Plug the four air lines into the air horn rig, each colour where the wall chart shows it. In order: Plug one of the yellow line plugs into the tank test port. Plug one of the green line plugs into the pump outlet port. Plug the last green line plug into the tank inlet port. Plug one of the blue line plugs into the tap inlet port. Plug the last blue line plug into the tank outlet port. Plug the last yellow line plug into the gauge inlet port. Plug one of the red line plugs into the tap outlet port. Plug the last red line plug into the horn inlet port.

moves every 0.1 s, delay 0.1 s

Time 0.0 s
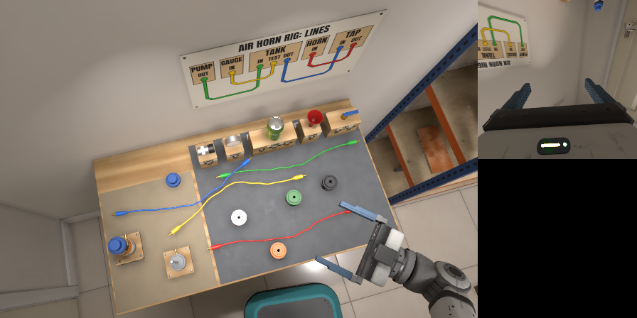C572 R549681280412508546455511411110e571616189

hold
R498500500499498499500
R495502499498495498493
R492504498497490496500
R490505497495486494496
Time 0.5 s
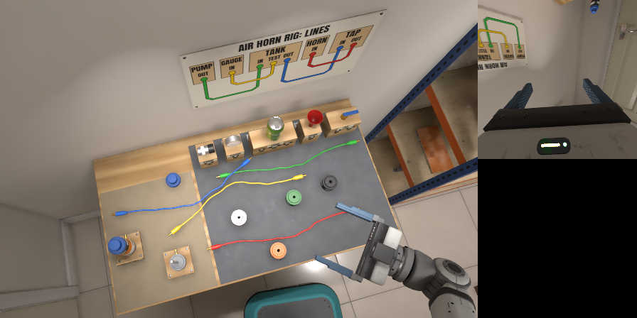C572 R548681280410511541460510409103e571616190

R489506496494485492500
R489508496494484491495
R491509496494484490500
R494509496493485489495
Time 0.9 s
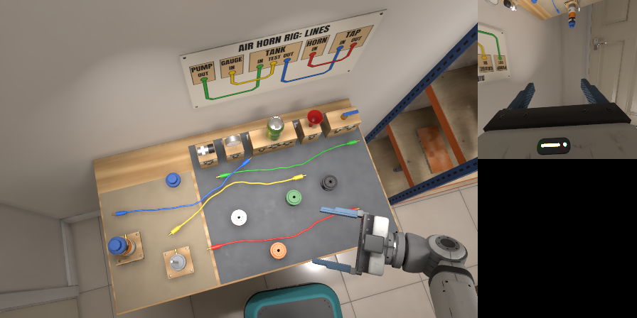C572 R543684278405524519482505402094e573616195

R496509496494485489500
R497510497494485488495
R499510499494486487500
R501510499494487487495
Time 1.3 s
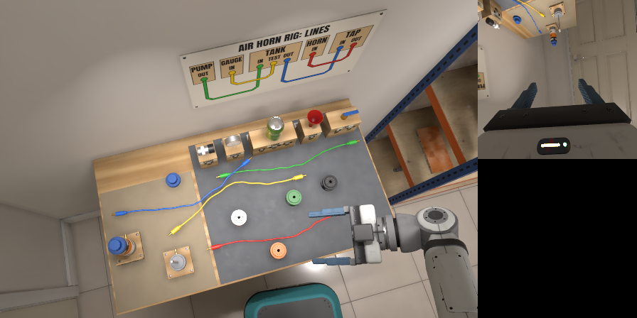C572 R542688277409541495504497400084e575617202

R503509499495488486500
R504510502495488485495
R505509504495488485500
R507509505496489485494
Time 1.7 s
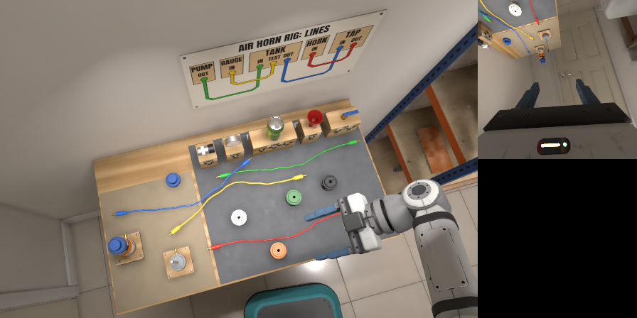C572 R543692277422557476521487403074e575617208

R509508506497490484500
R509508507497490483495
R509507510497491482500
R510506512498492482495
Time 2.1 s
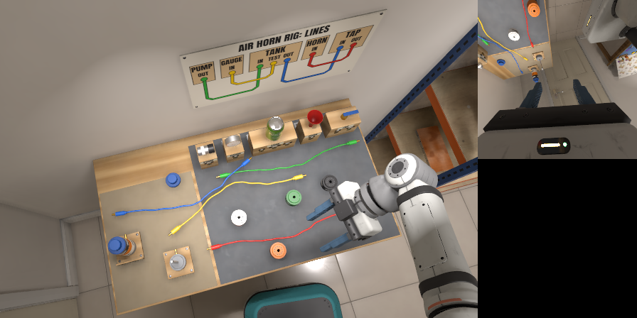C572 R547696280442572462531476408063e574619215

R511504514499492482500
R511503515500492482495
R510502517501493482500
R510500519502494482495
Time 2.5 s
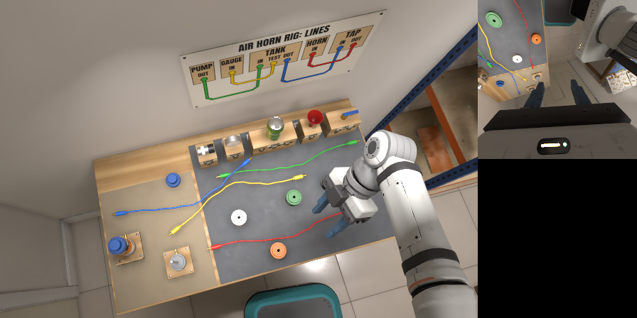C572 R551698286467583455533466412053e572621222

R510498520503495481500
R510497522504495481494
R508495523504496481500
R507494524505496481495
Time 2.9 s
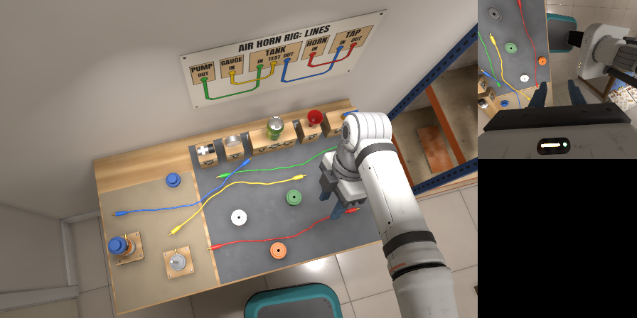C572 R555697295494591458530461413042e568623228

R506492526506497481500
R505490526507497482495
R503488526508498482500
R501487526509498482500
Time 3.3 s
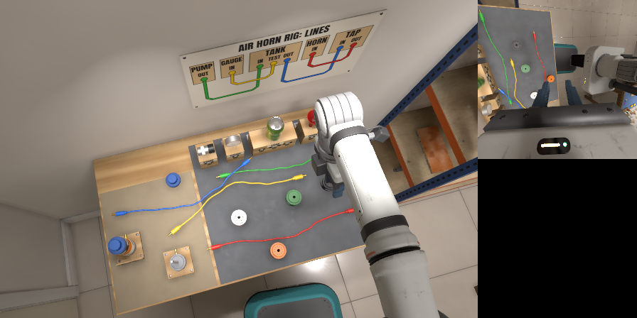C572 R558693306521592466524462411032e564626234

R499485527510498483500
R498483527510498483500
R497481526511499484500
R494480525512500484497
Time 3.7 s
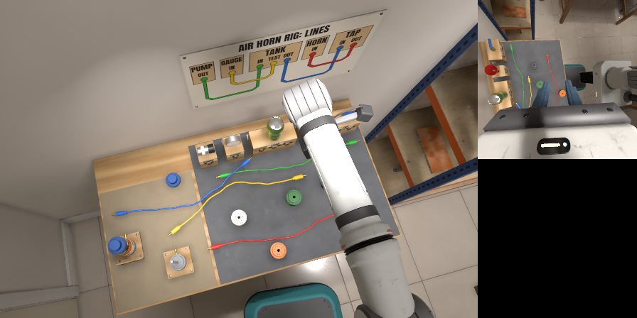C572 R557686318544587480517470406032e558630239

R492478524513500485500
R491477524513500485500
R490476522513500486500
R488476520514500486500
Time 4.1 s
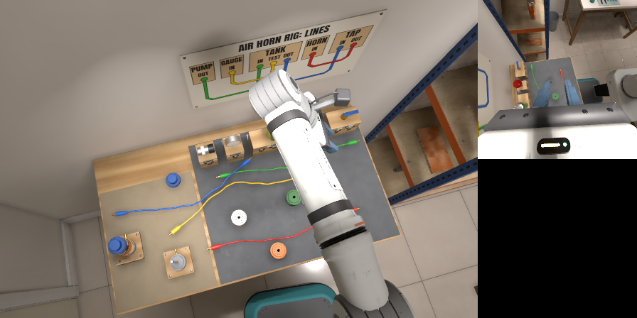C572 R554677328562578495512484402029e552633243

R489479516513500489500
R491483512510500492500
R495490507506500495500
R498496503
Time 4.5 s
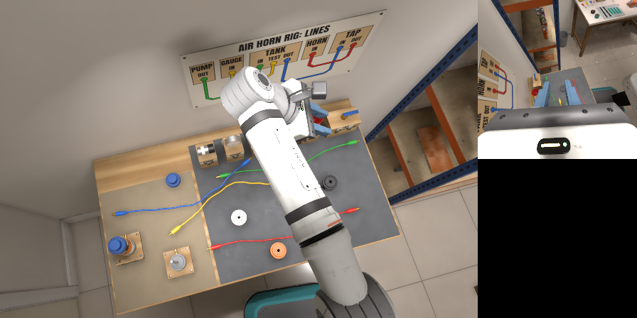C572 R549669335573568507510499401029e546636246

hold
hold
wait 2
R500503500e500504500
R500507500e500508500
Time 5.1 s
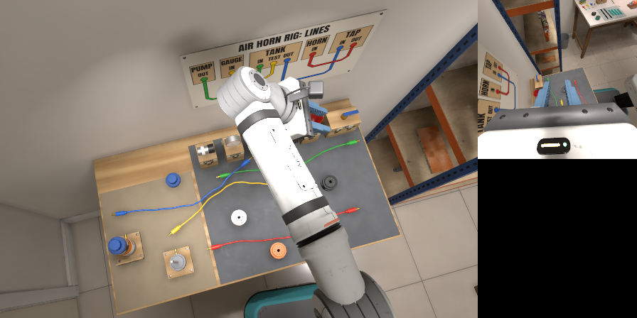C572 R549668335573567508510500401029e545637246

R500511500e500511500
R500513500e500514500
R500517499e500518500
R500520499e500521500
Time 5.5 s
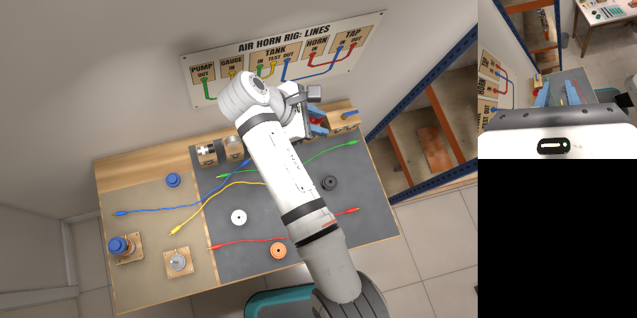C572 R549673335573568508510500401029e545641246

R500523500e500522500
R500526500e500521500
R500526500e500521500
R500522500e500521500
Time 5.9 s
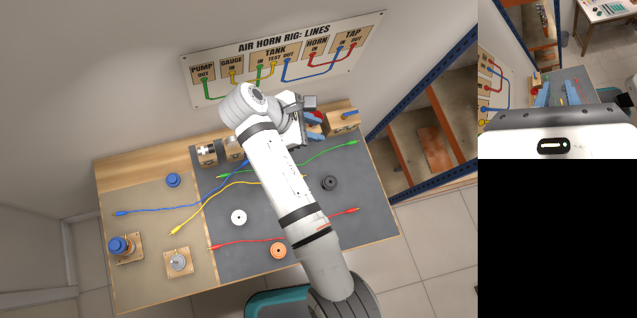C572 R549683335573567508510500401029e545650246

R500521500e500521500
R500520500e500521500
R500520500e500521500
R500521500e500521500
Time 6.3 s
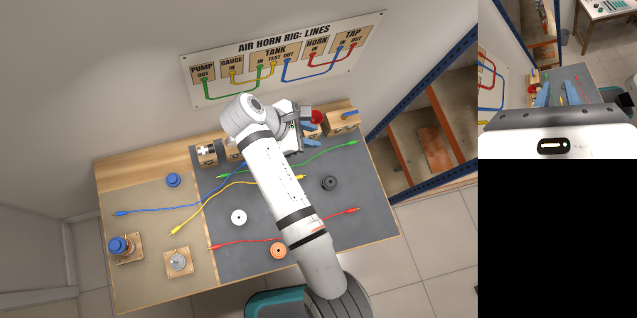C572 R549692335573567508510500401029e545659246

R500520499e500521500
R500521499e500521500
R500522500e500521500
R500521500e500521500
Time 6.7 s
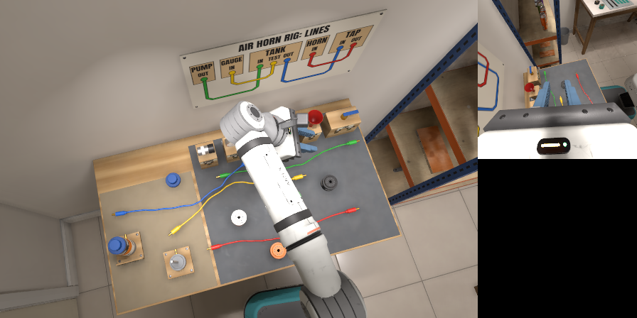C572 R549701335573568508510500401029e545668246

R500520500e500521500
R500519500e500521500
R500520500e500521500
R500520500e500521500
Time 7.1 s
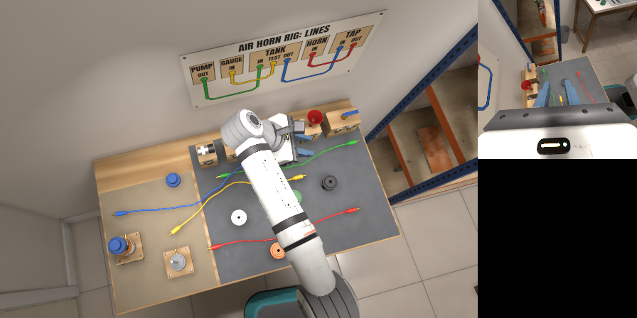C572 R549710335573568508510500401029e545677246

R500520499e500521500
R500522499e500521500
R500522500e500521500
R500520500e500521500
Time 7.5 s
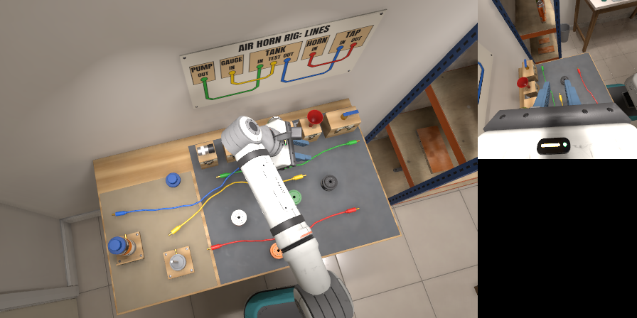C572 R549719335573568508510500401029e545685246

R501519500e500521500
R500521500e500521500
R500521500e500521500
R500522500e500521500
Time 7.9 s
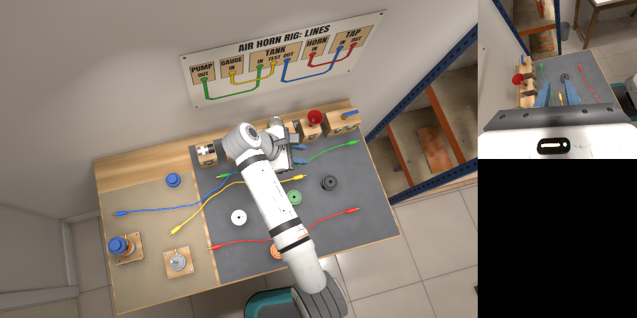C572 R549727335573568508510500401029e545694246

R500520500e500521500
R500520500e500521500
R500521500e500521500
R500521499e500521500
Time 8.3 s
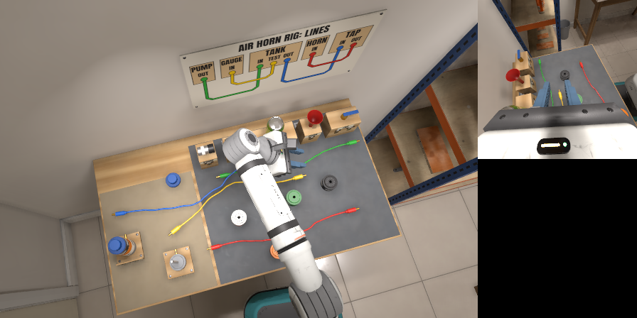C572 R549736335573568508510500401029e545703246

R500520500e500521500
R500519500e500521500
R500520500e500521500
R500522499e500521500
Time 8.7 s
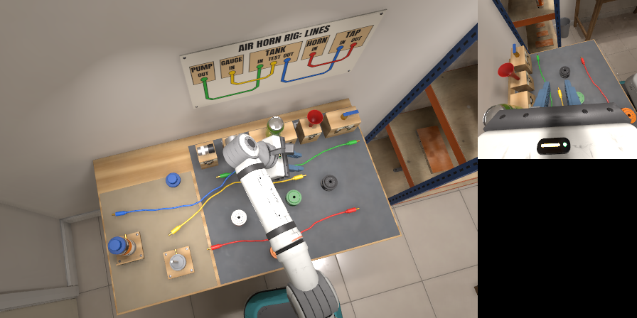C572 R549745335573568508511500401029e545712246

R500522500e500521500
R500520500e500521500
R501520500e500521500
R500519500e500521500
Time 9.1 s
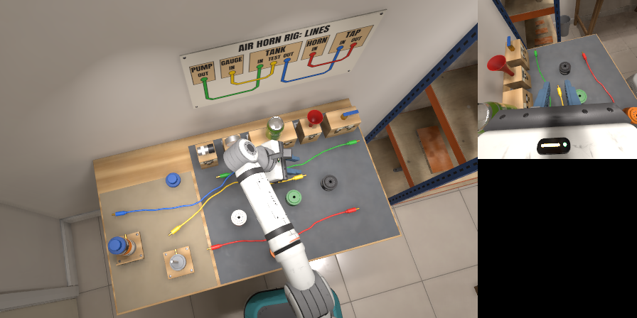C572 R549754335573568508510500401029e545721246

R500516500e500521500
R500513500e500520500
R500510499e500514500
R500506499e500507500
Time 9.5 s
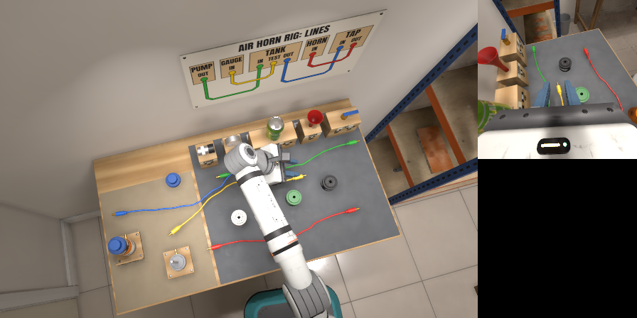C572 R549761335573568508511500401029e545730246

hold
R500501500
hold
hold
hold
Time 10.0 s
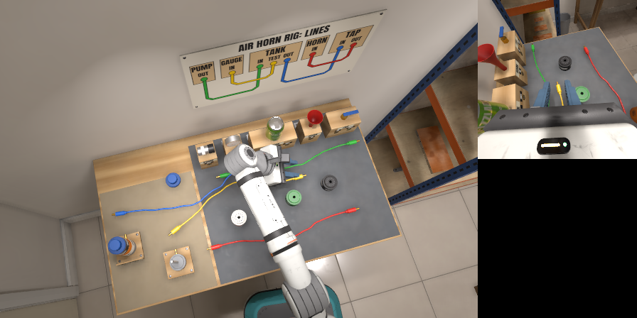C572 R549763335573568508510500401029e545731246

R504509500
R509519500
R514530500500500499500
R515535500
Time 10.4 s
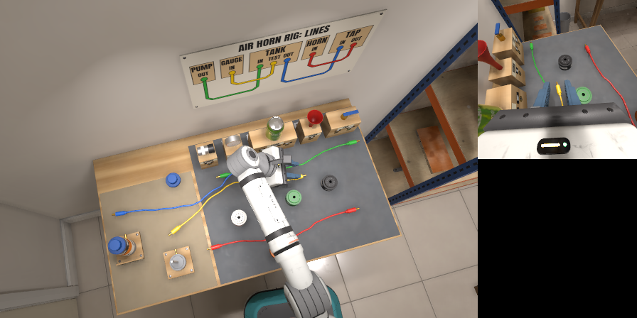C572 R551768335574567508510500401029e546731245

R513532500
R509523500
R505512499
hold
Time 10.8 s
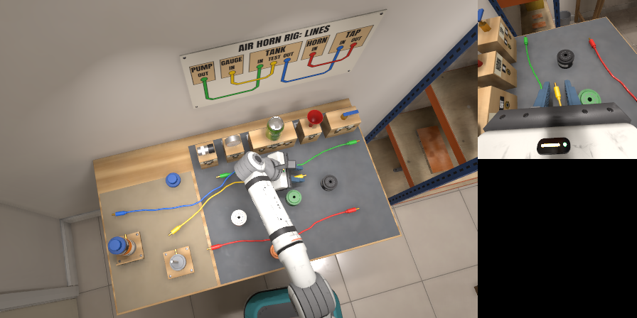C572 R556780335574567508510500401029e549730245

R500500500
hold
R500501500500499500500
R500502500500497500500
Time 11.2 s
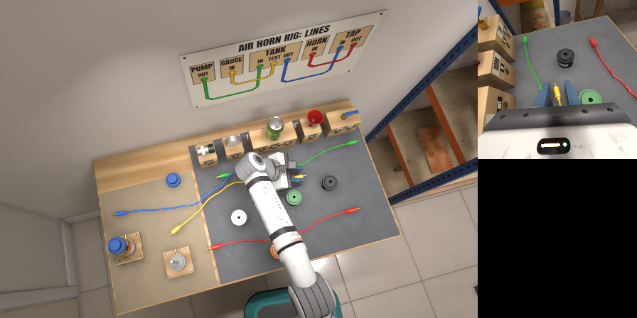C572 R556780335574567508511500401029e549729245

R500505501500495500500
R500509502500492500500
R501513503500490500500
R500517502500490500500
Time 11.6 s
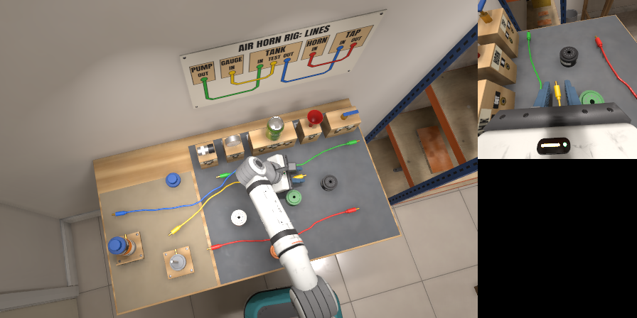C572 R557783335573567514520500402029e549728243

R500520501500492500500
R500518501
R500514501
R500509500
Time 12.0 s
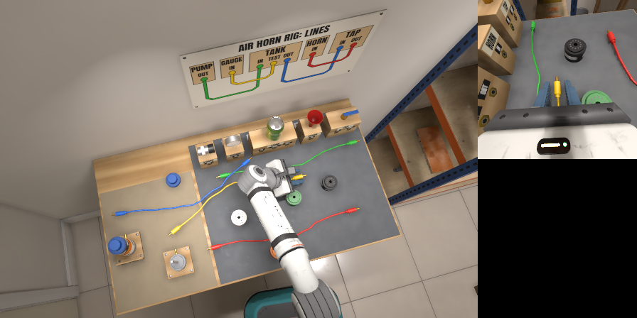C572 R557791336571567521528500404029e550726241

hold
hold
R500500500500500500471
hold
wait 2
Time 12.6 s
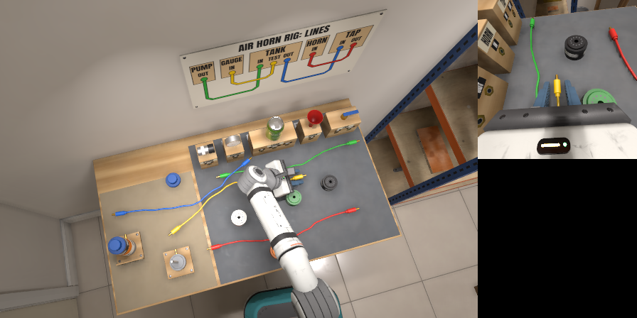C572 R557792336571567521528500404028e550727241

hold
hold
hold
hold
R500491500500496500500
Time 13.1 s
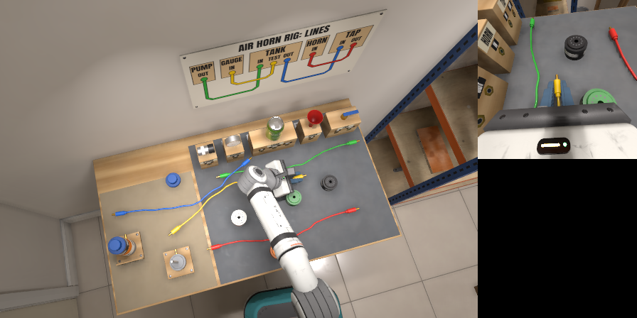C572 R557792336571567521528500404012e550727241

R499483500500491500500
R498479499500486500500
R498481499500483500500
R498484499500482500500
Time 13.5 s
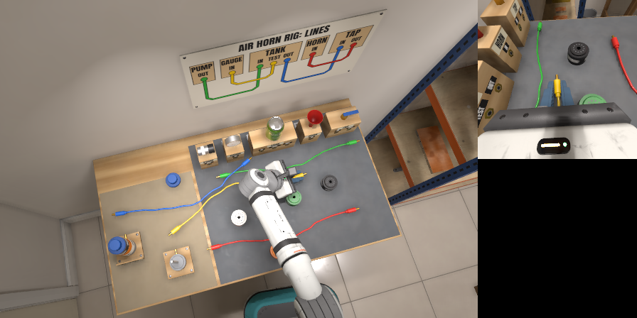C572 R556787336569567529539500408012e552724236

R498488499500481501500
R498491501500481500500
R499491501500481500500
R499492501500481500500
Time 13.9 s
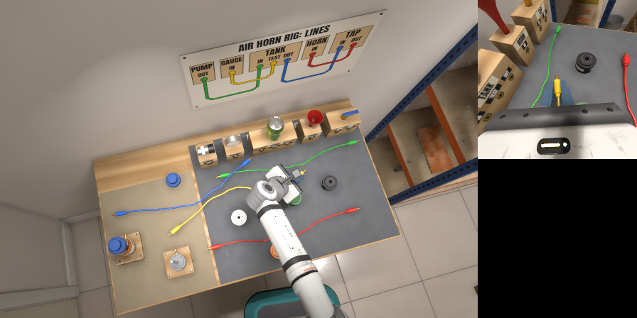C572 R555781336558567546563500422012e556718225

R500493502500481500500
R499494503500481500500
R499494503500481500500
R498495503500480501500
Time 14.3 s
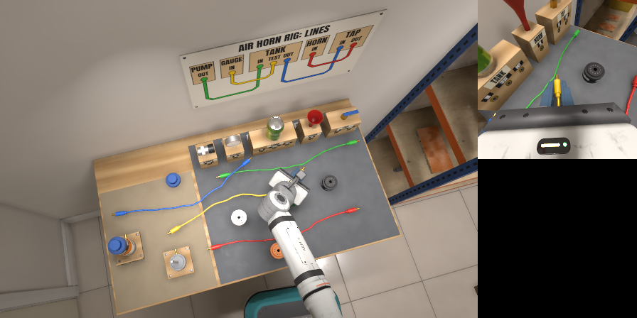C572 R555779337543567560582499442012e561714217

R497496505500480501500
R495497506500481500500
R493499506500481500500
R491500506500481500500
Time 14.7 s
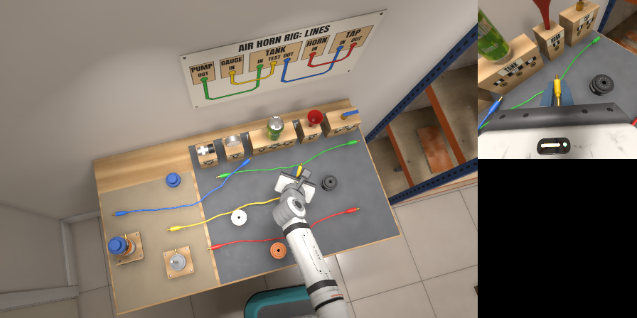C572 R553777339524567570595500468012e565713211

R489502507500481500500
R486505507500480500500
R485508507500480500500
R484510508500481500500
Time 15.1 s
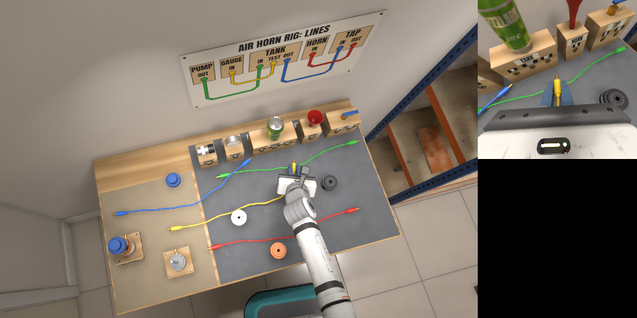C572 R549778341504567574600500495012e567712210

R484512509500482500500
R487512508500485500500
R491511506500488500500
R495507503
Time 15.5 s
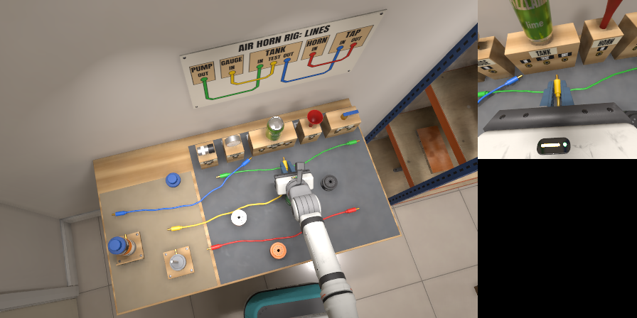C572 R543783345486567573598500519012e567714215

hold
hold
R500500500
R499500501
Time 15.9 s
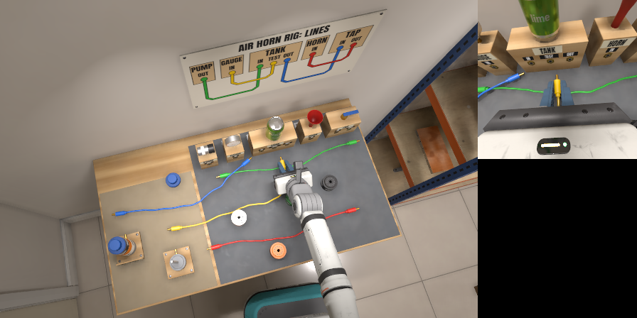C572 R542784346482567572597500525012e567714216

R495498505500499500500
R491497509
R490497512500499499500
R492497512
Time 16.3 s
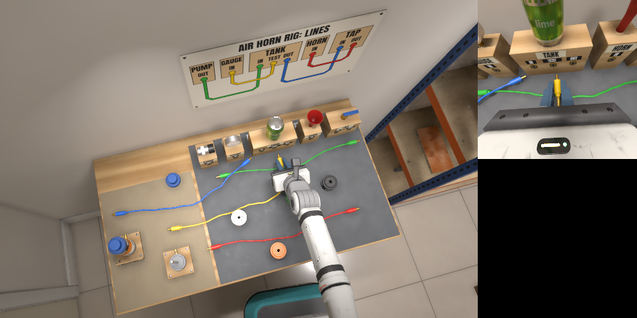C572 R539784348481567572597499526012e566714218

R495499510
R497499508
R498499507
R498500506
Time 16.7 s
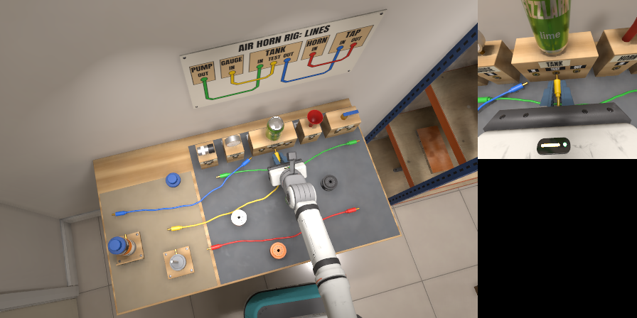C572 R537783352482567572597499526012e565716222

R498500505
R499499505
hold
hold
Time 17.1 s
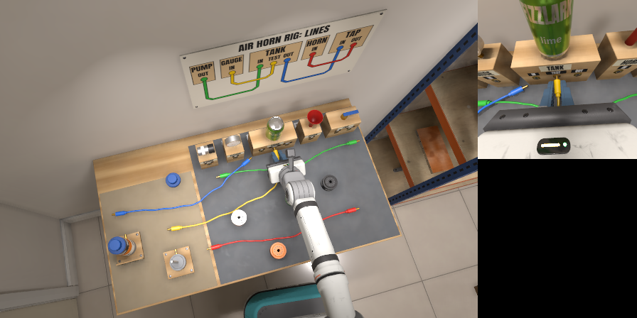C572 R537783354481567571596499526012e565717224

R500500502
hold
hold
R499500505
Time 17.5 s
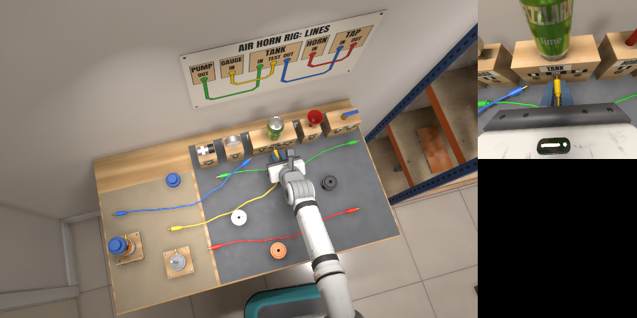C572 R537783354481567571596499526012e565717225

R498500509
R498500511
R498499511
hold
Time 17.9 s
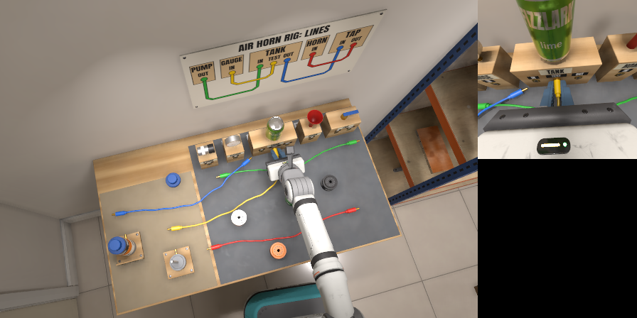C572 R536783356481568571596499526012e564717226

hold
hold
R500500503
R500500502
R501499500
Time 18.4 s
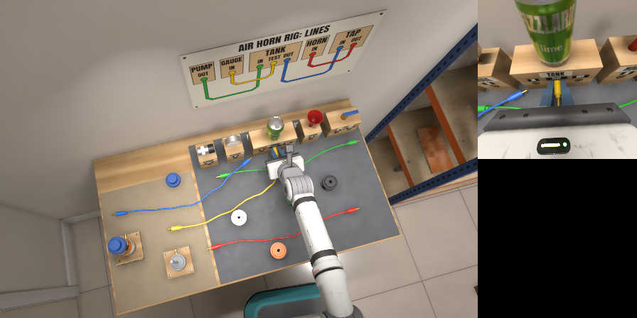C572 R536783357481568571596499526012e564718227

R501499499
hold
hold
R501499499500500500515
hold
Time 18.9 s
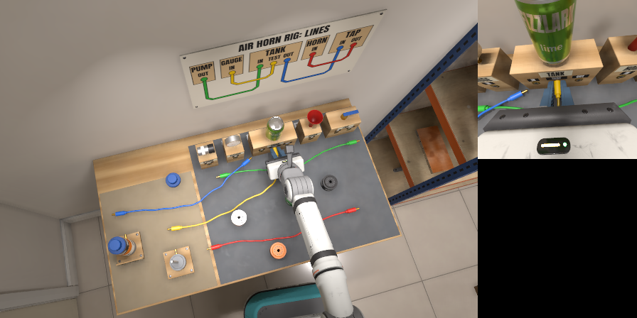C572 R536783357481567572596499526012e564718227

hold
hold
hold
hold
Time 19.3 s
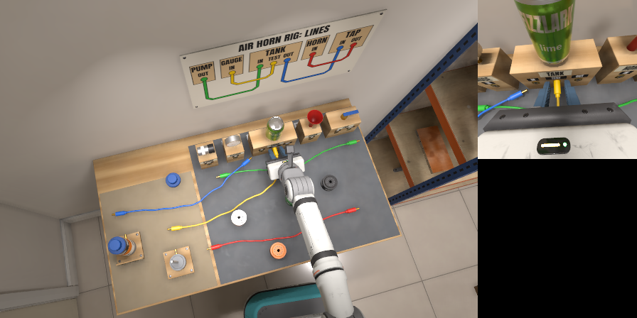C572 R536783357481567572596499526027e564717227

R499495497500499500500
R497486492500496500500
R493482488500492500500
R487484487500486500500
R481489487500482500500
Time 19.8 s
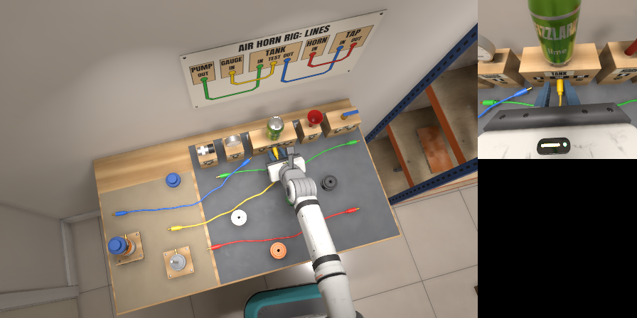C572 R535779354477567571595499532027e565716224

R479493488501481500500
R479497489501480500500
R479499489500480500500
R479499489500480501500
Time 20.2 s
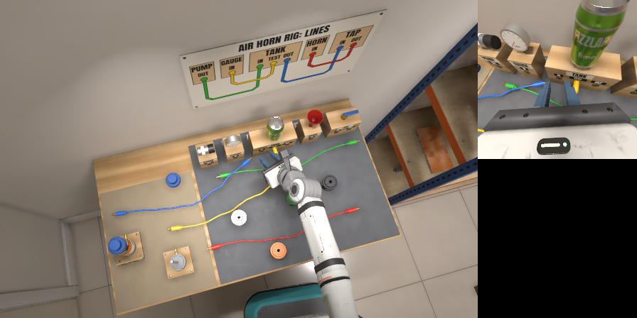C572 R526776349460567563583498556027e566716222

R478500489500480501500
R479501489500480500500
R479501489500480500500
R479501489500480500500
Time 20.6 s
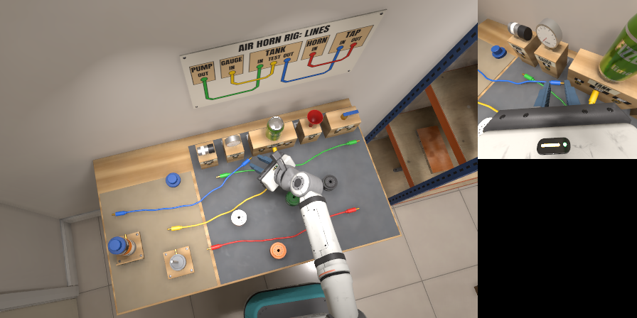C572 R518776344444567548564498577027e566717226

R480501489500480500500
R480501488500480500500
R480501489500480501500
R480501489500480501500
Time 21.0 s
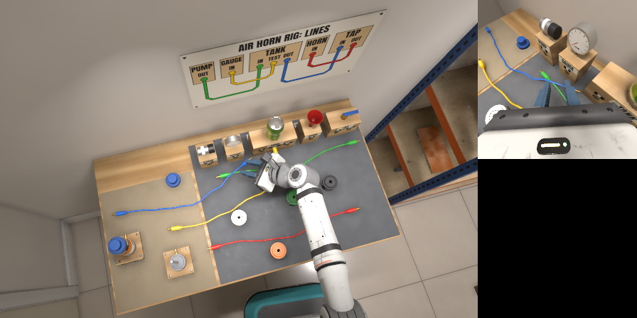C572 R509776340432567530539498592027e564719231

R481501489500480500500
R482501488500480500500
R482501488500481500500
R481501488500481501500
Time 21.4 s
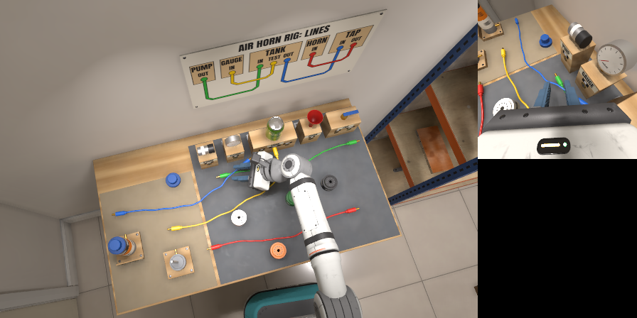C572 R501777335426567509511498599027e562723239

R481500488500480501500
R483501489499480500500
R483501488499481500500
R485501489500483500500
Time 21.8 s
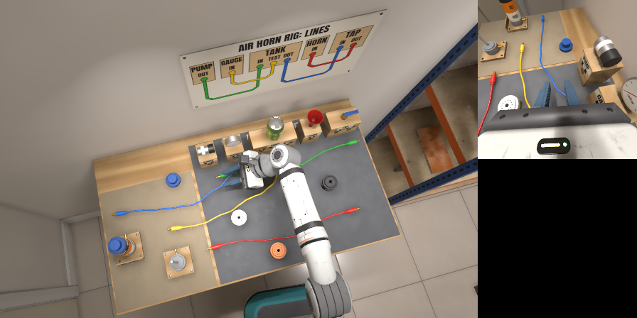C572 R493777330426567488482499598027e558729247

R488500492500486500500
R492500495500491500500
hold
hold
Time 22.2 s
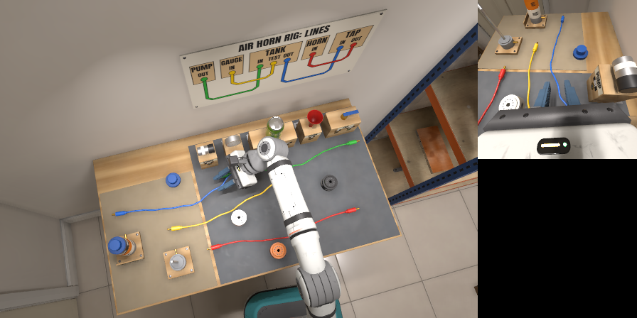C572 R487777327431567473463499593027e554734253

hold
hold
R497508499
R493517498500499501500
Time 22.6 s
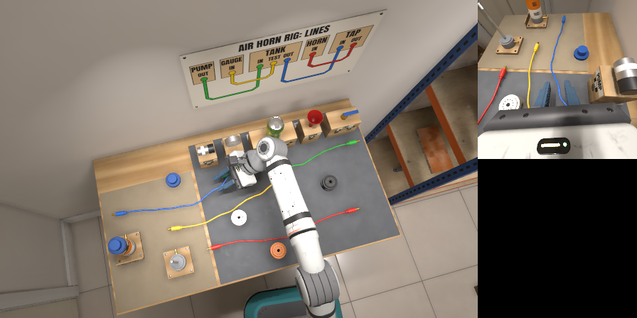C572 R487778326431567473463499593027e554734253

R492527498
R494531499500499500500
R496527499
R498520499
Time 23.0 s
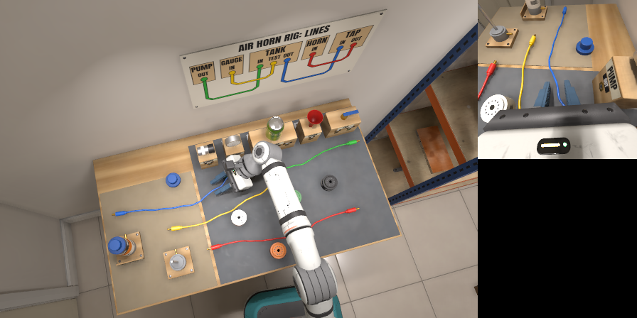C572 R485789326431566472461499592027e552735254

R500510499
hold
hold
R500501500500500500473
hold
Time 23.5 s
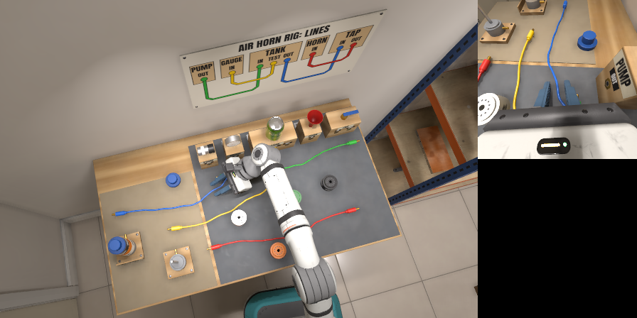C572 R484792325430566472461499592027e552736254

hold
hold
hold
hold
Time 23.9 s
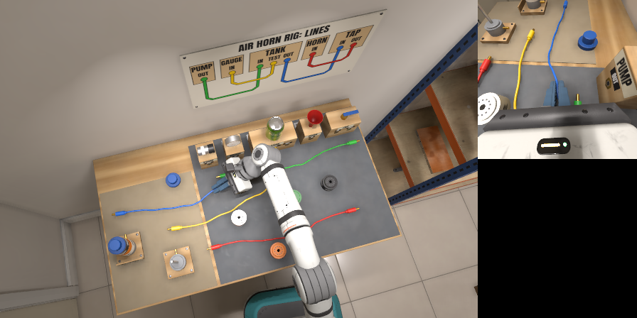C572 R485792325430566472461499592004e552736254

hold
hold
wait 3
R499492501
R500481500
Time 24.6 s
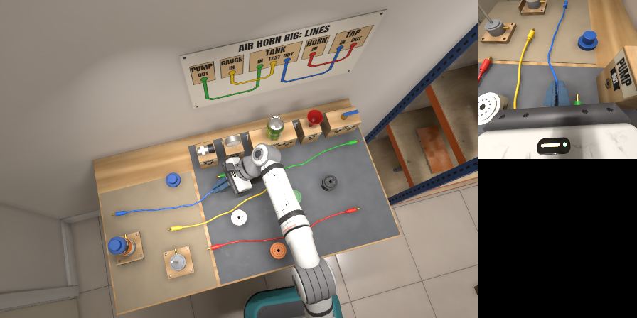C572 R485792325430566471461499592004e552736254

R501470496
R502466493
R503472486500501500500
R505482480499502500500
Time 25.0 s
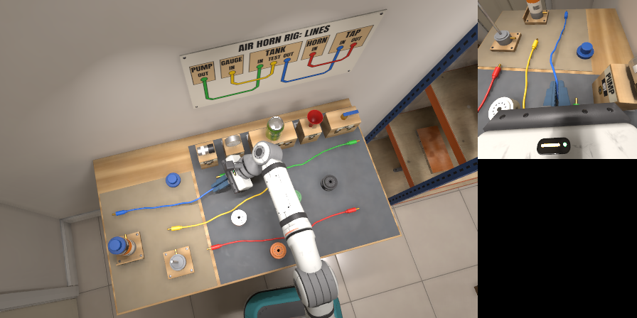C572 R485782324430566472461498592004e553734252

R506498475
R507514476500502500500
R505526482
R503531490
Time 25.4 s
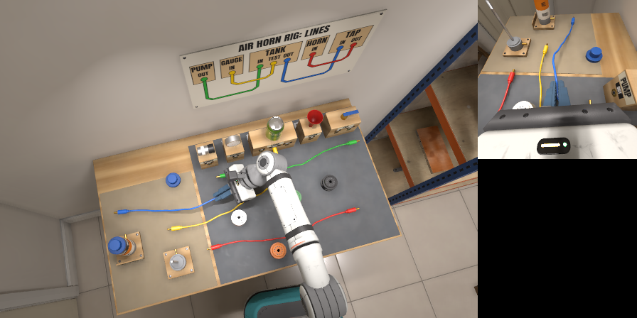C572 R487781315429566474464499593004e555726242

R501529497
R500521499500500500520
R500510500
R500504500
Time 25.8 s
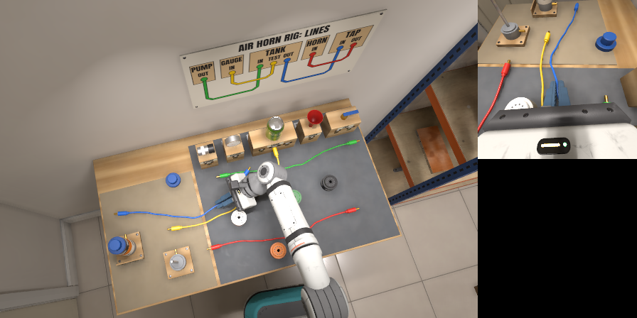C572 R488792312429566474464499593004e556726242

hold
hold
hold
R500500499499500499504
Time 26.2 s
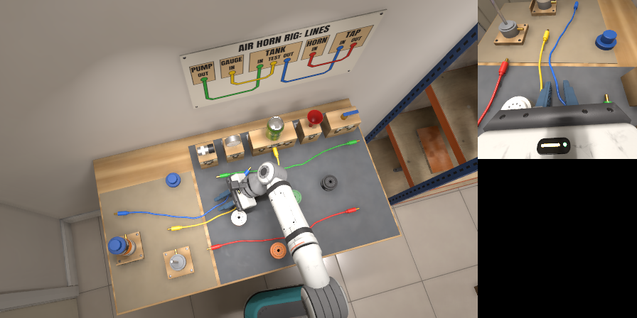C572 R488792312429566474465498593023e556726242

R501492501499501499500
R502482506500502500514
R506472516501505500500
R509469527500508500523
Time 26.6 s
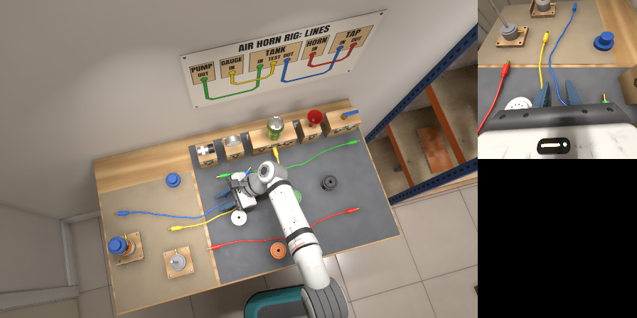C572 R488789313429566475466499594036e556726242

R512472535500511500500
R513479538500512500519
R511486533500511500500
R508492525500508500500
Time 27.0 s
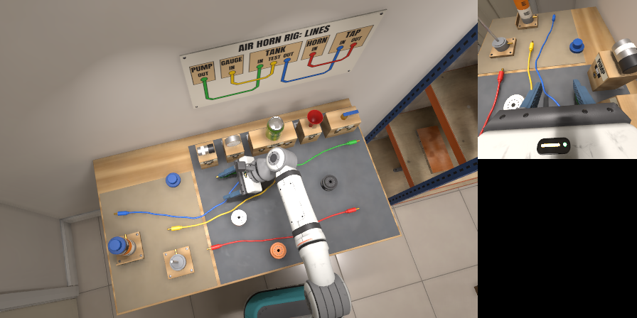C572 R493778327427566485480499598067e558728245

R504497513
hold
hold
hold
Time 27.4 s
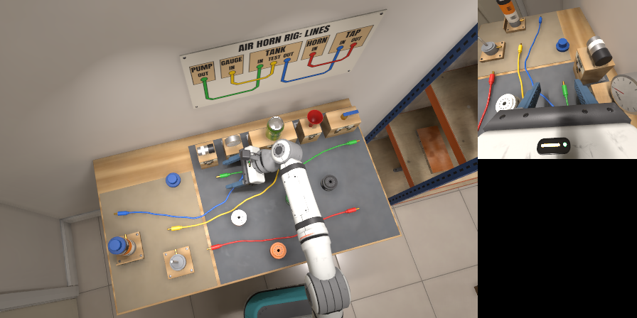C572 R495776334426566490486499599068e559730248

R497509501500502500491
R493519501500504500485
R492530501500504500500
R494534501501503500500
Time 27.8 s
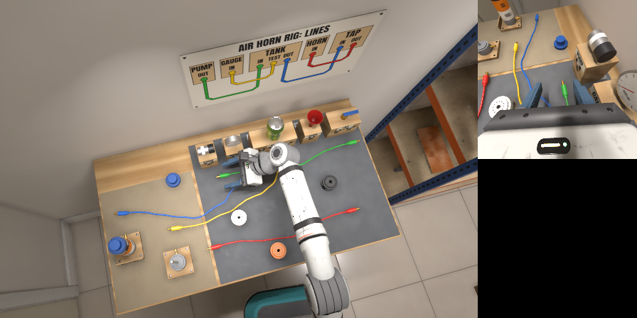C572 R493781334426566493490499599058e558730248

R496530501
R498521500
R500511500
hold
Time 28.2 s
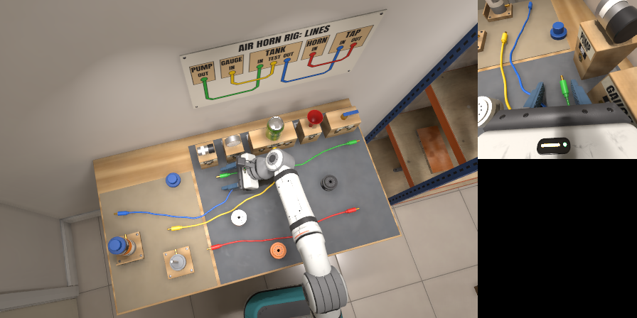C572 R492792334425566495492498600053e557731249

hold
R501501500500500500460
R501501500500500500460
R501501500500500499460
R501501501500500499460
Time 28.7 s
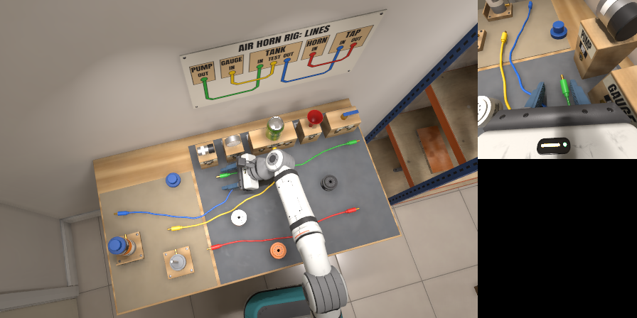C572 R492792334425566495492499600046e557731249

R500501501500500500460
R500501501500500500467
hold
hold
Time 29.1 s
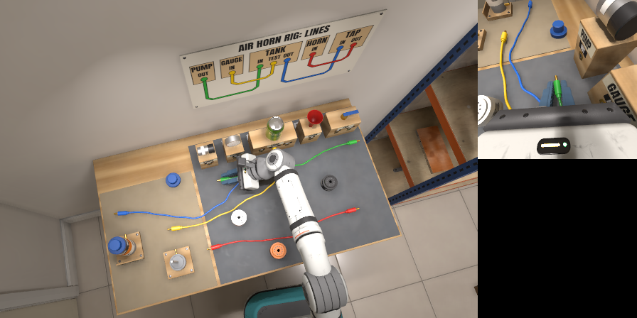C572 R492792334426567495492499600013e557731249

hold
hold
hold
hold
R498491500500504500500
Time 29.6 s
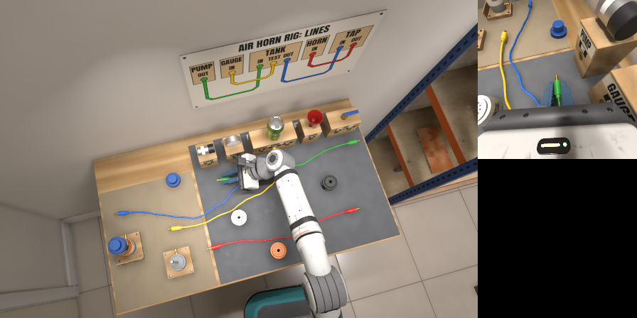C572 R492792334426567495492499600013e557731249

R497481499500509500500
R495475495500514500500
R494476495500517500500
R492480494500519500500
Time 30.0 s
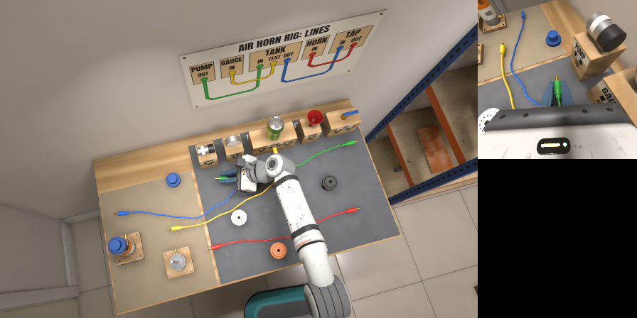C572 R491785333426567506507499600013e558727243

R491483494500519500500
R491485495500519500500
R492486497500519500500
R493487498500520500500
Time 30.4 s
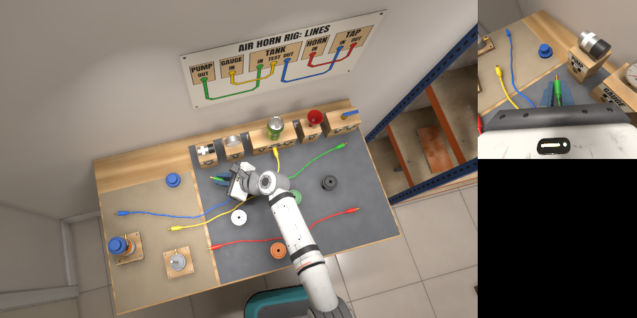C572 R487778331430567526534499594013e558720231

R493488498500520500500
R493489499500519500500
R494491500500519500500
R496493500500520500500
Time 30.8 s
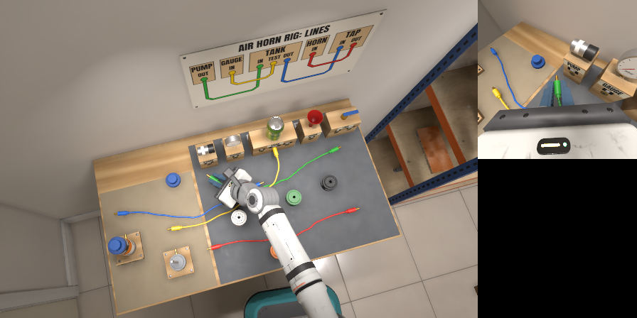C572 R484773331440566545559499581013e557717222

R497494500500520500500
R497497501500520500500
R498501501500520500500
R500505500500520500500
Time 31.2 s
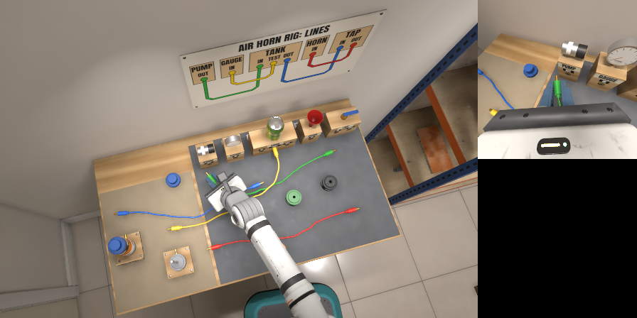C572 R482772331455566560579499561013e556715217

R502510500500520500500
R504517501499520500500
R504522502500519500500
R503523503501515500500
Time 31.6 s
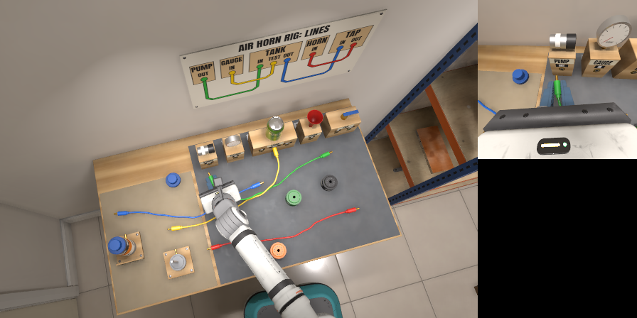C572 R483777331473567569593499537013e553716216

R502522504500511501500
R502513503500506501500
hold
R500500499500501500500
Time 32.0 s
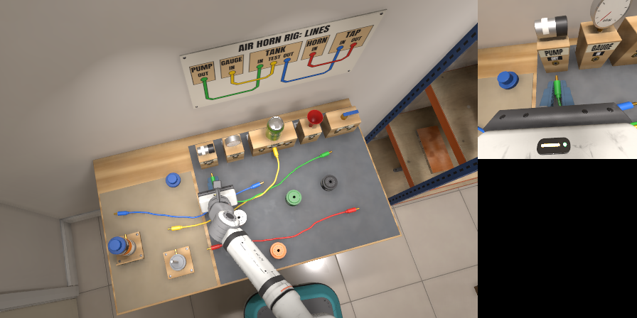C572 R484784332482566573597500525013e549717219

hold
R500500500
hold
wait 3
R499498505499500500500
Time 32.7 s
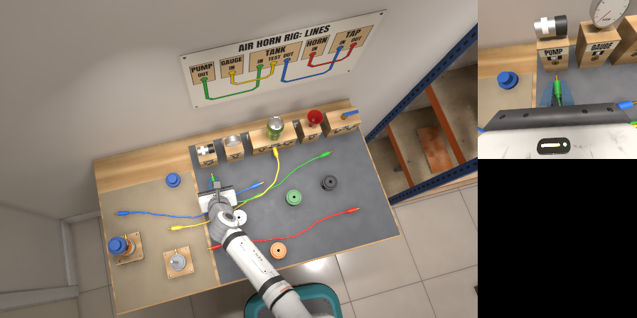C572 R484784332482566573597500524013e549717219

R498497510498500499500
R497498513
R497499513
R498499511
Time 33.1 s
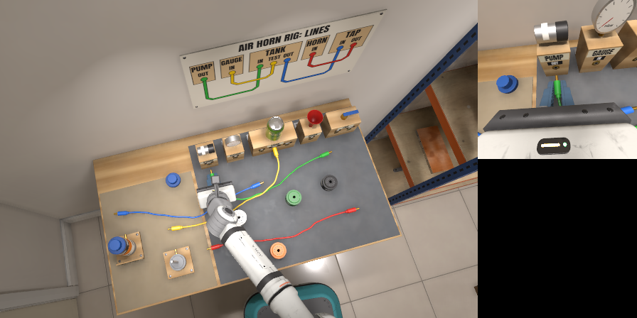C572 R483784335483568572597499524013e547719222

R498499508
R498499506
R498500505
R499500505
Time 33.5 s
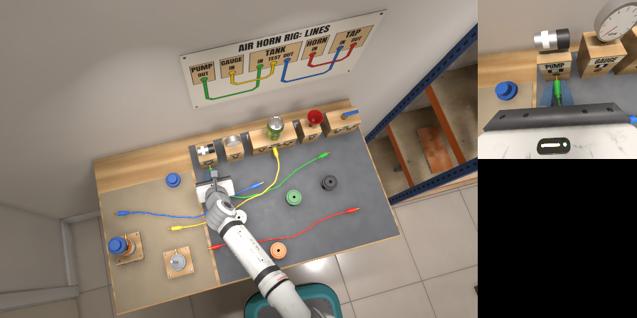C572 R482783339483568572597499524013e546720225

R499500506
R499500508
R498500509
R498500509
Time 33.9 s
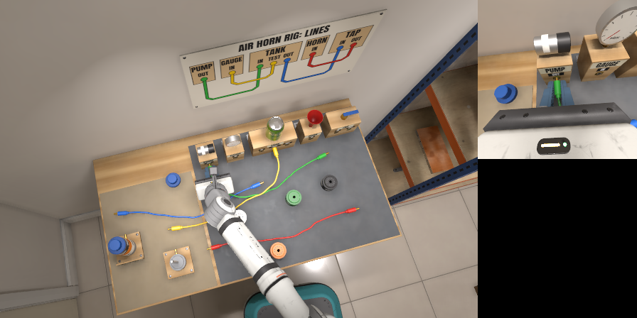C572 R481783341483568571597499524013e545721226

R498500510
R498500510
hold
hold
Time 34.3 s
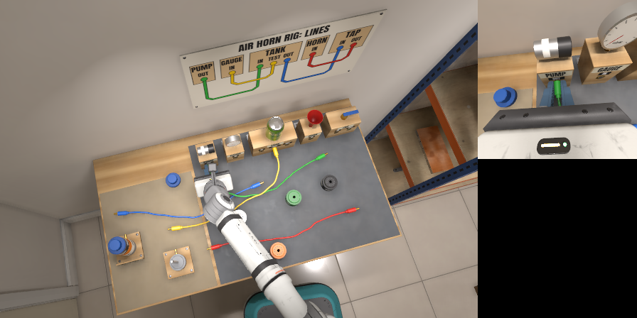C572 R481783343483569571597499524013e544722228

R500500504
R500500502501500501510
R500500501501500500507
R500500501501500500500
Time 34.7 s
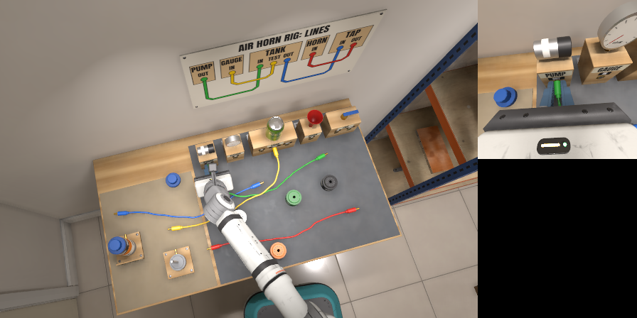C572 R481783343483568571597500524013e544722228

hold
hold
R501500498
R501500496500500500480
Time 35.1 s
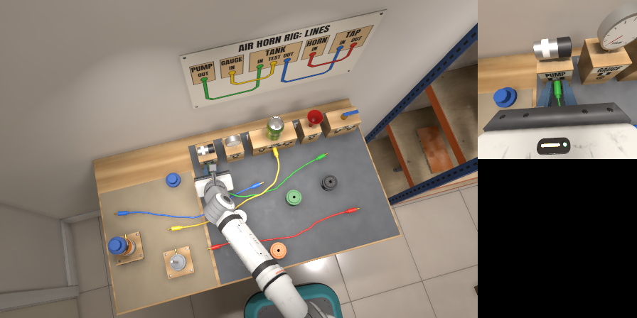C572 R481783343483568571597499524020e544722228

R501500496
hold
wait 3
R501500499
R500500500
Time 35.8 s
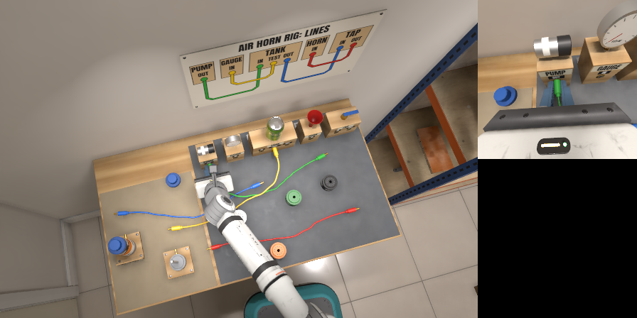C572 R481784343482567572597499524013e545721227

R500500503
R499500505
R499500506
hold
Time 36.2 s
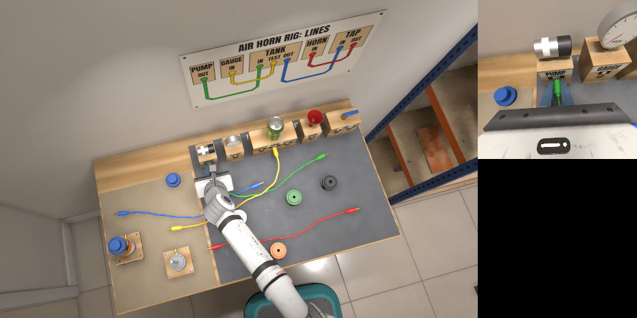C572 R481783343483568571597499524013e544722228

hold
R500500504
R500500502
R501500500
R501500499
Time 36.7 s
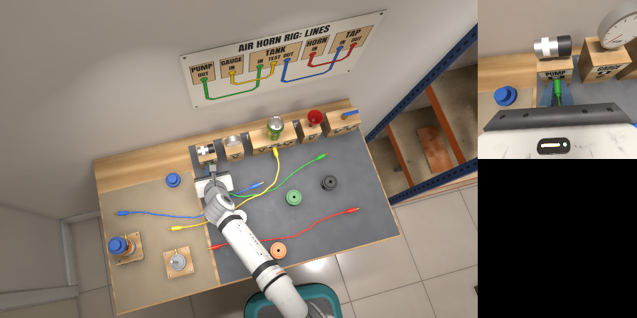C572 R481783343483568571597499524013e545721227

hold
hold
R501500499500501500514
hold
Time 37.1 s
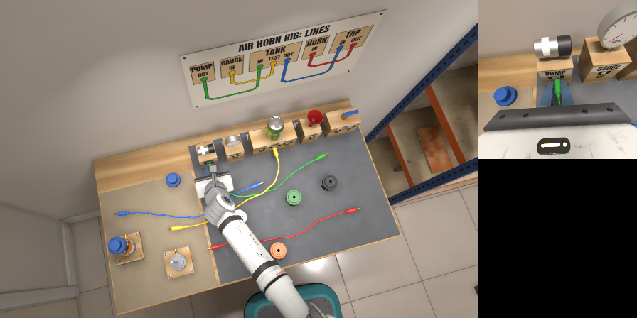C572 R481784343482568572597499525013e545721227

hold
R500499499
R503494498500501500500
R509485495500503500500
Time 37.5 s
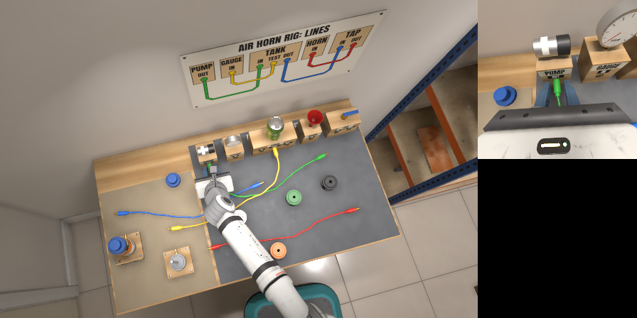C572 R481784342483568572597499524027e545721227

R521480495500507500500
R534482499500513500500
R543488503500518500500
R546494505500519500500
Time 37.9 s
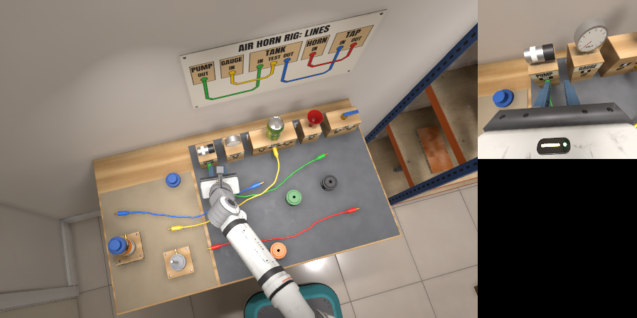C572 R489777341490567573599499514027e548719223

R546497506500519500500
R546499507500520500500
R545500508500520500500
R545500507501520499500
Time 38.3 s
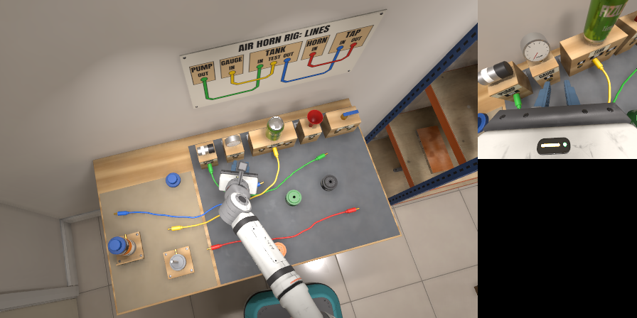C572 R509775343510568573599500486027e551718223

R545500507501519499500
R545500506500519500500
R545500506500520500500
R545500506500520499500
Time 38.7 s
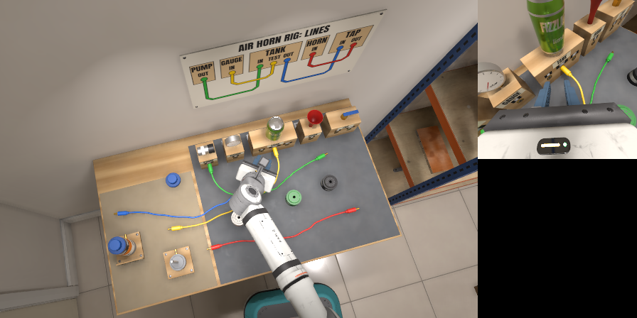C572 R528775347530567567591500459027e553719226

R544500506500519499500
R545500506501519500500
R544499505501519500500
R544500505500519499500
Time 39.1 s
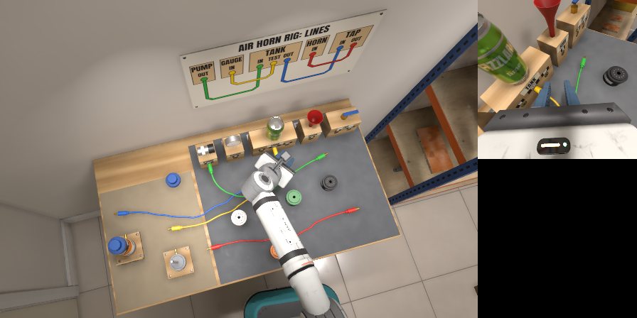C572 R547775349548567557576500435027e554721231

R543500505500519499500
R543500504500519499500
R538500503500517500500
R529500503500513500500
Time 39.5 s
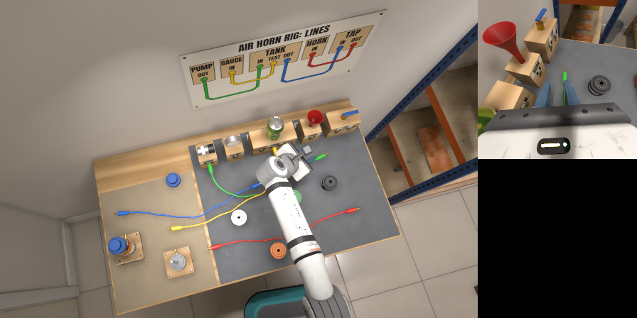C572 R565775351562566541555500417027e556724239

R518499502501508499500
R508499501501504499500
hold
hold
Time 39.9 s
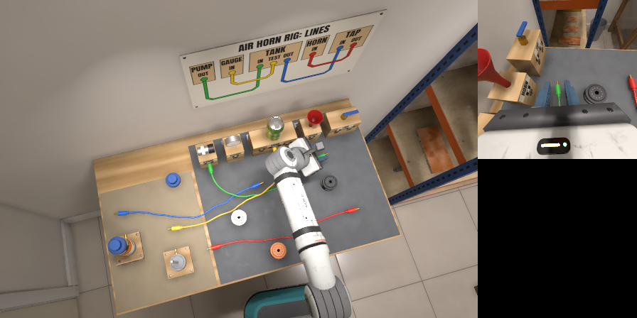C572 R574775352568566533544500410027e558726243

hold
R502510502500499500503
R504520503500498500500
R505530504499498500500
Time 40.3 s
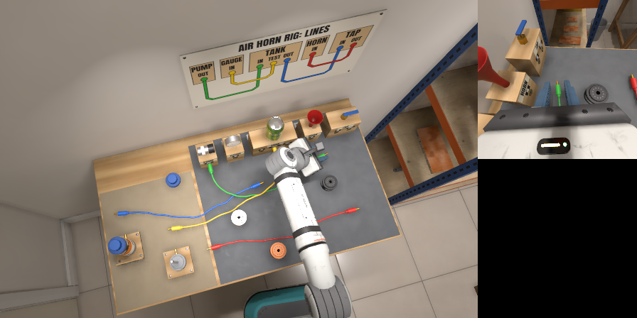C572 R575778353567566533544500410027e558727243

R504534503
R503531502500499500500
R501521501
R500510499
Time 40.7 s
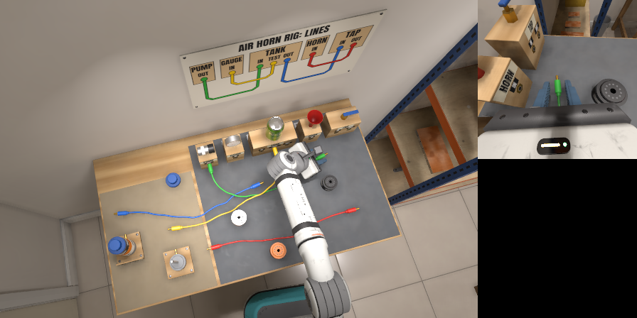C572 R576791354567566534546499411030e558728246

R500504500
hold
R500501500500500500470
hold
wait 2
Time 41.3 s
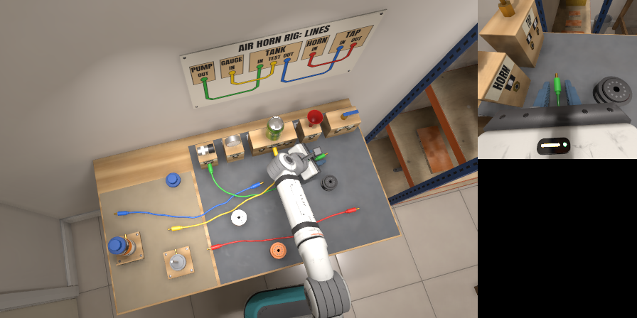C572 R576792354567566535546500411030e558728246

hold
hold
hold
hold
R498489500500497500500
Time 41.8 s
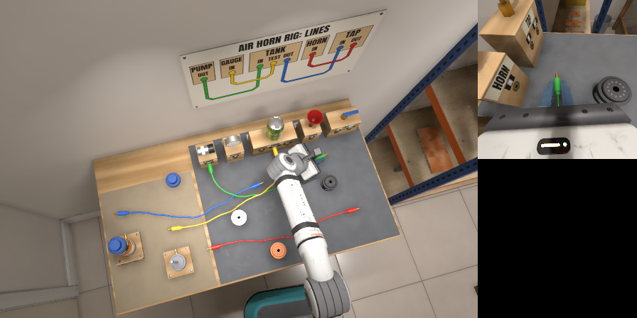C572 R576792354567566534546500411013e558728246

R496477500500494500500
R489466498500489500500
R483465498500484500500
R478468496500481500500
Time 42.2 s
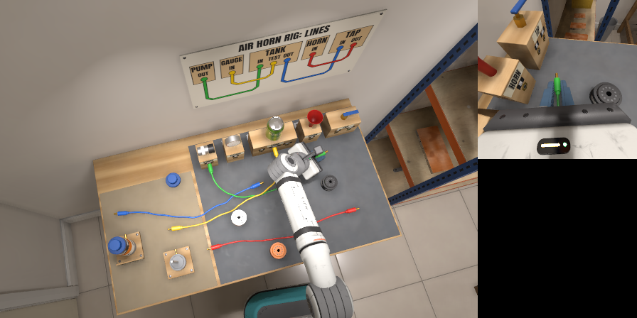C572 R574784354564566540554499416013e559725242

R476474496500481500500
R475481496500481500500
R475485496500481500500
R476489495500481500500
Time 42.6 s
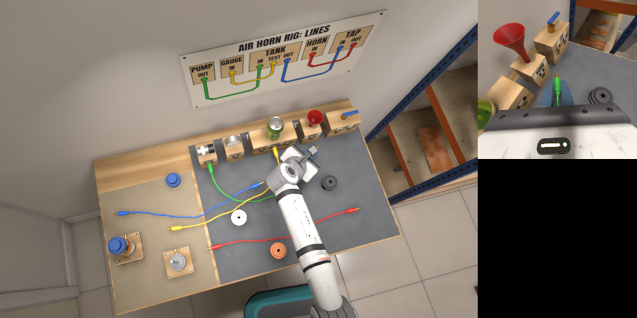C572 R564773352551566556575499433013e560720231

R475492495500481500500
R475496495500481501500
R475498495500481501500
R476500494500481500500
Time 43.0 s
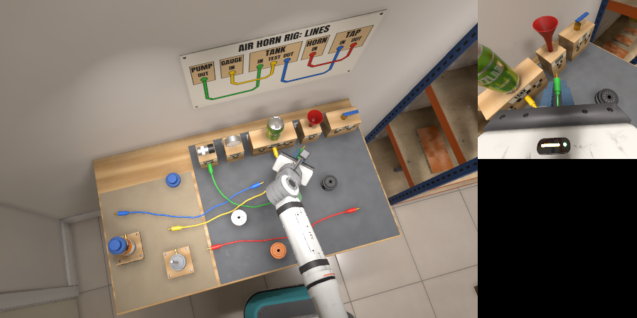C572 R553770350533566568590499456013e561716222

R476503494500481500500
R475506493500481500500
R474509493500481500500
R474511492499481500500
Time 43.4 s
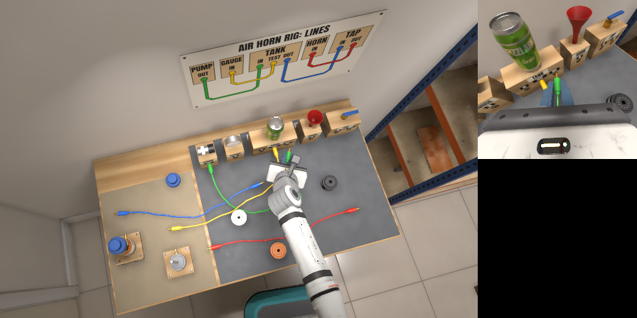C572 R543771347514566574598499483013e563714217

R475514492499481500500
R476519493500481501500
R477522493500482501500
R483522497500485500500
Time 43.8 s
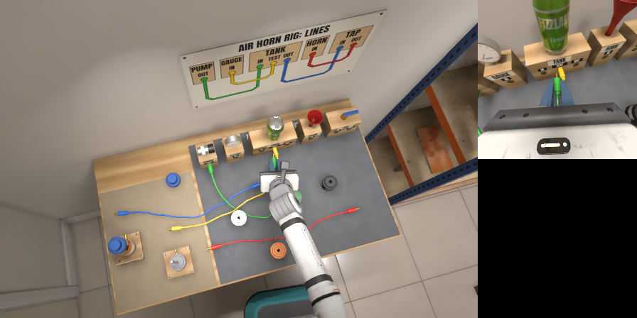C572 R532777344493566575600499510013e564714214

R489520500500489500500
R495512501
R498504500500498500500
R500500499
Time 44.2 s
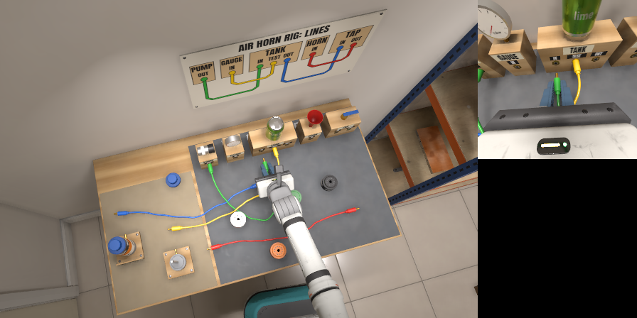C572 R527785344481566573597499525013e564714216

hold
hold
R499498504
R498496509500501500500
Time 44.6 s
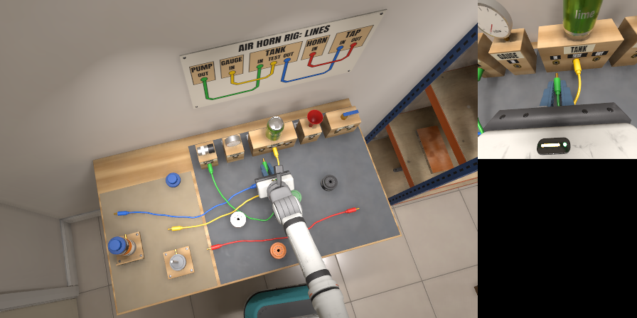C572 R527785343481566573597499526013e564714216

R498497511
R498497510
R498499509
R498499508
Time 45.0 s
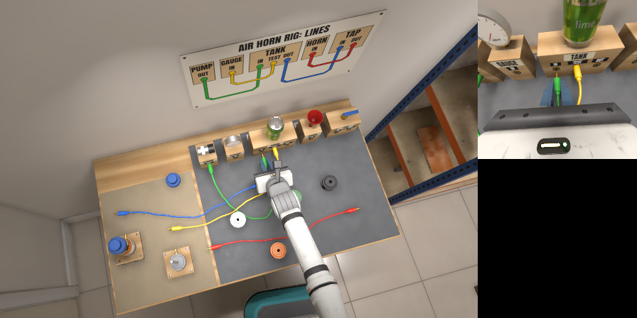C572 R527784347482566573597499525013e563715220

R499500506
R499499505
R498500506
R498500507
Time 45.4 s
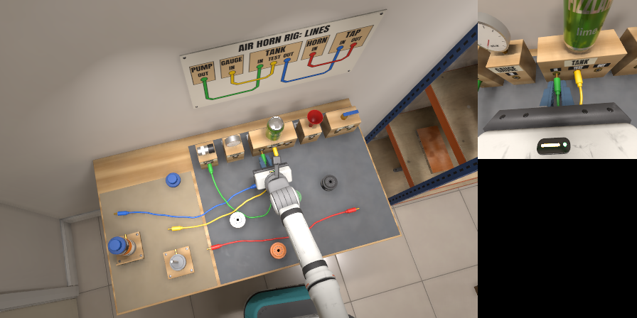C572 R526783350482566573597499525013e562716222

R498500508
R498500509
R498500511
R497501513
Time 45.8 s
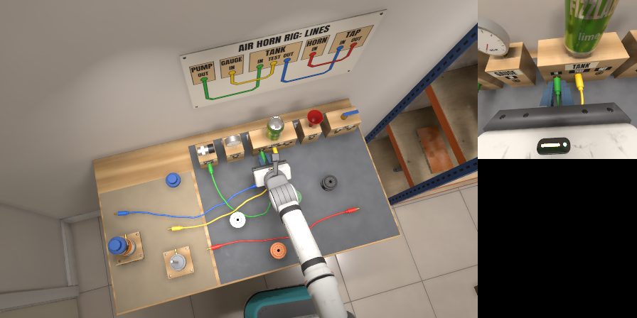C572 R525783352482566572597499525013e561717224

R498501510
hold
hold
R499500506
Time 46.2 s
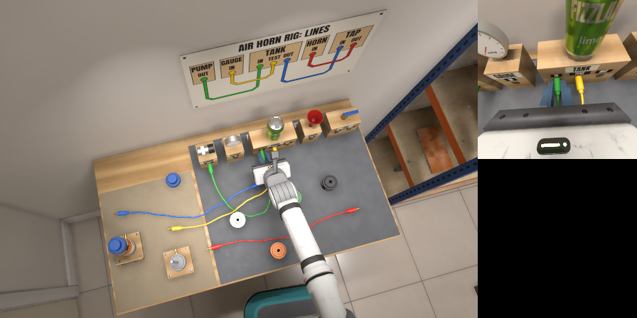C572 R525783353482567572597499525013e561717225

R500500502
R500500500
R501500499
hold
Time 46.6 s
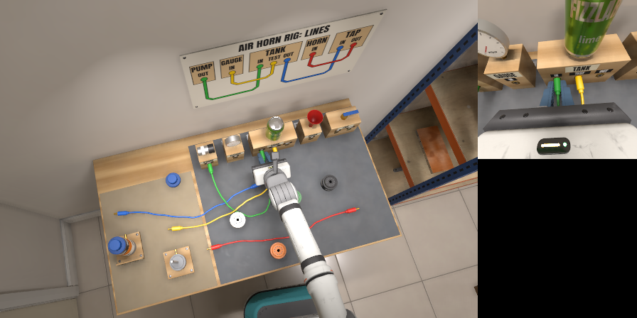C572 R525783353482566573597499525013e561717225

hold
R501500499500500500514
hold
hold
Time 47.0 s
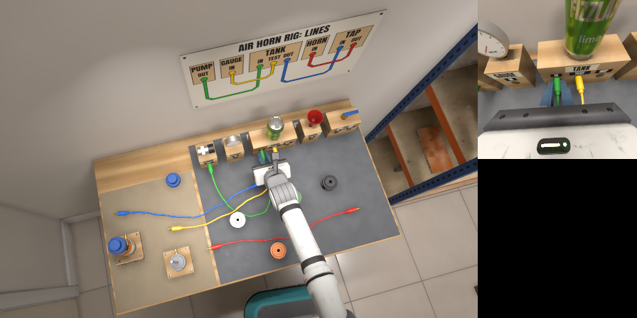C572 R525783353481566573597499525014e561717224

hold
hold
hold
R500495497500501500500
R500486493500503500500
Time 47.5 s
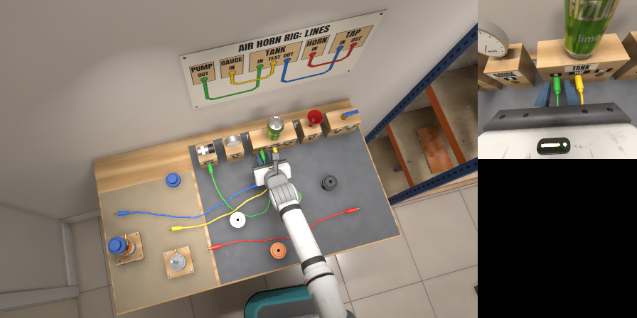C572 R525783353481566573597499525027e561717224

R500481488500508500500
R499482486499513500500
R497488487499517500500
R496492489500518500500
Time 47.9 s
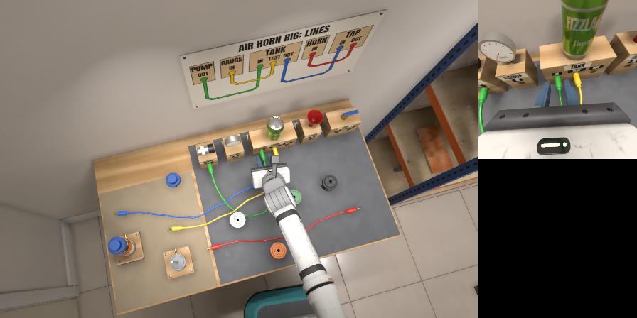C572 R525777348489566574599500515027e561715219

R496496490501519500500
R496497490501520500500
R495499489500520500500
R495500489500520500500
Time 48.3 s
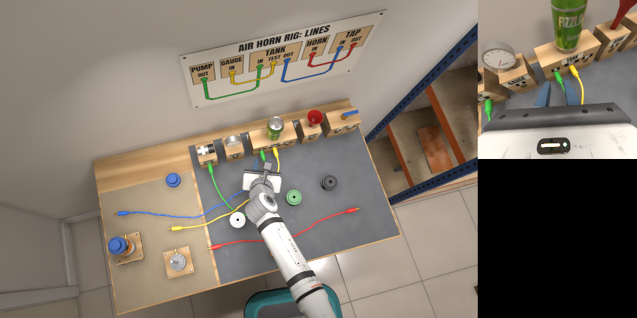C572 R523775344509566575599499488027e558715218

R495500489500519500500
R495501489500519500500
R495500489500519501500
R495501489499519500500
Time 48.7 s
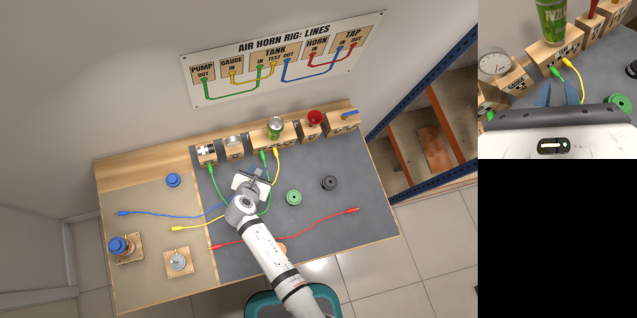C572 R521775339530566569592499461027e552717221

R495500488499519500500
R495501488500520500500
R494501488500520500500
R494501488500519500500
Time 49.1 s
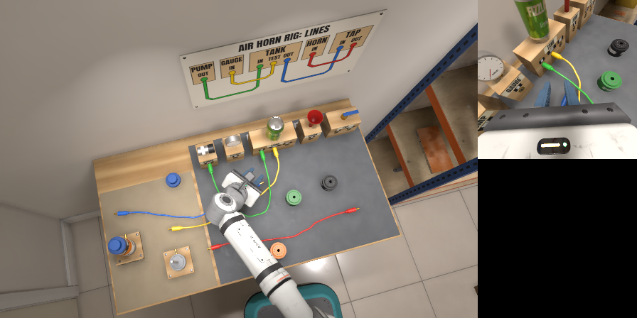C572 R519775334548566558577500437027e545721226

R494500487500519500500
R495500487500519500500
R495500489499516500500
R496500491499513500500
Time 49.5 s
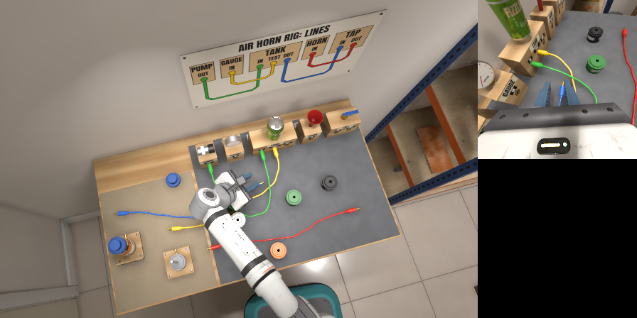C572 R517775329562566543557500418027e538725232

R498500494500508500500
R499501498500504500500
hold
hold
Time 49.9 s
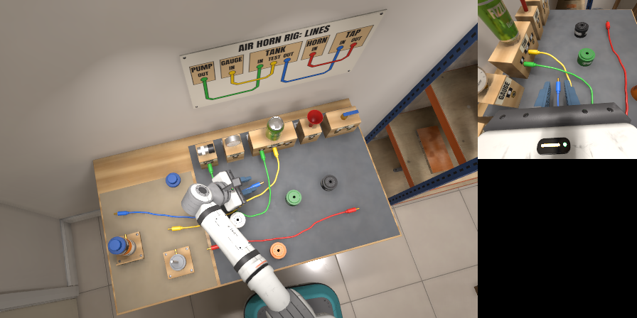C572 R515775326567567534546500411027e535728235

R500500500
R502504501500501500503
R507513504500503500500
R510524506500504500500
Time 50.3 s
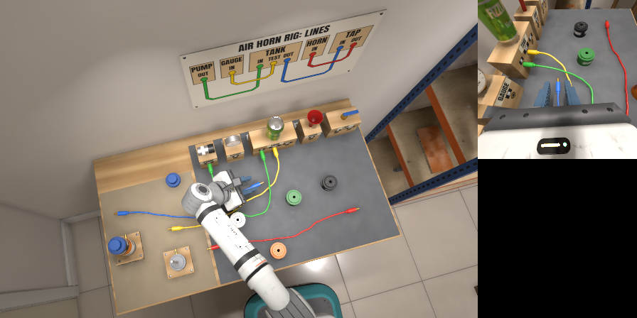C572 R516777327567567533544500410030e535729235

R509533506500504500500
R506533503500503500500
R504527502500502500500
R502516500
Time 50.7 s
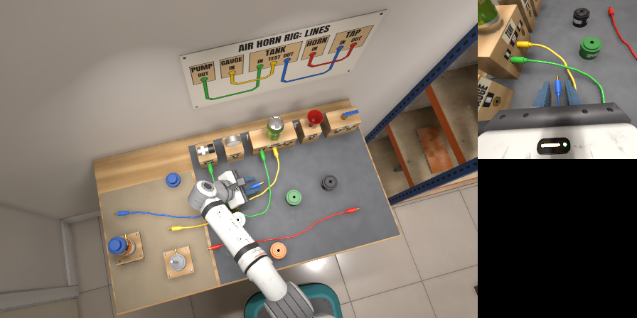C572 R519790329569567529540499408030e535731239

R500507500
hold
hold
R500501500500500500470
hold
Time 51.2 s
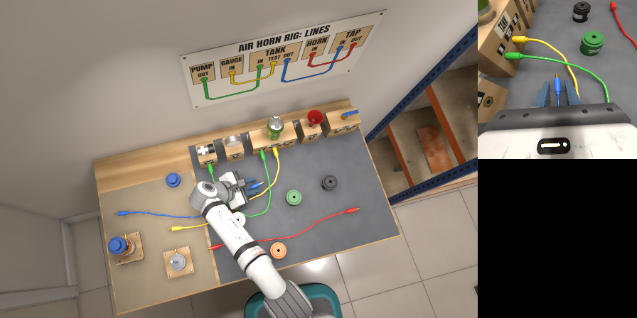C572 R520792329569566529539500408030e534732240

hold
hold
hold
hold
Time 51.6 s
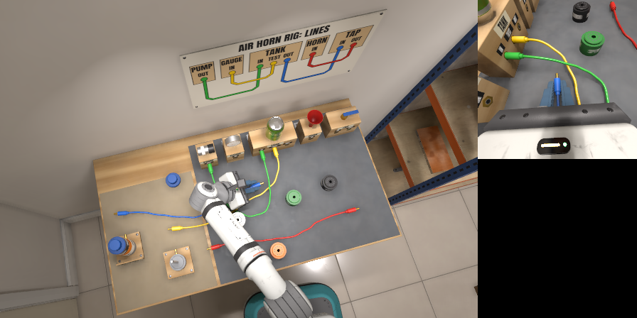C572 R520792329569566529539499408012e534732239

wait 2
R500489501500499500500
R501475501500498500500
R504459501500496501500
R506451502500495500500
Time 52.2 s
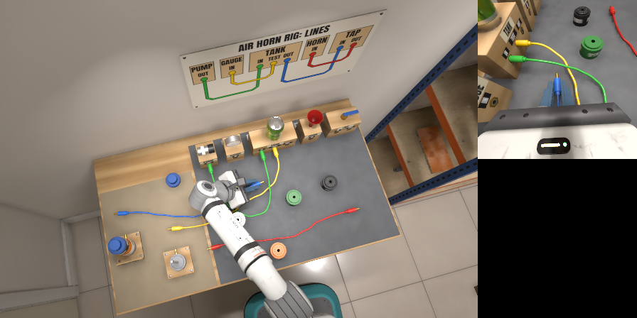C572 R520788329569566530540499408012e535731239

R509447504500494500500
R511446505501493500500
R516446506501491500500
R519448508500490499500
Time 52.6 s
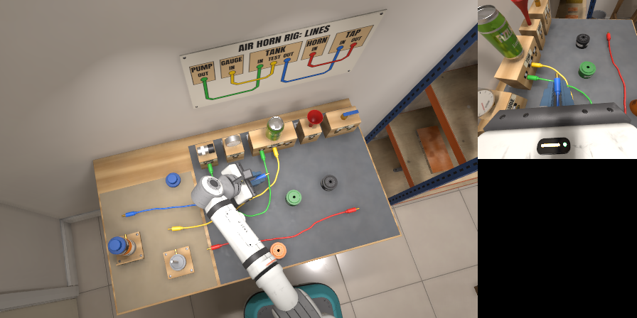C572 R523766331565567536548500412012e540726234

R523450510500489499500
R524452511500487500500
R528454512501485500500
R530457513501484500500
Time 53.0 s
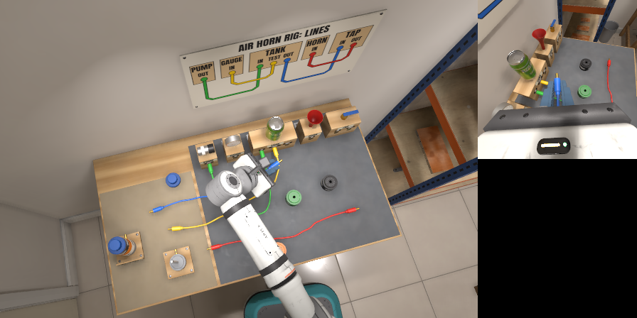C572 R532745335559567546562499421012e546722230

R533462514500483499500
R535467515500482499500
R535474516501481500500
R535482515501481500500
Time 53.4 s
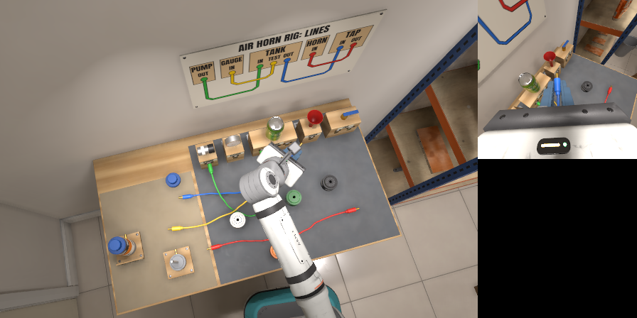C572 R546729341546566559579499439012e555718225

R535492514500481500500
R535501514500481500500
R535510514500481500500
R534518514500481499500
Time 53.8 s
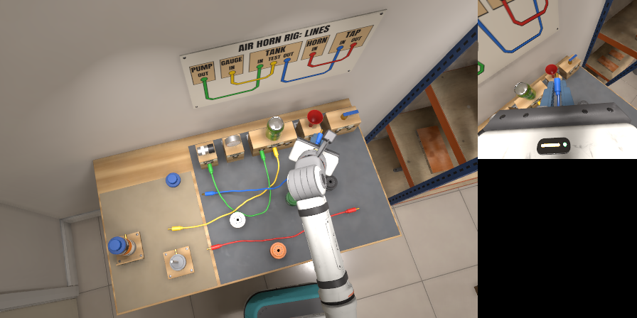C572 R561725347528566569593499463012e564715220

R534528513500481500500
R533535512500482500500
R532540511500483500500
R528544510500485499500
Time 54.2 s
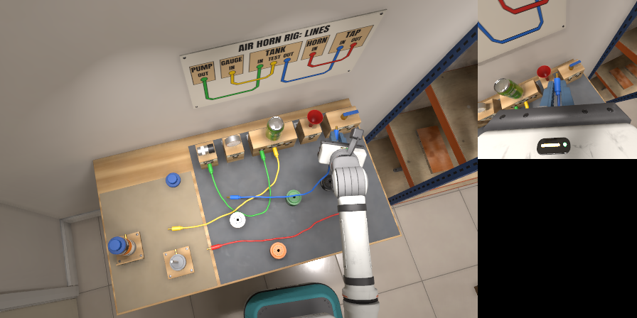C572 R575735353509566575599499489012e571714217

R525546509500486500500
R522548508500487500500
R520550507500489500500
R516551506500490499500
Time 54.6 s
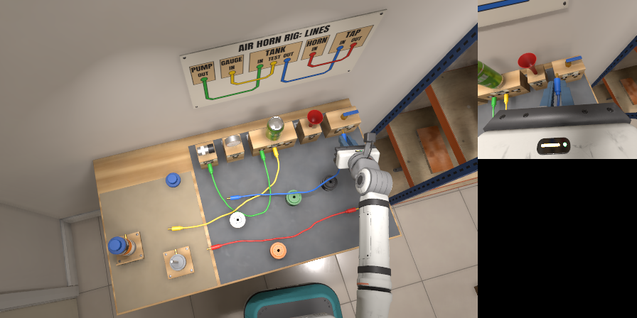C572 R586755357493566575600499510012e576715220

R512551506500491499500
R509551506500492500500
R505542504500495500500
R502530502500497500500
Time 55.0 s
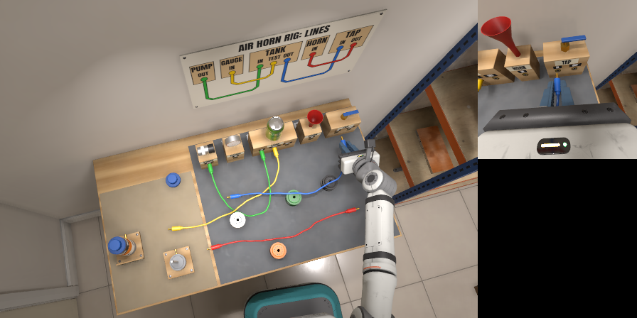C572 R592777359484566573597499522012e580718227

R499516500
R500505500500499500500
hold
hold
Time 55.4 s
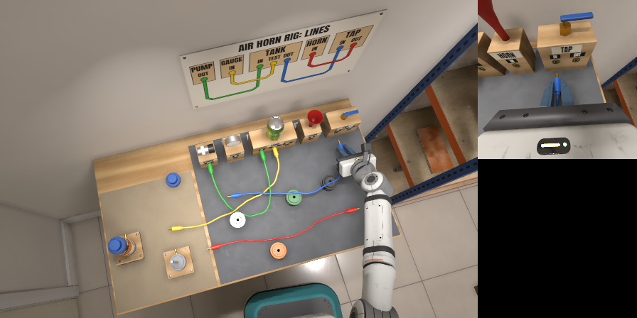C572 R593785360482566573597499525012e581719230

hold
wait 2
R499498504
R498496509
R497497512
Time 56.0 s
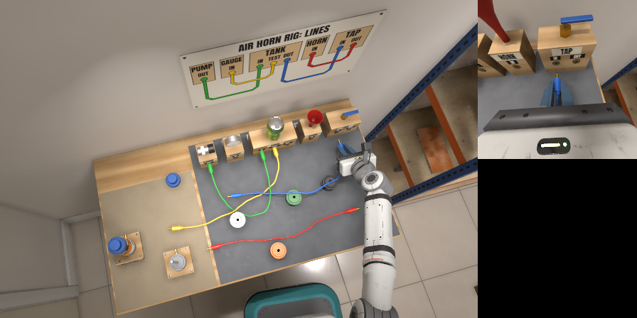C572 R592784361482566573597499525012e582719230

R497498512500501500500
R497498510
R498499508
R499499506
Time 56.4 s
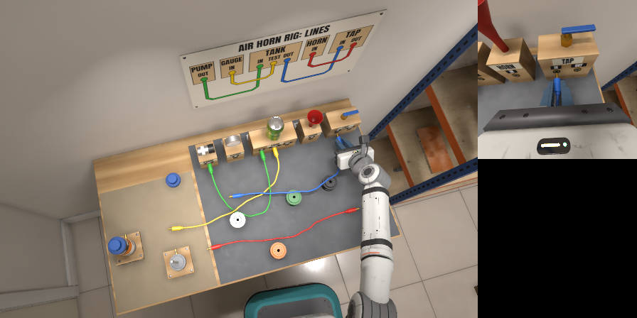C572 R591784365482566573597499524012e581721234

R499500505
R498500505
R499500507
R498500508
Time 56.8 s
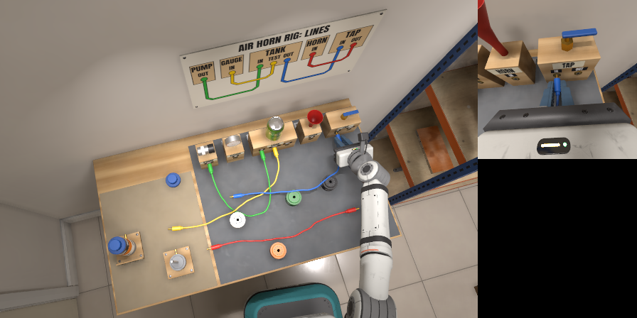C572 R591784367482567573597499525013e582722236

R498500510
R497500511
R497500512
R498500509
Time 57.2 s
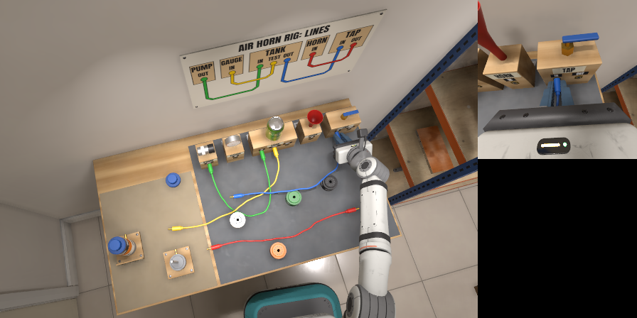C572 R590784370482567572597499525013e582723238

hold
hold
R499500505
R499500503
R500500501
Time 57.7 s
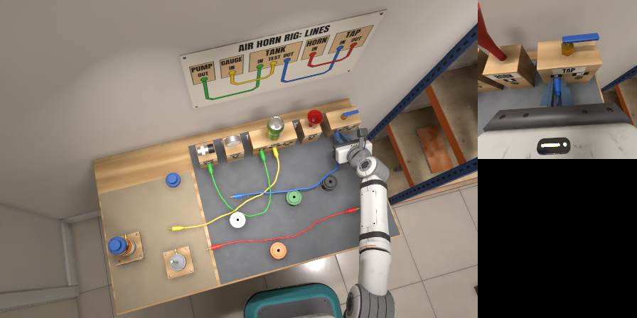C572 R590784370482567572597499525012e582723239

R500500499
hold
hold
R500500499500500500514
hold
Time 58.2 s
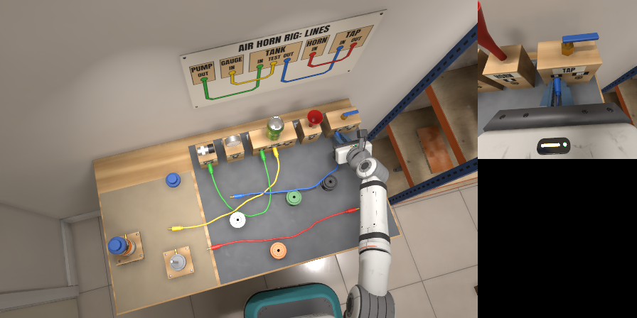C572 R590784370482566573597499524012e582723238

hold
hold
hold
hold
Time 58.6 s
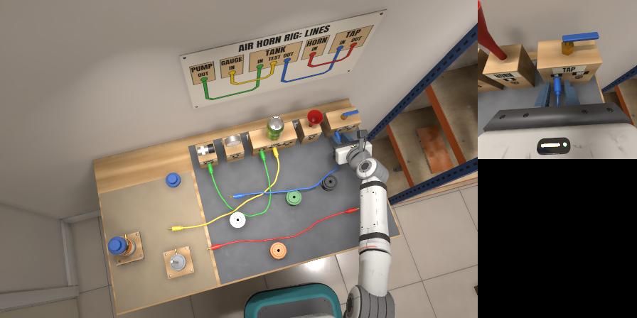C572 R590784369482566573597499524026e582723238

R500498499
R496490494500497500500
R490482488500494500500
R479480482500489500503
R469485479500484500504
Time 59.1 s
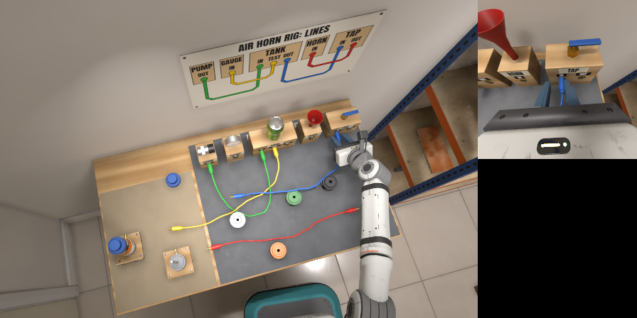C572 R587779366478566572595499530026e581722235

R463490479500481500500
R462494480500480500500
R462498481500479500500
R462499481500480500503
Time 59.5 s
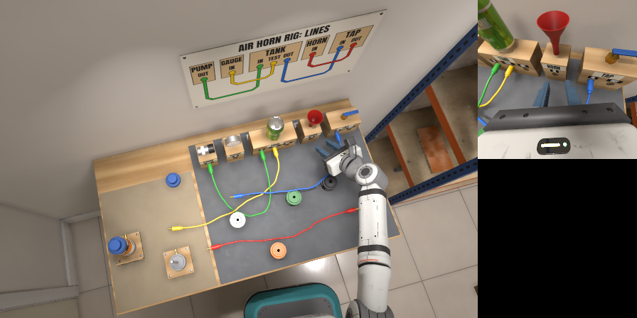C572 R572775357460566563584499555030e579719230

R461499481499480500500
R461499480499480500500
R462500481500480500500
R463500480500480500503
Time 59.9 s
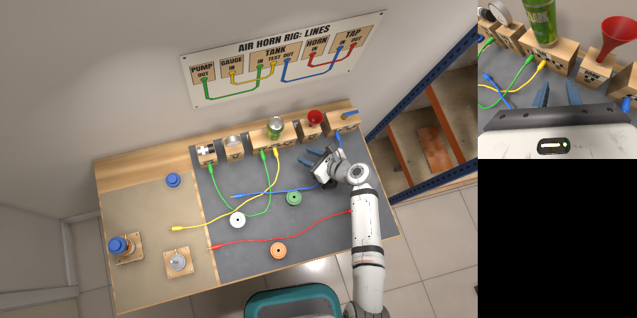C572 R556775349444567549565499576033e577719230

R463500480500480500500
R463500481500480500500
R463500480499480500500
R463500480499480500504
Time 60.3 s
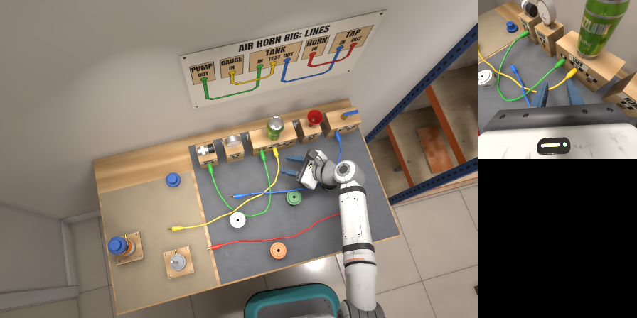C572 R540775341433567531540498592036e574719231

R463500480500480500500
R464500480500480500500
R465500480499480500500
R465500480499480500503
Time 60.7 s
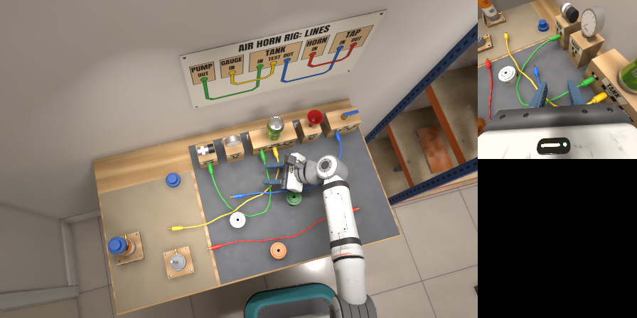C572 R524775333427568510512499599040e571720234

R465500480500480501500
R467499480500481501500
R473500484500485500500
R481499489500489500500
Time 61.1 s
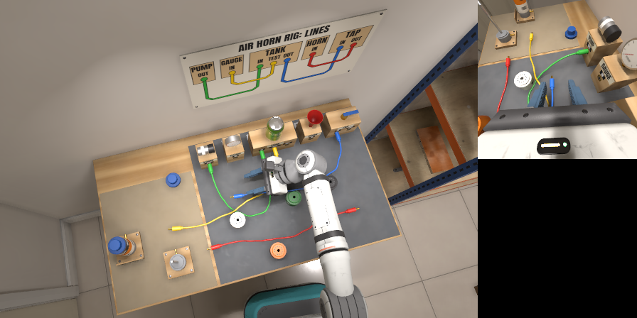C572 R510775325427567489484499599043e566723239

R490499494500494500500
hold
hold
hold
R499504499500502498496
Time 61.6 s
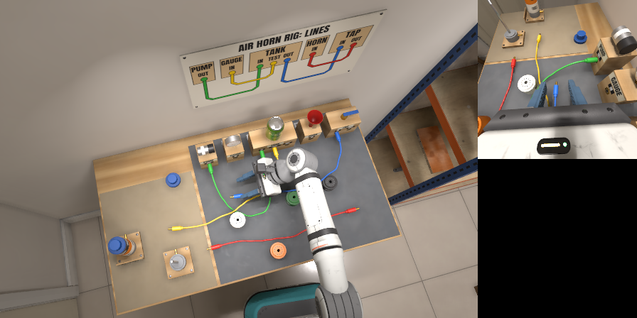C572 R506775322428568484477499597043e563724241

R498509498501503496489
R497516496501505494500
R496522496502506493490
R497527496501505493500
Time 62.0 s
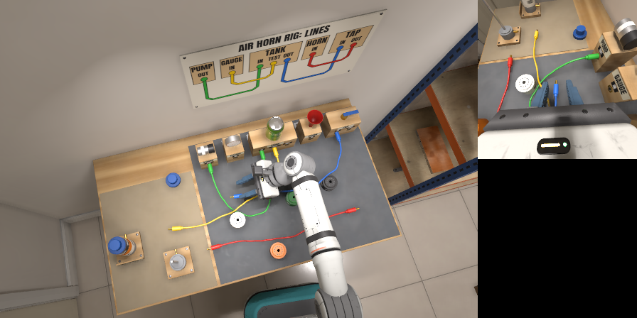C572 R505779322431571487481499598032e563723238

R498528498501504495500
R499524500
R500516499
R501508500
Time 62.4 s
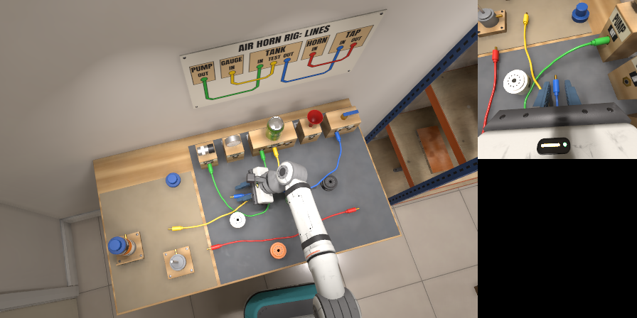C572 R504790321436576492486499599029e561722237

hold
hold
R500499500500500500471
hold
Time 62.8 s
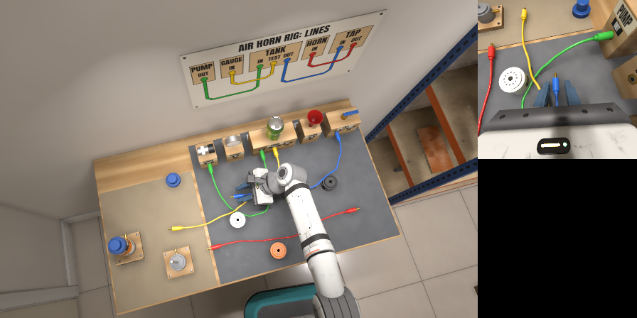C572 R505792321436576492487499599029e561722237

hold
R500500499
hold
hold
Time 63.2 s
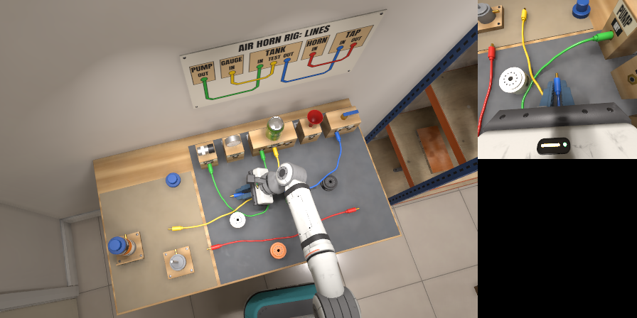C572 R505792320436576492487499599013e561722237

hold
hold
R500487501500501500500
R501473501500503500500
R502458501500505500500
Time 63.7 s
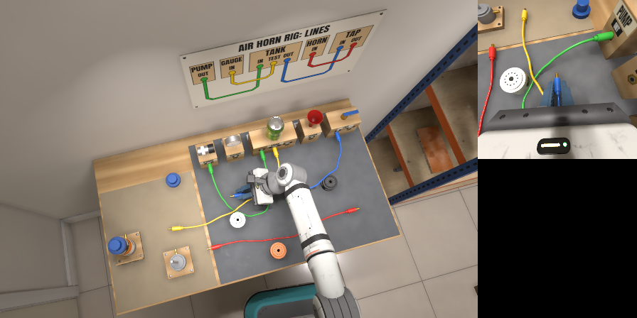C572 R505790321436576492487499599013e562722237

R504450503500508500500
R507444505500510501500
R509443506500513501500
R511444508500515501500
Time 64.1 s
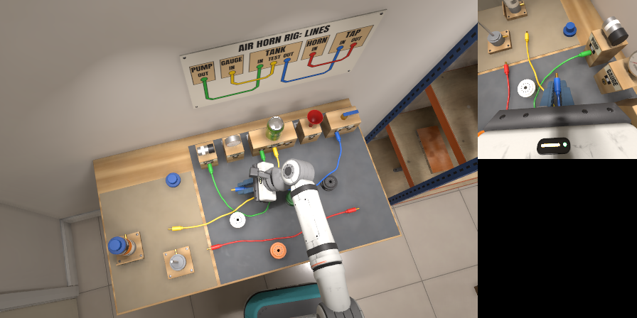C572 R506770322435576499498499600013e563719231

R513445509500517502500
R517448512500518502500
R519452515500519502500
R520457519501520502500
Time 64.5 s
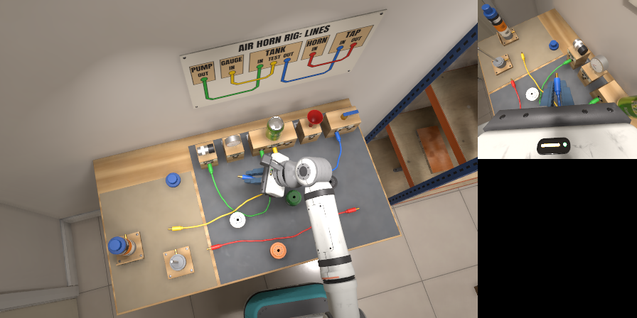C572 R512747326435575515522499598013e565717226

R521464522501520502500
R524476527502519503500
R527490530502519503500
R529509529502520503500
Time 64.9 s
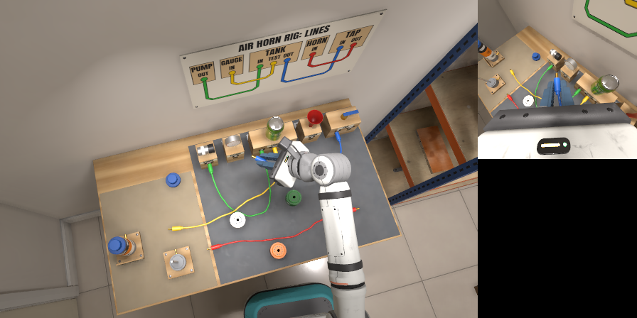C572 R521732335440572534548499588013e567717227

R528525524502520502500
R527535517502520502500
R526540511502520501500
R525543506502520501500
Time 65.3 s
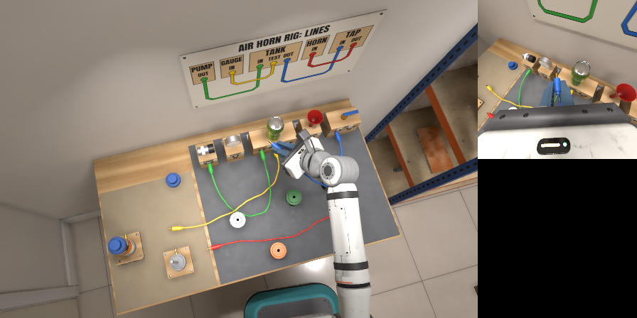C572 R533740346449569552571500570013e569716224

R524546503502520501500
R523549501501520500500
R521552500501519500500
R517554500501517500500
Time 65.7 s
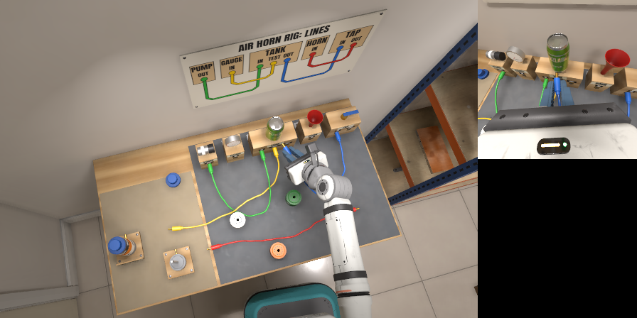C572 R543759348465566566588500547013e570714216

R513553500501514500500
R508544501500510499500
R504532502500506499500
R502517501500503500500
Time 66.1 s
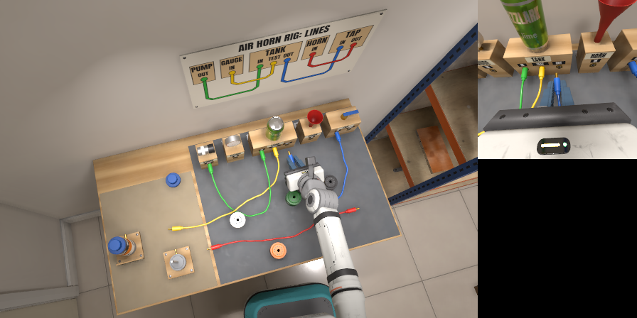C572 R549780348479566573596499528013e569714216

hold
R500500499
hold
R500499501
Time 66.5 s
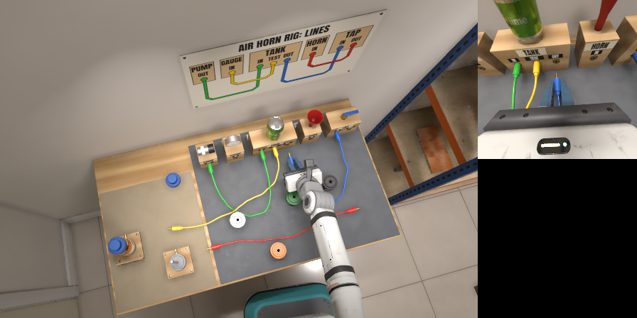C572 R549785348481565573597499525013e569714218

R499498505
R499497509499501500500
R498497511
R497497512
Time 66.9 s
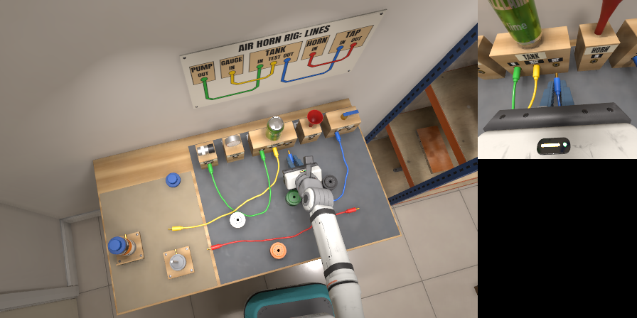C572 R549784351482566573597499525013e569715219

R497498510
R498499508
R499499506
R499500506
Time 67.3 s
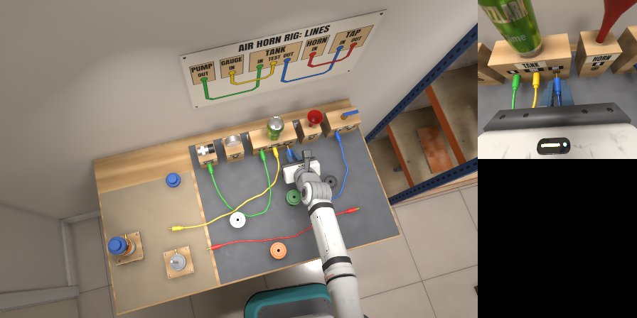C572 R548783355482566573597499525013e568716223

R498500506
R498500506
R498500507
R498500509
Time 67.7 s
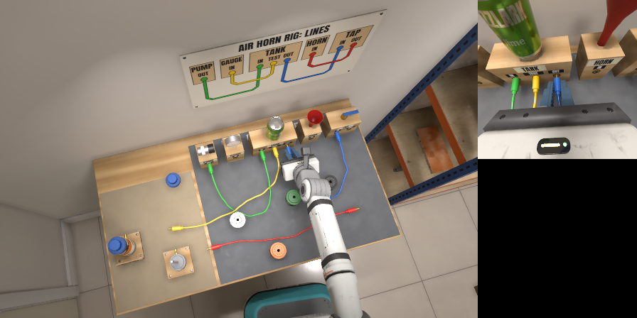C572 R548783357482566573597499525013e568717225

R498500510
R497500512
R497500511
hold
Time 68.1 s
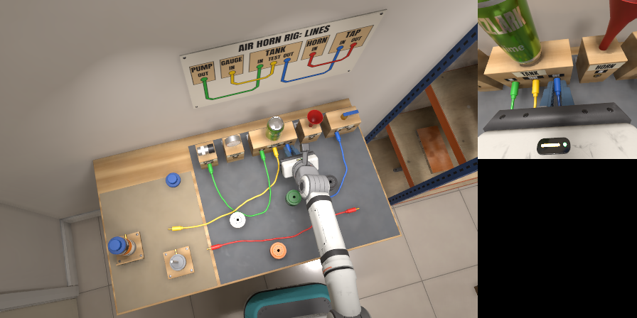C572 R547783358482567572597499525013e567718227

hold
R499500505
R500500502
R500500500
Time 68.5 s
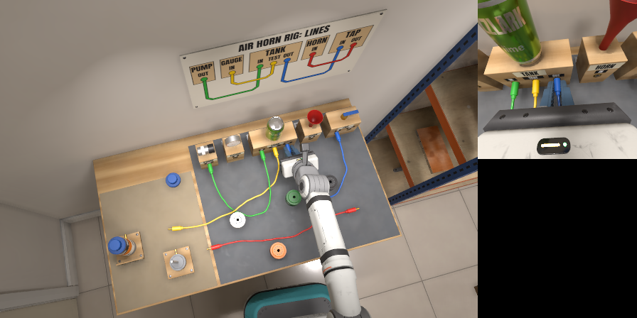C572 R547783358482567572597499525013e567718227

R500500499
hold
hold
R500499499500500500514
hold
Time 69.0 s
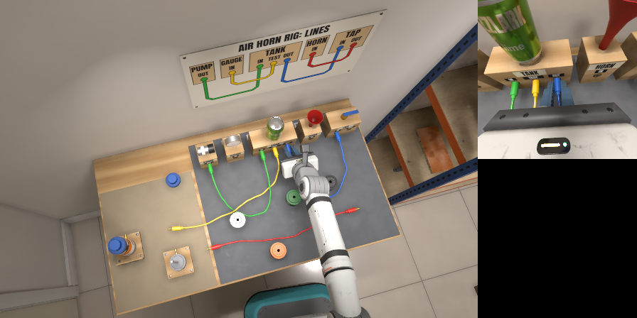C572 R547783358482566573597499525013e567717227

hold
hold
hold
R501500500
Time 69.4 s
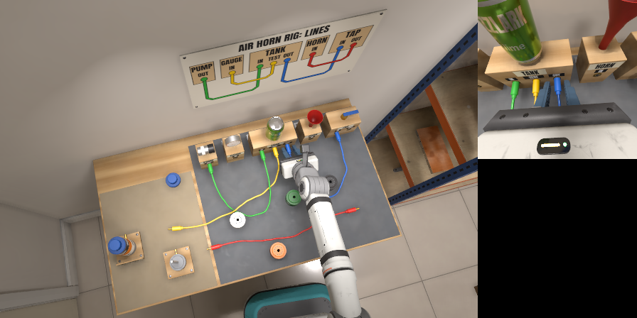C572 R547783358482566573597499525027e567717226

R499496497
R496487491500498500500
R485481483500494500500
R472482475500489500500
R461487470500485500500
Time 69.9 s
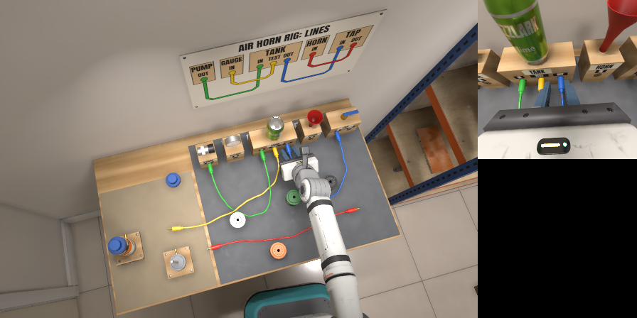C572 R545779355479566572596499528027e568716223

R456492468500483500500
R453496469500482500503
R452499470500482500500
R452499470500482500500
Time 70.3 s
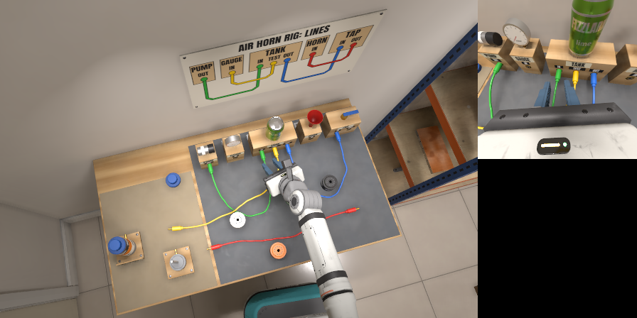C572 R527775342464566566587499549027e566713214

R452500470499482500500
R452500470499481500500
R453500469500481500500
R453500469500482501500
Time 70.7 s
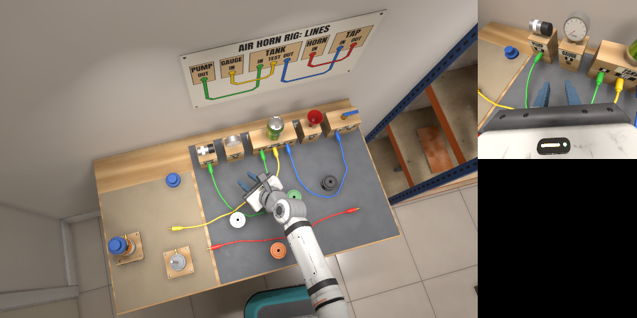C572 R507775329449567554571498570030e565713211

R453500469500482501500
R453500469500481500500
R453500469500481500500
R454500469499482500500
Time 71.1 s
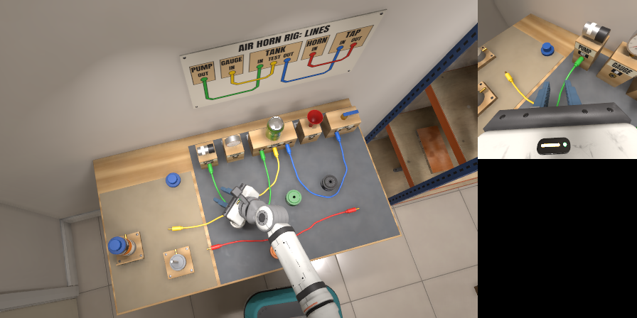C572 R487775316436566539551498586030e562713211

R454501469499482500500
R454500469500482500503
R456500469500482501500
R462500473499485501500
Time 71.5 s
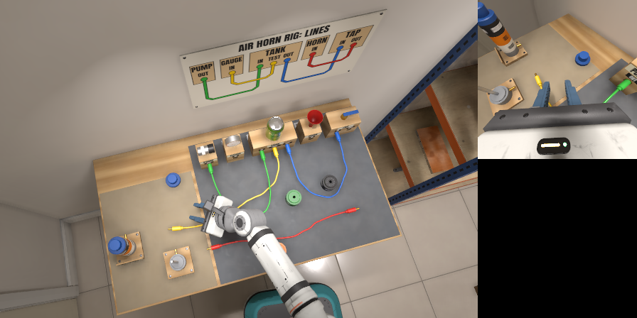C572 R468775303429567521527498596030e557714213

R471500480499488500500
R481500487500492500500
hold
hold
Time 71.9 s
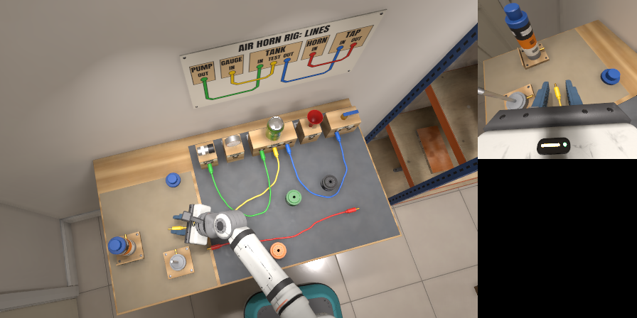C572 R455775294426567507509499600033e552716216

hold
R500500500
R500505500500501500500
R500514501500503500500
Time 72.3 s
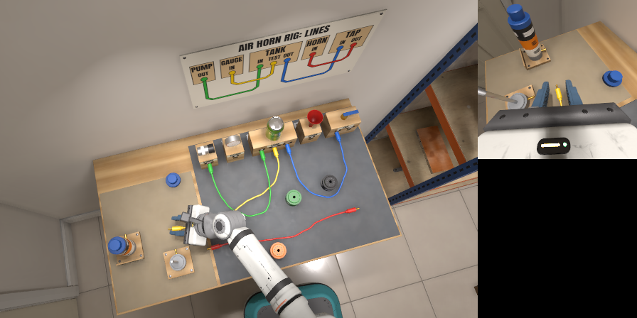C572 R454775294426567507509499600033e552716216

R500525501500504500500
R501533500500504500500
R501533500
R501526500
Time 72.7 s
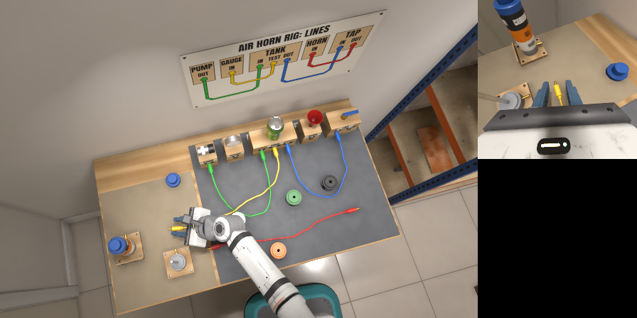C572 R454785294426567510513499599033e551716217

R500516501
R500506500
hold
R500500500500500500467
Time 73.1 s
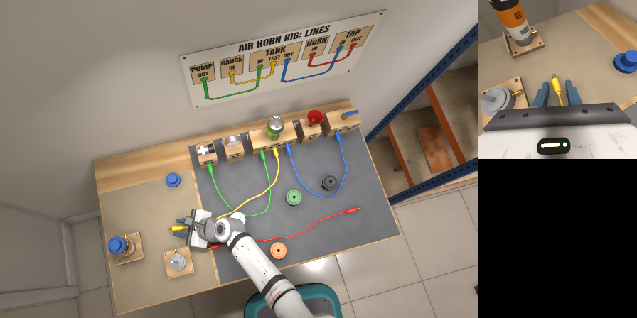C572 R455792294426567511514499599033e550717219

hold
hold
hold
hold
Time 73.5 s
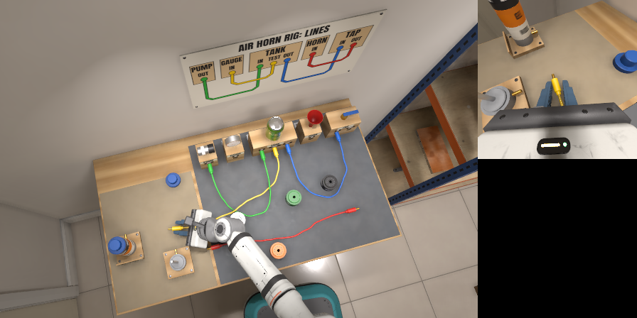C572 R455792294426567511514499599016e550717219

hold
hold
hold
R501488500500501500500
R502475502500503500500
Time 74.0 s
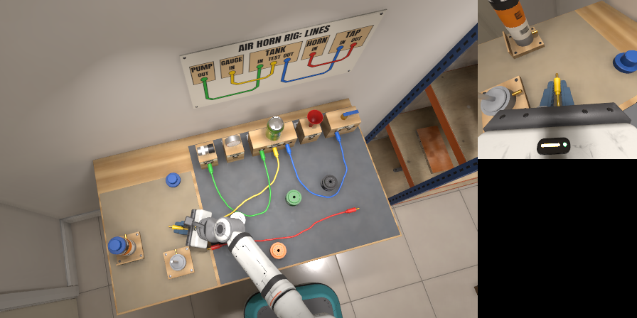C572 R455792294426567511514499599013e550717219

R505460506500505500500
R507453512500507500500
R513450519500509500500
R517453524500512500500
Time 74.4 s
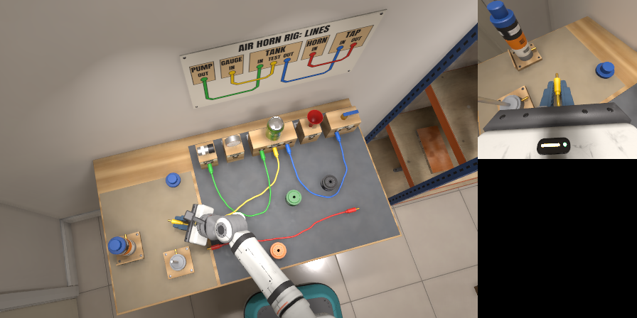C572 R457775298427567517522499598013e553715215

R521460530500515500500
R524468533500517500500
R524479532500519500500
R522490528501520500500
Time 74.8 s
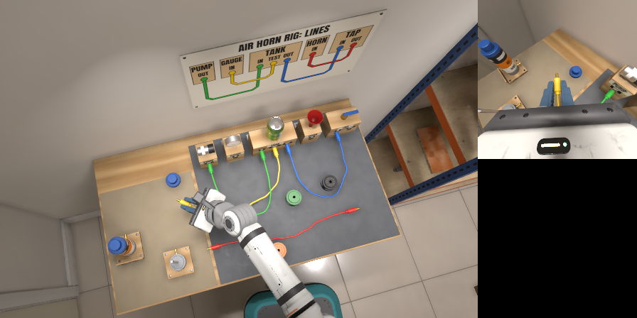C572 R466760311433567532543499590013e556714213

R519503521501520500500
R518513515500519500500
R517520511500519500500
R518525509500519500500
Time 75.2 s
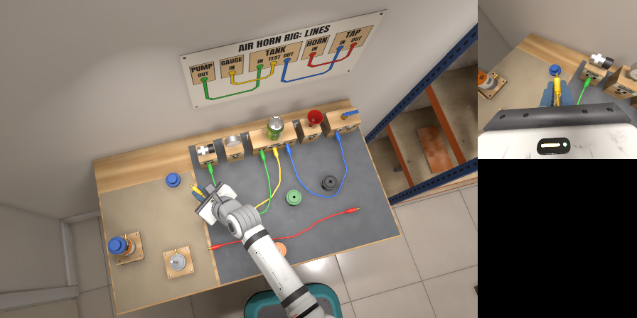C572 R474762319444566550566499575013e558714212

R522528509500519500500
R527529512500519500500
R534527517500520500500
R540525522500520499500
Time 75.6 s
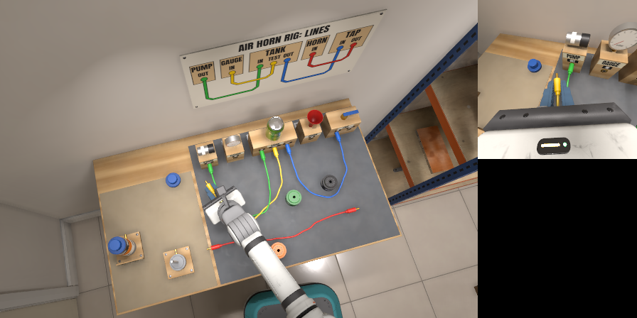C572 R484773323459566563584499554013e558713210

R544521526500519499500
R543518527500517500500
R534515523500514500500
R522513517500511500500
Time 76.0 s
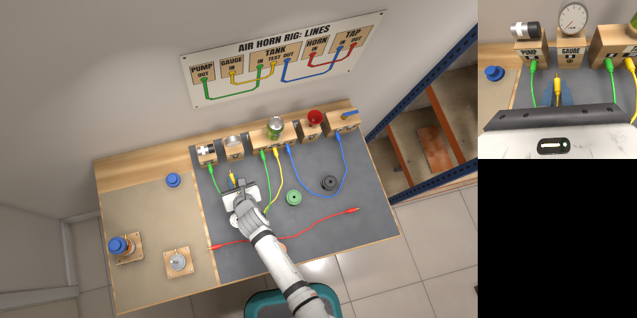C572 R502782334477566571595500532013e558714213

R510508509
R504502503500502500500
hold
hold
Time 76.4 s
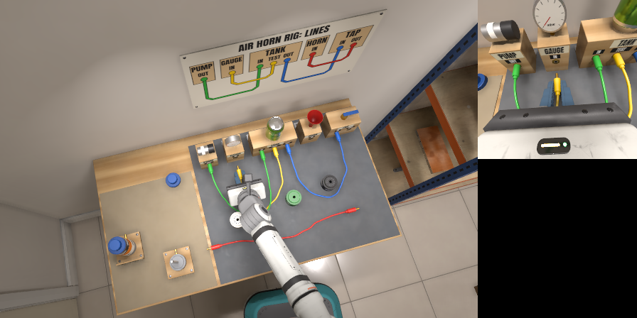C572 R505785337482566573597500525013e557715216

R499498505
R498497509
R498497512499499500500
R498497511
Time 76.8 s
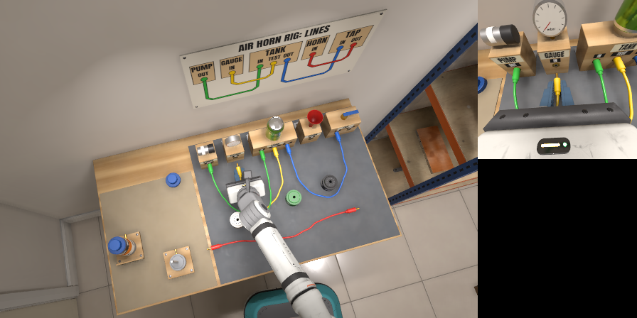C572 R505784340482567572597500525013e557715218

R498498510
R498500508
R498499506
R498500505
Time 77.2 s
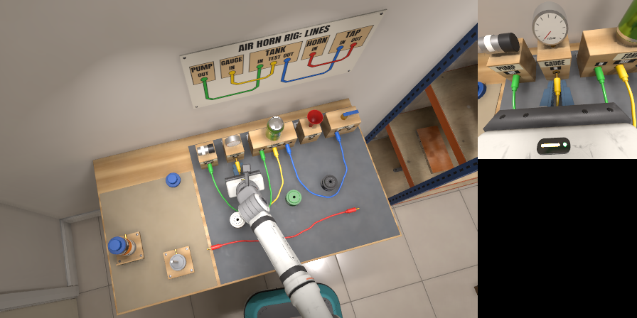C572 R504783344481567572597500525013e556717221

R499500505
R499500506
R499500508
R498500510
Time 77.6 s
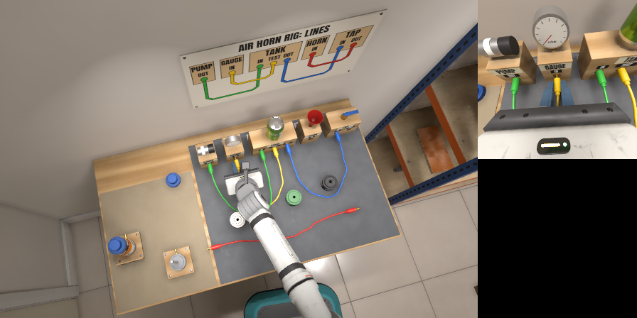C572 R503783345481567572597500525013e555717223

R498500510
R498500512
R498500510502500500500
hold
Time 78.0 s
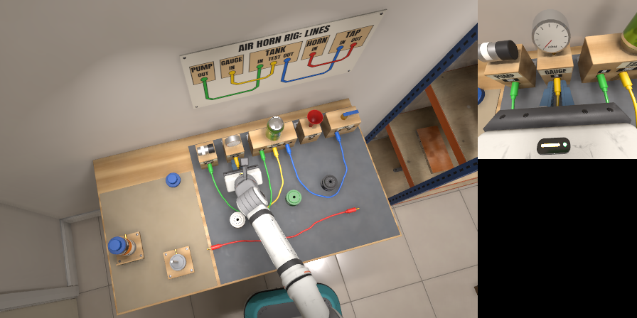C572 R503783347482568571597500525013e554718225

hold
R499500505
R500500502
R500500500
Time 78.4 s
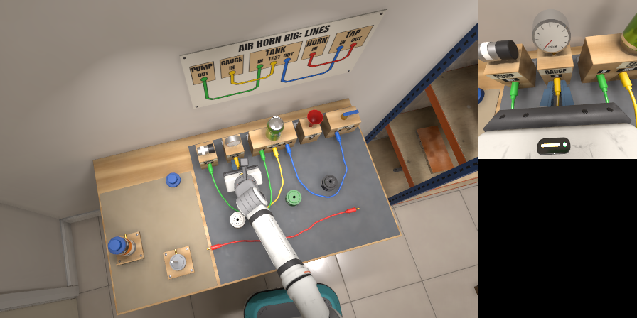C572 R503783347482567572597499526013e554718225

R501499499
hold
R501499499
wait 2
R501499499500500500514
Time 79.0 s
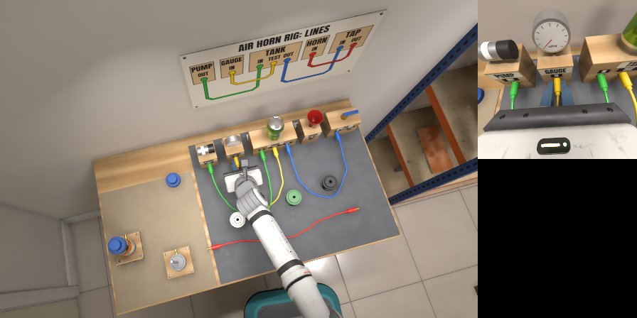C572 R503783347481567572597499526013e554718225

hold
hold
hold
R503495497500502500500
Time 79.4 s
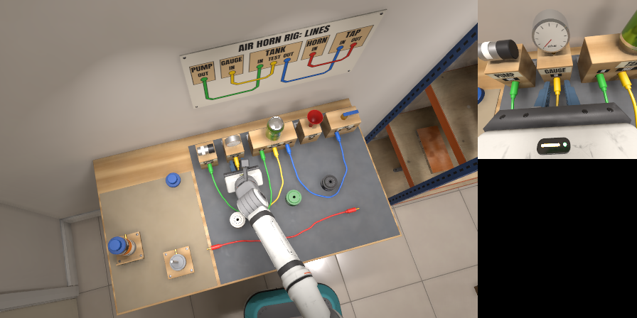C572 R503783347481567572597499526027e554718224

R509486491500504500500
R519481486500508500500
R531482483500514500500
R539488482499519500500
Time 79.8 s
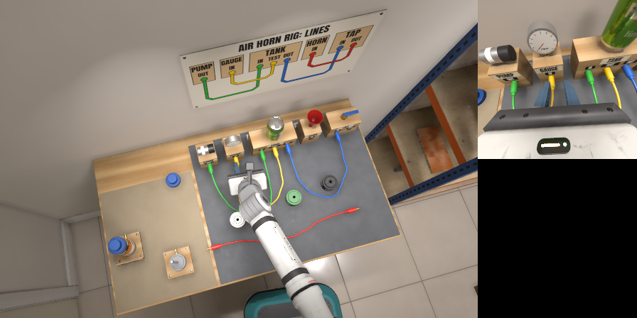C572 R509778343488567574598499517027e556716220

R541492482500520500500
R542497483500520500500
R542499484499520500500
R541499484499520500500
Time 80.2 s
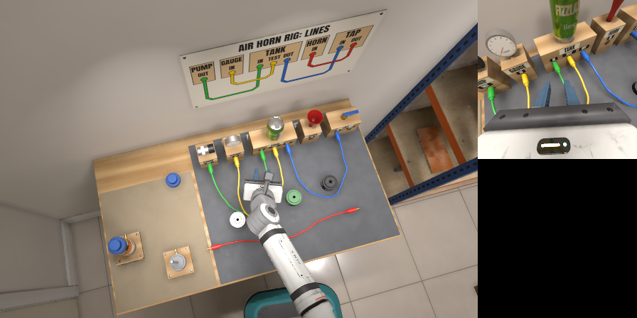C572 R526775336508567574599500489027e561713212

R541500484500520499500
R541500483500521499500
R541500484499521500500
R540500484499520500500
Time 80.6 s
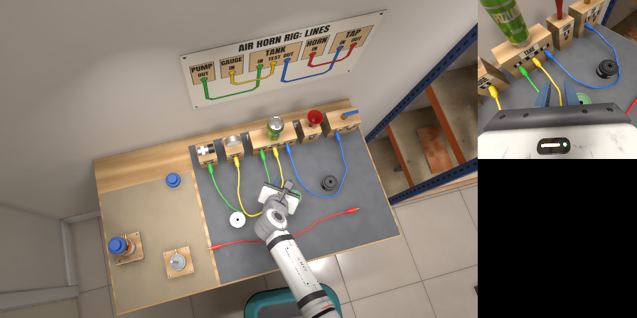C572 R543775329529567568592500461027e564712207

R540501483500520500500
R540501482500520500500
R541500482499520500500
R540500483499520500500
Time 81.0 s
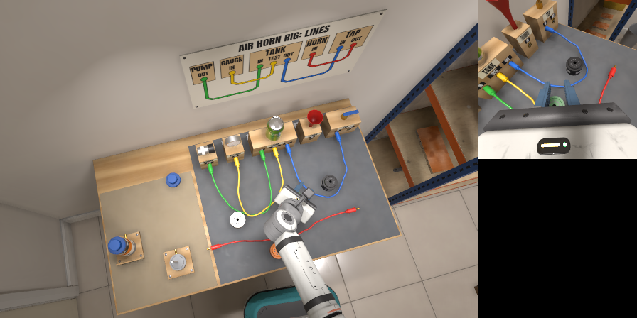C572 R560775322547568557577500436027e566712205

R539500483500520499500
R539500482500520499500
R539500481499520500500
R538500482499520500500
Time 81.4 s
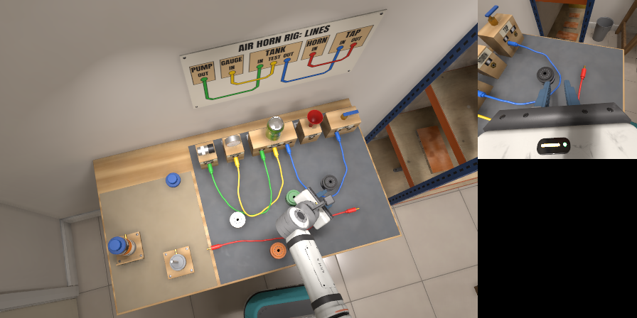C572 R577775314561568541556499417027e567711204

R537500483500520500500
R533500484500518500500
R526500487500514500500
R516500492500509500500
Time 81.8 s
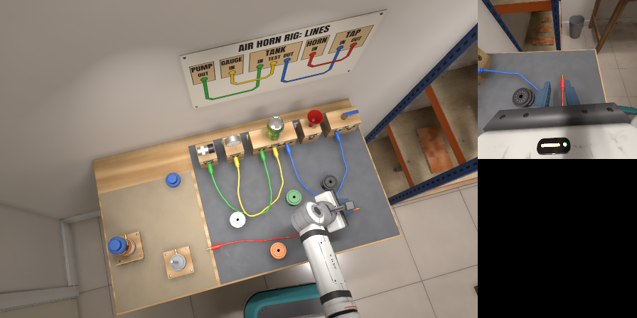C572 R592775307570568523532500405027e568712205

R507500497
hold
hold
R503509501500500500503
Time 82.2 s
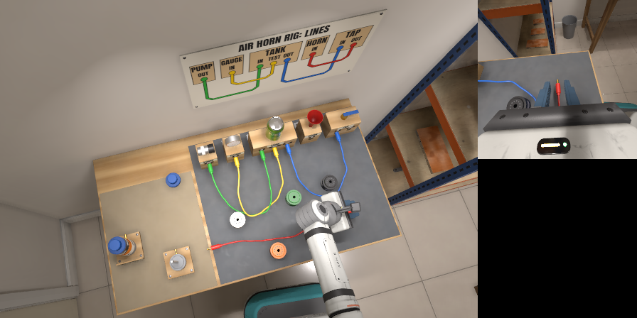C572 R595775306571568519526500404027e569712206

R507519502
R508530503
R507534503
R505531502
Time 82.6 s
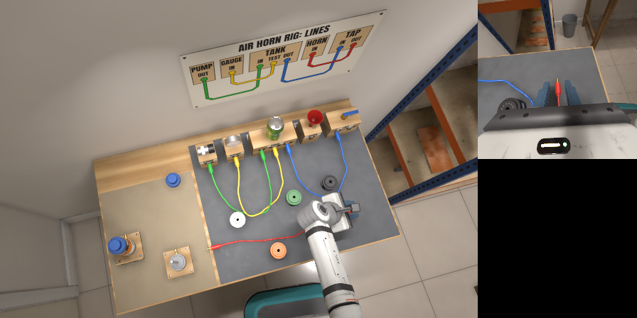C572 R597784307571568519526499404030e569712208

R502522501500501500500
R500511500
hold
R500500500500499500470
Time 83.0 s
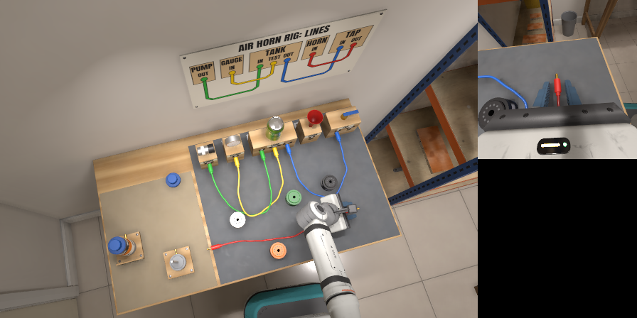C572 R598792307571568518525499403030e568713213

hold
hold
R500500500
hold
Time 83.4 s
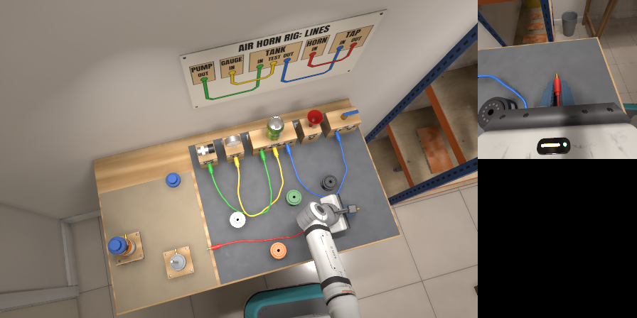C572 R598792307571568519526499403013e568713212

hold
hold
hold
R498490505500497500500
R496478511500492500500
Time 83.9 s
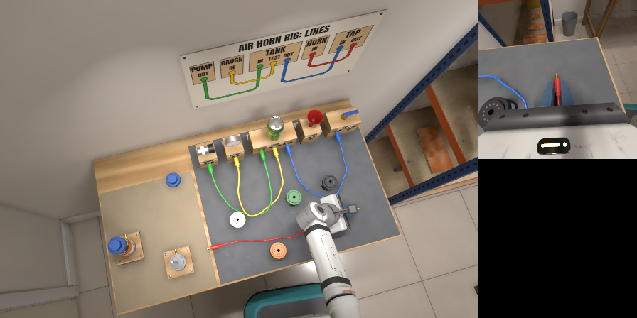C572 R598792307571568519526499403012e568713212

R494468522500487500500
R493465532500483500500
R493466538500481500500
R495468538500481500500
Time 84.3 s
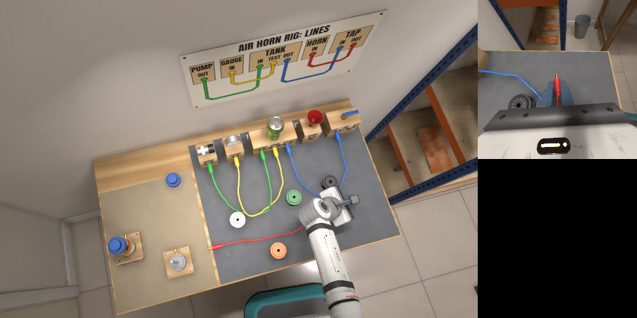C572 R596781316567568530542499409012e569712210

R499470537501481499500
R502471535501481500500
R506472532501480500500
R509473530500480500500
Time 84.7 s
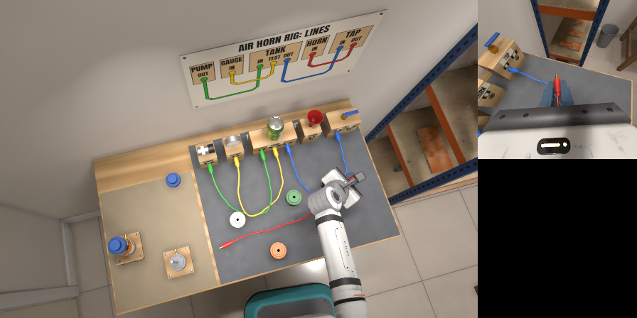C572 R595768331556568547565499424012e570713212

R511475527500481500500
R512477525501481500500
R513481524501481500500
R513483522500481499500
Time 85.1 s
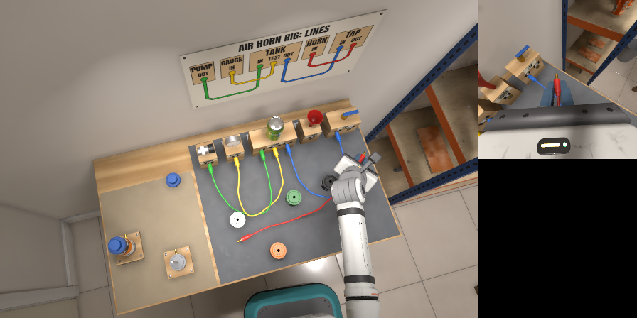C572 R599757343541568561584499445012e572713214

R513487520500480499500
R512491519500480500500
R510498518500481500500
R507504516500481500500
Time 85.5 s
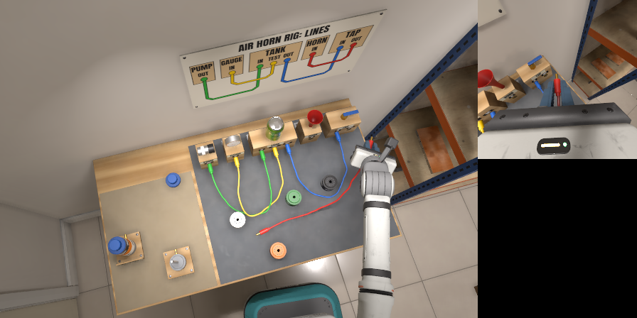C572 R605752352522568570595499470012e576715219

R504512514500480500500
R501521512500480500500
R496534511501481500500
R494543509501482500500
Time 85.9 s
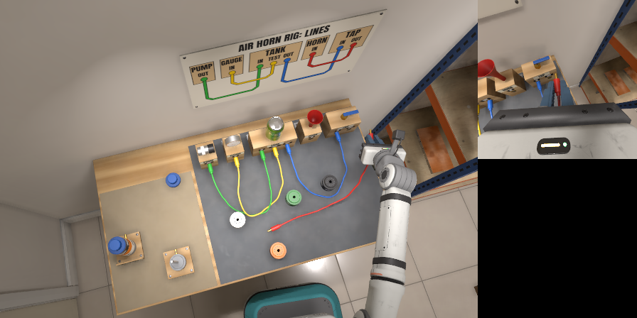C572 R607757358502568573600499498012e581717225

R492550507500484500500
R493550505500487500500
R494542503500491500500
R497530502500495500500
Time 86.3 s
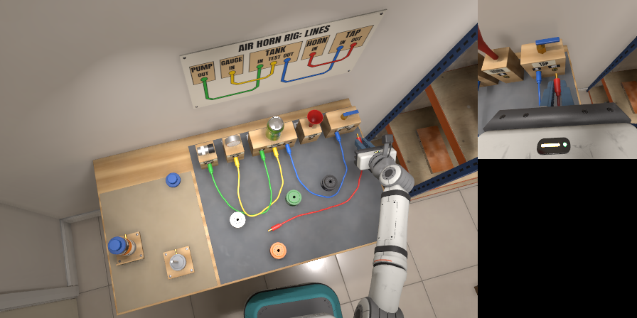C572 R604776361486568572598499520012e585720231

R499516501
R500505500500499499500
hold
hold
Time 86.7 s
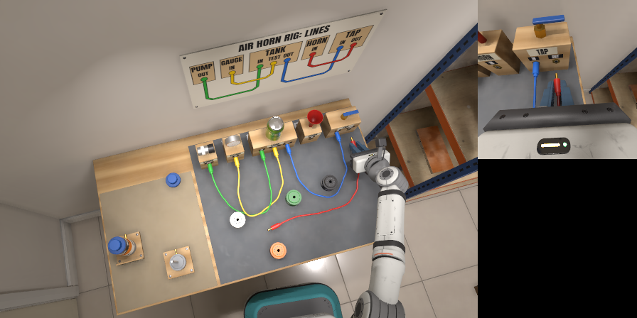C572 R604785362483568571597499525012e586722234

R499499505
R498498510500501501500
R497498513
R497498512
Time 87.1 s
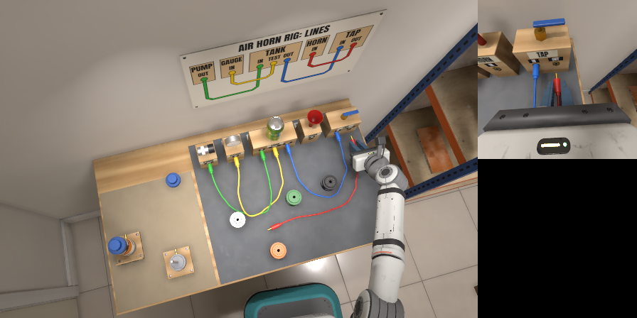C572 R603784364483568571597499524012e586722236

R498499510
R498500508
R498500506
R499499506
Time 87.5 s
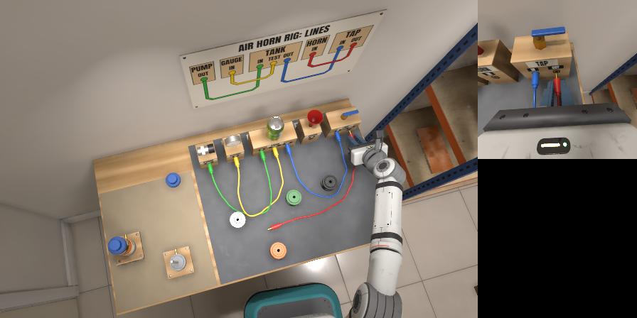C572 R602784368483568571597499524012e586724239

R499499506
R499500506
R498499507
R497500509
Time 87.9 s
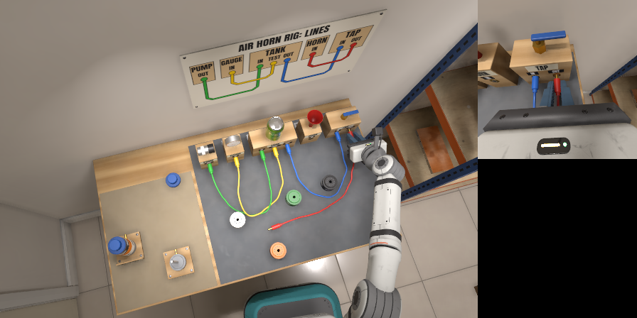C572 R602784370483568571597499524013e586725241

R497499510
R496500513501500500500
R496500512
R497501509
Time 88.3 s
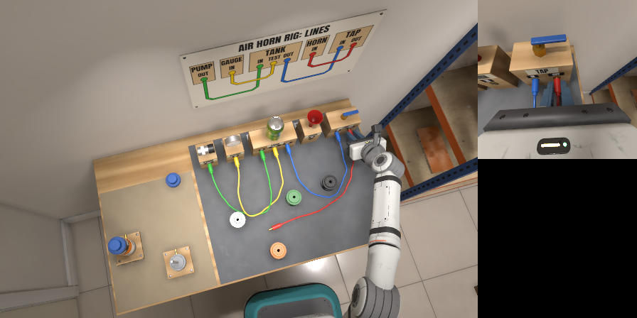C572 R601784372483569570597499524013e586727243

hold
hold
R498501505
R499501502
R500501500
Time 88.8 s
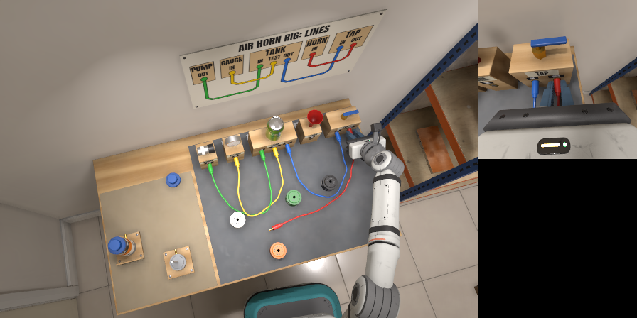C572 R601784373483569570597499524013e586727243

R500501499
hold
hold
R500501499500500500514
hold
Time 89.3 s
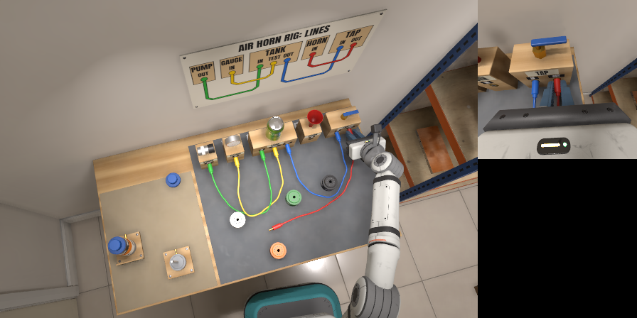C572 R601784373483568571597499524013e586726242

hold
R500500499
hold
hold
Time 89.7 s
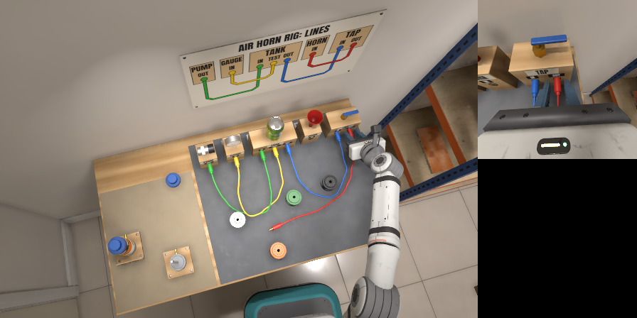C572 R601784372483568571597499524027e586726242

R499495496500499500500
R497486490500497500500
R491481482500492500500
R483483474500486500500
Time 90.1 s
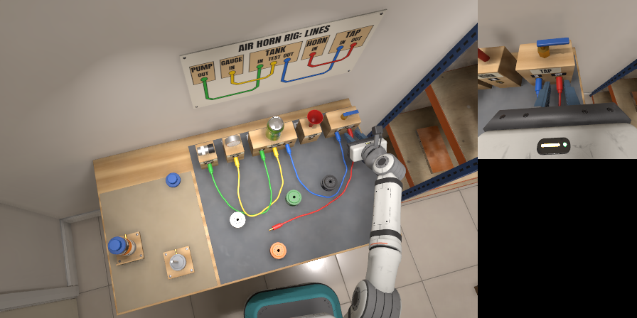C572 R600780370481568571596499527027e586725240

R478488471500483500500
R476492471500481500500
R475496472499481500500
R474498472499481500500
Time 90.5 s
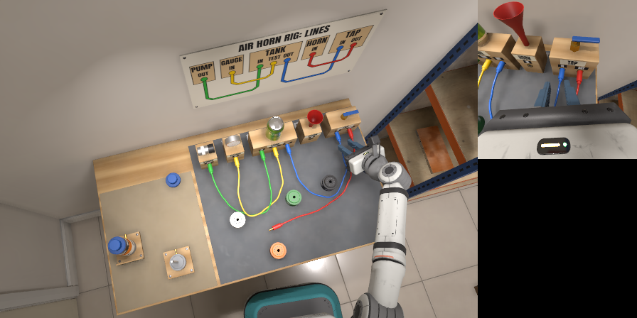C572 R591776358464568564587499550027e585721233

R474499472500481500500
R474500473500481500500
R475500472499480500500
R475500472499480500500
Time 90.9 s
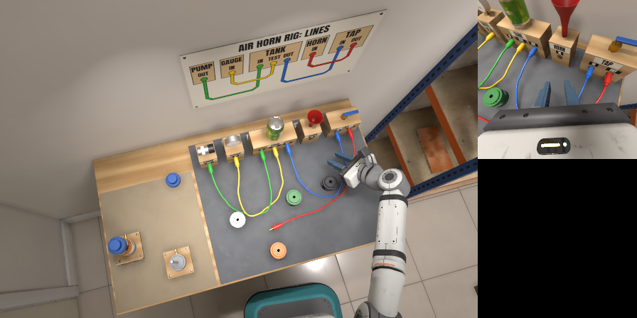C572 R580776346449568552570499571027e583719228

R476500472500481500500
R475500472500481500500
R476500472499481500500
R476500472499481500500
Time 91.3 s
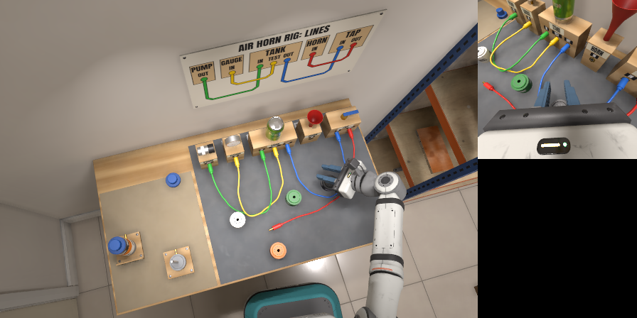C572 R570775334436569535548499588027e582717226

R476500472500481500500
R476500472500481500500
R477500472499481500500
R477499472499481500500
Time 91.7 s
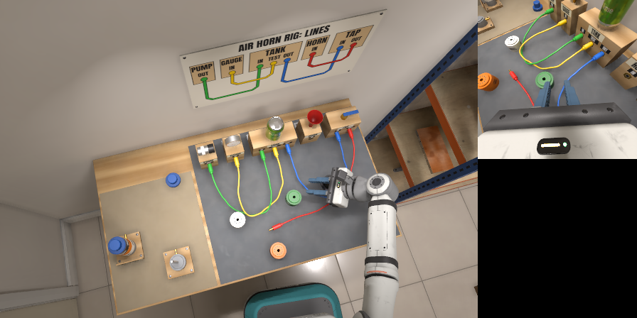C572 R560775323429569517522499598027e580717224

R478499472500481500500
R478500471500481500500
R478500472500481500500
R478500472500481500500
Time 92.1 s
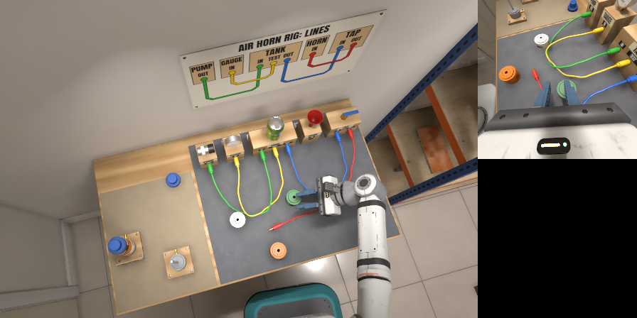C572 R550775311428569497495499600027e577716223

R478500472500481500500
R479500472499481500500
R482499476499484500500
R486499482500487500500
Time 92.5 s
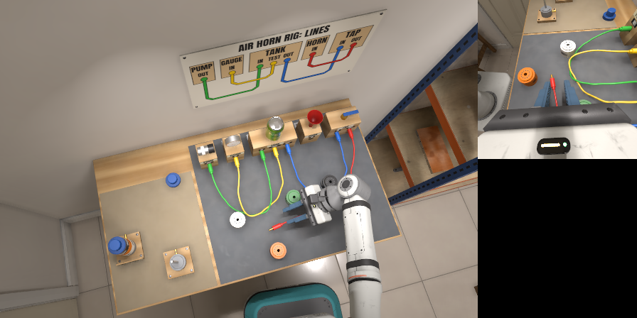C572 R541775299431569477468499595027e574715221

R491499488500492500500
hold
R500500499500499500500
hold
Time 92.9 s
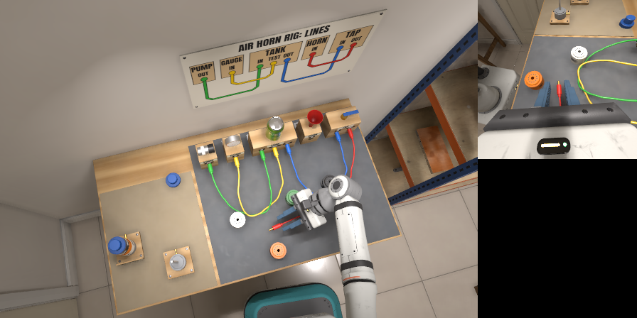C572 R538775295434569471459499591027e573715221

hold
R498509499500501500503
R495520498500502500500
R494530498
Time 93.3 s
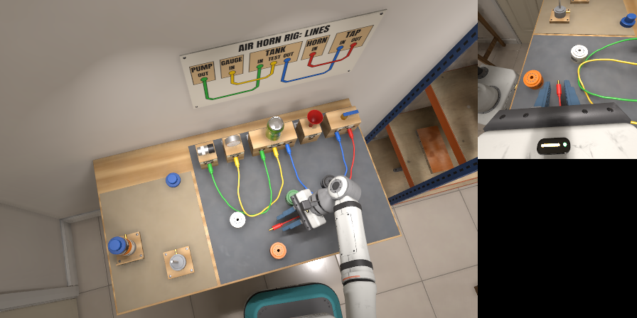C572 R537778295434569471459499591027e573715221

R495534499500501500500
R497530500500501500500
R499522500
R500511500
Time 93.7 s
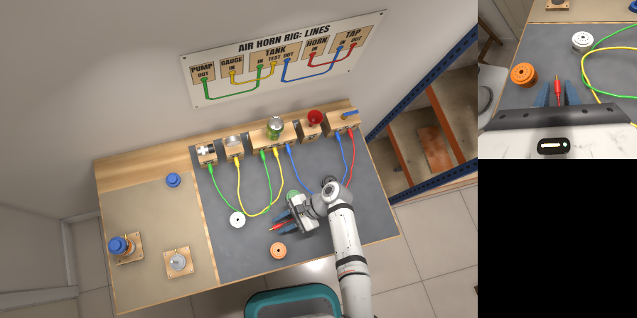C572 R535791294433569472461499592030e572716223

hold
R500500500500500500470
hold
hold
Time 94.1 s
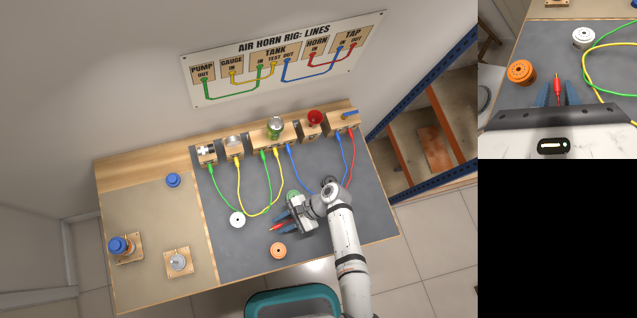C572 R535792294433569472460499592030e572716224

hold
hold
hold
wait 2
R500488503500503500500
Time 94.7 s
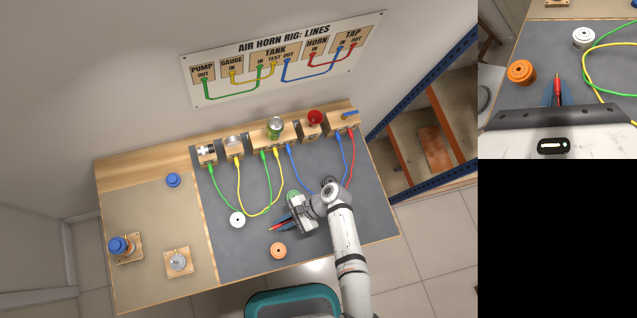C572 R536792294433569472460499592013e572716224

R499477507500507500500
R499472515500513500500
R498475525500517500500
R499482531500519500500
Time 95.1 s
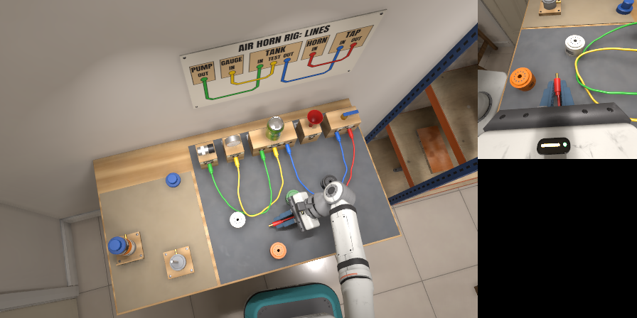C572 R535785297431569479470500595013e573715221

R499489533500520500500
R500494534501520500500
R501497533501520500500
R502498533500520500500
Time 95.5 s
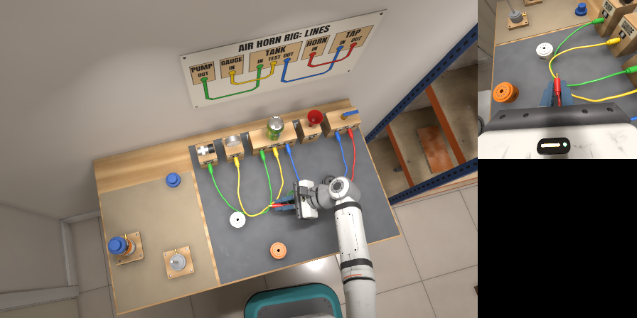C572 R535779311428569499498500600013e573715222

R504499533500520500500
R506500532501520500500
R507500530501520500500
R509499529500520500500
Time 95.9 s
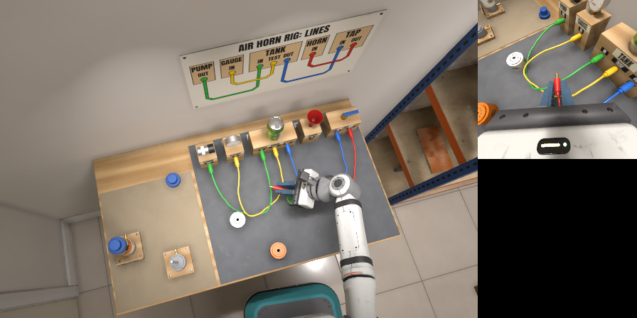C572 R537779325430569519526499596013e573716223

R512499527500520500500
R515498525500520500500
R517497524501520500500
R519497523501520500500
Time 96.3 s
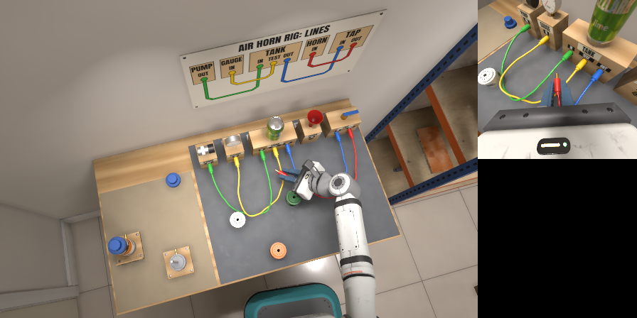C572 R541779337439569538553500585013e573716223

R522498520500520500500
R525498518500520500500
R527499516500520500500
R530502514500520499500
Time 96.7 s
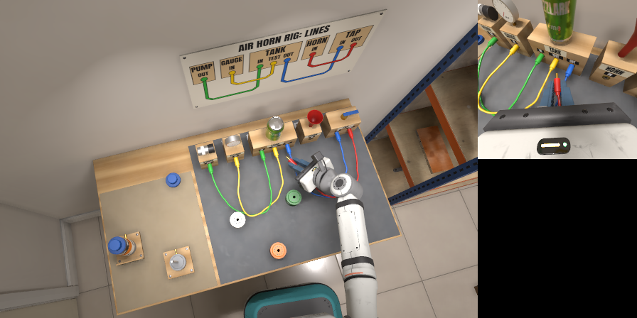C572 R551778345452569555575499566013e573716223

R532505513500520499500
R533509511500520500500
R530512509500519500500
R522513508500515500500
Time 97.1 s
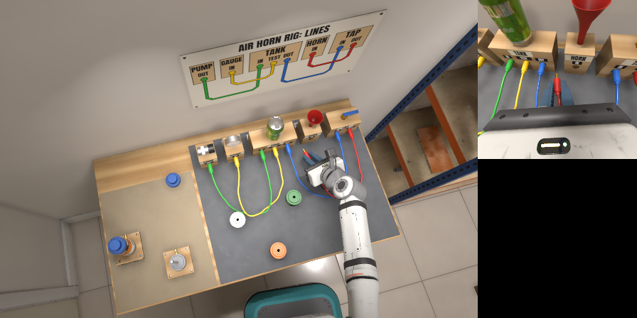C572 R564780351470569566591499542013e574716222

R512512506500511500500
R505508503500506499500
R501503501
hold
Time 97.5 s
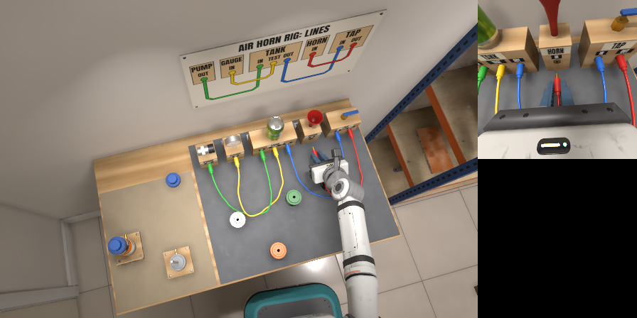C572 R570784354482569570596499526013e574716223

hold
hold
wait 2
R500498504500501500500
R499497509
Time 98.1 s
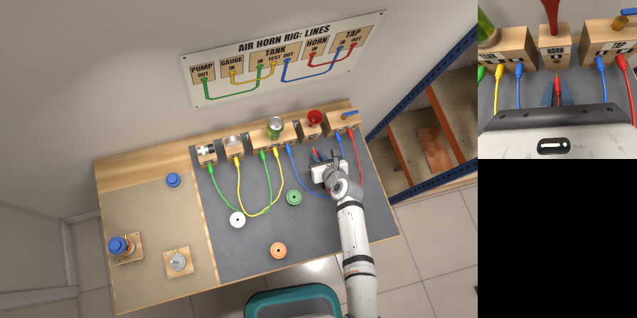C572 R570784354482569570597499526013e574716223

R498498512500501500500
R498499512
R498499510
R498499508
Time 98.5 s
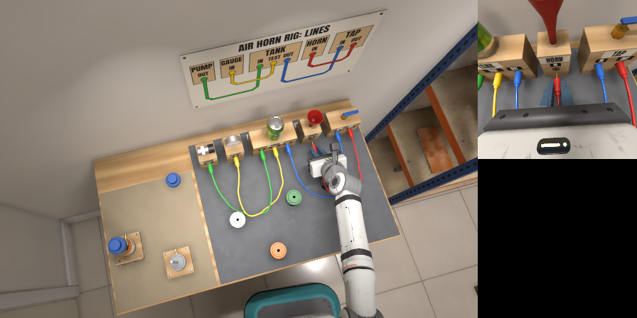C572 R569784359483569570597499525013e574717227

R498499506
R498500506
R498500506
R498500506
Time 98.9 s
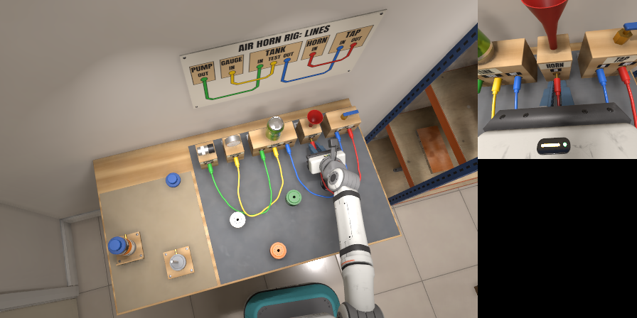C572 R568783361483569570597499525013e574718230

R499500507
R498500509
R498500510
R497500512
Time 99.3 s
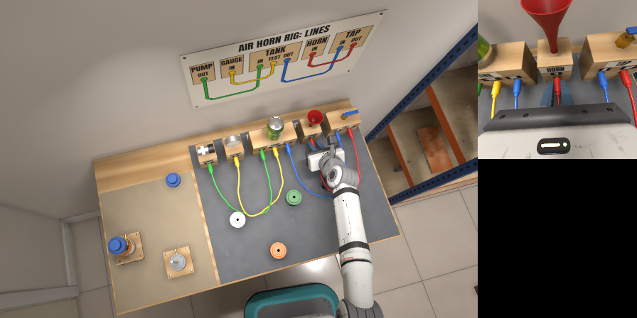C572 R568783363483570570597499525013e574719232

hold
hold
R499500505
R500500502
R500500500
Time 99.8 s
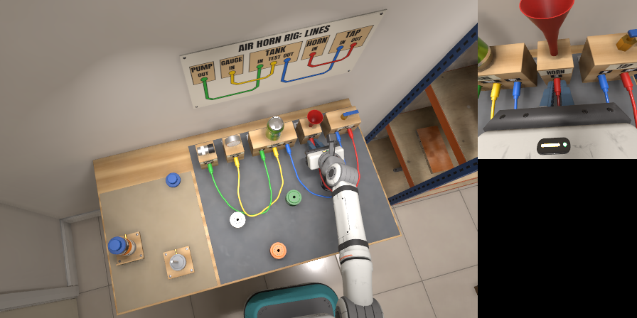C572 R568784364483570569597499525013e573720233

R501500499
hold
hold
R501500499500501500514
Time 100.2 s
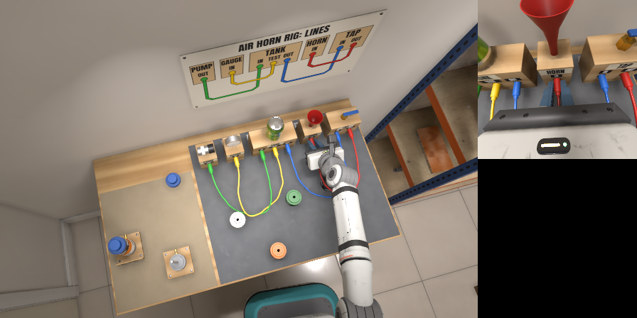C572 R568784364483569570597499525013e574720232

hold
hold
R500499499
hold
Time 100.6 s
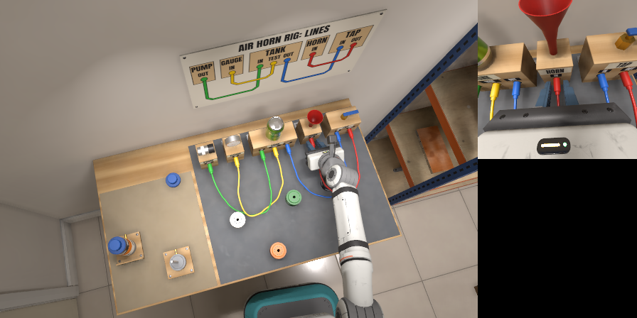C572 R568784364483569570597499524027e573720232

hold
R501494498
R502484494
R503472487500500500509
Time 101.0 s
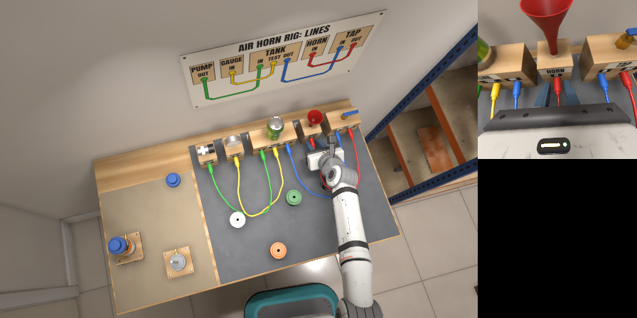C572 R568783363483569570597499524027e573719232

R505463480
R506458475500500500518
R507457472
R507463473499500500508
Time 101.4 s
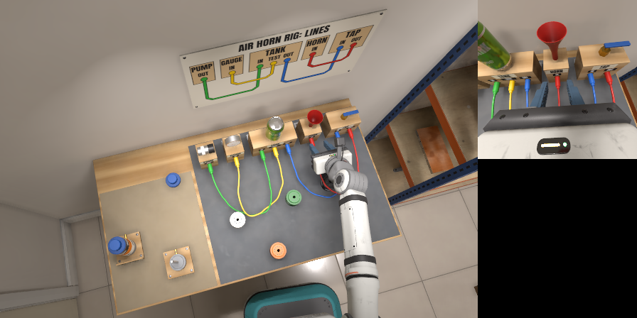C572 R570769356483569571597499524042e574716222

R506472479
R503483487
hold
hold
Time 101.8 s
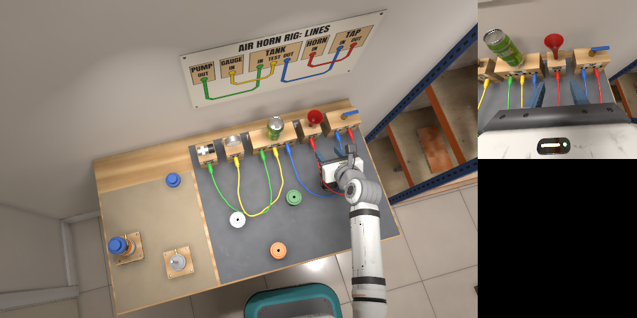C572 R572756347483569570597499524050e573713213

hold
hold
hold
hold
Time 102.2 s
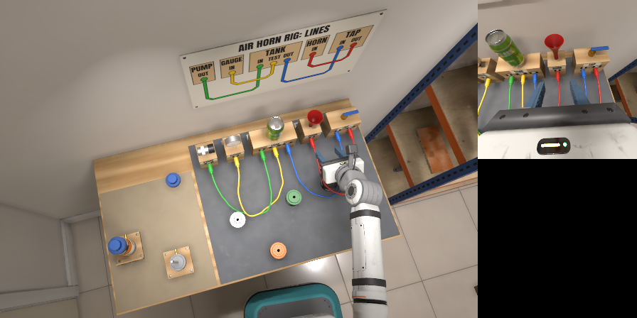C572 R572756347483569570597499524050e573713213

hold
hold
hold
hold
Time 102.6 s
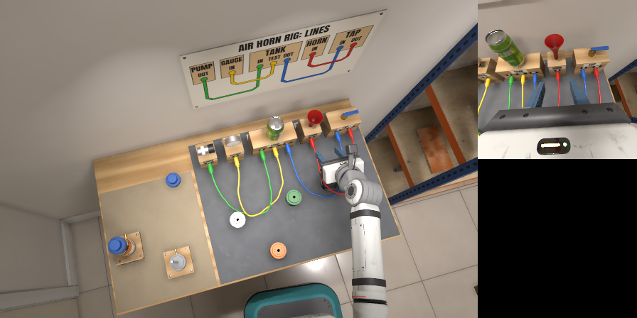C572 R572756347483569570597499524050e573713213

hold
hold
hold
hold
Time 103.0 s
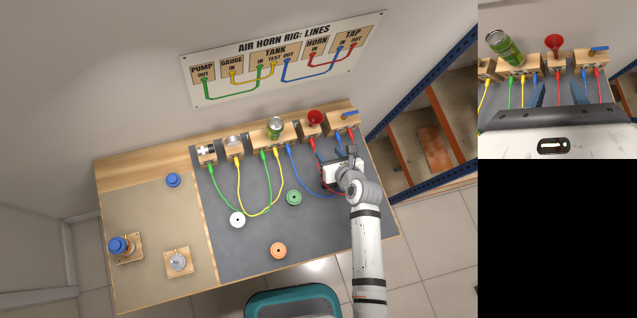C572 R572756347483569570597499524050e573713213

done
